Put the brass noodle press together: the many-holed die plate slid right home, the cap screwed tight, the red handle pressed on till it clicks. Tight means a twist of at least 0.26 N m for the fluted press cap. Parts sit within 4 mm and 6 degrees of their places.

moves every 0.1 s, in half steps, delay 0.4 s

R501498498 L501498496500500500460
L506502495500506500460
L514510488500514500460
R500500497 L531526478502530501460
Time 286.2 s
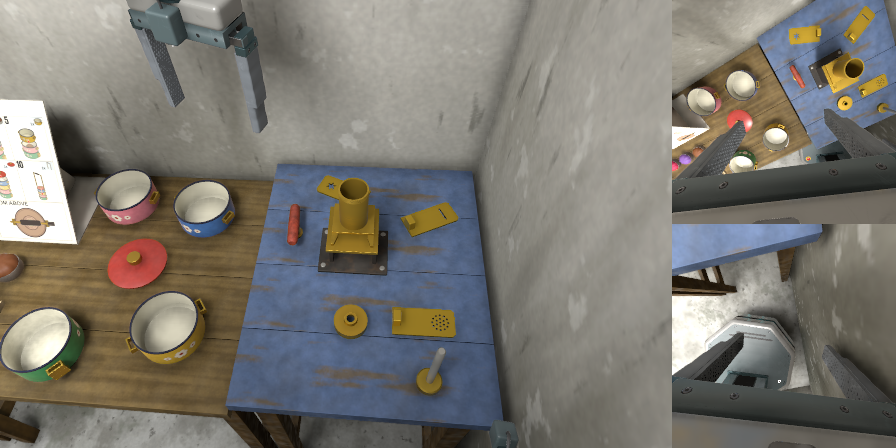C554 R534689256500600500591500458128e532649175 L452606373500600500591500459128e378549333

L551544465502550501468
L573562452500574500500
L590576442500596500500
L599586437500612500500e569544511
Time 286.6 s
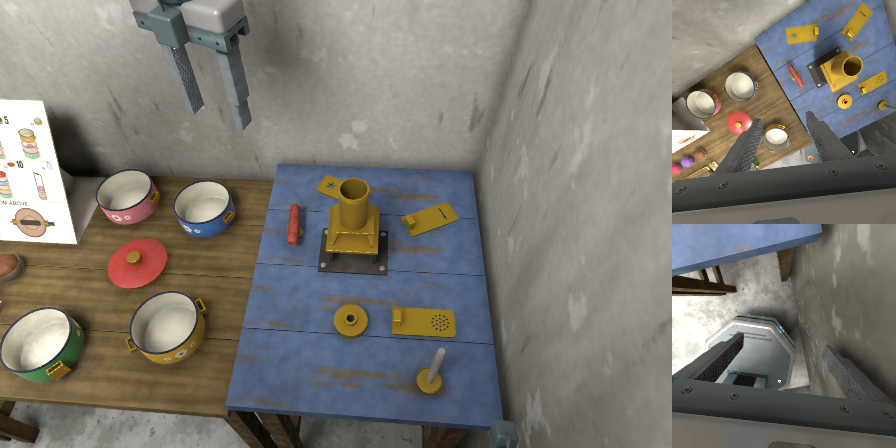C554 R534689256500600500591500458128e532649175 L454608372500600500588500452048e379550334

L604590433500620500500e574538510
L603590432500624500500
L603590432500626500500
L603590432501626498500
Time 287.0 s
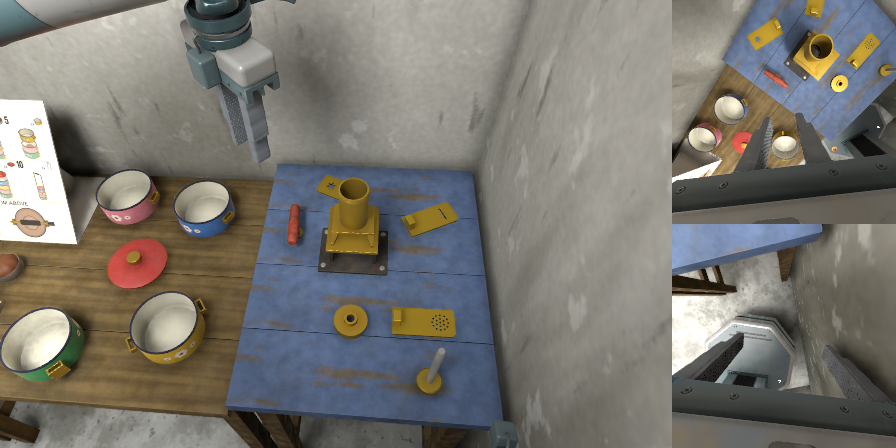C554 R534689256500600500591500458128e532649175 L467620364500600500553500415038e388557335

L603592432501626498500
L603590432501626498500
L603590432500626500500
L602590434500624500500e606540484
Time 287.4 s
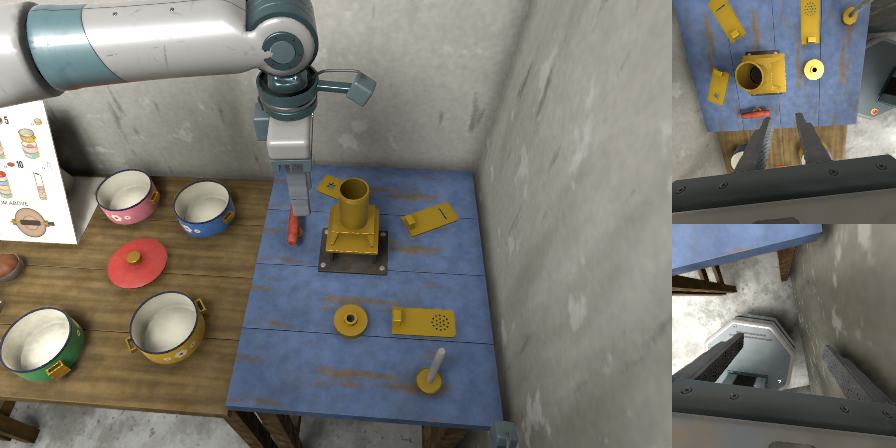C554 R534689256500600500591500458128e532649175 L485636353499600500483500401038e402564336

L600594435500622500500e607536480
L591590441501610498500
L578588448501596498500
L552574464501574498500
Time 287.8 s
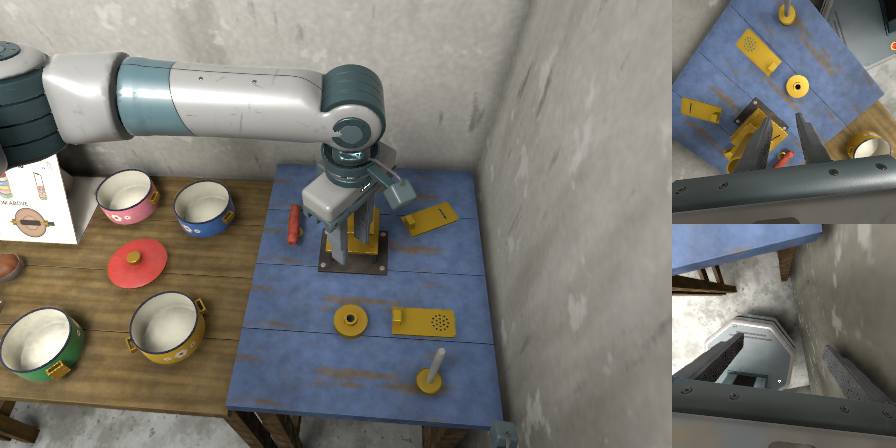C554 R534689256500600500591500458128e532649175 L502652341499600500421499439038e419571335

L527556480501552498500
L509534492498530499500
L502516497
hold
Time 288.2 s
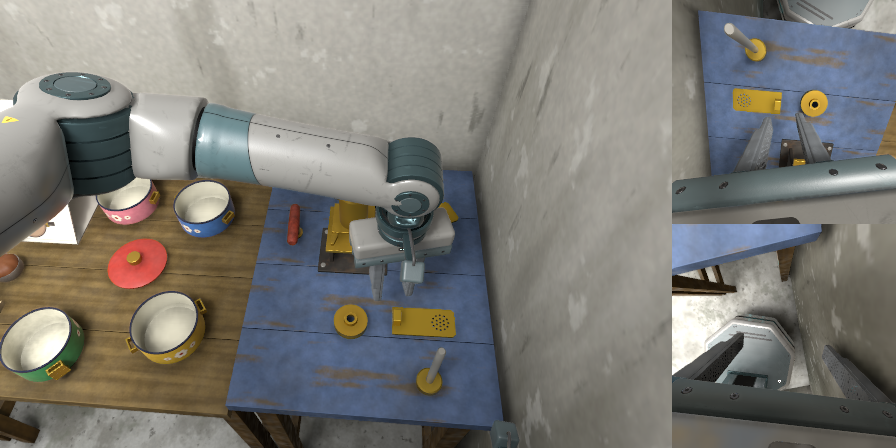C554 R534690256500600500591500458128e532649175 L516667332499600500400499494038e435578330

L498500499501500498500
hold
hold
L496510499
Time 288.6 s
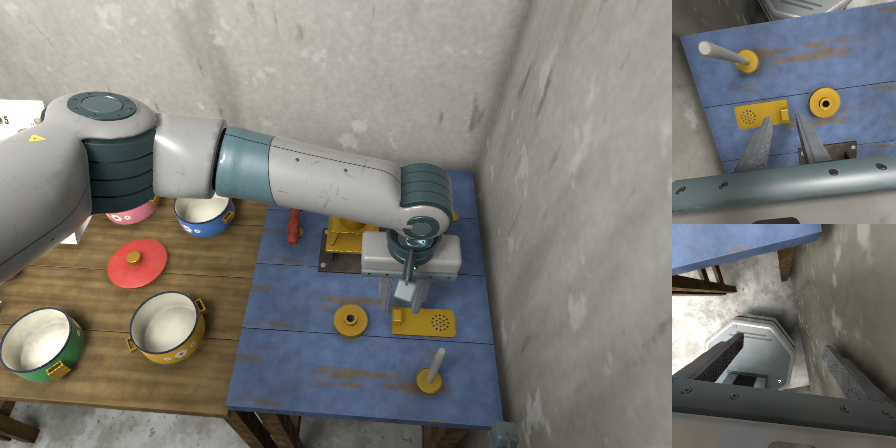C554 R534690256500600500591500458128e532649175 L518672332500600500400500507038e437580329

L496524499
L494544498
L497556498
L497554498
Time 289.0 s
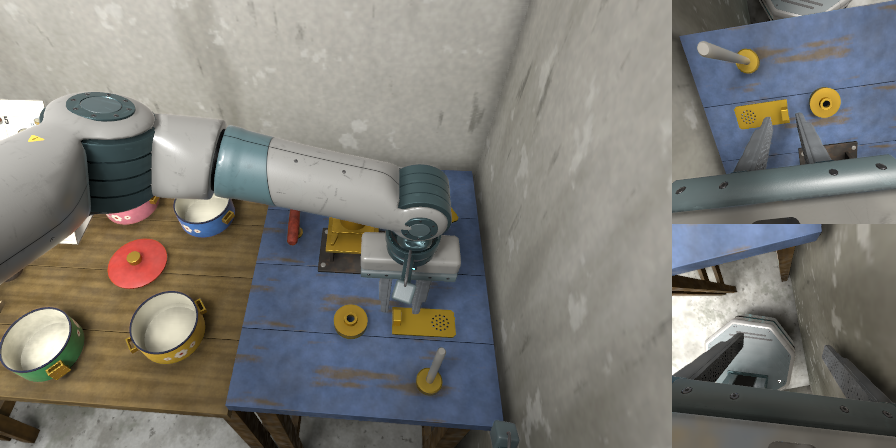C554 R534690256500600500591500458128e532649175 L518672332500600500400500507038e436580329

L500542497
L500524497
hold
hold
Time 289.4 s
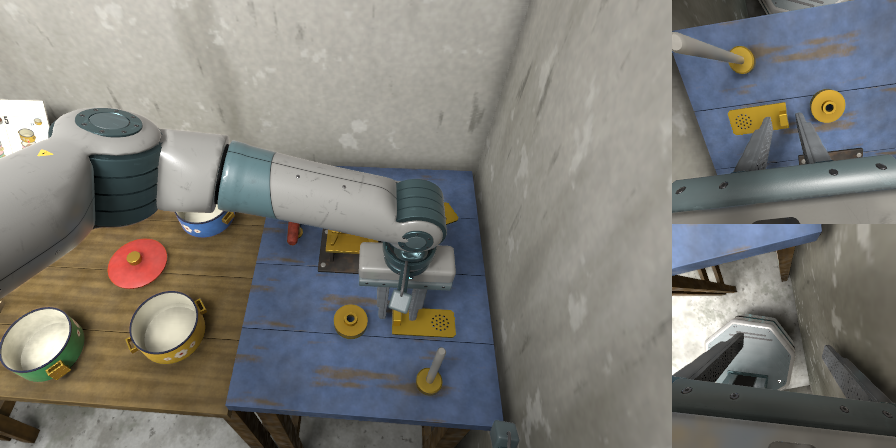C554 R534690256500600500591500458128e532649175 L517681332500600500400500507038e437585327

L498498499500498500500
hold
hold
L498498499500500500462
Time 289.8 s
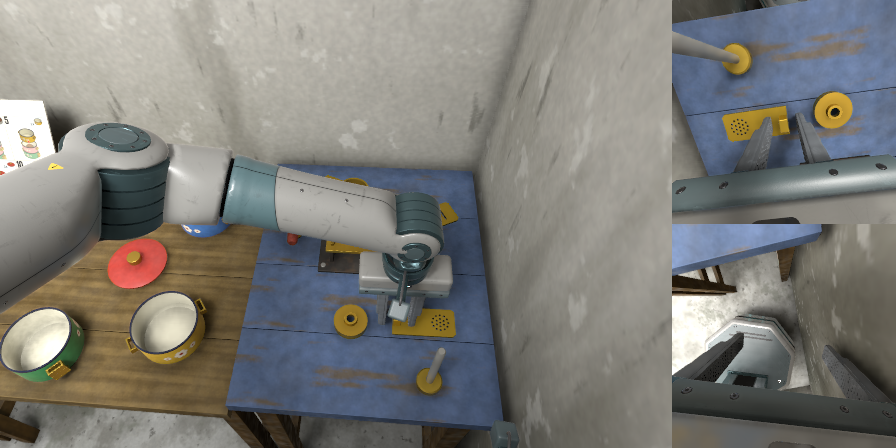C554 R534690256500600500591500458128e532649175 L517684331500600500400500507038e438587326

hold
hold
hold
hold
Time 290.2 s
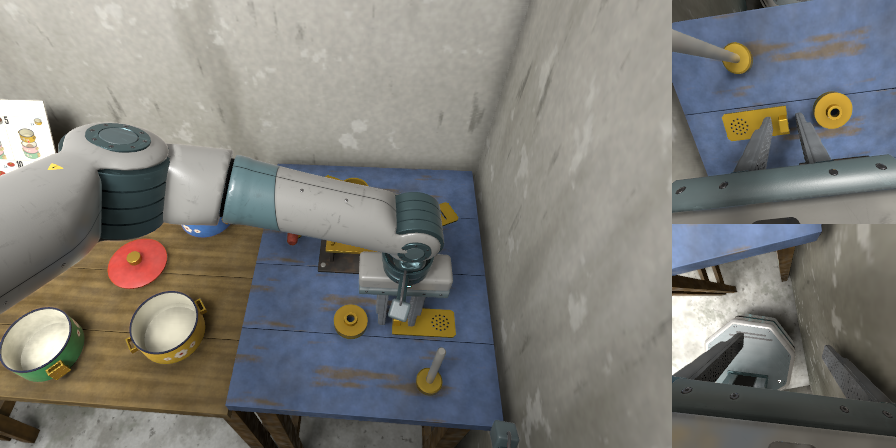C554 R534690256500600500591500458128e532649175 L517684332500600500400500506021e438587326

hold
L498492499
L500478497
L496458499500498500500
L486436499500494500500e480464520
L471422499500474500500e461458526
L456414499500446500500e447460528
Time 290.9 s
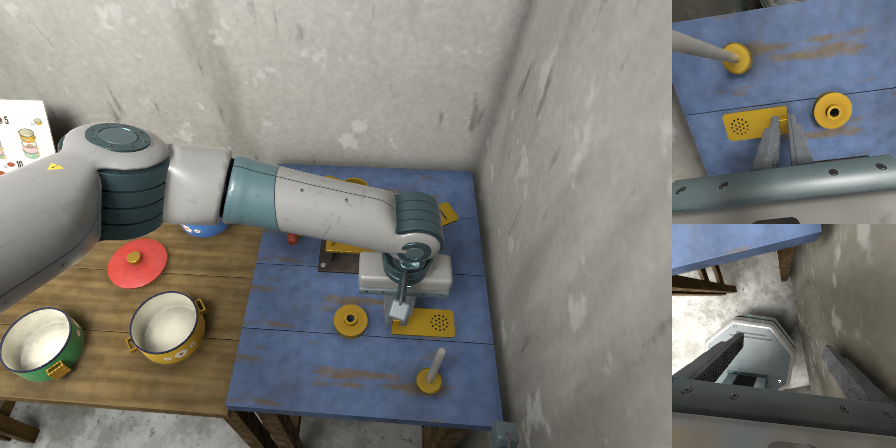C554 R534690256500600500591500458128e532649175 L517683331500600500400500506013e437586326

L444414498500418500500e435468524
L437416498500396500500e427474521
L434420498500382500500
L436426500498376499500
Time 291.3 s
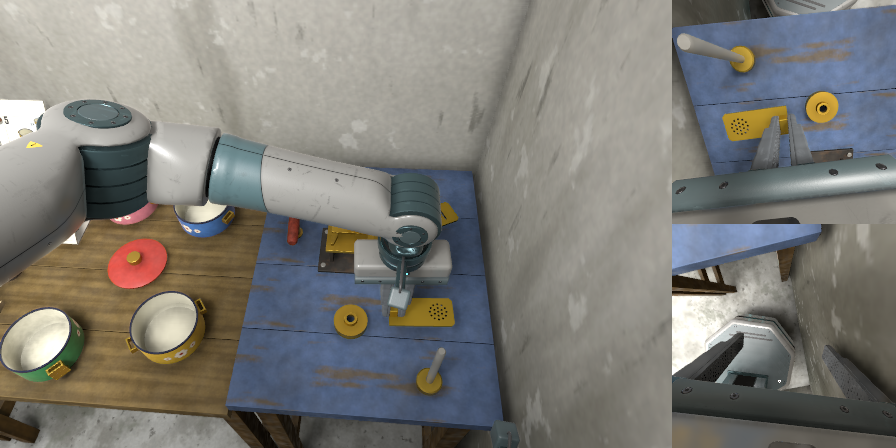C554 R534690256500600500591500458128e532649175 L513672332500600501400500493013e432580330

L444446498498374499500
L457474498497376500500
L472500497499392502500
L486512499499416502500
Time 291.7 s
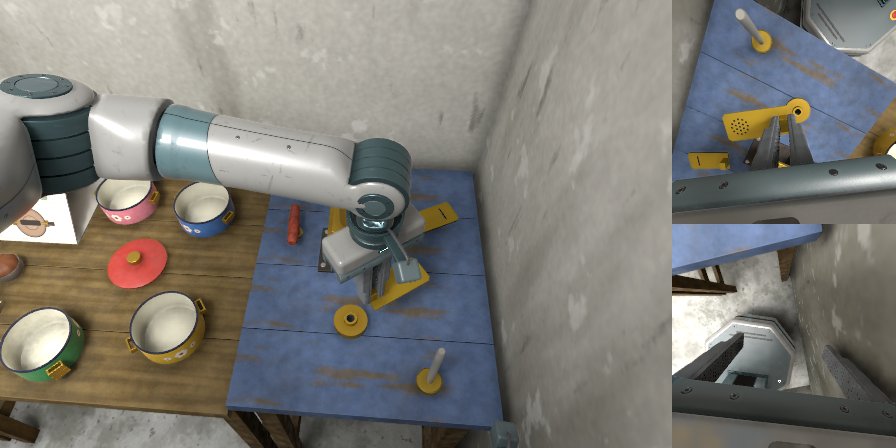C554 R534690256500600500591500458128e532649175 L503658332500600501425501434013e419576333

L496512499502446501500
Le501504498
hold
L500498497501498498500
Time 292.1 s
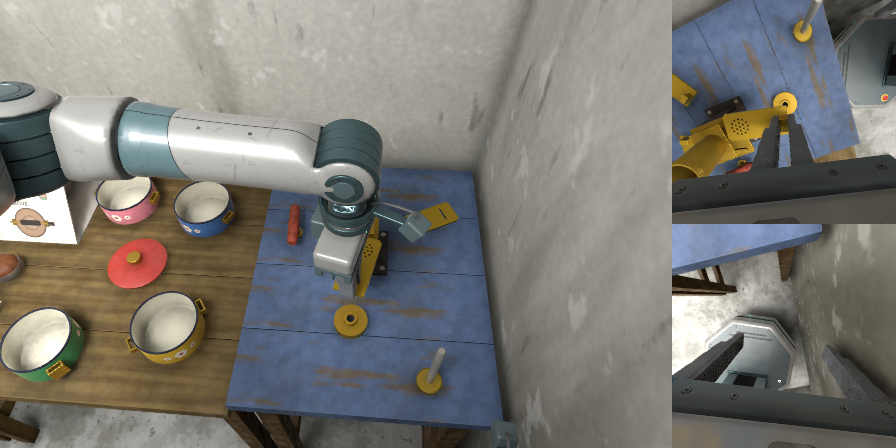C554 R534689256500600500591500458128e532649175 L497656332500600500480500402013e413580332

hold
hold
L499504502
L501512506
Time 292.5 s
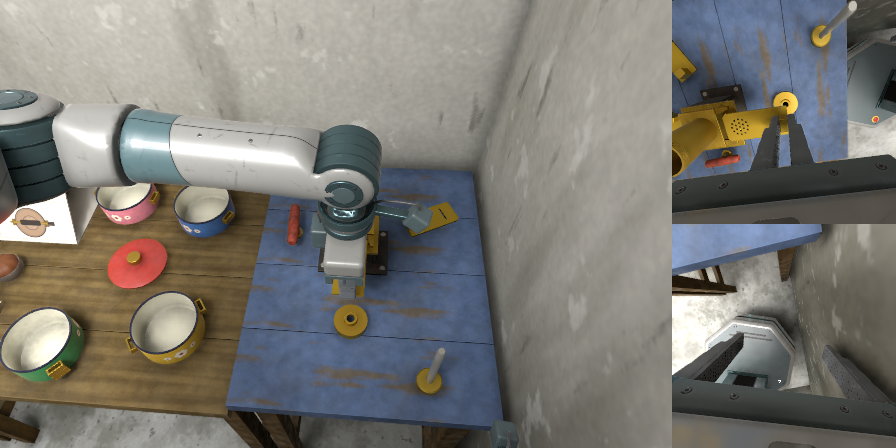C554 R534690256500600500591500458128e532649175 L497657332500600500492500400013e413580332

L502516511
L501512518
L501506526
L503500530
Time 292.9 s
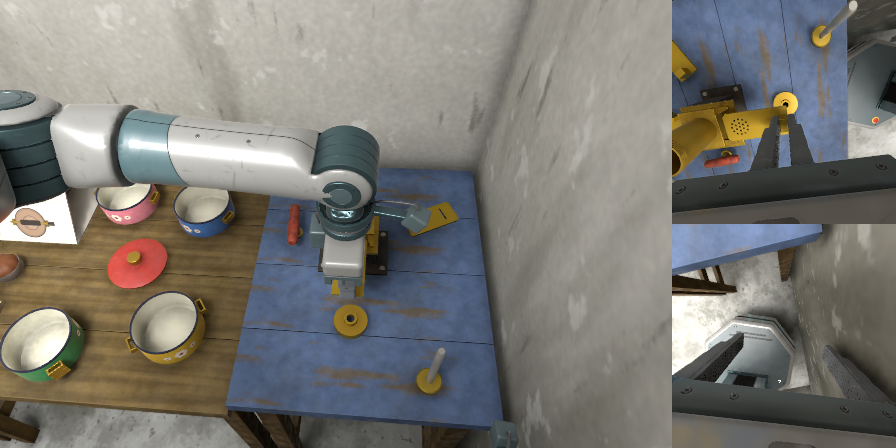C554 R534690256500600500591500458128e532649175 L497658332500600500492500400013e412581332

L503498537
L505498551503498500500
L503500560
L503500562
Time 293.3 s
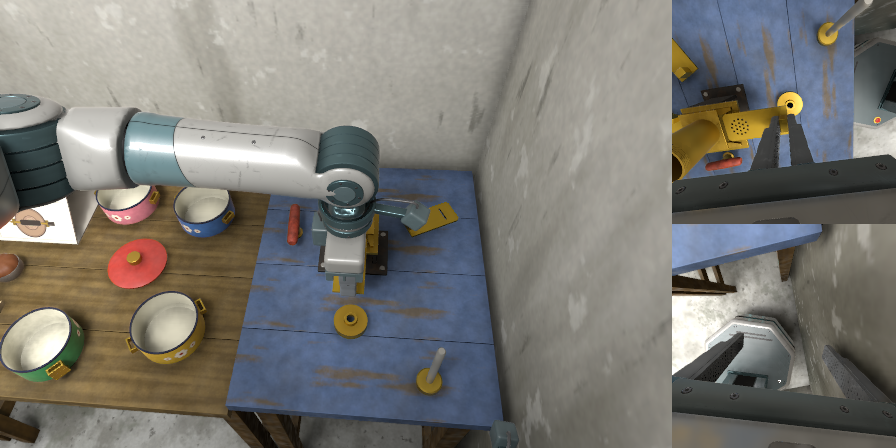C554 R534689256500600500591500458128e532649175 L497660335500600499492499400013e413581331

L504498555
L503498547
L501498538
L501498533
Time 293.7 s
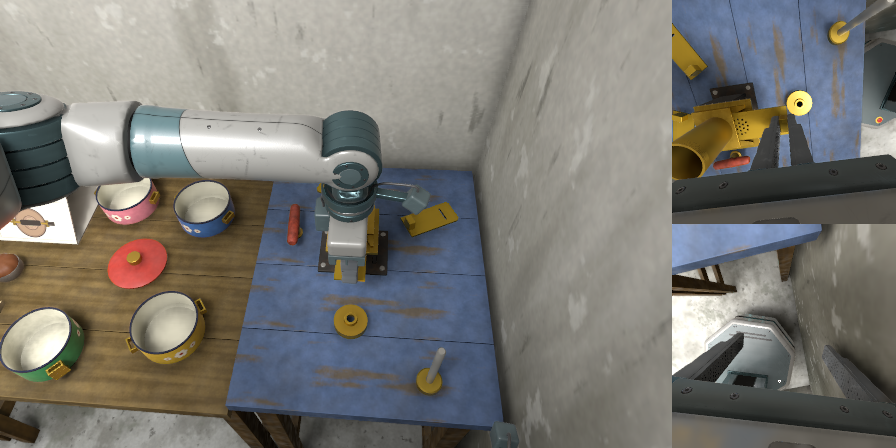C554 R534690256500600500591500458128e532649175 L498660342500600499493499400013e415580332

hold
hold
L500498510
hold
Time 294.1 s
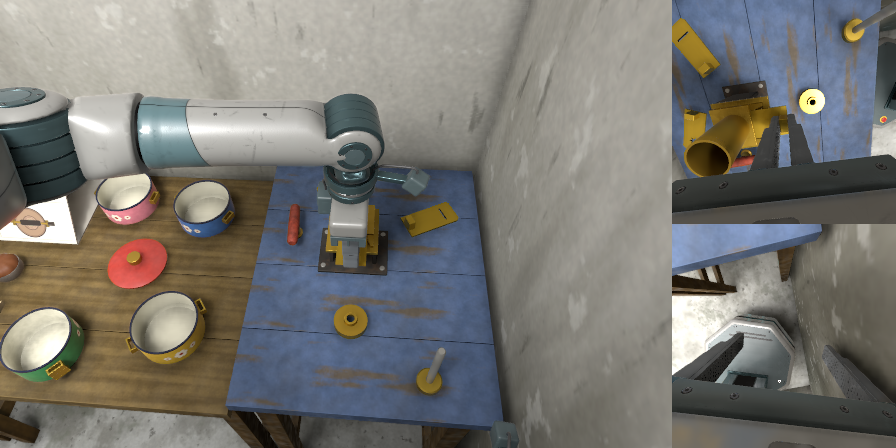C554 R534689256500600500591500458128e532649175 L498660349500600499493499400013e416580332

hold
L500498503503500500525
L498496499
L498486496
L499472492
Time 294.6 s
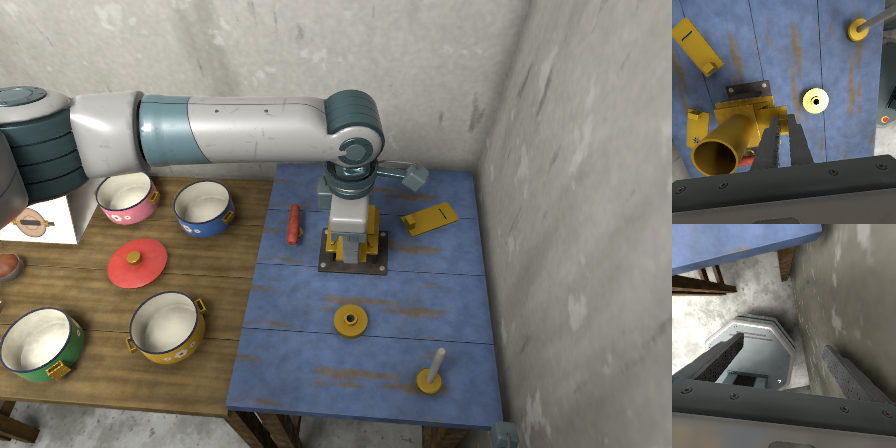C554 R534689256500600500591500458128e532649175 L498660349500600499493499400013e416580332

L509450482500498500500
R500498497 L521436466500496500500e516470509
L543442435500486500500
L562456407500474500500
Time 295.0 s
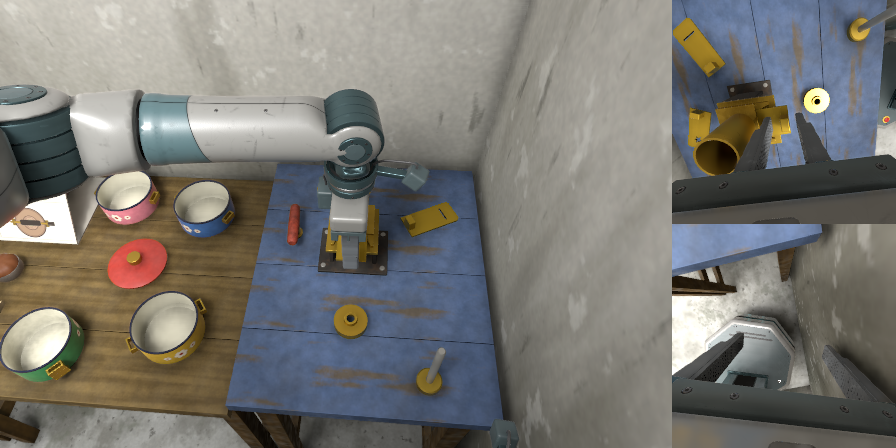C554 R534690256500600500591500458128e532649175 L498658350500600500493500400038e416579332

L577474386500456500500
L583484378500444500500
L583490375500436500500
L581494378500434500500
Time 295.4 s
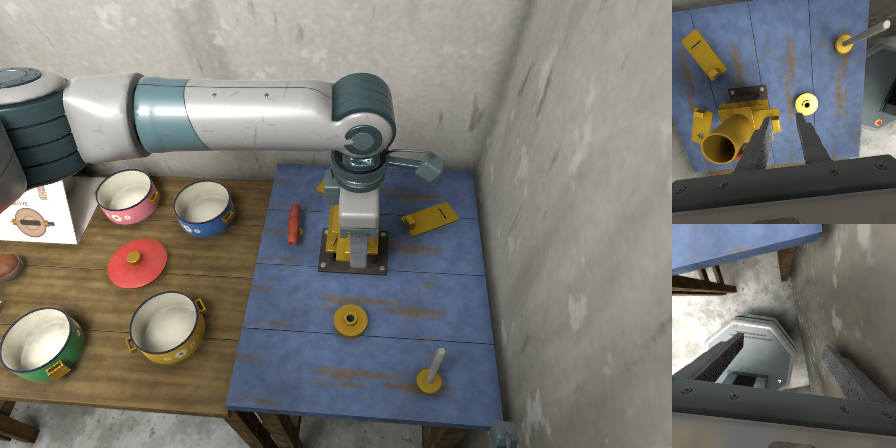C554 R534690256500600500591500458128e532648175 L506649338500600500503500400038e419576333

L573494388498432499500e585528469
L564494403498434499500
L546494427498446499500
L530498450500462500500
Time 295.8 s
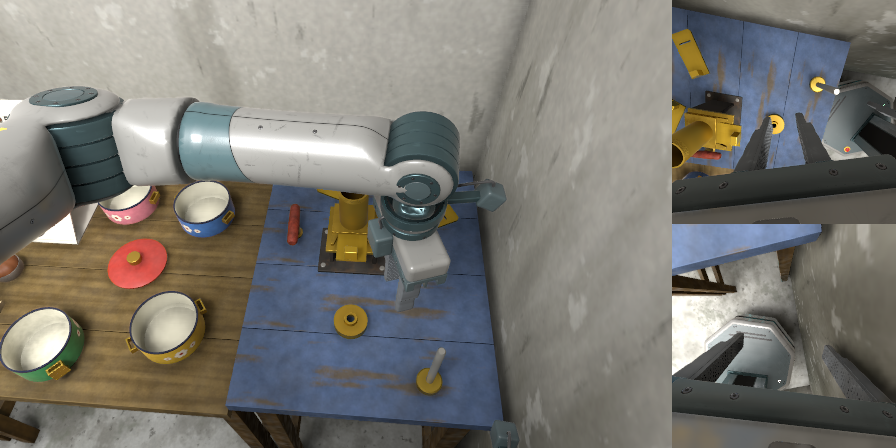C554 R534690256500600500591500458128e532648175 L518647320500600501534501406038e434581329

L515498474500478500500
hold
hold
hold
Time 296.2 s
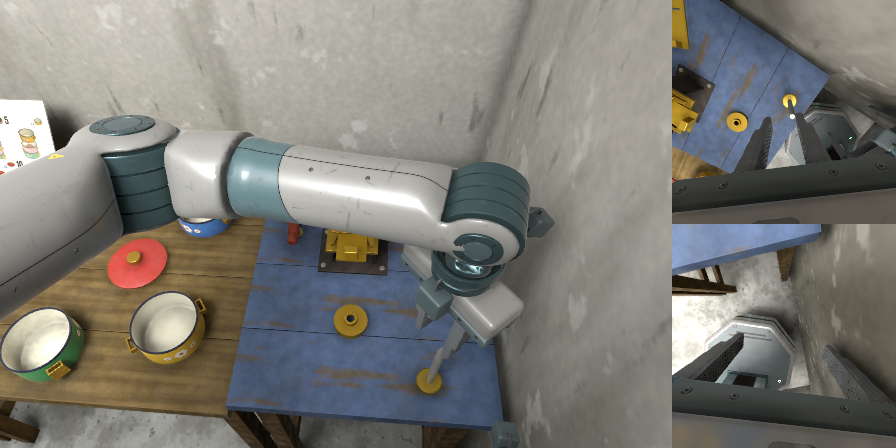C554 R534690256500600500591500458128e532649175 L527647306500600500563500422038e445584324

hold
hold
hold
L497496498
hold
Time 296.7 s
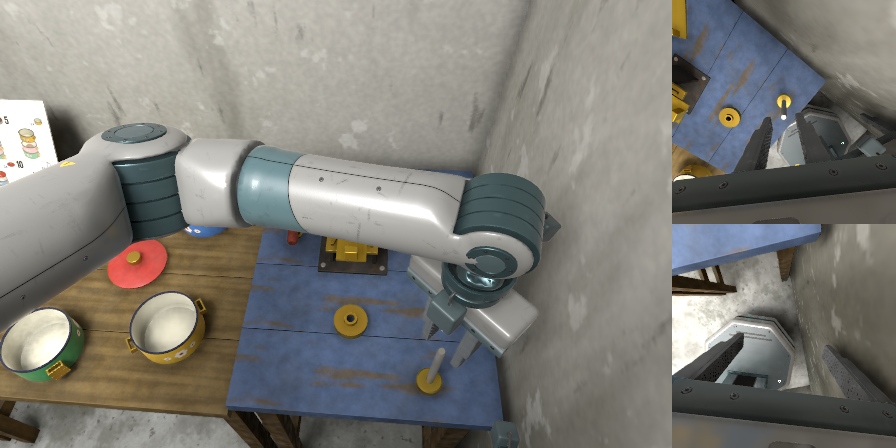C554 R534690256500600500591500458128e532649175 L528647305500600500566500425038e446585324

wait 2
L498508499
L499522502
L500544503
L502562501
L500566500
L498560499
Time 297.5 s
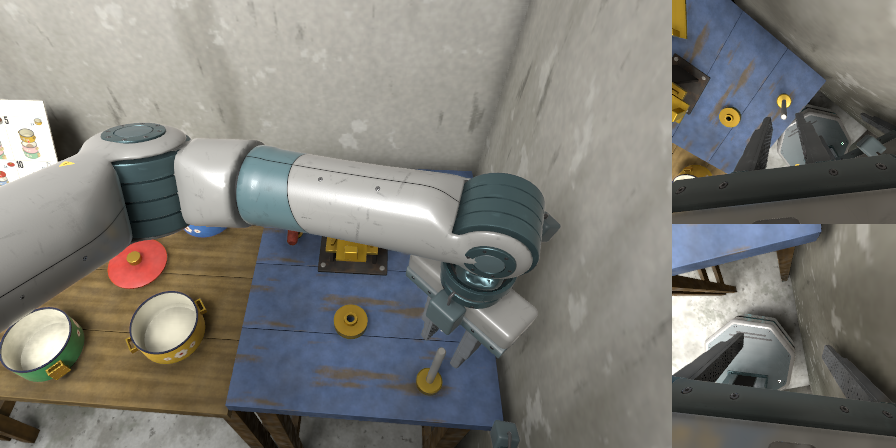C554 R534690256500600500591500458128e532649175 L528648305500600500566500425038e446586324

L498546499
L498534499
L498520499
hold
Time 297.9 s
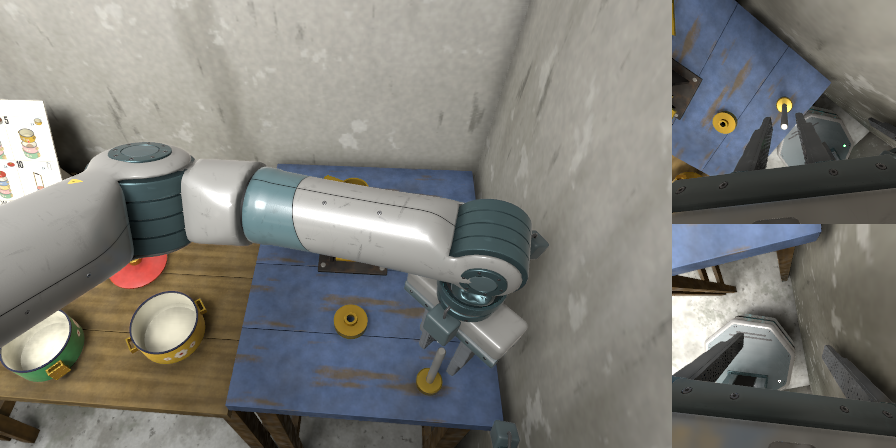C554 R534690256500600500591500458128e532649175 L528659305500600500566500425038e445591321

hold
hold
L498498499500500500462
hold
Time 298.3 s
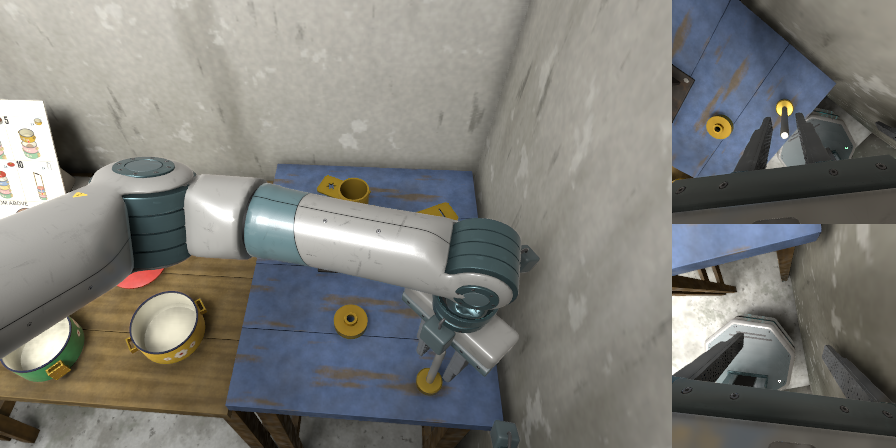C554 R534690256500600500591500458128e532649175 L528663305500600500566500425038e445593320

hold
hold
hold
hold
L498496499
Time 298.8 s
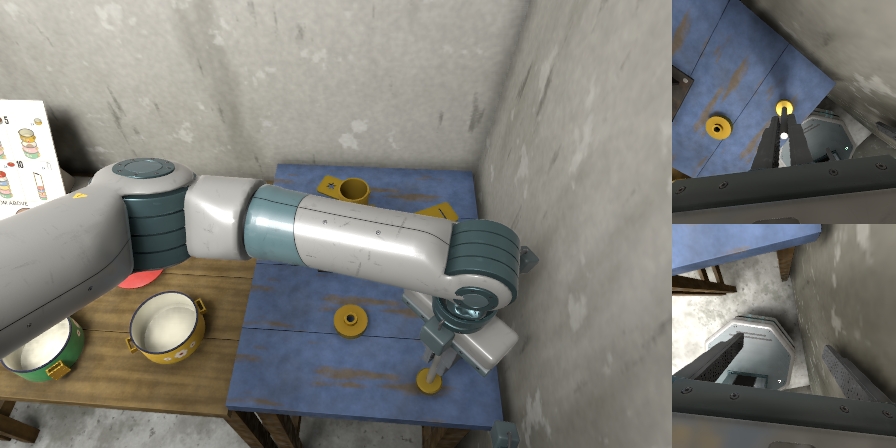C554 R534690256500600500591500458128e532649175 L528663305500600500566500425011e445593320

L498486499
L497472500
L493446512
L484426528498498499500
L471408556500492500500e470446537
L460402580500486500500e459438542
L454400595500476500500e452436541
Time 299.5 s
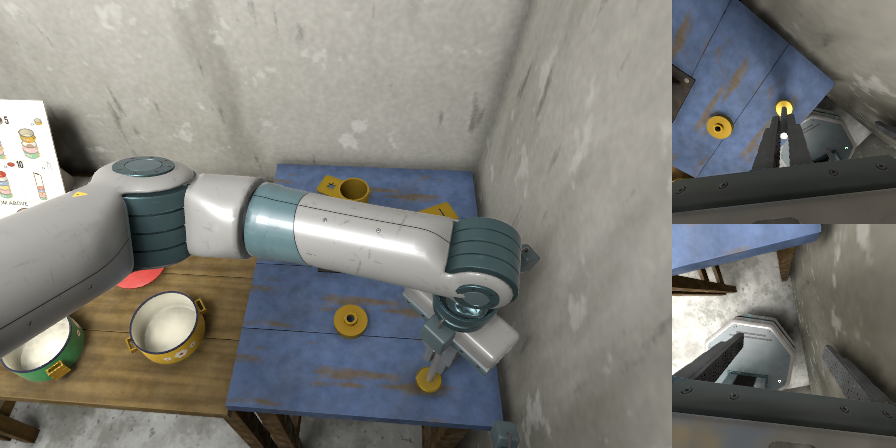C554 R534690256500600500591500458128e532649175 L528661306500600500566500425011e445592321

L449404602500468500500
L447404605500462500500
L447406605500460500500
L450406605500458500500
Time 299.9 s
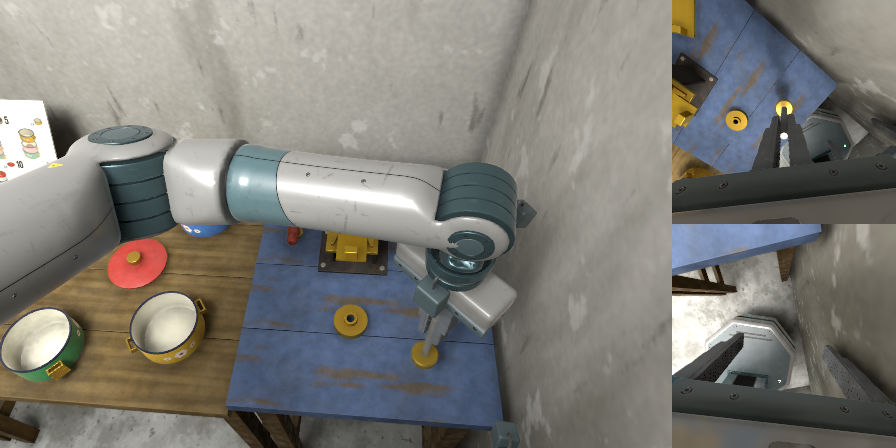C554 R534690256500600500591500458128e532648175 L524646316500600500570500428011e439582327

L450406605502458501500
L450406605502458501500e464420525
L448406606502458501500e465414524
L447408608503458500500e467416521
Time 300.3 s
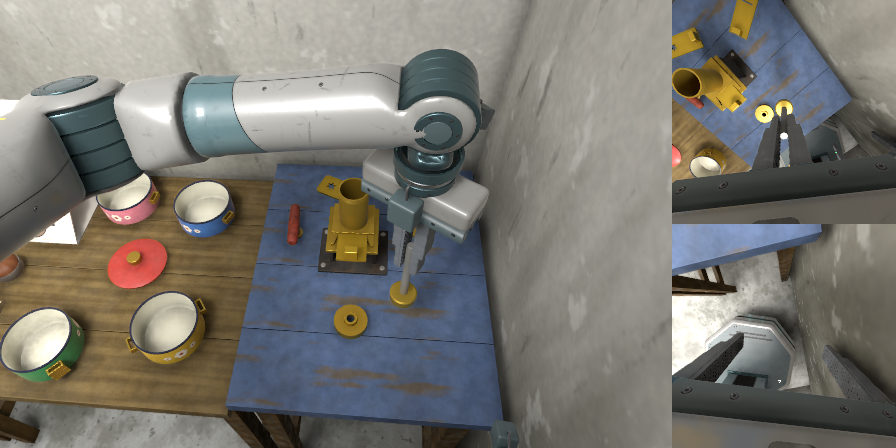C554 R534690256500600500591500458128e532648175 L515630334500600499584499445011e430573333

L447420605501458498500
L457460588501462498500
L467504565500468500500
L481532536502476501500
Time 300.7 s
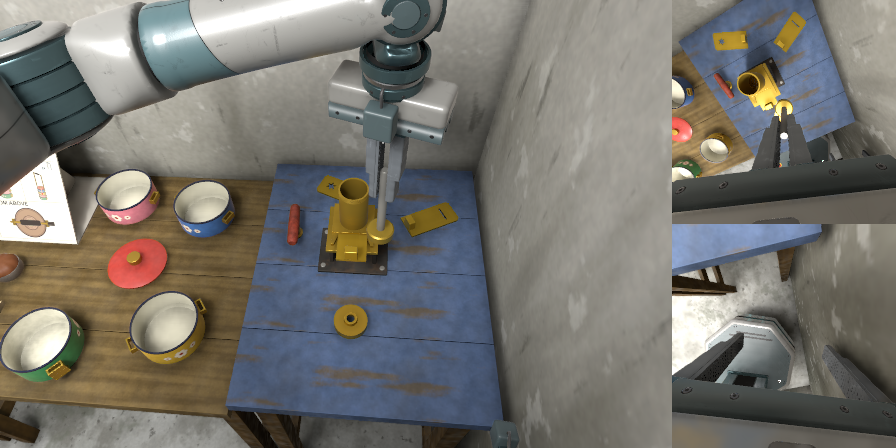C554 R534690256500600500591500458128e532648175 L507615352500600500595500468011e424560337

L491534516502484501500
L499522502
hold
hold
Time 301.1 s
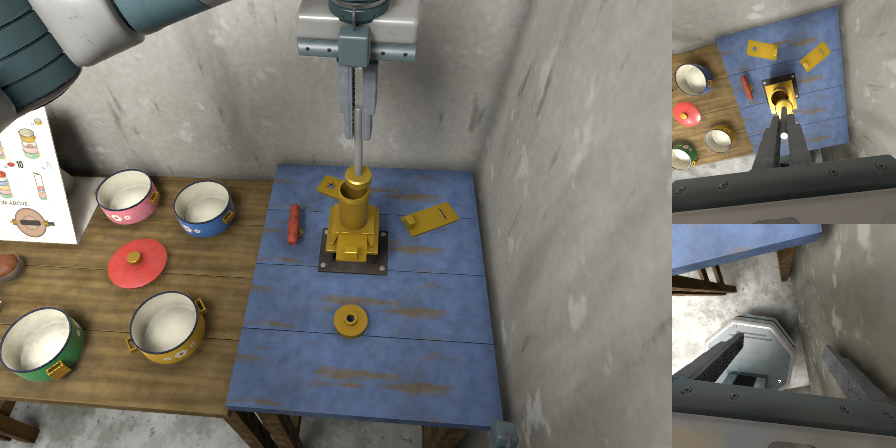C554 R534689256500600500591500458128e532649175 L500609367500600499599500489011e421557337

hold
hold
hold
hold
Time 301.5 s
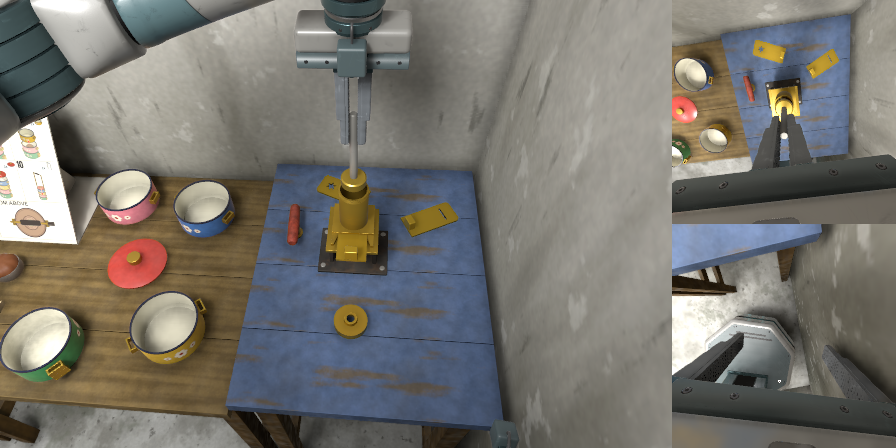C554 R534689256500600500591500458128e532649175 L499614368500600500600500494011e421559337

L501496496
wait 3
L498504499
L498514499
L498524499
L498530499
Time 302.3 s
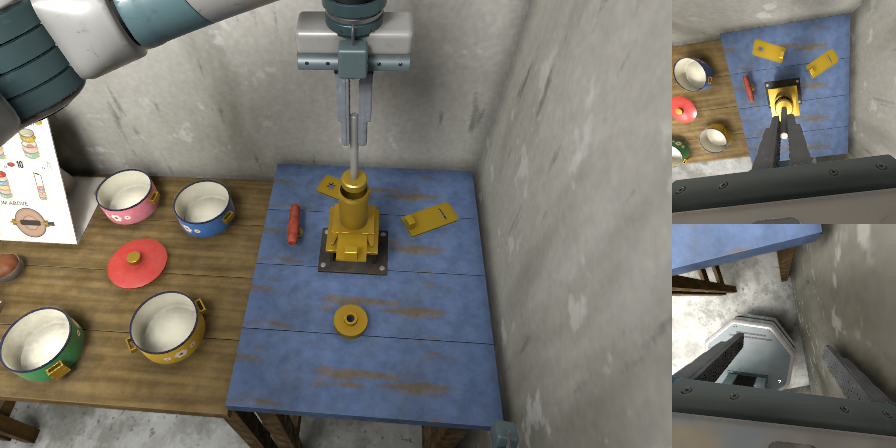C554 R534690256500600500591500458128e532649175 L500614368500600500600500494011e421559337

L500534497
L500538497
L500552497
L500562497
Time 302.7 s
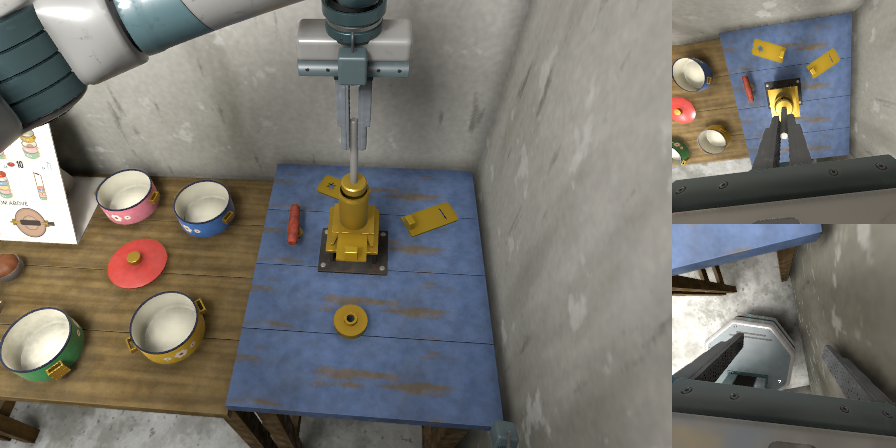C554 R534690256500600500591500458128e532649175 L499618368500600500600500494011e421561337

L500566497
L500558497e505526494
L500544497e504518495
L498534496
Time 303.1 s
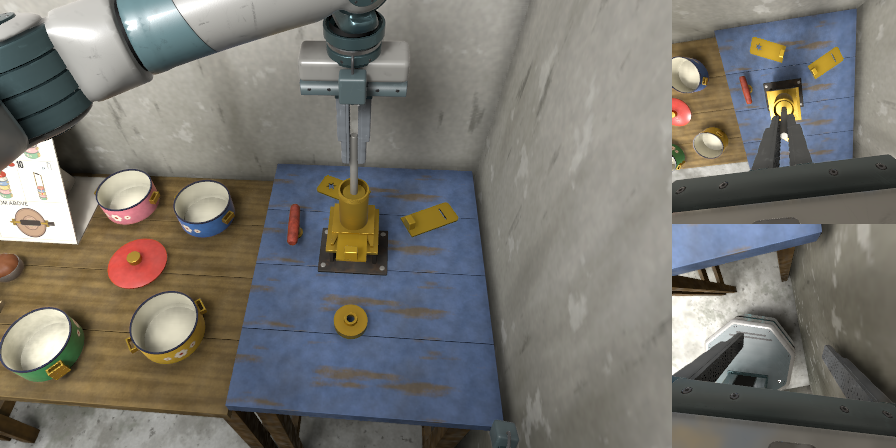C554 R534689256500600500591500458128e532649175 L500626368500600500600500494011e421565336

L500526497
L500520497
L500512497
hold
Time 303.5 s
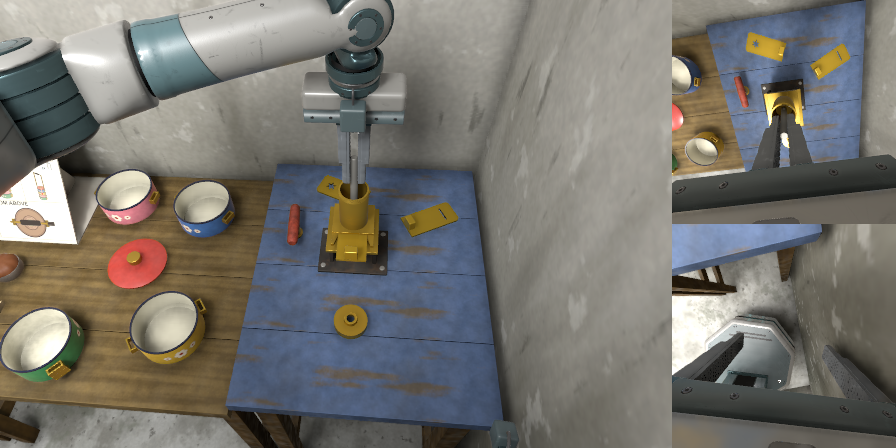C554 R534690256500600500591500458128e532649175 L500635368500600500600500494011e421569335

hold
L500498497500498500540
L500494497500498500540
L500484497500500500540
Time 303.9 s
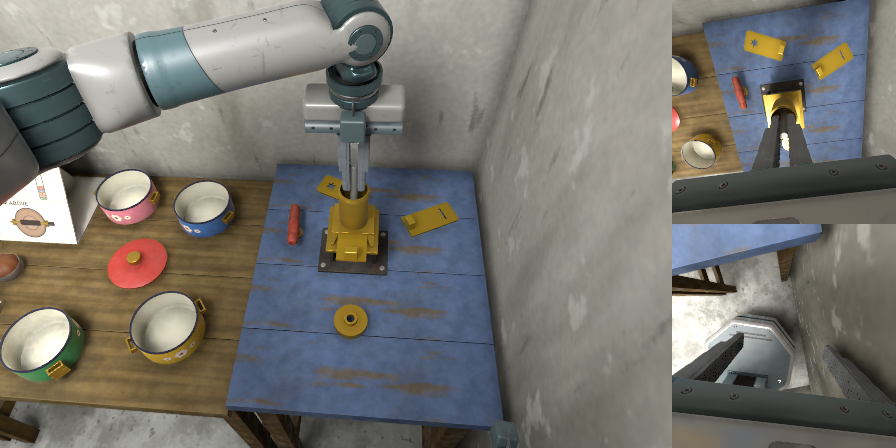C554 R534689256500600500591500458128e532649175 L500638368500600500600500494011e421571335

L500470497500500500535
L498444493
L498430483
L499462452500496500500
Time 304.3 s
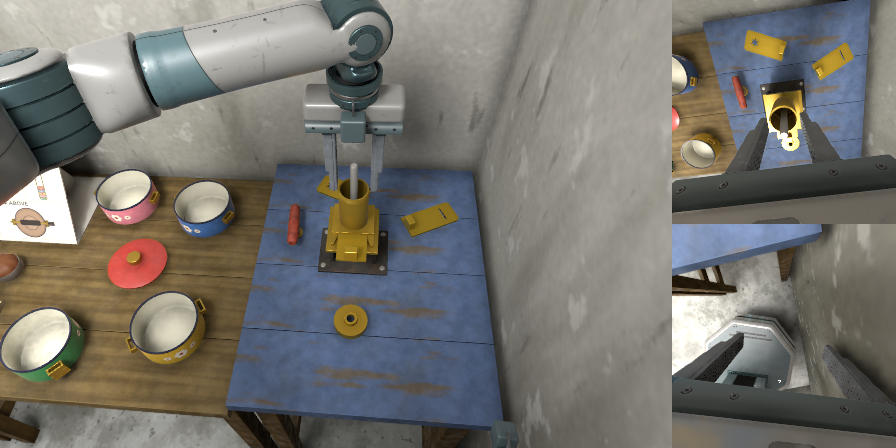C554 R534690256500600500591500458128e532649175 L500638368500600500600500495065e421571335

L496516418500490500500
L494570394500474500500e475556487
L493594392500460500500e477568481
L493604395500448500500
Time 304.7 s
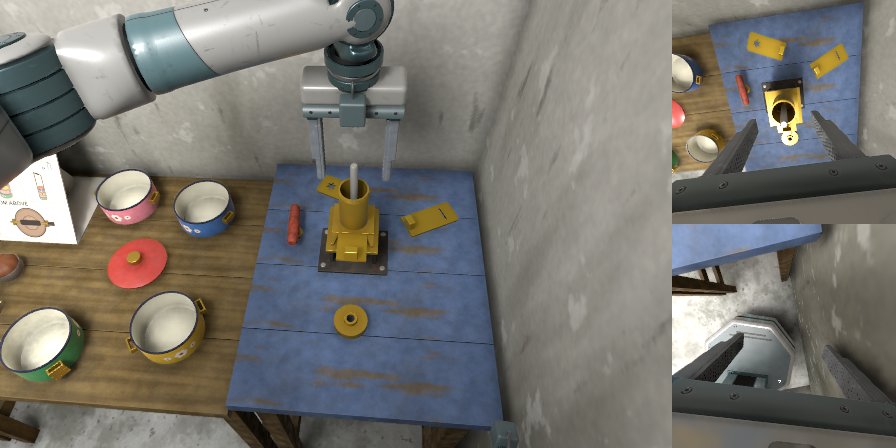C554 R534689256500600500591500458128e532649175 L499628365500600500600500495087e420567336

L496610398498444499500
L496614402498442499500
L497616410498440499500
L497612433500440500500
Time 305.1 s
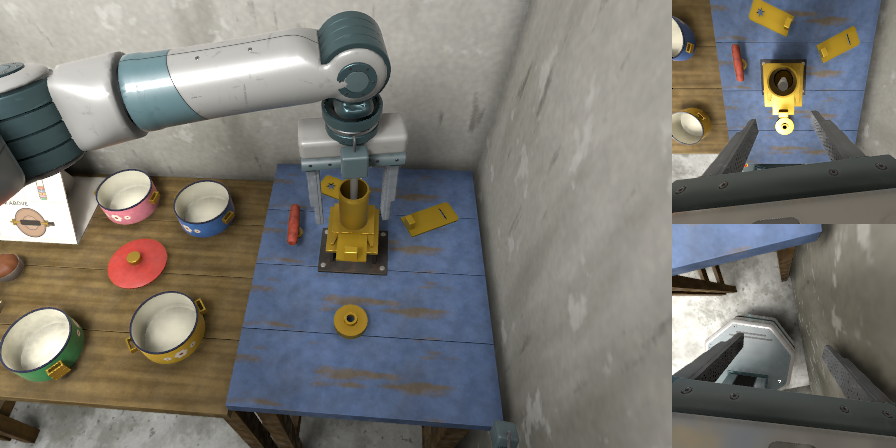C554 R534689256500600500591500458128e532649175 L498642348500600501599500515087e415578333

L498602456500444500500e502568464
L498580479500454500500e503548472
L497554490500468500500
L500528497500482500500
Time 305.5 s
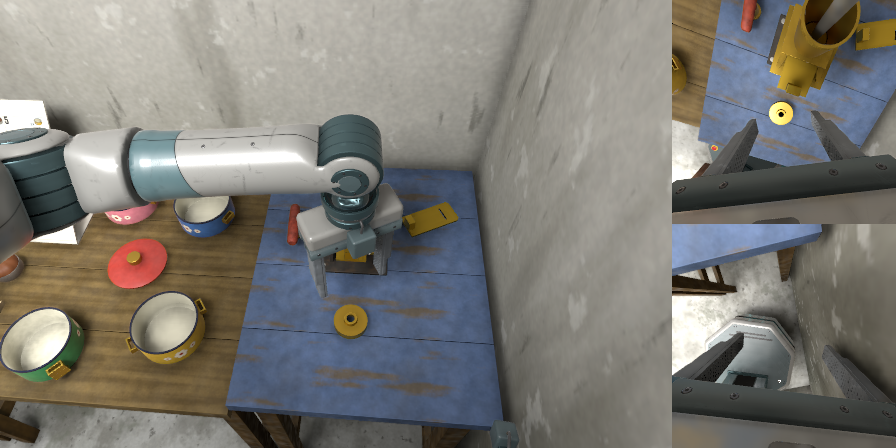C554 R534689256500600500591500458128e532648175 L498662333500600500588500548087e413593326

L500510497
hold
hold
L500510500
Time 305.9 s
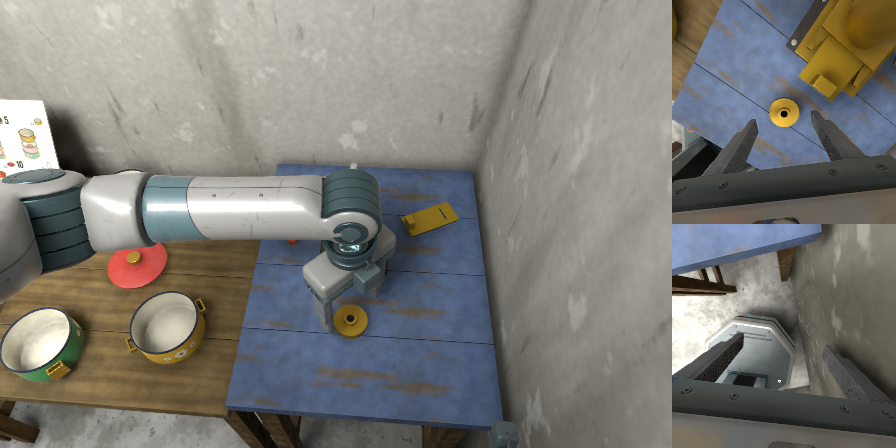C554 R534689256500600500591500458128e532649175 L498673331500600500575500566087e413600322

L499524502
L499544502
L499554502
L498552499
L497542498
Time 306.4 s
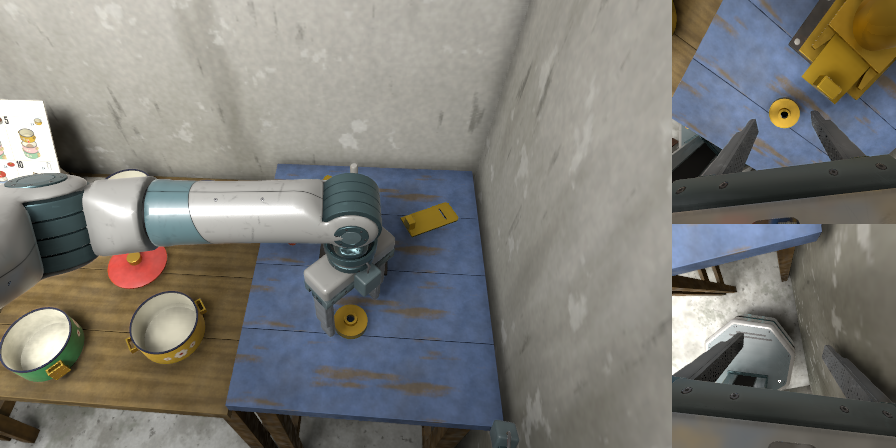C554 R534690256500600500591500458128e532649175 L498676331500600500574500567087e414601321

L498524499501500498500
hold
hold
hold
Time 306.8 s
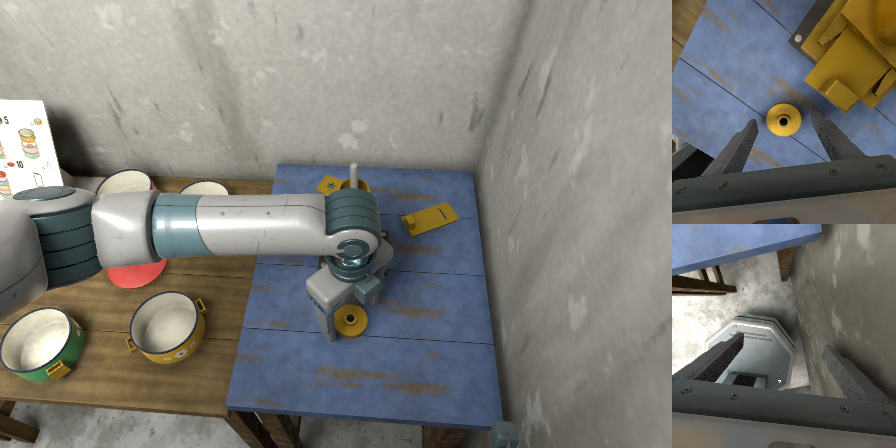C554 R534690256500600500591500458128e532649175 L498684331500600500574501567087e415604319

hold
L498498499500500500460
L498498499500500500460
L498498499500500500460
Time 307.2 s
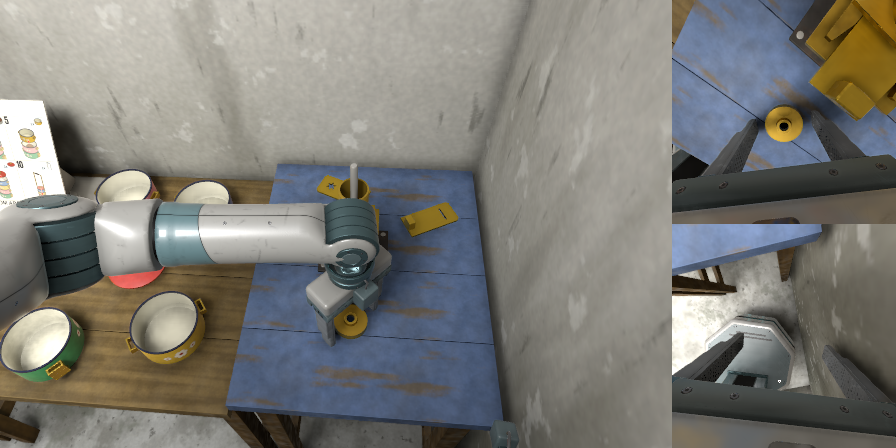C554 R534690256500600500591500458128e532649175 L497686331500600500574500567087e414605318

L500498497500500500490
L500498497500500500490
L500498497500500500490
L500490497
L500478497
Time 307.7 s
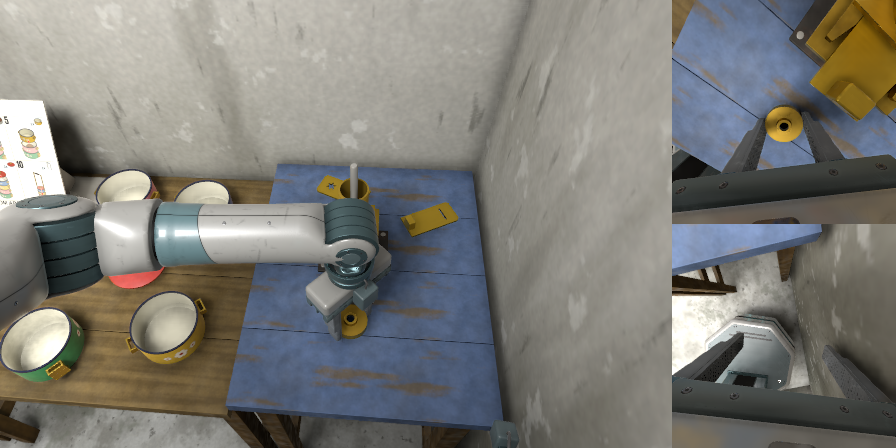C554 R534690256500600500591500458128e532649175 L497686331500600500574500567057e414605318

L500452500e498478516
L500420500500498500500e495464524
L500386500500492500500e495454531
L501360498500484500500e496448532
L501346498500474500500e501444533
L498340499499464502500e506442532
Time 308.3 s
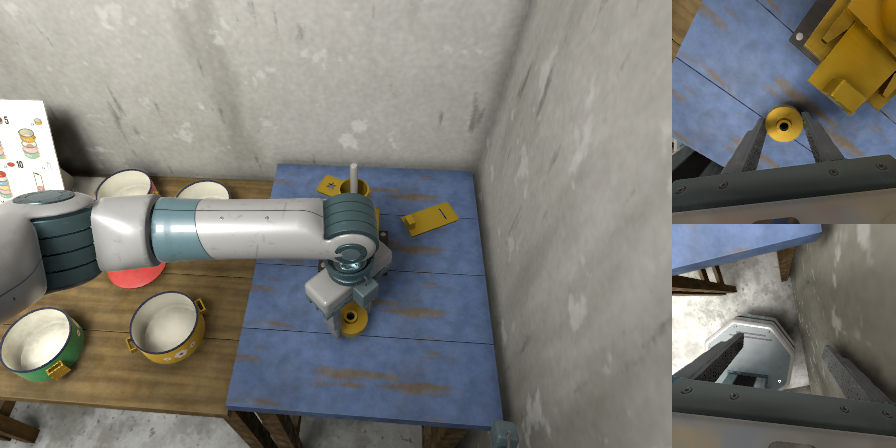C554 R534690256500600500591500458128e532649175 L497680331500600500574500567057e413602320

L498340509499458502500e512440531
L501342523499454502500e517438530
L503352547500452500500e519426534
L504368575500452500500e516404539
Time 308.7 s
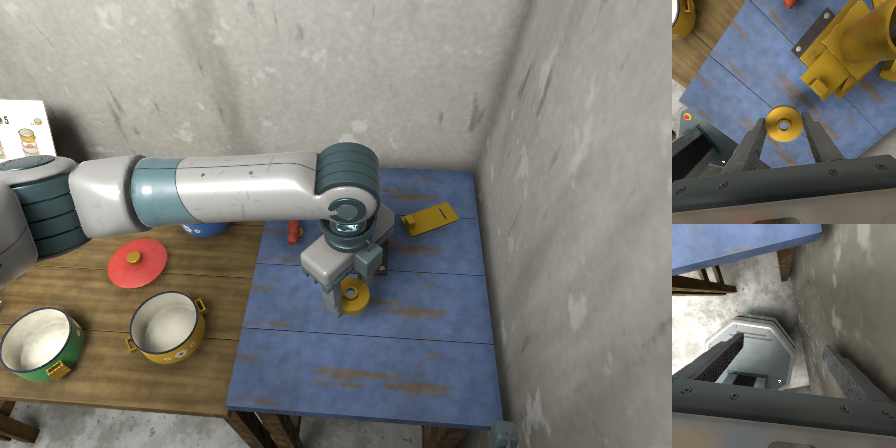C554 R534689256500600500591500458128e532648175 L498655331501600500565499576057e413593326

L504394605500450500500e519408534
L505420631500450500500e527422525
L506450636500452500500e534444515
L505474631503458500500
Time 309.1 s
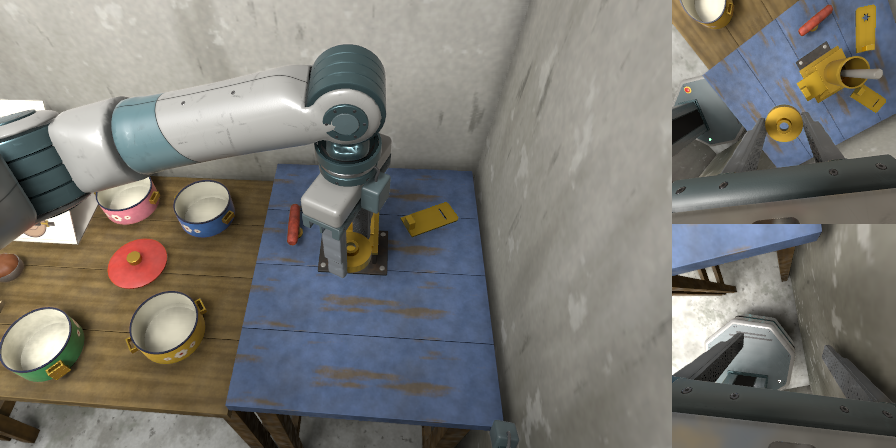C554 R534690256500600500591500458128e532649175 L498631338500600500542500591057e415581332

L505496601503466500500
L503514560503474500500
L501522523503484500500
hold
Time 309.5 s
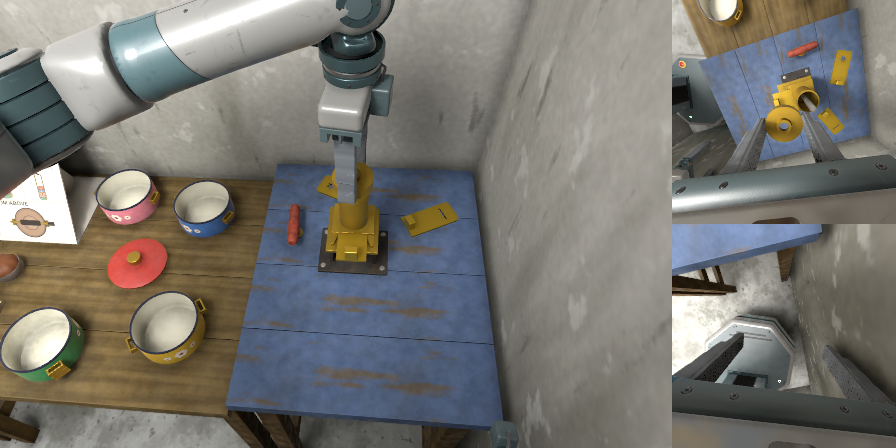C554 R534690256500600500591500458128e532649175 L499620360500600499515501599057e420570335

hold
hold
hold
L497508498
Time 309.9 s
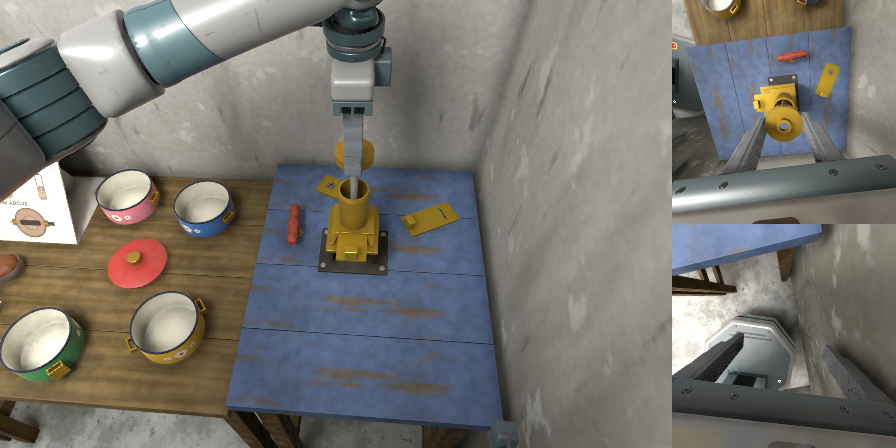C554 R534690256500600500591500458128e532649175 L500623368500600500503500600057e422570335

L497516498
L495526496
L498528496
L500532497
L500536497
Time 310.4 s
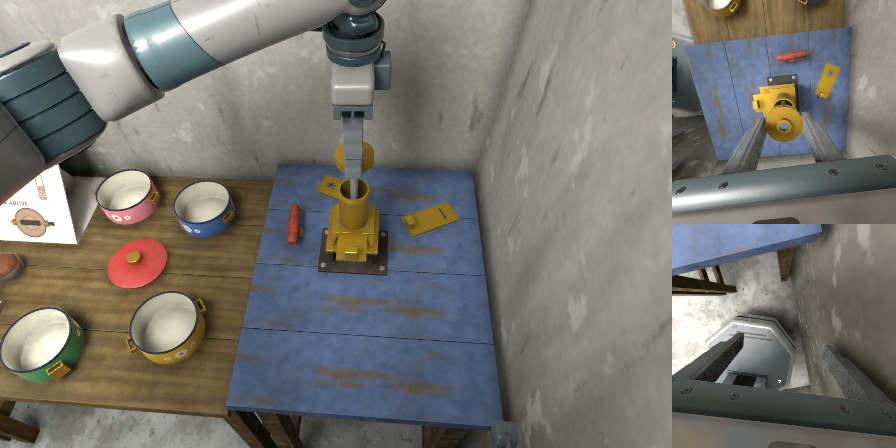C554 R534690256500600500591500458128e532649175 L499624368500600500503500600057e422571335

L500544497
L500548497
L500544497
L500536497
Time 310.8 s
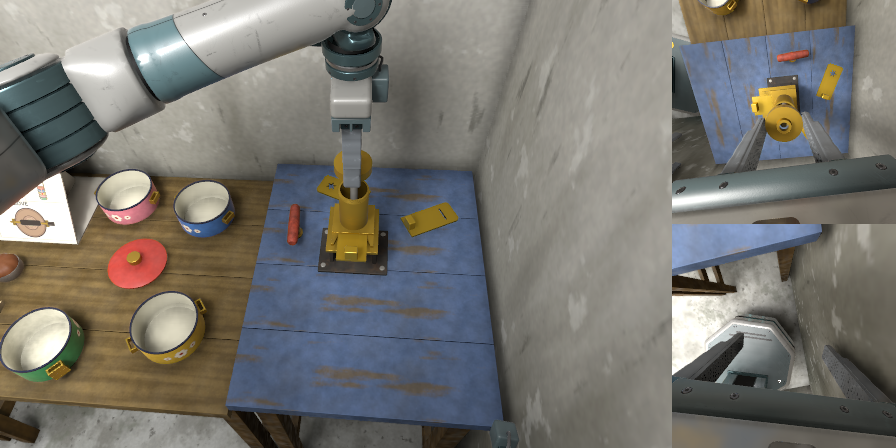C554 R534689256500600500591500458128e532649175 L499629368500600500503500600057e422574334

L500526497
L500520497
L500512497
hold
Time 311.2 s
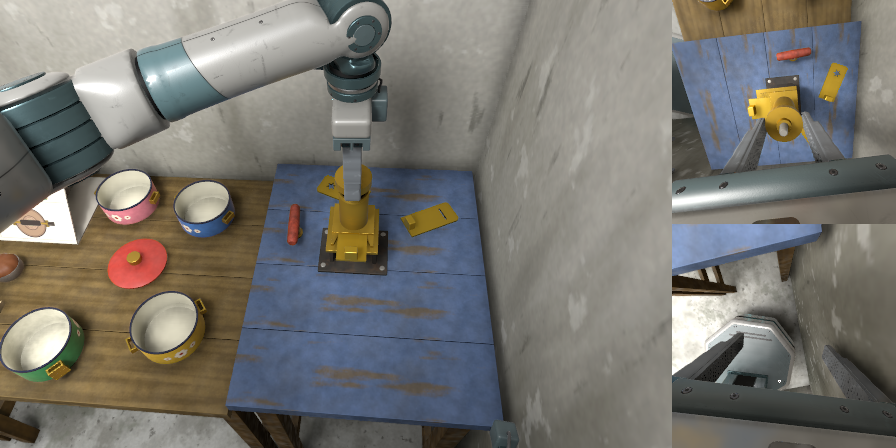C554 R534690256500600500591500458128e532649175 L499638368500600500503500600057e422578332

hold
hold
L498504499500532500500e500492503
L498504499500566500500
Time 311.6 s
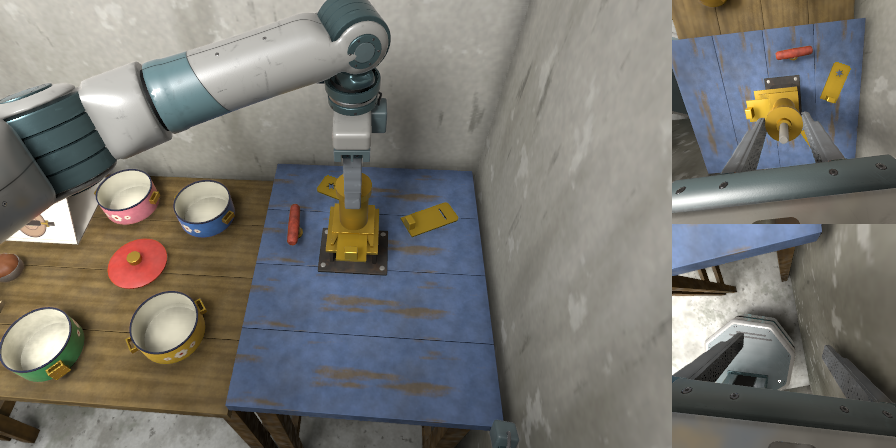C554 R534689256500600500591500458128e532649175 L499641368500600500503500600057e422579332

L498504499500602500500
L500504497500624500500
L500504497502636501500e500478507
L500504497502642501500
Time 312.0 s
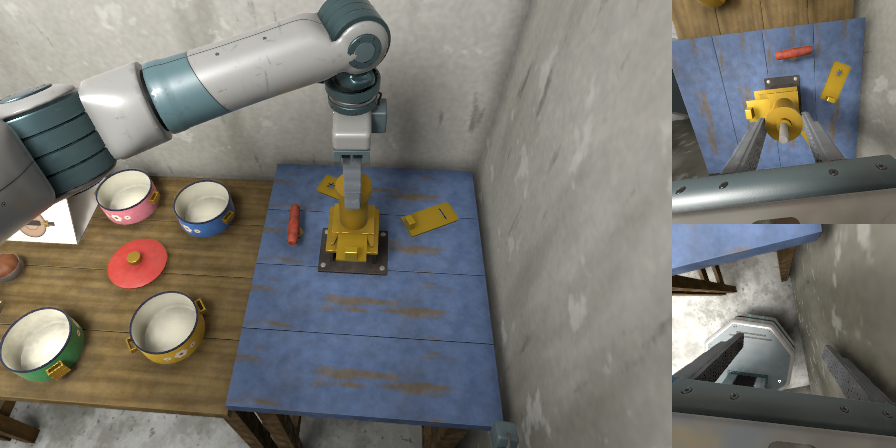C554 R534689256500600500591500458128e532649175 L499641368500600500511500599057e422578332

L500504497500642500500
L500502497500642500500
L500502497500642500500e501482506
L498502496500644500500
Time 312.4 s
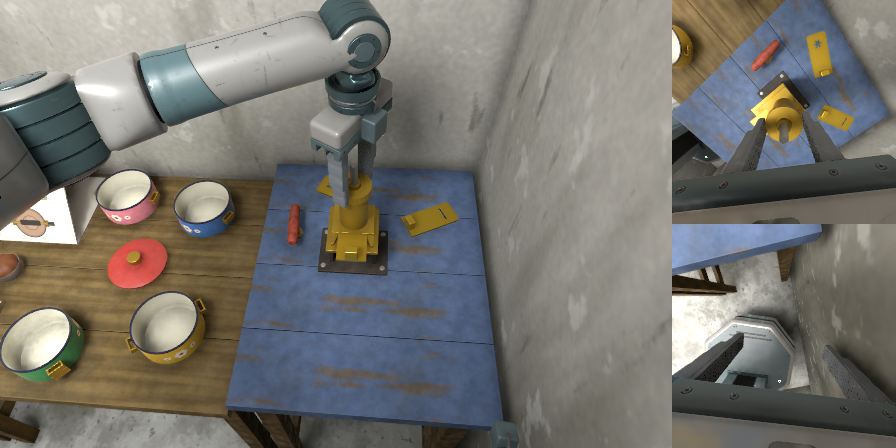C554 R534689256500600500591500458128e532648175 L499641368500600500573500568057e421574333

L498502496500644500500
L498502496500644500500e499482504
L498502496500642500500
L498502496500642500500
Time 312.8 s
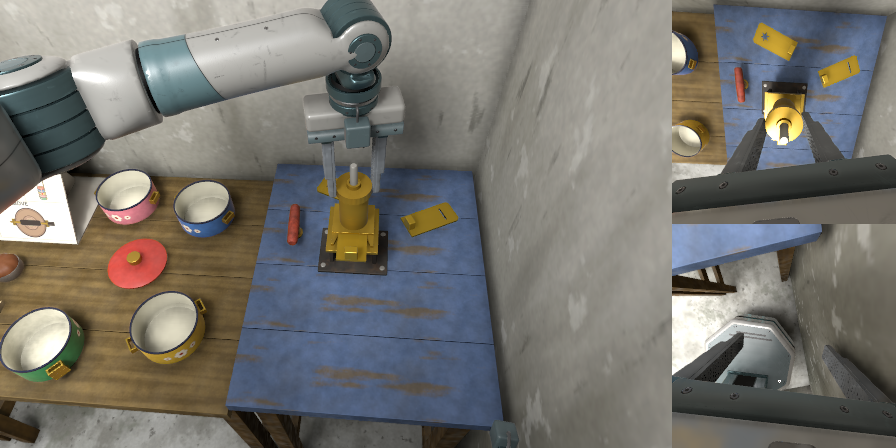C554 R534690256500600500591500458128e532649175 L499641368500600500600500492057e421571335

L497502498500642500500
L497502498500642500500e500486503
L497502498500642500500
L497500498500644500500
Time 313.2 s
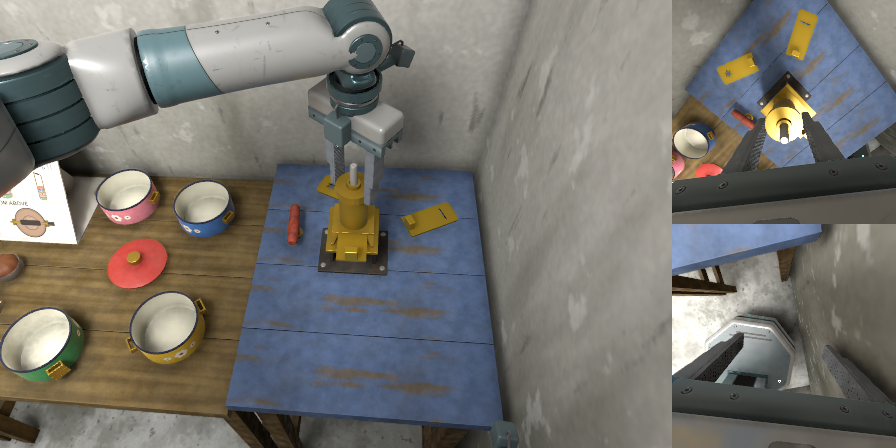C554 R534689256500600500591500458128e532649175 L500641368500600500561500421057e421568335

L497500498500644500500
L497500498500642500500e503486502
L498500499500642500500
L498500499500642500500
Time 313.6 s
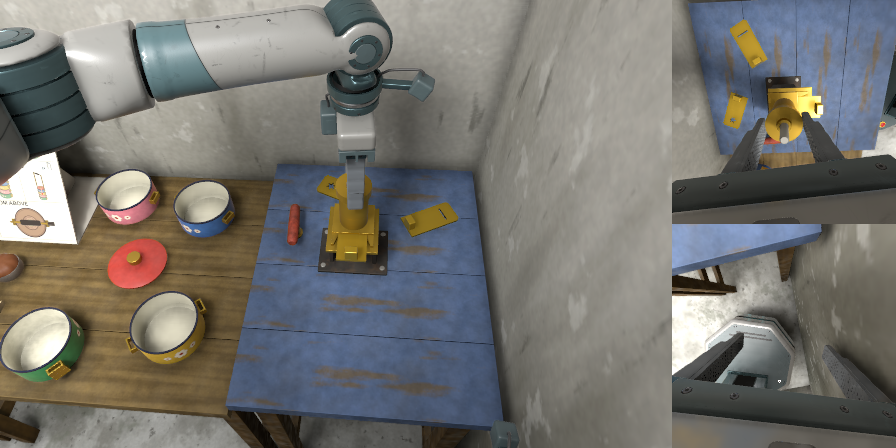C554 R534689256500600500591500458128e532649175 L500641368500600500483500402057e421566336

L498500499500642500500
L498500499500640500500
L498500499500640500500e503488502
L498500499500638500500
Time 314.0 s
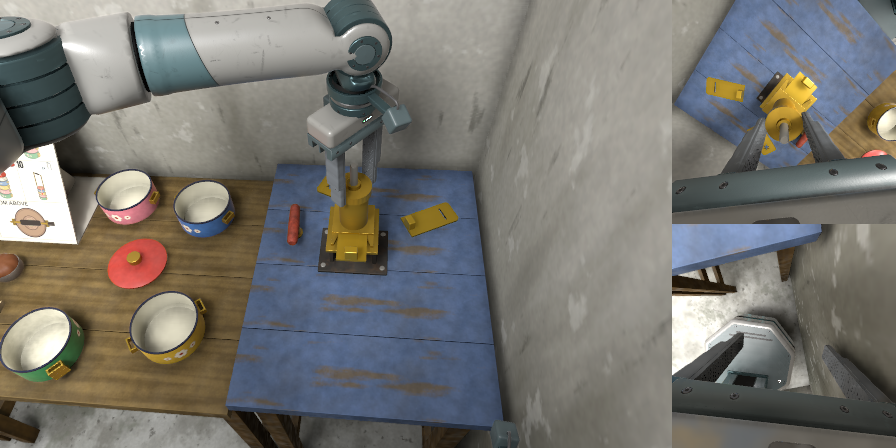C554 R534689256500600500591500458128e532648175 L500641368500600500415500447057e421564336

L498498499500628500500
L498498499500608500500
L500498500500572500500
hold
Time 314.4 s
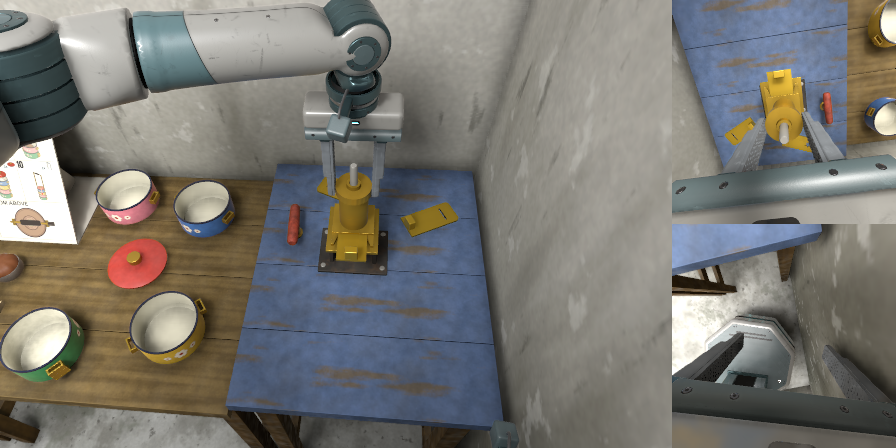C554 R534690256500600500591500458128e532649175 L499641368500600500404500527057e421562337

hold
hold
L500498500500500500500
hold
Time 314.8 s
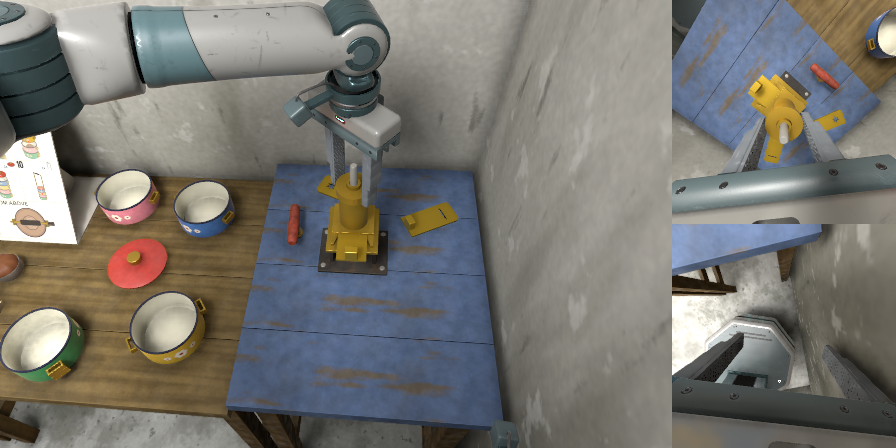C554 R534689256500600500591500458128e532649175 L499641368500600500435500576057e421561337

hold
L500500500500500500512
hold
hold
hold
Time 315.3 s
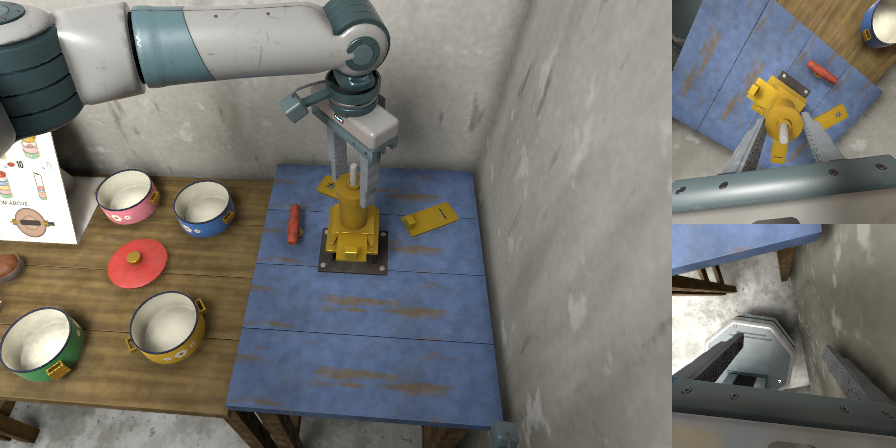C554 R534689256500600500591500458128e532649175 L499641368500600500437500577057e421561337

L501496496500478500500
L500496497500440500500e506500499
L500496497500402500500
L500498497500378500500
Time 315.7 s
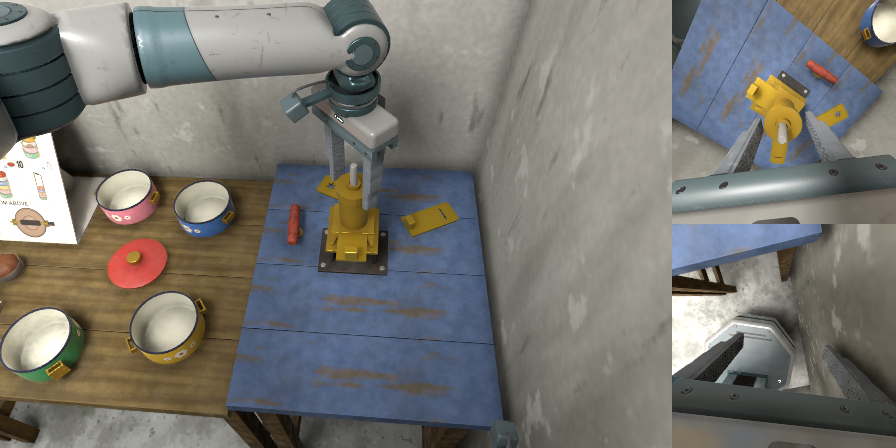C554 R534690256500600500591500458128e532649175 L499641368500600500437500577069e421562337

L500498497500366500500
L500498497500360500500e504510498
L498498499500358500500
L500498497500358500500
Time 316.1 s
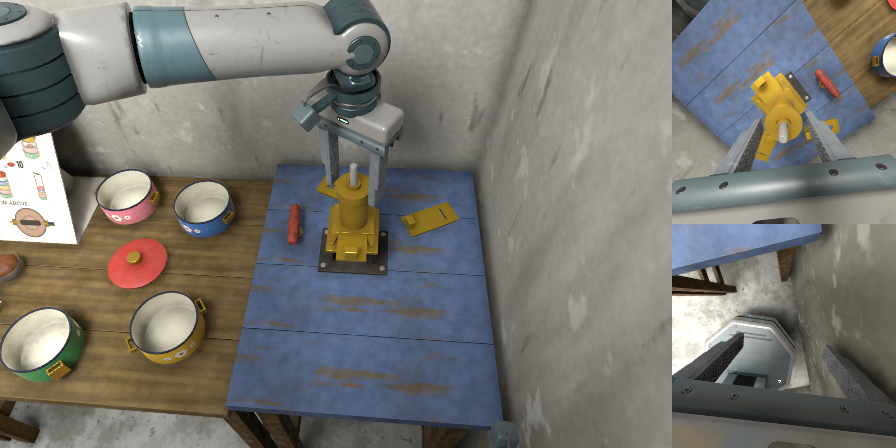C554 R534689256500600500591500458128e532648175 L499641368500600500409500541069e421562337

L500498497500358500500e504510498
L500498497500358500500
L500496497500358500500
L500496497500360500500
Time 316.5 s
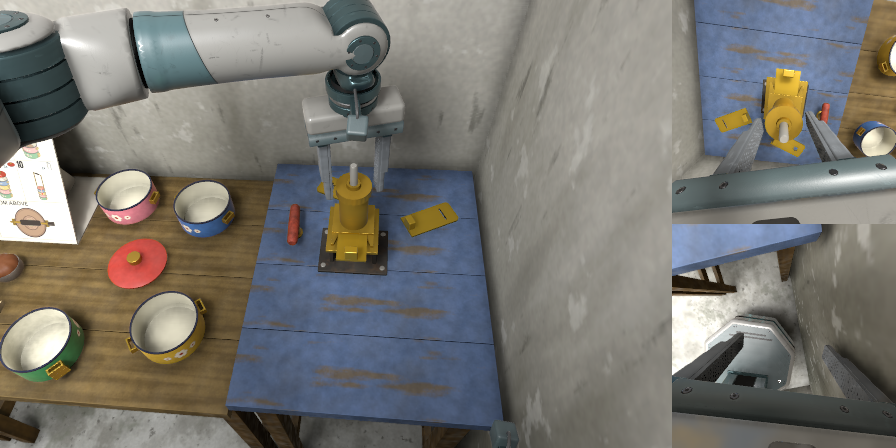C554 R534690256500600500591500458128e532648175 L499641368500600500413500452069e421564336

L498498499500360500500e507512498
L500500497499358502500
L498498499500358500500
L500498497500358500500
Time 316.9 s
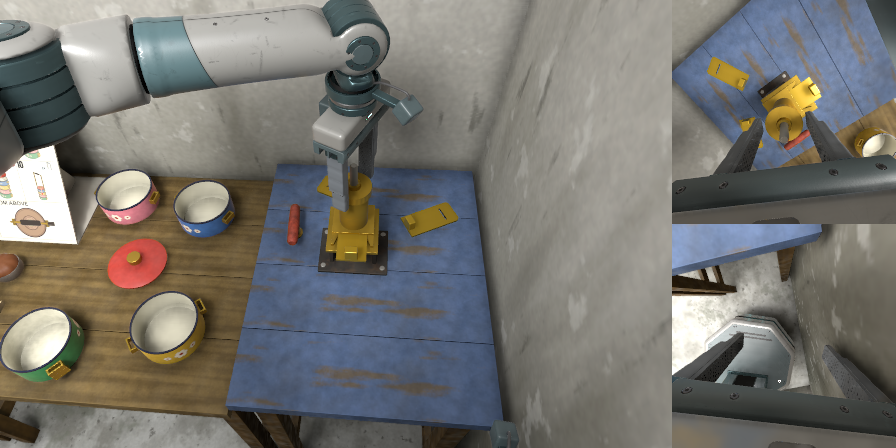C554 R534689256500600500591500458128e532649175 L499641368501600500467500406069e420566336

L500496497500360500500e505512496
L500498497500358500500
L500498497500358500500
L500498497500358500500
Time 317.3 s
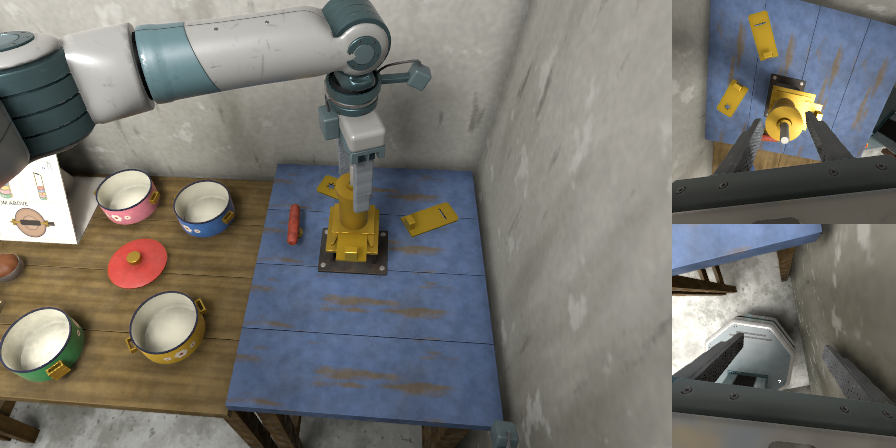C554 R534690256500600500591500458128e532649175 L499641368500600500547500412069e420568335

L500498497500358500500e506516495
L498498499500360500500
L498498499500362500500
L498498499500370500500
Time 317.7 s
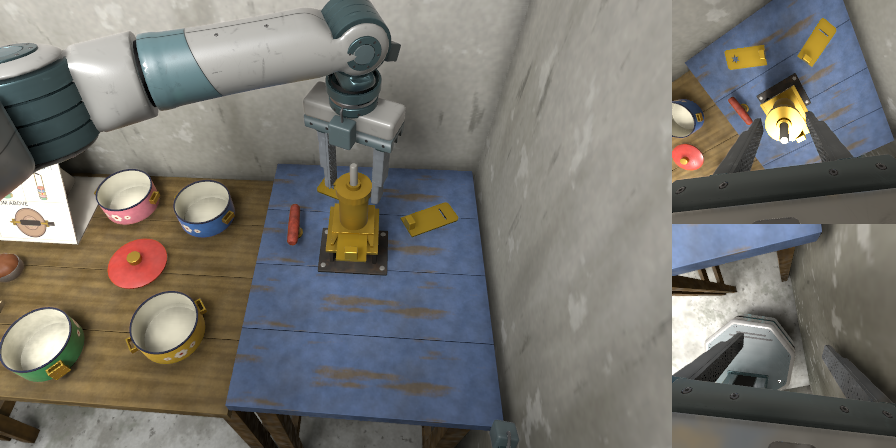C554 R534689256500600500591500458128e532649175 L499641368500600500597500476069e421571335

L500498497500396500500
L498498496500438500500
hold
hold
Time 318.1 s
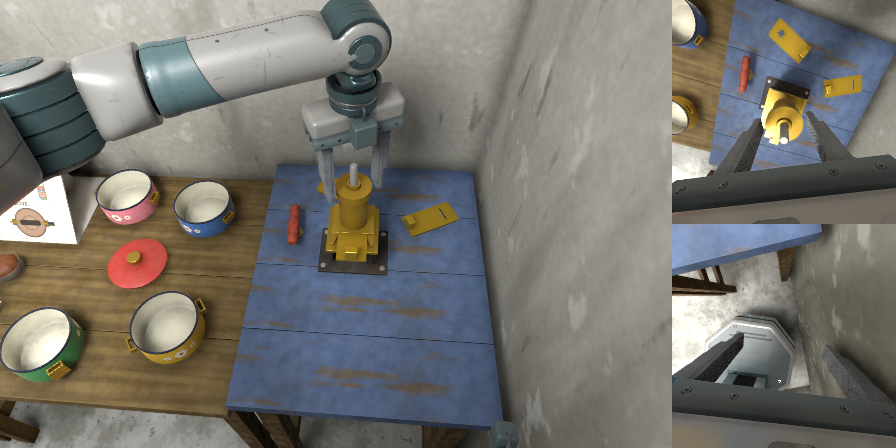C554 R534689256500600500591500458128e532649175 L499641368500600500584500554069e421574334

hold
hold
L501498498500500500460
L501498498500500500460
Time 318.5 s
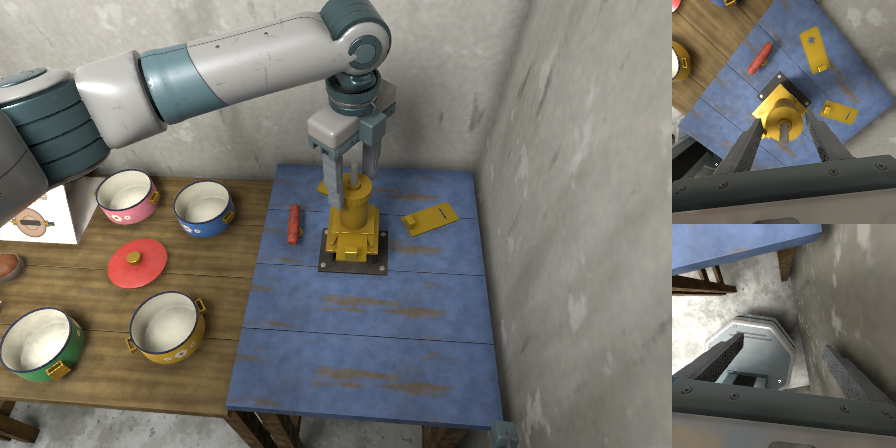C554 R534689256500600500591500458128e532649175 L499641368500600500567500575069e421576333

L500498497500500500460
L500498497500500500490
L500498497500512500490e503492502
L500498497500534500490
L500498497500566500500
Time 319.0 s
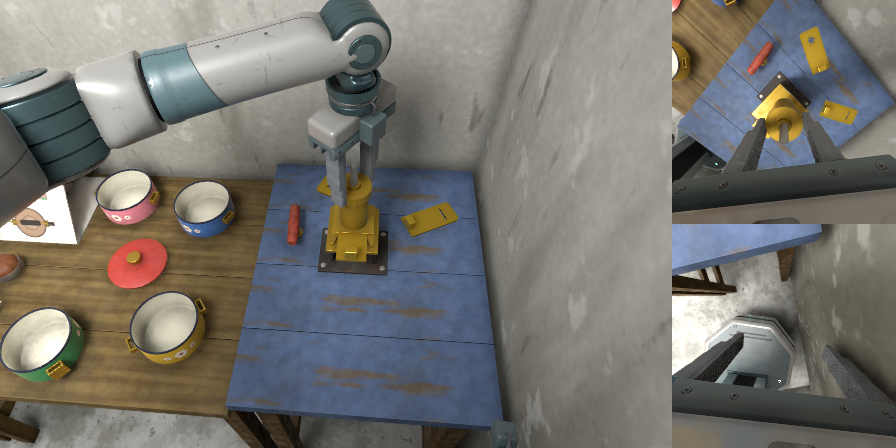C554 R534689256500600500591500458128e532649175 L499641368500600500567500575057e422576333

L500498497500600500500
L500498497500624500500
L500498497500636500500e501478506
L500498497500640500500
L498498496500642500500
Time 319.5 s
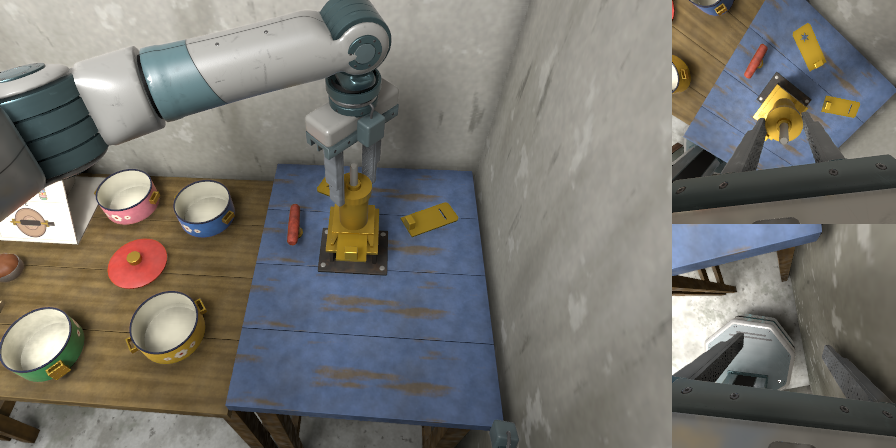C554 R534690256500600500591500458128e532649175 L499641368500600500582500557057e421574334

L498498496500642500500
L498498496500642500500e502484504
L498498496500642500500
L498498496500642500500
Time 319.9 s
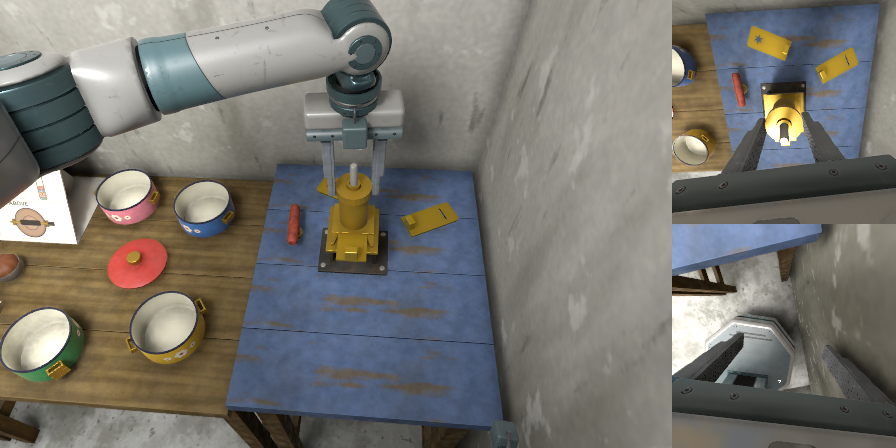C554 R534689256500600500591500458128e532648175 L500641368500600500598500482057e421570335

L497498498500642500500
L497500498500640500500e502482504
L497500498500640500500
L497500498500640500500
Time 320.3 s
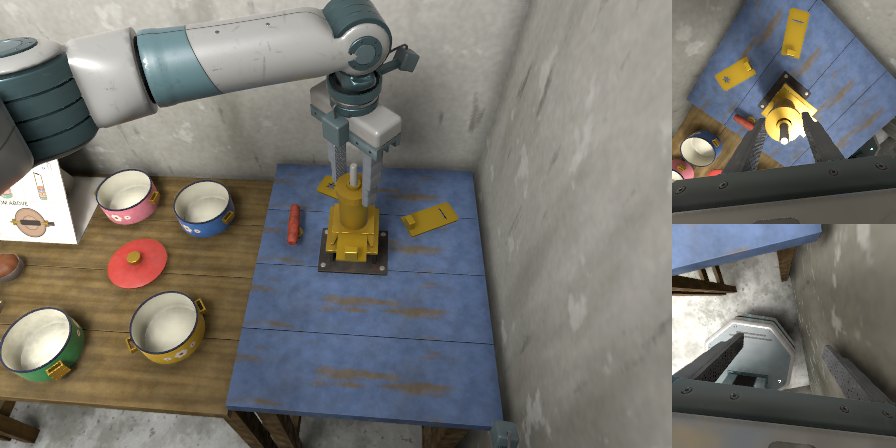C554 R534690256500600500591500458128e532648175 L500641368500600500552500415057e421568335

L497500498500642500500
L497500498500642500500
L498500499500642500500
L497500500500642500500e506488502
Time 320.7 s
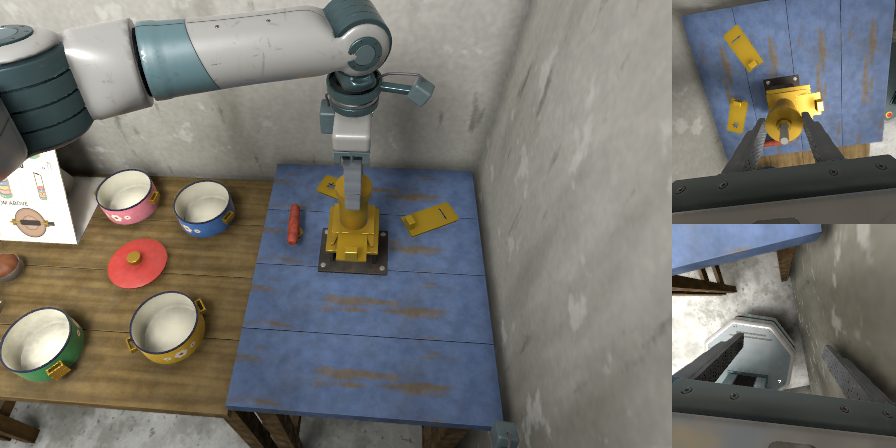C554 R534690256500600500591500458128e532649175 L500641368500600500473500404057e421565336

L497500500500642500500
L497500500500642500500
L497500500500628500500
L498500499500606500500
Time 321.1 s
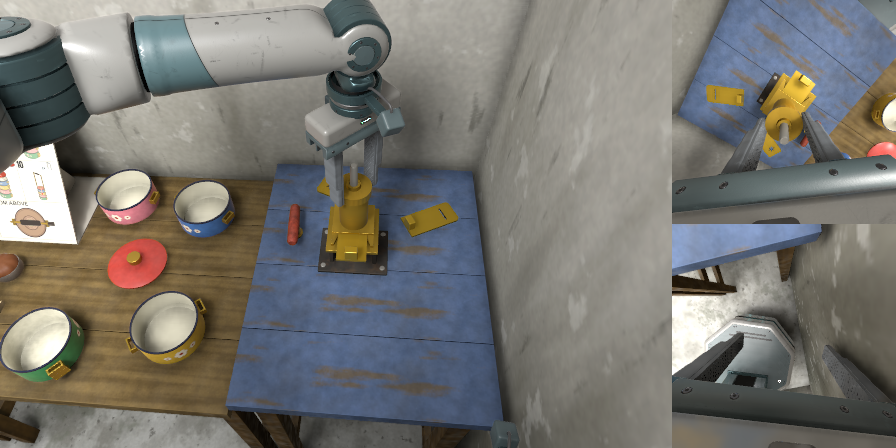C554 R534690256500600500591500458128e532649175 L500641368500600500410500456057e421564336

L498500499500572500500
L500500500500540500500
Le504492501
hold
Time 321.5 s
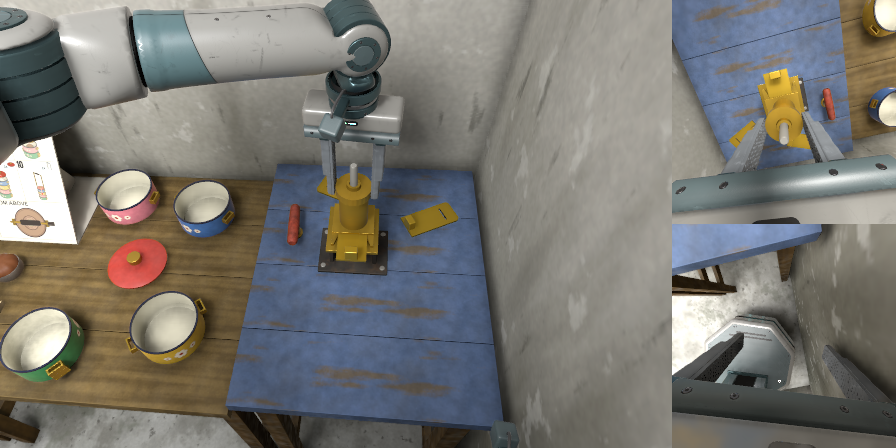C554 R534690256500600500591500458128e532648175 L499641368500600500408500540057e421562337

hold
hold
L500500500500498500512
hold
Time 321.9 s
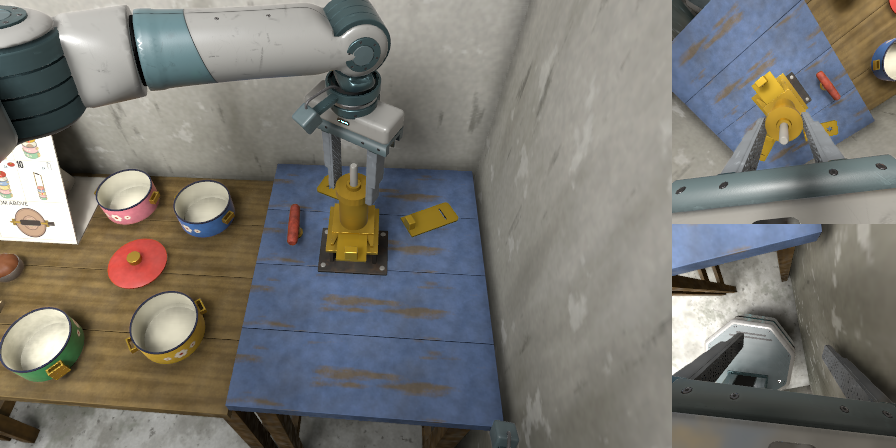C554 R534690256500600500591500458128e532649175 L499641368500600500417500555057e421561337

hold
hold
L498496496500496500500
L498496496500478500500
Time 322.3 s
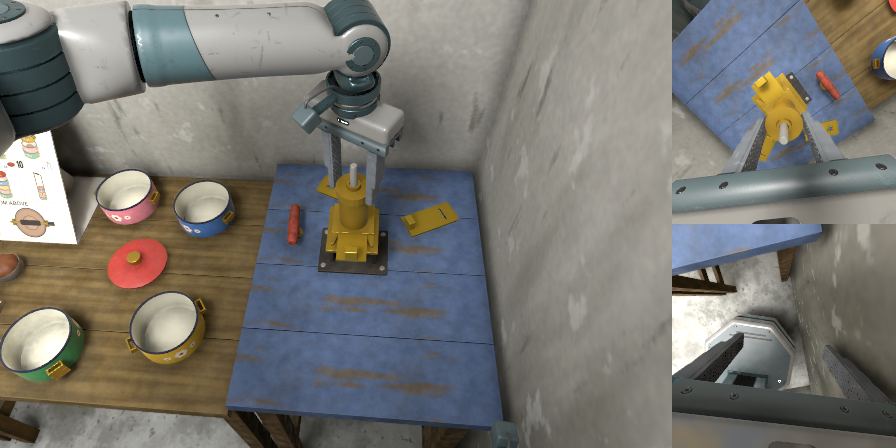C554 R534689256500600500591500458128e532649175 L499642368500600500417500555069e421561337

L500498497500452500500
L501498498500416500500
L501498498500386500500
L500498497502368501500
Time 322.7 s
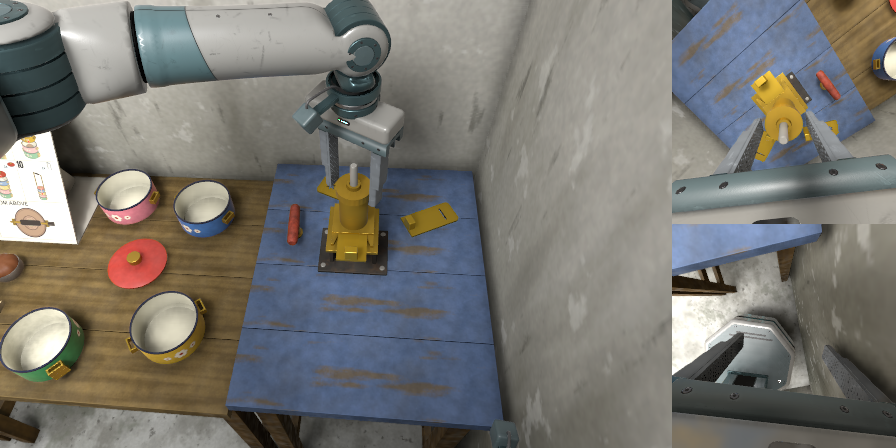C554 R534689256500600500591500458128e532649175 L499642368500600500416500554069e421561337

L500498497502362501500e501510496
L497498498502360501500
L500496497500358500500
L500498497500358500500e507510498
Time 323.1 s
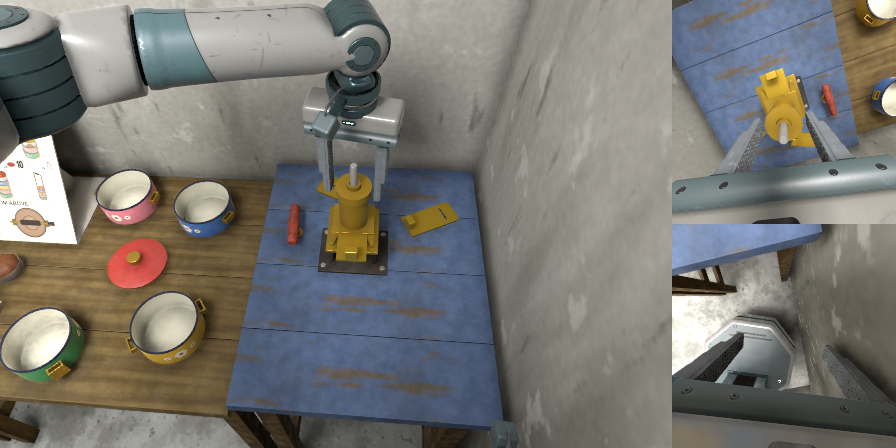C554 R534690256500600500591500458128e532649175 L500642368500600500400500507069e421563336

L500498497500358500500
L498498499500358500500
L500498497500358500500
L498498499500358500500e507512498
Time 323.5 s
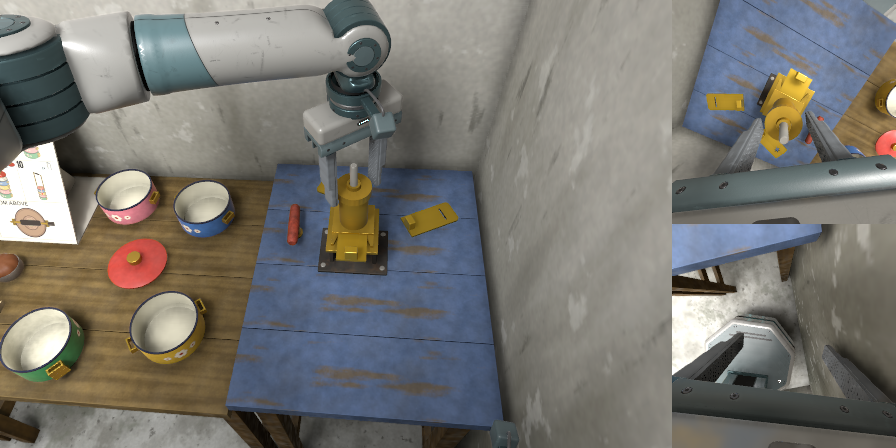C554 R534689256500600500591500458128e532649175 L499641368500600500427500431069e421565336

L501498498500360500500
L498496499500360500500
L500498497500360500500
L500498497500358500500e505514496
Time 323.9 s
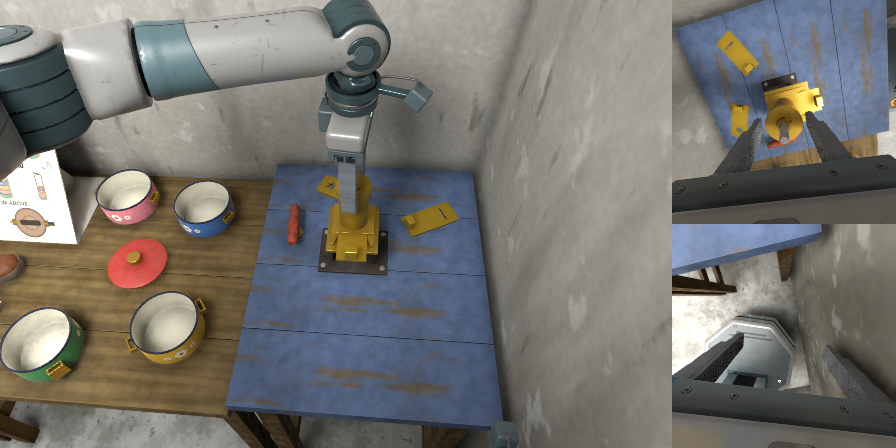C554 R534690256500600500591500458128e532649175 L499642368500600500513500401069e421567336

L500498497500358500500
L500496497500358500500
L500496497500358500500
L500498497500358500500
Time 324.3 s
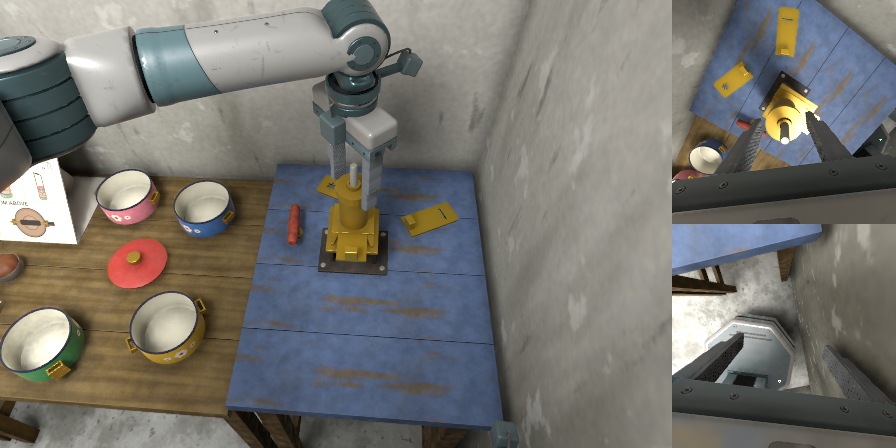C554 R534690256500600500591500458128e532649175 L499641368500600500575500434069e421570335

L500498497500362500500e505516494
L498498499500382500500
L498498499500410500500
L500500497500446500500
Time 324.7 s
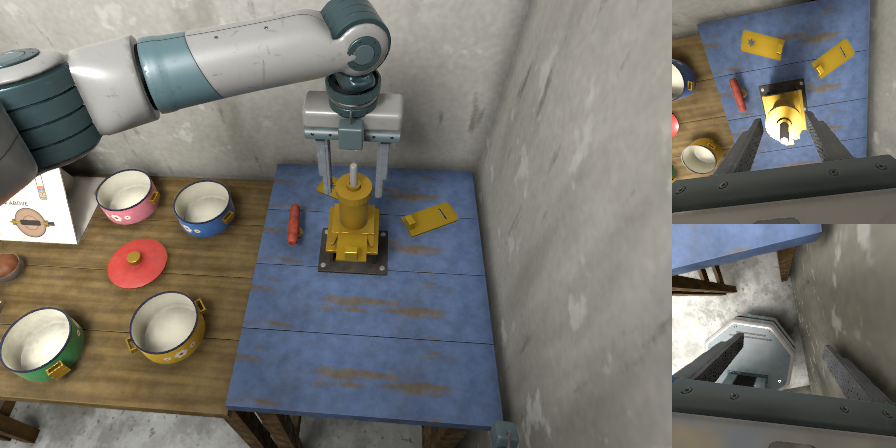C554 R534689256500600500591500458128e532649175 L499641368500600500599500511069e421573334

L500498497
hold
hold
hold
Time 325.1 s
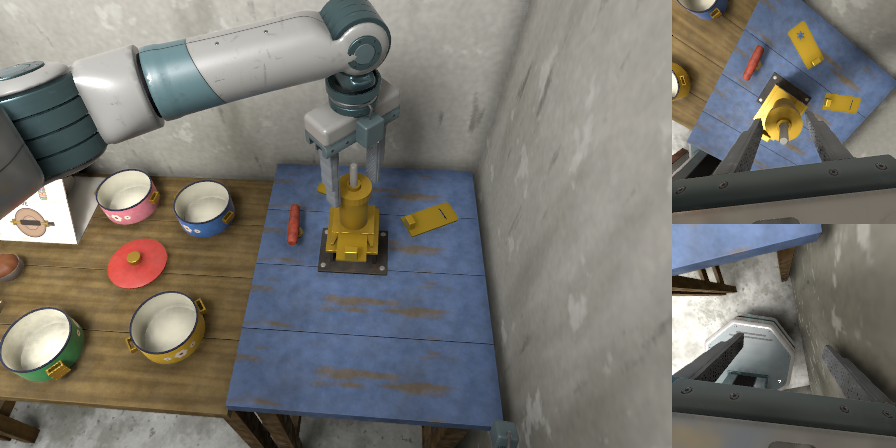C554 R534689256500600500591500458128e532649175 L499641368500600500572500570069e421575333

L498498499500500500460
L498498499500500500460
L500498497500500500460
L500498497500500500490
L500498497500512500490
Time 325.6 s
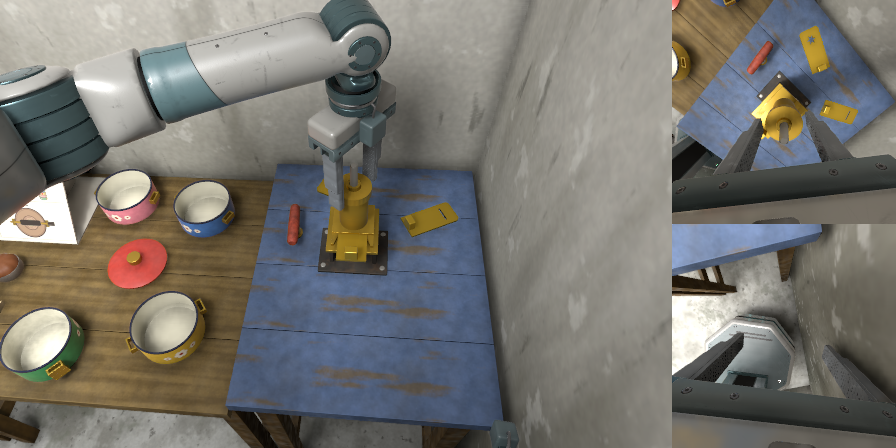C554 R534689256500600500591500458128e532649175 L499641368500600500567500574069e421575333

L500498497500532500490
L500498497500566500500
L500498497500600500500
L500498497500624500500e501480506
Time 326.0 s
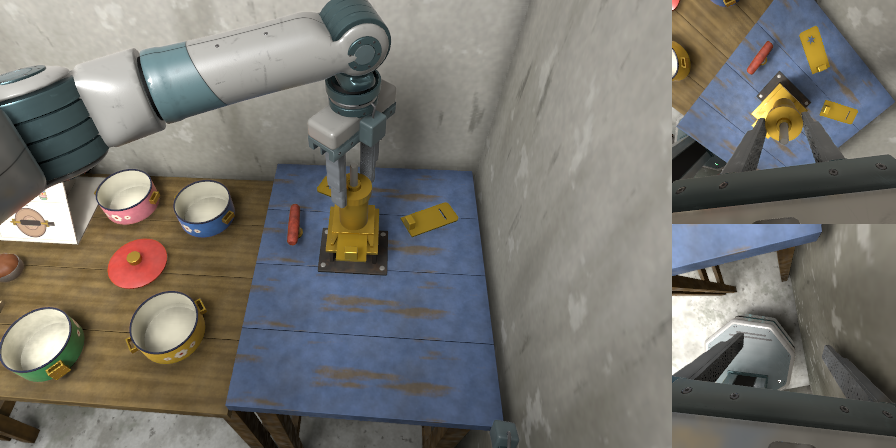C554 R534690256500600500591500458128e532649175 L499641368500600500568500574057e421575333

L500498497500636500500
L500498497500640500500
L500498497500642500500
L500500497500642500500e502482504
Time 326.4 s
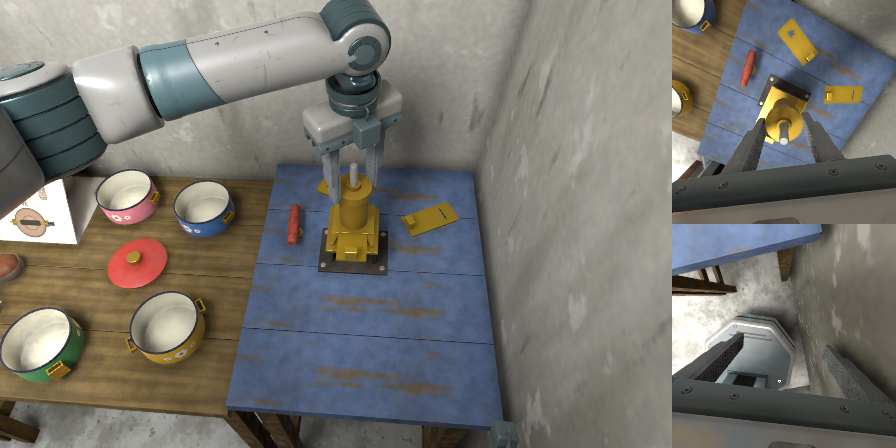C554 R534690256500600500591500458128e532649175 L499641368500600500595500532057e421573334

L500500497500642500500
L498500499500642500500
L497500498500642500500
L497500498500642500500e500484503
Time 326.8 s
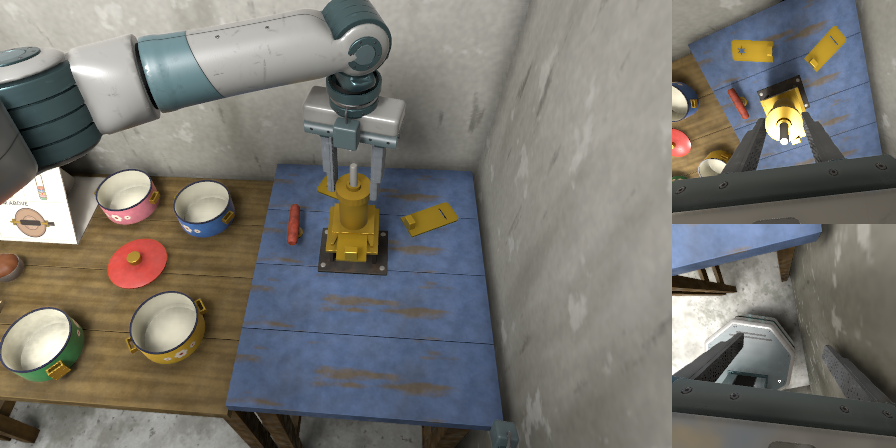C554 R534689256500600500591500458128e532649175 L500641368500600500582500443057e421570335

L498500499500640500500
L498500499500640500500
L498500499500642500500
L498500499500642500500e503488502
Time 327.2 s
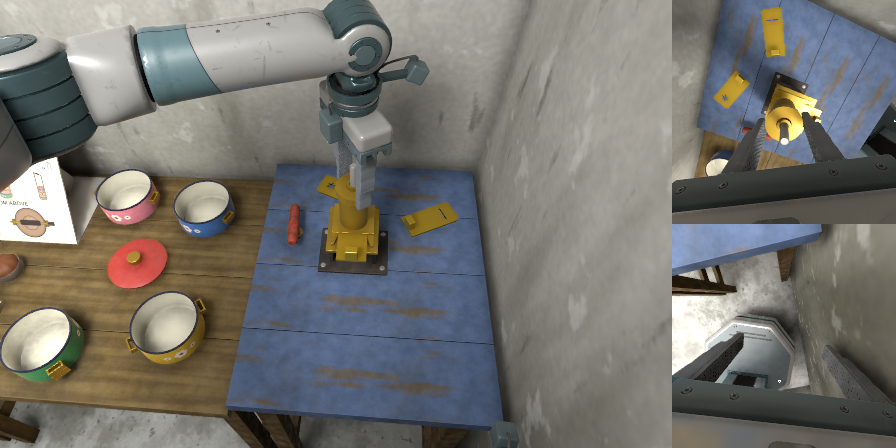C554 R534689256500600500591500458128e532649175 L500642368500600500524500403057e421567336

L498500499500642500500
L498500499500642500500
L498500499500642500500
L498500499500642500500e506490502
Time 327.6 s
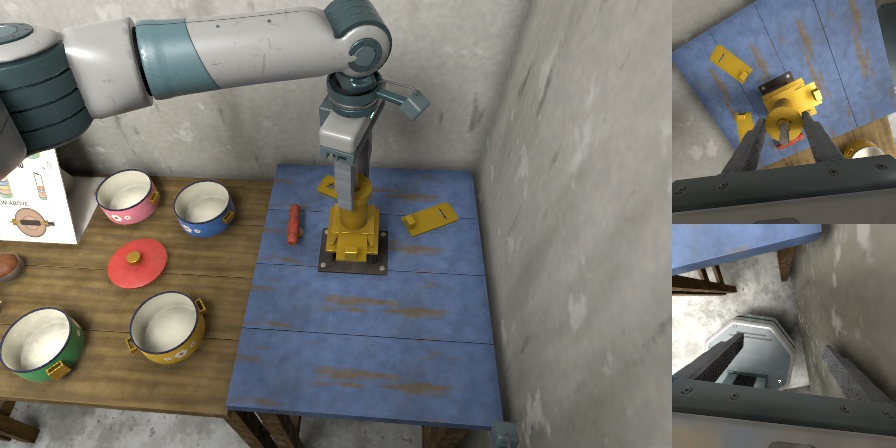C554 R534690256500600500591500458128e532649175 L500642368500600500436500423057e421565336

L498500499500640500500
L498500499500628500500
L498500499500606500500
L498500499500572500500
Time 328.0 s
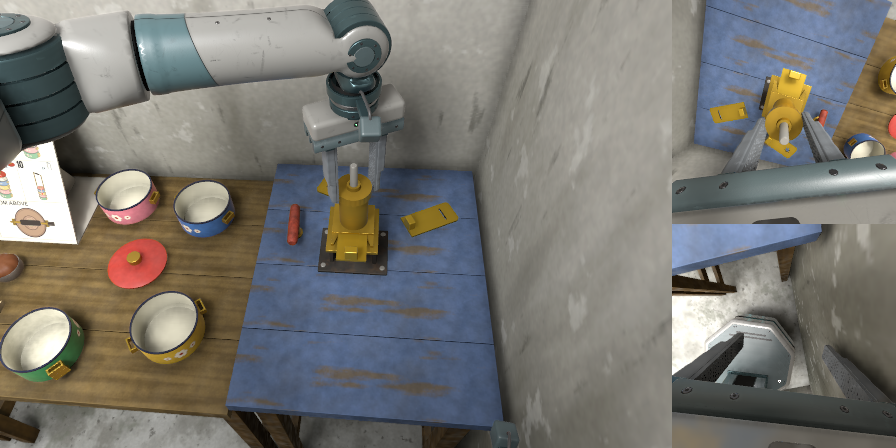C554 R534689256500600500591500458128e532649175 L499642368500600500401500485057e421563336

L498500499500540500500
hold
hold
hold
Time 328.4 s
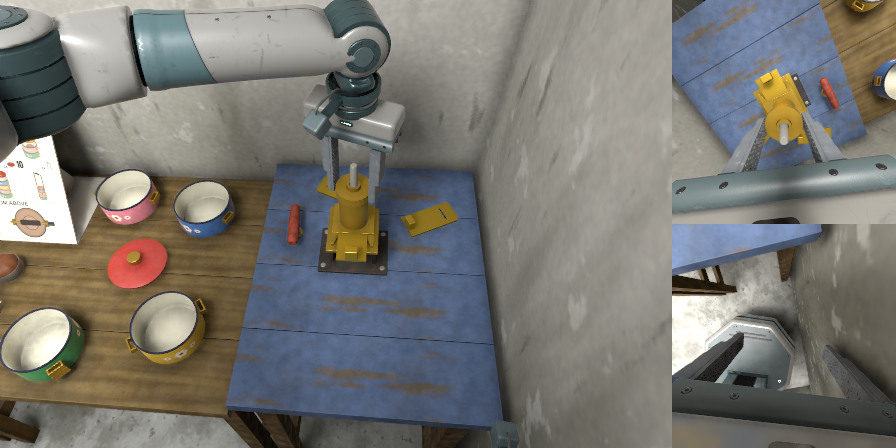C554 R534689256500600500591500458128e532649175 L499642368500600500413500549057e421562337

hold
L498500499500498500512
hold
hold
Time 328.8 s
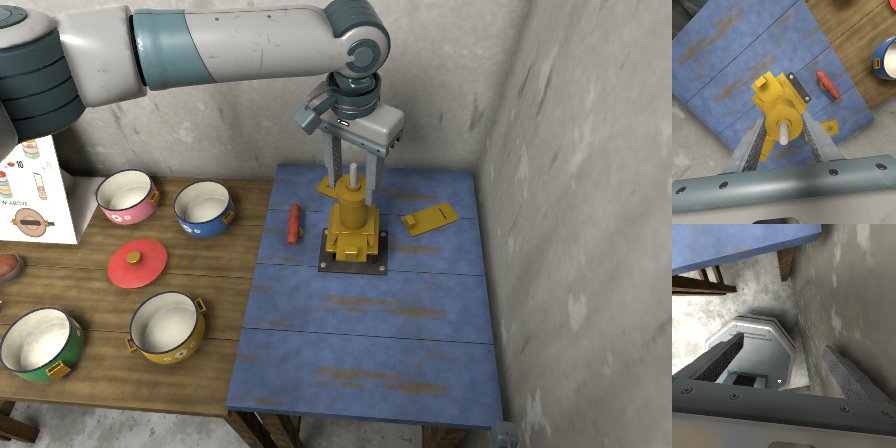C554 R534689256500600500591500458128e532649175 L499642368500600500417500555057e421562337

hold
L502496497500488500500
L501496498500466500500e506498499
L501498498500434500500
L500498497500400500500
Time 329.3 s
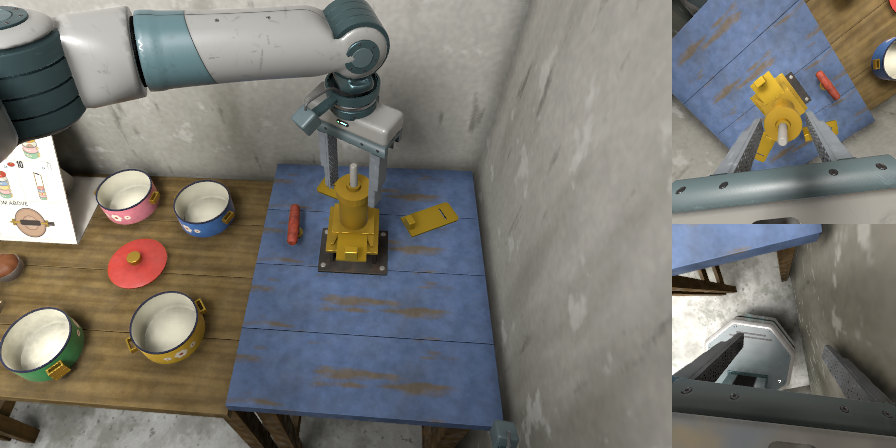C554 R534690256500600500591500458128e532649175 L499642368500600500416500555069e421562337

L500498497500376500500e504508498
L500498497500364500500
L498498499500360500500
L500498497500360500500
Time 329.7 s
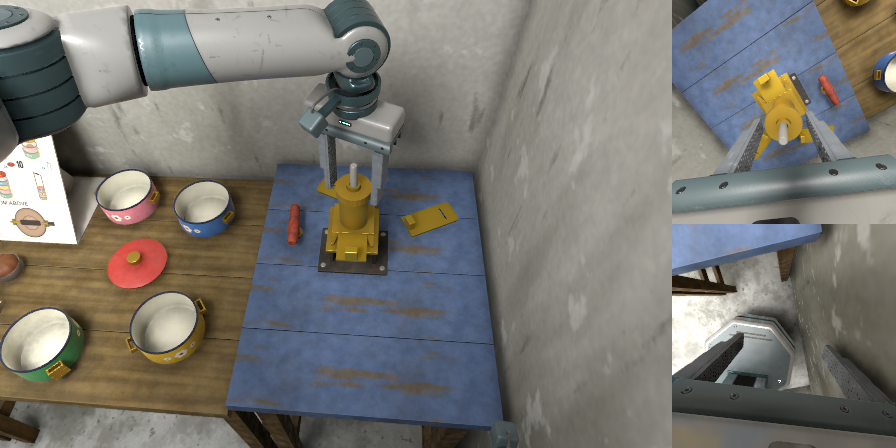C554 R534689256500600500591500458128e532649175 L499642368500600500403500525069e421563337

L500498497500358500500e502510497
L500496497500358500500
L500496497500358500500
L500498497500358500500
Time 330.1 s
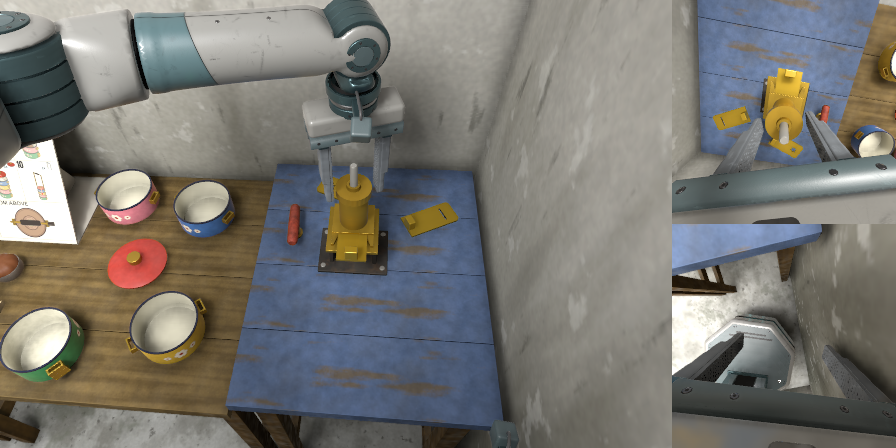C554 R534689256500600500591500458128e532649175 L499642368500600500415500448069e421565336

L500498497500358500500e507512498
L500498497500360500500
L498496499500360500500
L500498497500358500500
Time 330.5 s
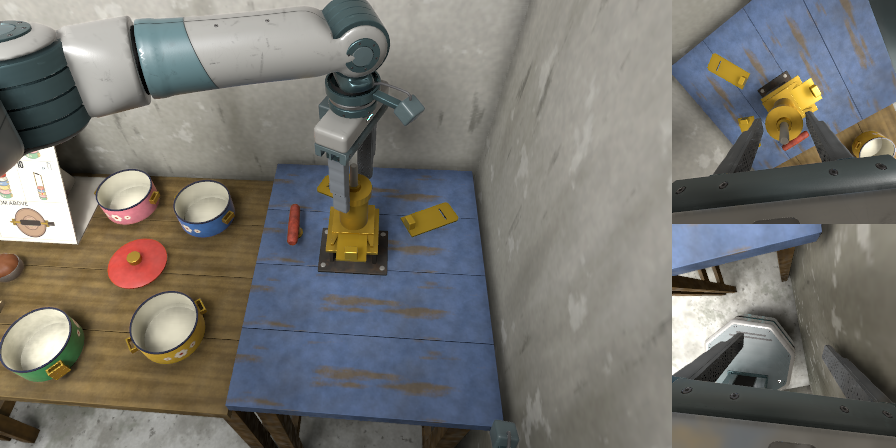C554 R534689256500600500591500458128e532648175 L499642368501600500471500404069e420566336

L500498497500358500500e508514496
L500500497500358500500
L498498499500358500500
L500498497500358500500e506516495
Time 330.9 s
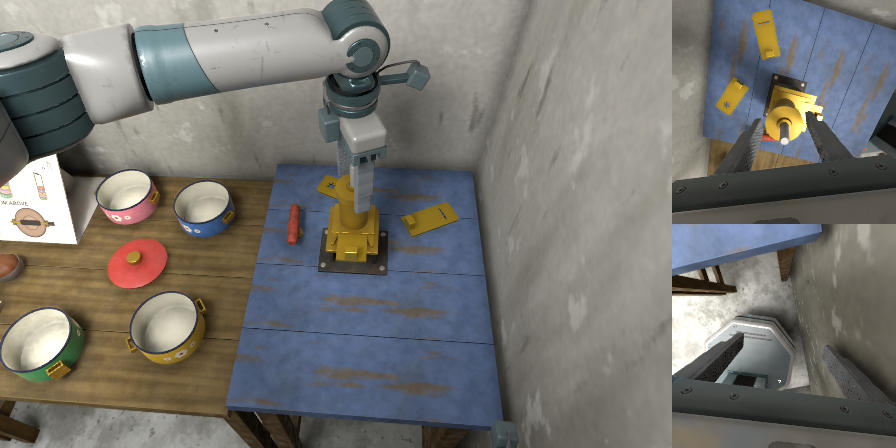C554 R534690256500600500591500458128e532649175 L499642368500600500551500414069e420569335

L498498499500358500500
L500498497500360500500
L500498497500372500500
L500496497500394500500e506512495
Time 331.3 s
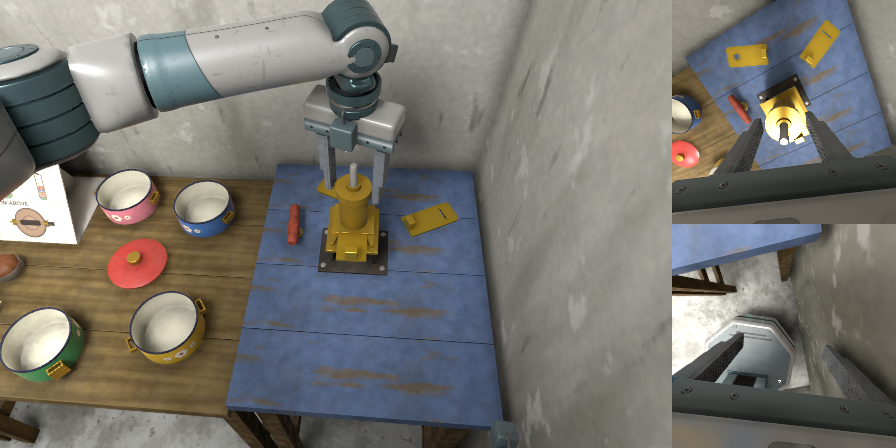C554 R534689256500600500591500458128e532649175 L499642368500600500598500480069e421571334

L500498497500428500500
L498498499500462500500
hold
L500498497501496498500
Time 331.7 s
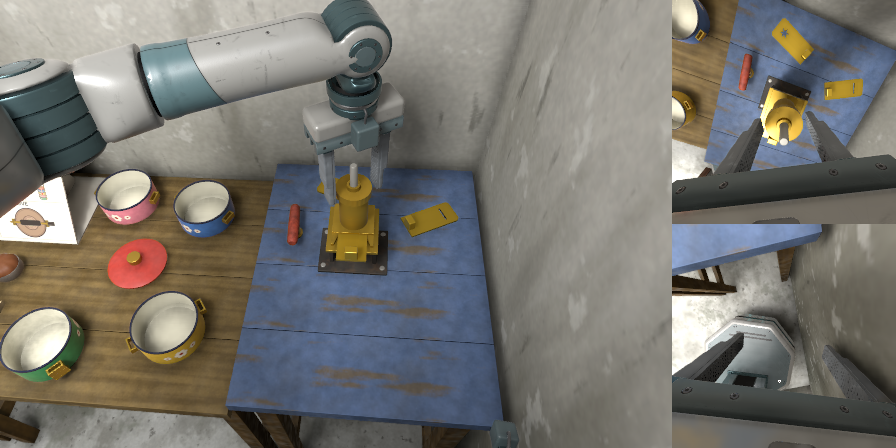C554 R534689256500600500591500458128e532649175 L499642368500600500583500556069e422575333

hold
hold
L498496499
hold
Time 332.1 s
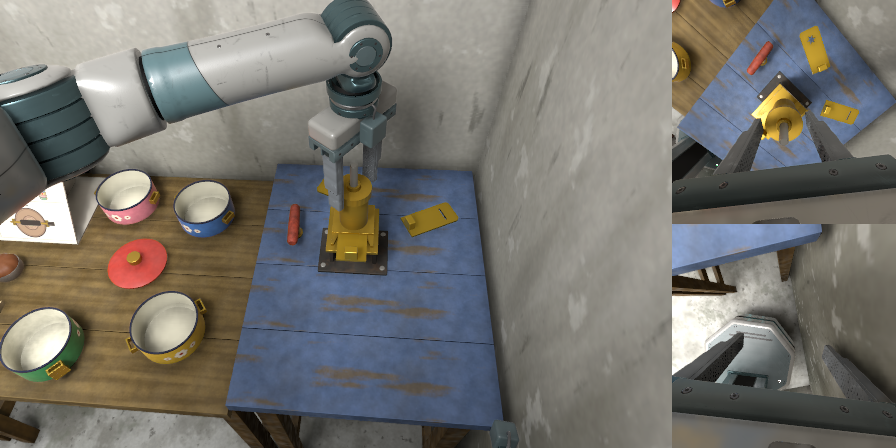C554 R534689256500600500591500458128e532649175 L499642368500600500567500574069e422575333

hold
hold
hold
L498496499
hold
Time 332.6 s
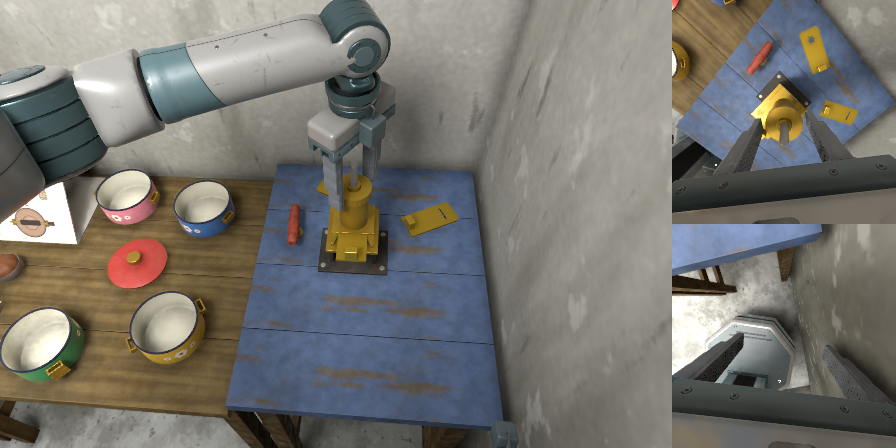C554 R534690256500600500591500458128e532649175 L499642368500600500567500574069e421575333

hold
L500498497500500500460
L500498497500500500460
L500498497500500500460
L500498497500500500490
L500498497500512500490
L500498497500534500490
L500498497500566500500
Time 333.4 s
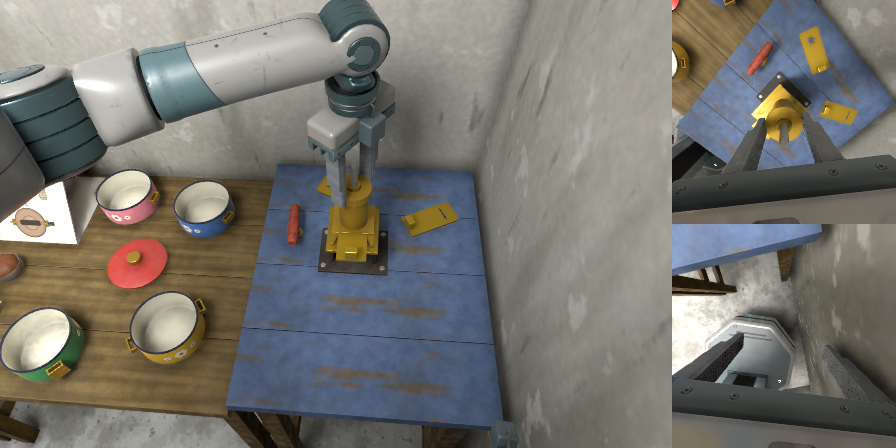C554 R534690256500600500591500458128e532649175 L499642368500600500567500574057e421575333

L500498497500600500500
L500500497500624500500e505480506
L500500497500636500500
L500500497500640500500
L498500496500642500500
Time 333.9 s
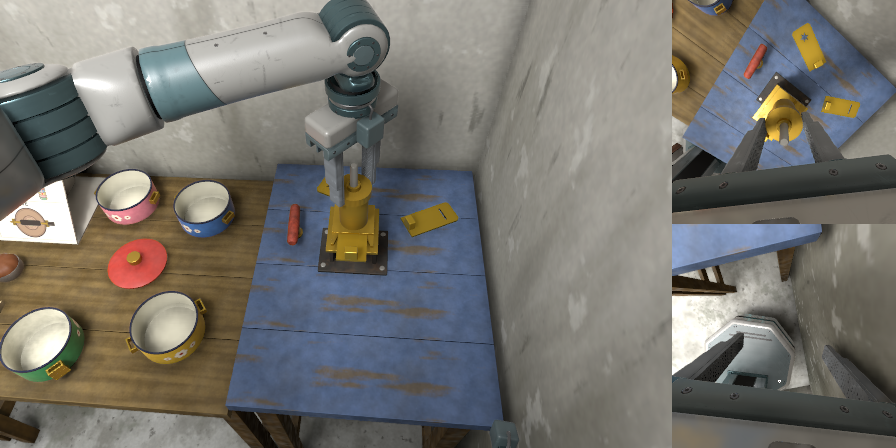C554 R534690256500600500591500458128e532649175 L499642368500600500582500557057e421574334

L497500498500642500500e504482505
L497500498500642500500
L497500498502640501500
L497500498502640501500
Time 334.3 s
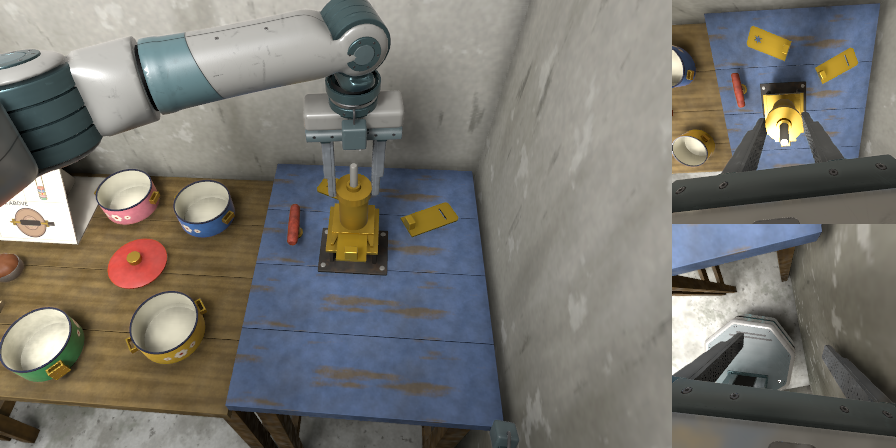C554 R534690256500600500591500458128e532648175 L500642368500600500598500482057e421571335

L497500498500642500500
L496500499500642500500e500484503
L496500499500642500500
L496500499500642500500
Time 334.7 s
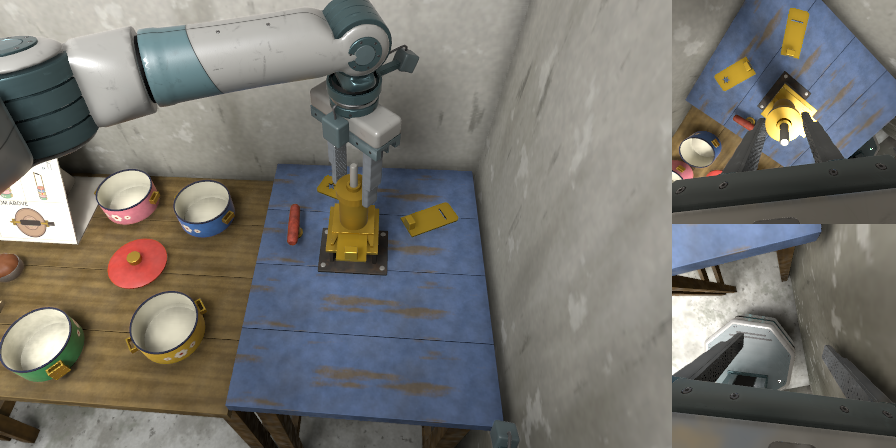C554 R534690256500600500591500458128e532649175 L500642368500600500553500415057e421568335

L496500499501642498500
L494500501501642498500e500490503
L496500502500640500500
L496500502500640500500
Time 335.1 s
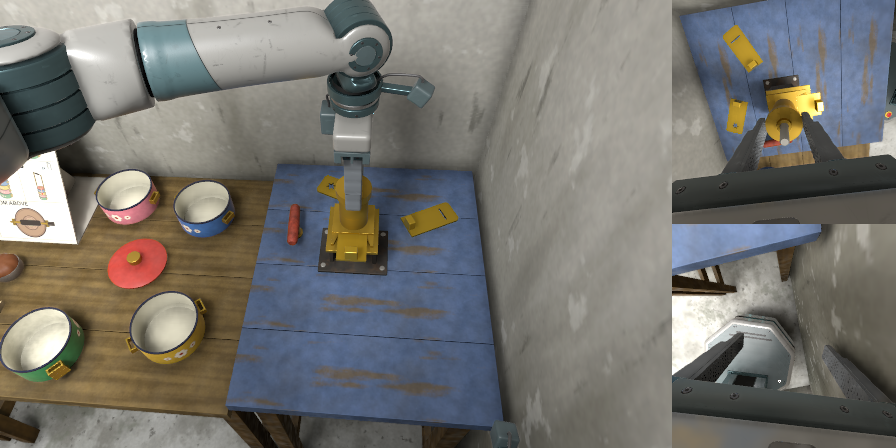C554 R534690256500600500591500458128e532649175 L500642368500600500472500404057e421565336

L496500502500640500500
L496500502500642500500e503486502
L496500502500630500500
L498500503500608500500
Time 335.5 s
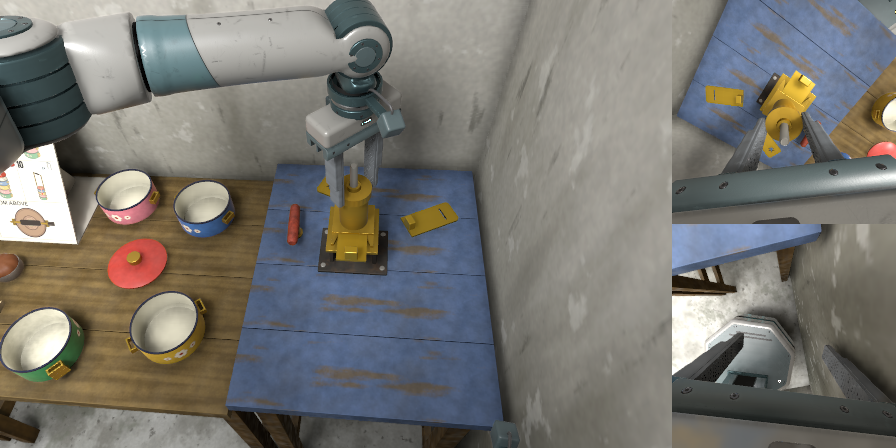C554 R534689256500600500591500458128e532648175 L500642367500600500406500465057e421564336

L497500500500578500500
L496500499500550500500
L497500498
hold
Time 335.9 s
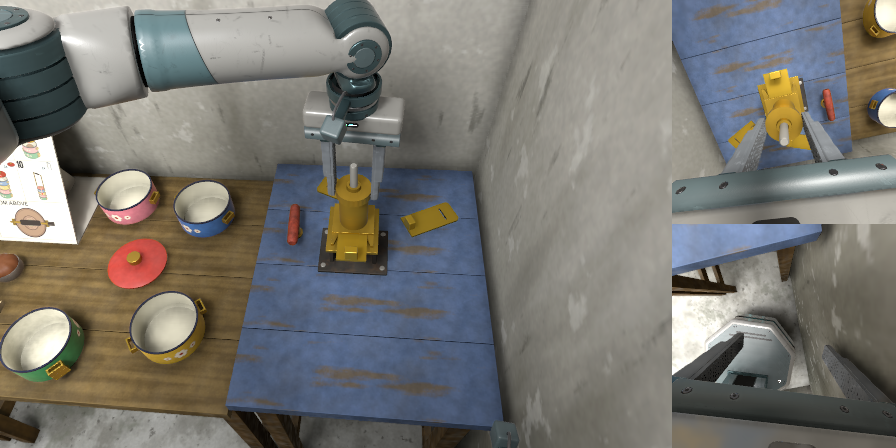C554 R534690256500600500591500458128e532648175 L499642368500600500404500529058e421562337

hold
hold
L497498498500506500513
L498494499
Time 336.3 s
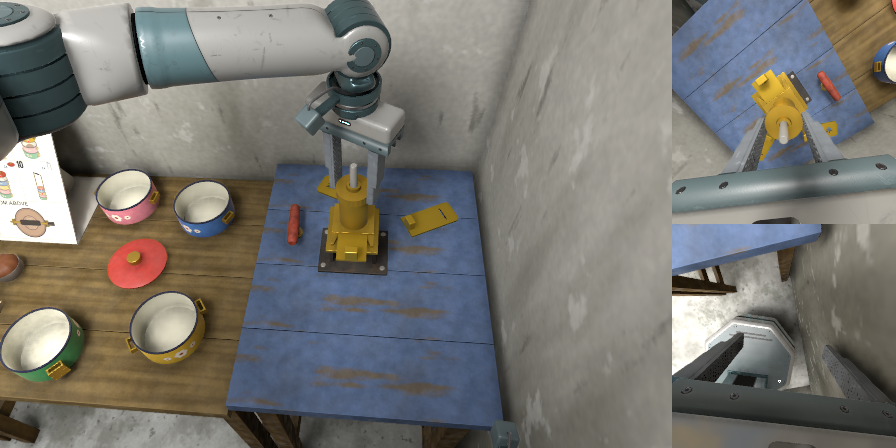C554 R534690256500600500591500458128e532648175 L500642368500600500415500552057e421562337

L498482499
L501464498
L501432498
L497404500
L474382508502498501500
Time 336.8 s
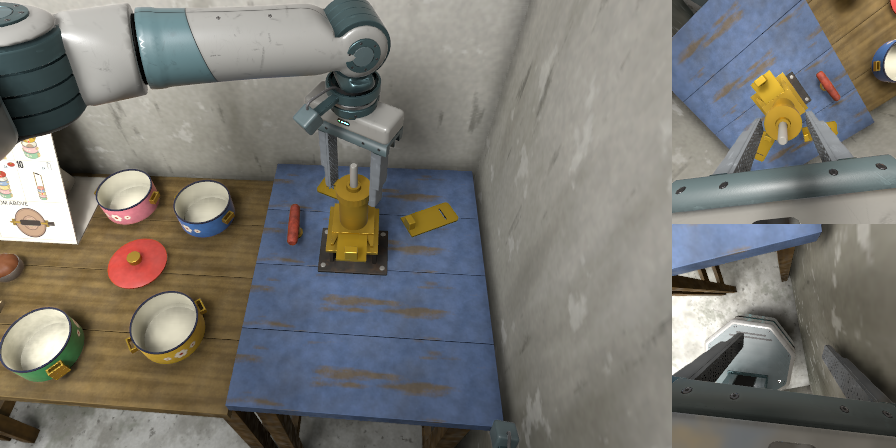C554 R534689256500600500591500458128e532649175 L499641368500600500416500554070e421561337

L447382518500496503500e457434508
L407422531500488503500e431454506
L382474542499480502500e414480501
L375540544499470502500
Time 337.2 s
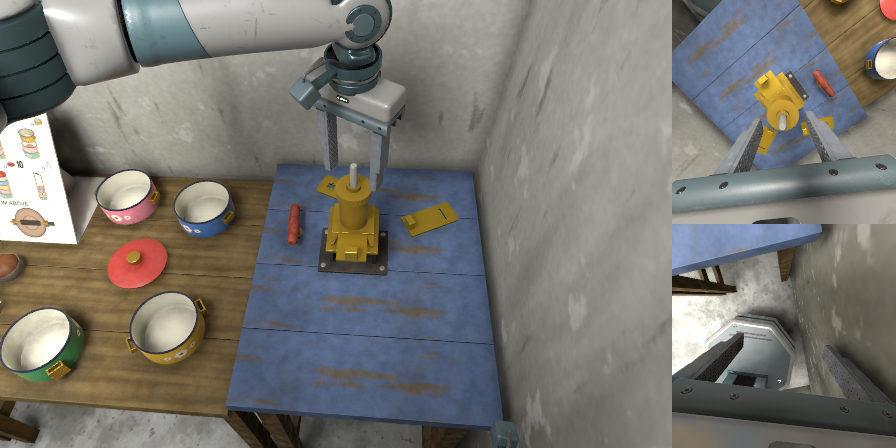C554 R534690256500600500591500458128e532648175 L498625369500600500416500554070e419555338

L390586541500466503500
L423622527500462503500
L454642515502462504500
L479652504500462503500
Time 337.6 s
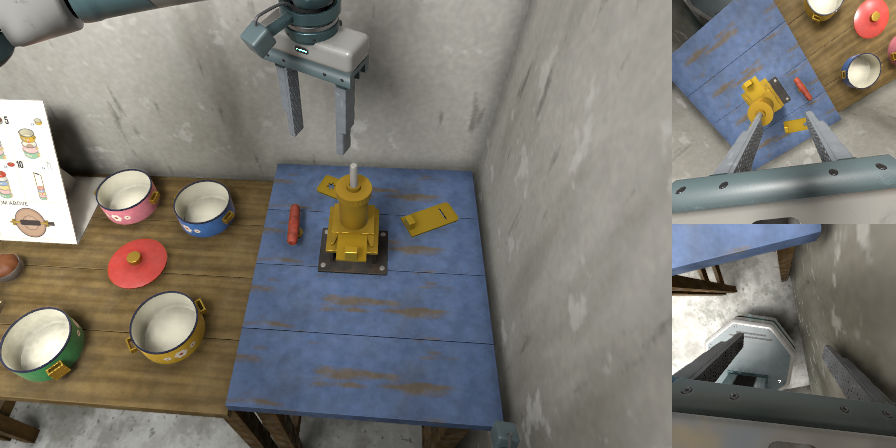C554 R534689256500600500591500458128e532648175 L481620375499600500411499546070e405549338

L493656500502464501500e527580487
L500646497502464501500e534576485
L500628497504468501500e532564487
L500596497503474500500
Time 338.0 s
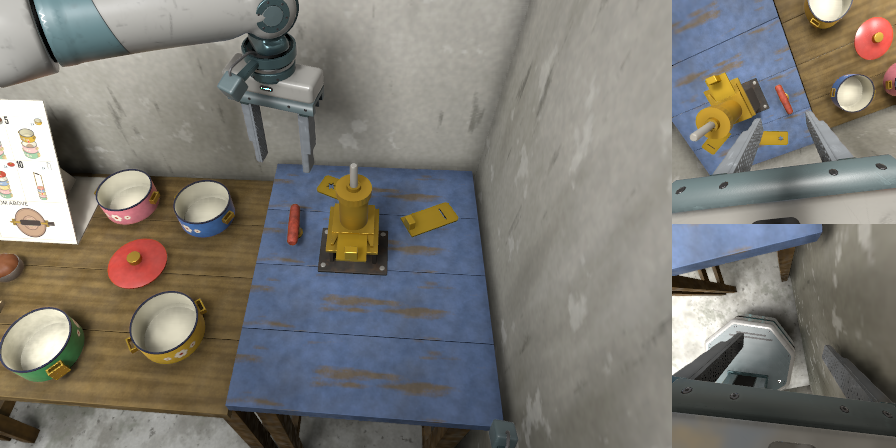C554 R534689256500600500591500458128e532648175 L471643380497600500403498525070e401561337

L500564497503482500500
L501532498
hold
L501502498
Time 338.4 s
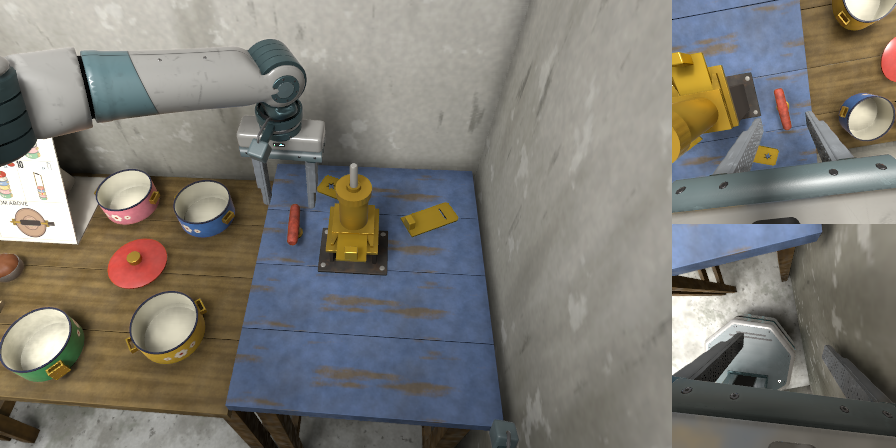C554 R534690256500600500591500458128e532649175 L471666379497600499400497506070e405573334

hold
hold
hold
hold
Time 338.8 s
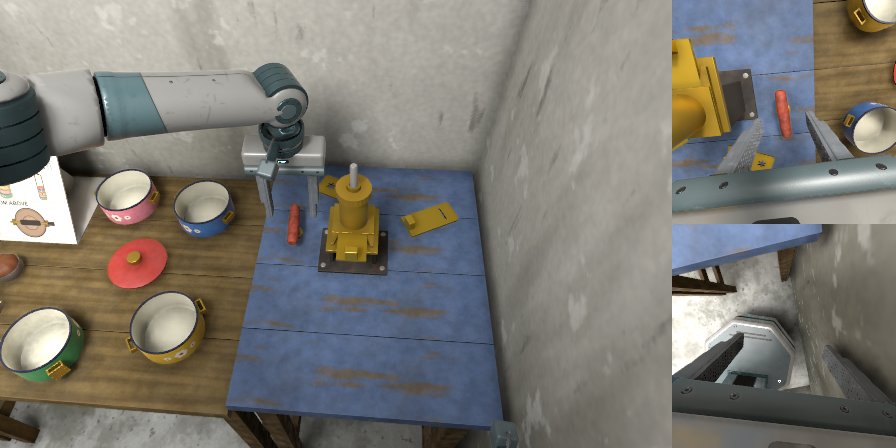C554 R534689256500600500591500458128e532649175 L471671380497600500400497501070e406575334

L501496496
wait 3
L500506497
L501518496
L499536494
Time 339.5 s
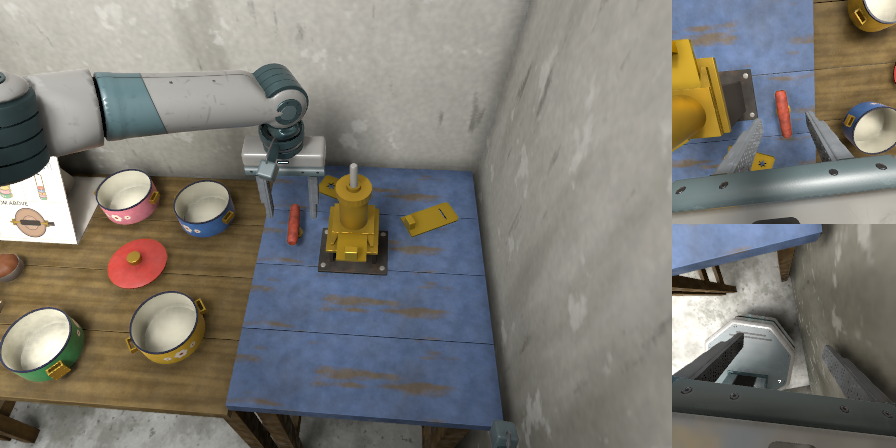C554 R534689256500600500591500458128e532649175 L471671379497600500400497501070e406575334

L499550494
L496556495
L498552496
L498538499
L500528497
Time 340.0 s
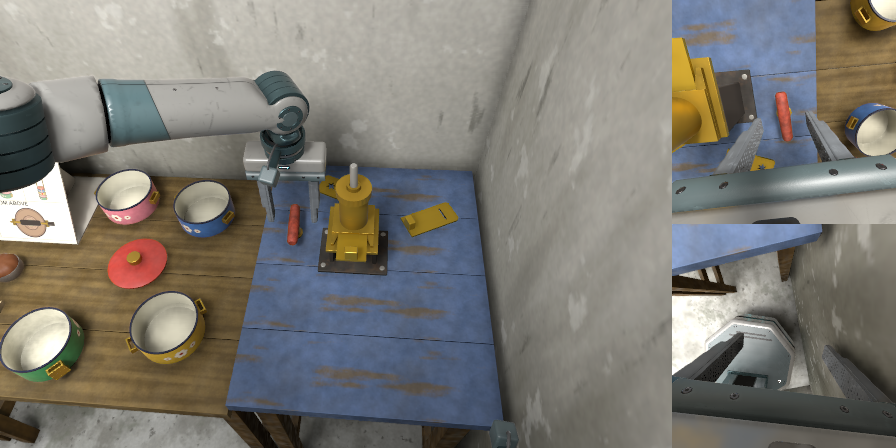C554 R534689256500600500591500458128e532649175 L471676379497600500400497501070e408578333

L501514498
L500506497
hold
hold
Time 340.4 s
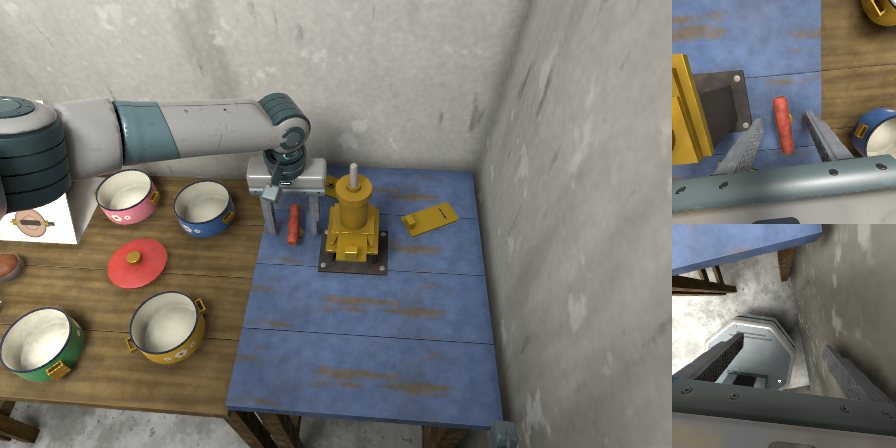C554 R534689256500600500591500458128e532649175 L470684379497600500400497501070e410583331

hold
L500498497500498500460
L500498497500498500460
L500498497500500500460
L501498498500500500463
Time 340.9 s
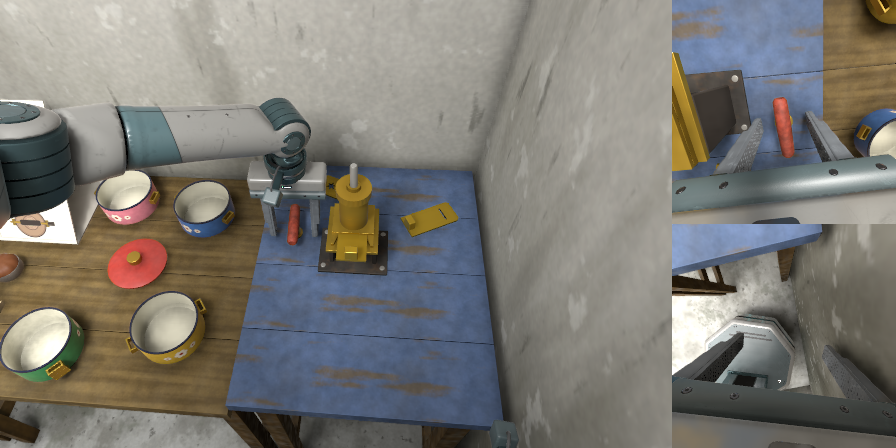C554 R534689256500600500591500458128e532649175 L470685379497600500400497502070e410583331

hold
hold
hold
hold
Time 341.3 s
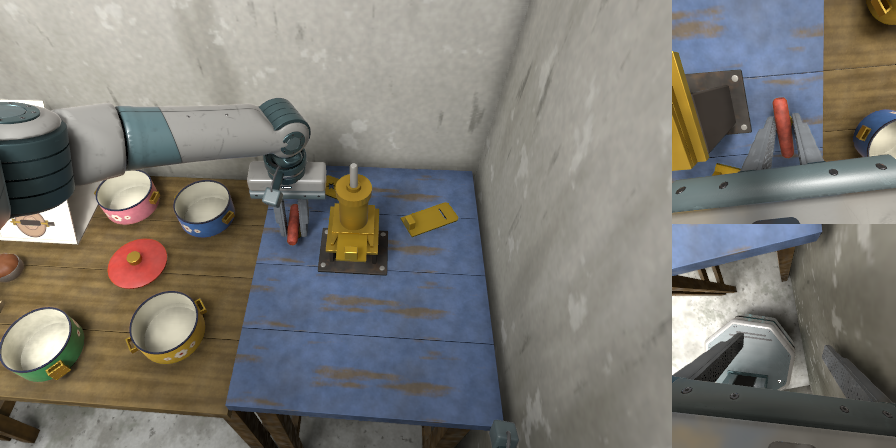C554 R534689256500600500591500458128e532649175 L470685379497600500400497501021e411583331

L500490497
L500478497
L500454497
L498422499
L500390500e468438519
L500364497
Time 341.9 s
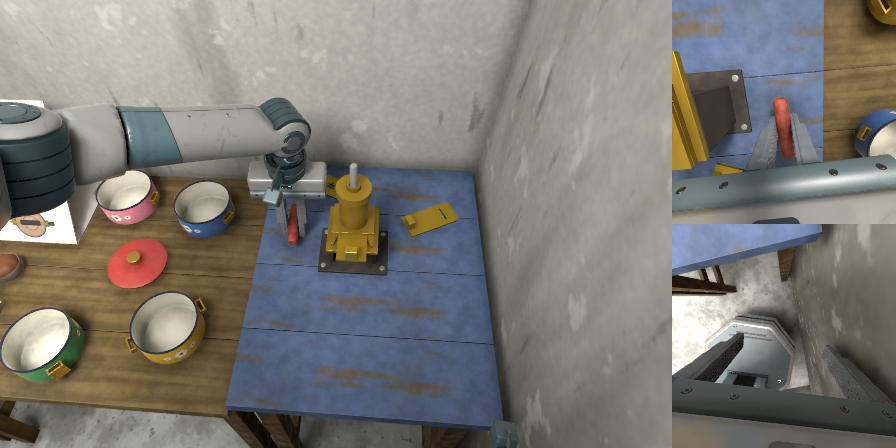C554 R534690256500600500591500458128e532649175 L470684379497600500400497501021e410583331

L504352495
L513346492
L526350489
L539360484500496500500e514432515
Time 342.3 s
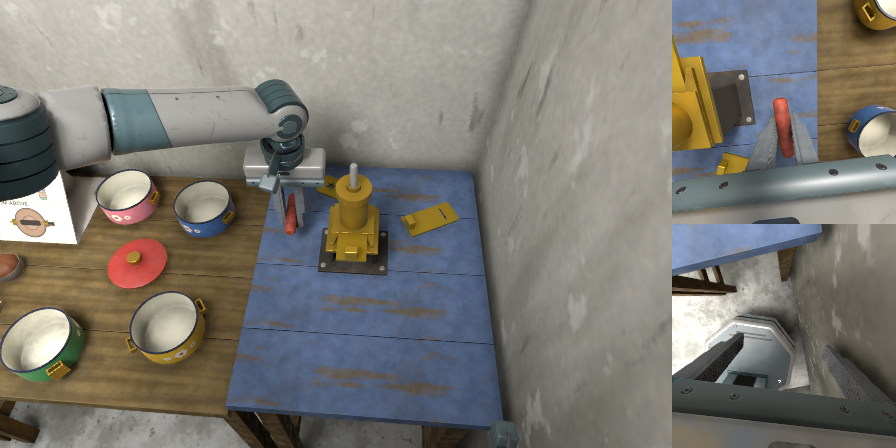C554 R534689256500600500591500458128e532649175 L470671379497600501400497501021e405574334

L551378478500478500500e526440512
L562396474501452498500e537452510
L570412470500422497500e547468507
L575424469501400498500e558474506
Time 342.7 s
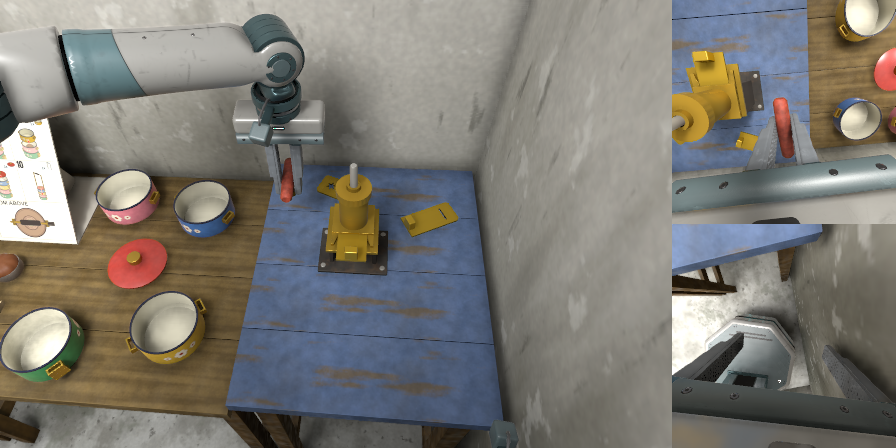C554 R534689256500600500591500458128e532649175 L473646378497600500400497501021e402562337

L578432468501384498500e562476504
L581440468501378498500e566478502
L571456471501376498500e560488500
L555482476501380498500e547502497
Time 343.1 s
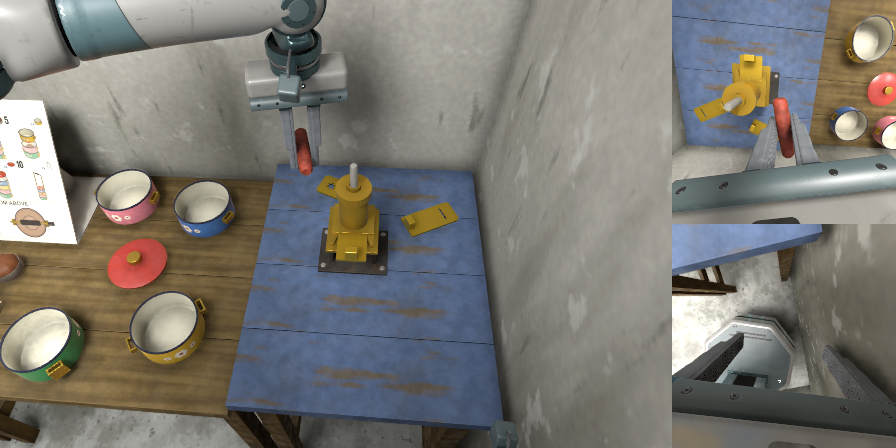C554 R534690256500600500591500458128e532649175 L483629374498600500404499471021e408555338

L534502485501394498500e530510497
L516514492501418498500
L505514496500446497500
hold
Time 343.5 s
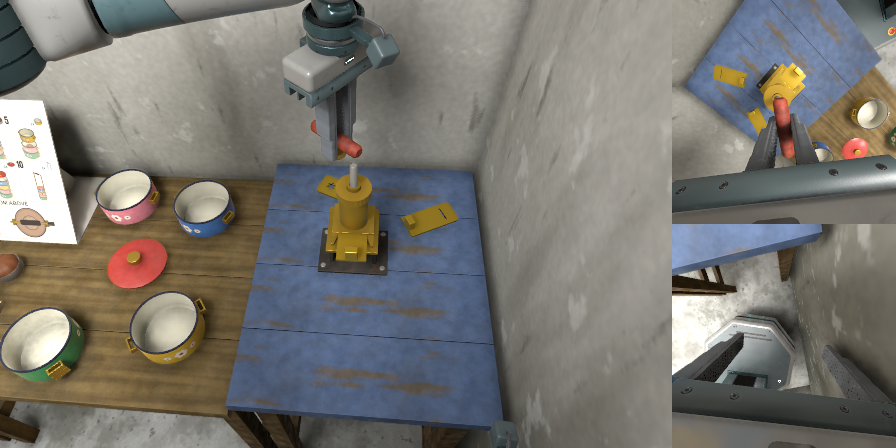C554 R534690256500600500591500458128e532649175 L496620369499600500446500416021e418552338

hold
L500498497500498500500
hold
hold
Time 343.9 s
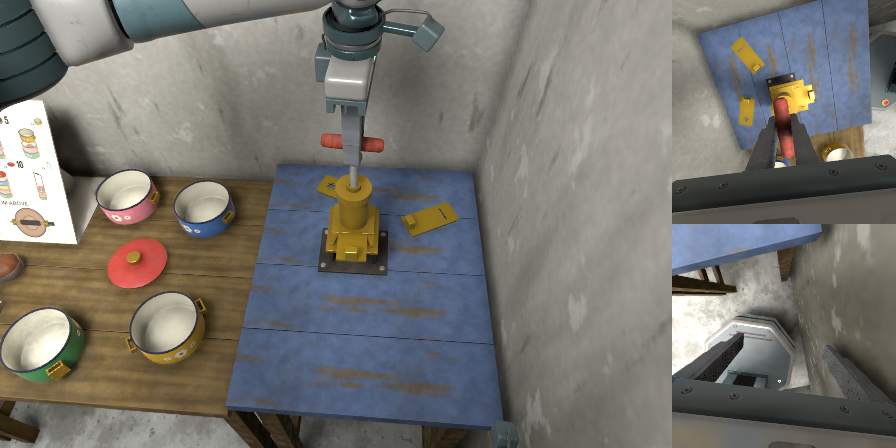C554 R534690256500600500591500458128e532649175 L499622368500600500490500401021e419554338

L501504498
L502512497
L502520497
L502524497
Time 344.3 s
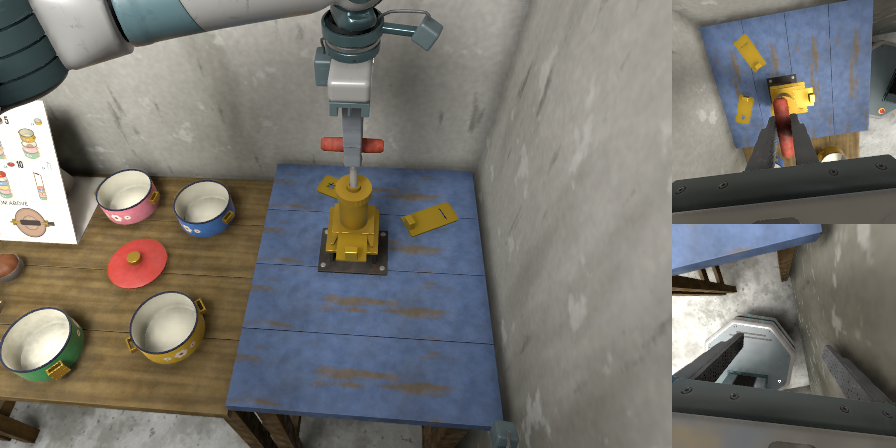C554 R534689256500600500591500458128e532649175 L499622368500600500492500400021e419554338

L501524498
L500524497502498501500
L500522497
L500522497
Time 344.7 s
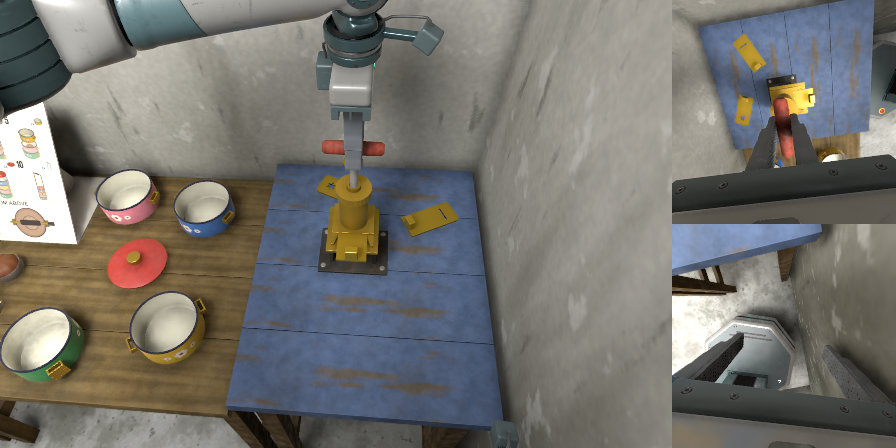C554 R534689256500600500591500458128e532649175 L500625368500600500492500400021e420556338

L500520497
L500524497
L498528499
L498534499
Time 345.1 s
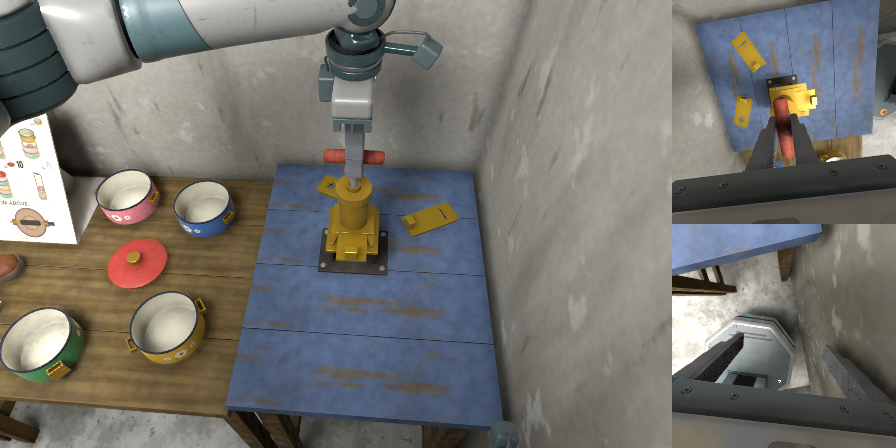C554 R534689256500600500591500458128e532649175 L500629368500600500493500400021e421558337

hold
hold
hold
L498518499
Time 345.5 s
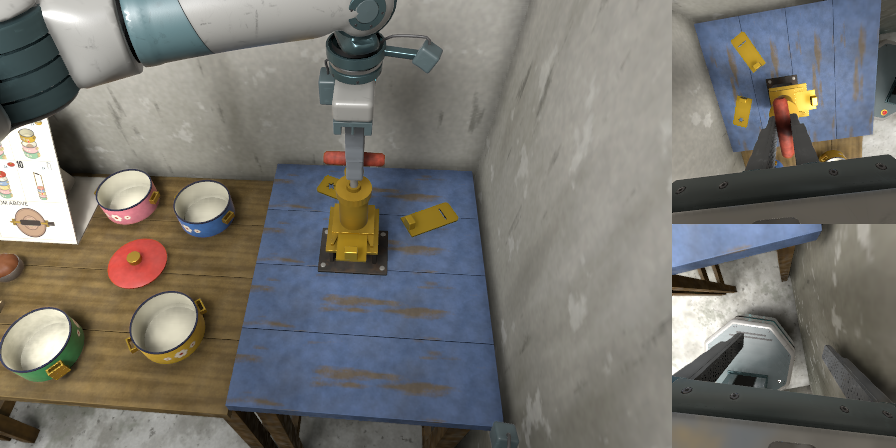C554 R534689256500600500591500458128e532649175 L500629368500600500493500400021e421558337

L498504499
L498500499
hold
L498500496
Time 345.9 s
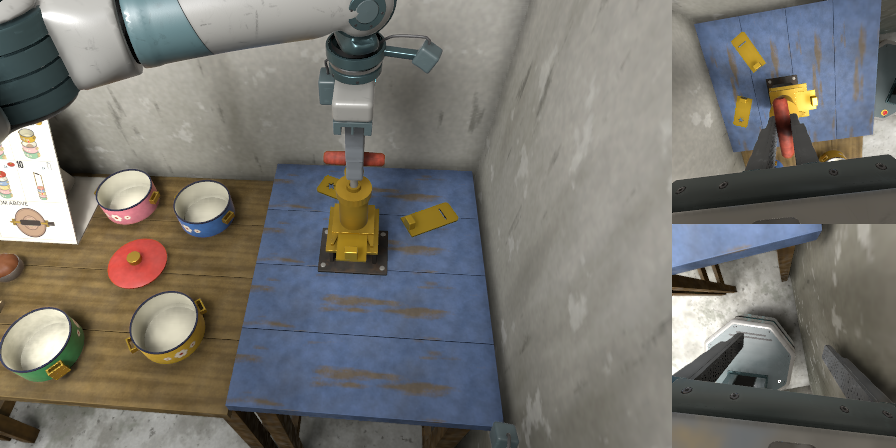C554 R534690256500600500591500458128e532649176 L500629368500600500493500400021e421559337

hold
hold
hold
L500500497500500500540
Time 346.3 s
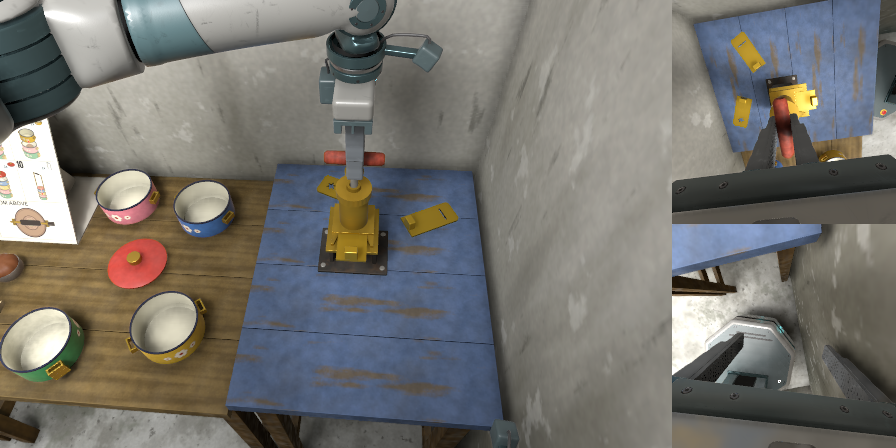C554 R534689256500600500591500458128e532649175 L500629368500600500493500400021e421558337

L500500497500500500540
L500500497500500500540
L500498497500502500526
hold
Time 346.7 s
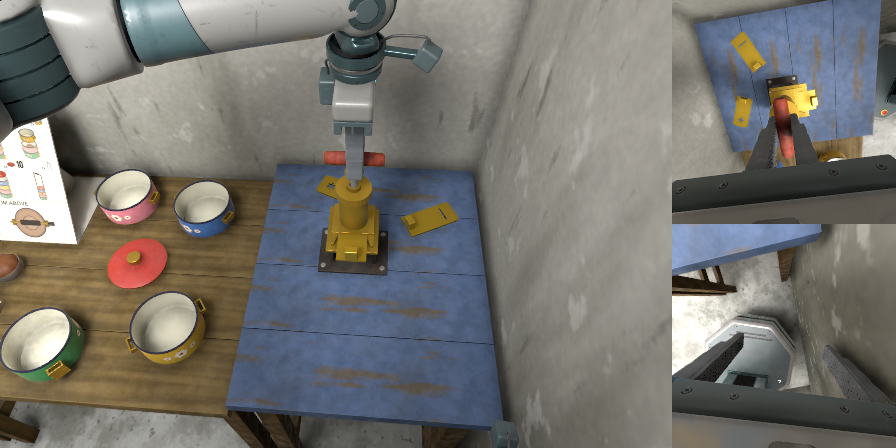C554 R534689256500600500591500458128e532649175 L500629368500600500493500400023e420558337

hold
L498492499
L498482499
L498462499
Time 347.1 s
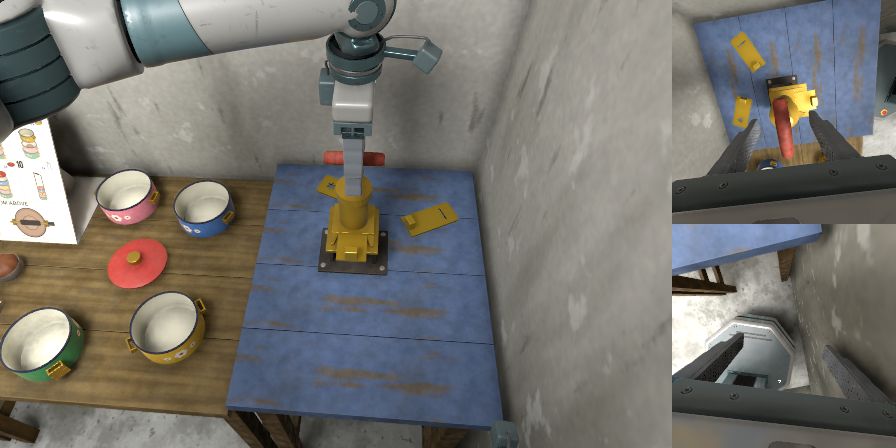C554 R534689256500600500591500458128e532649175 L500629368500600500492500400080e420559337

L500438497e502464504
L497414490e498450506
L490398483
L481398468
L472412454
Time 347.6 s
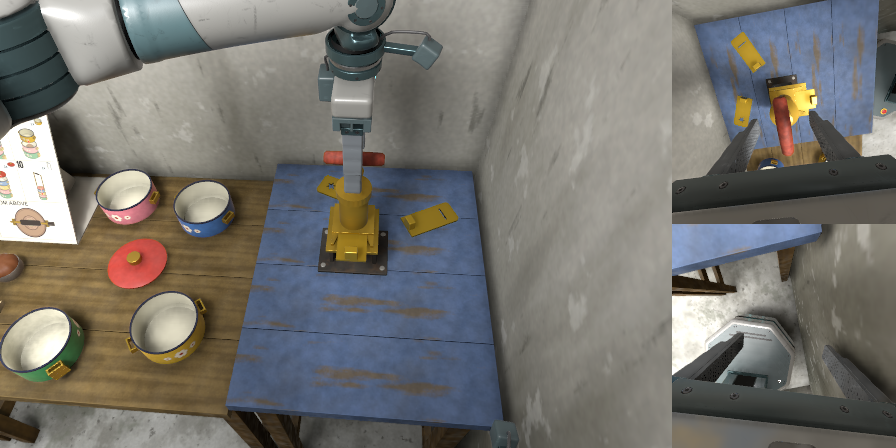C554 R534689256500600500591500458128e532649175 L500626368500600500492500400080e420556338

L470436450
L474460458
L483478472
L492490484
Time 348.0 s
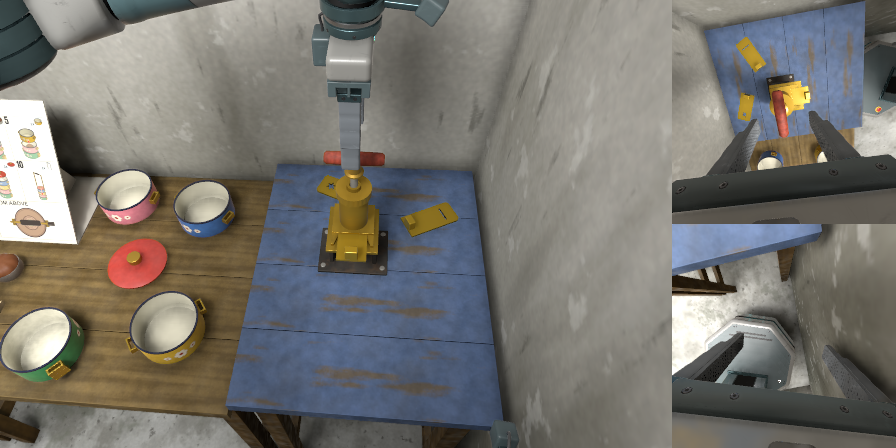C554 R534690256500600500591500458128e532649175 L498610365500600500492500400080e416547339

hold
hold
L500498497
hold
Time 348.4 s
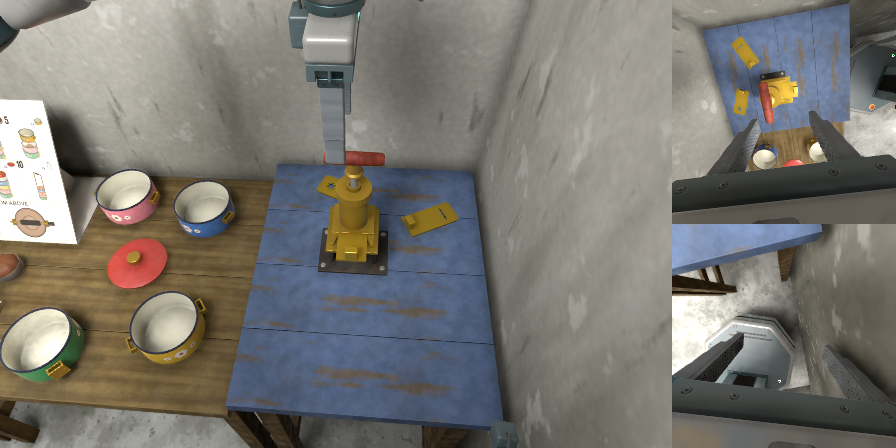C554 R534689256500600500591500458128e532649175 L494603358500600500492500400080e412545339

hold
hold
hold
hold
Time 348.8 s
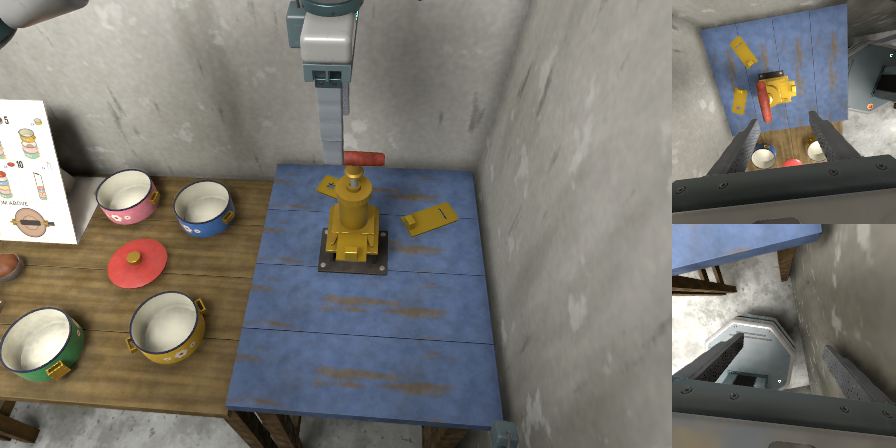C554 R534689256500600500591500458128e532649175 L494603358500600500492500400080e412545339

hold
hold
hold
hold
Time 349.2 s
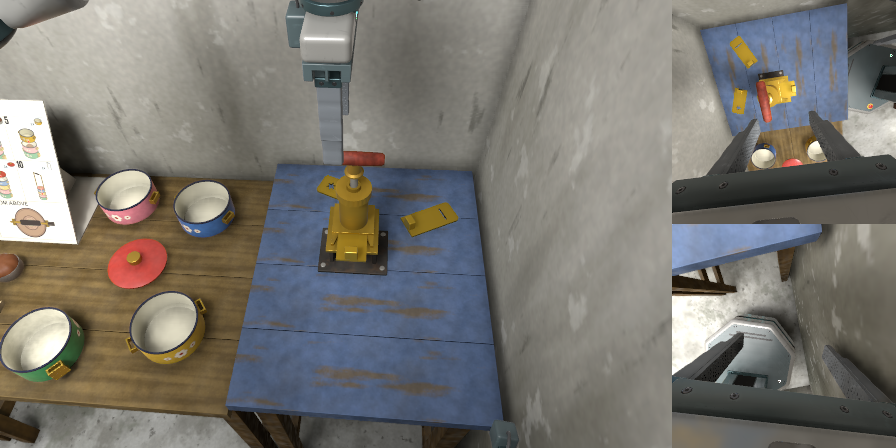C554 R534689256500600500591500458128e532649175 L494603358500600500492500400080e412545339

done
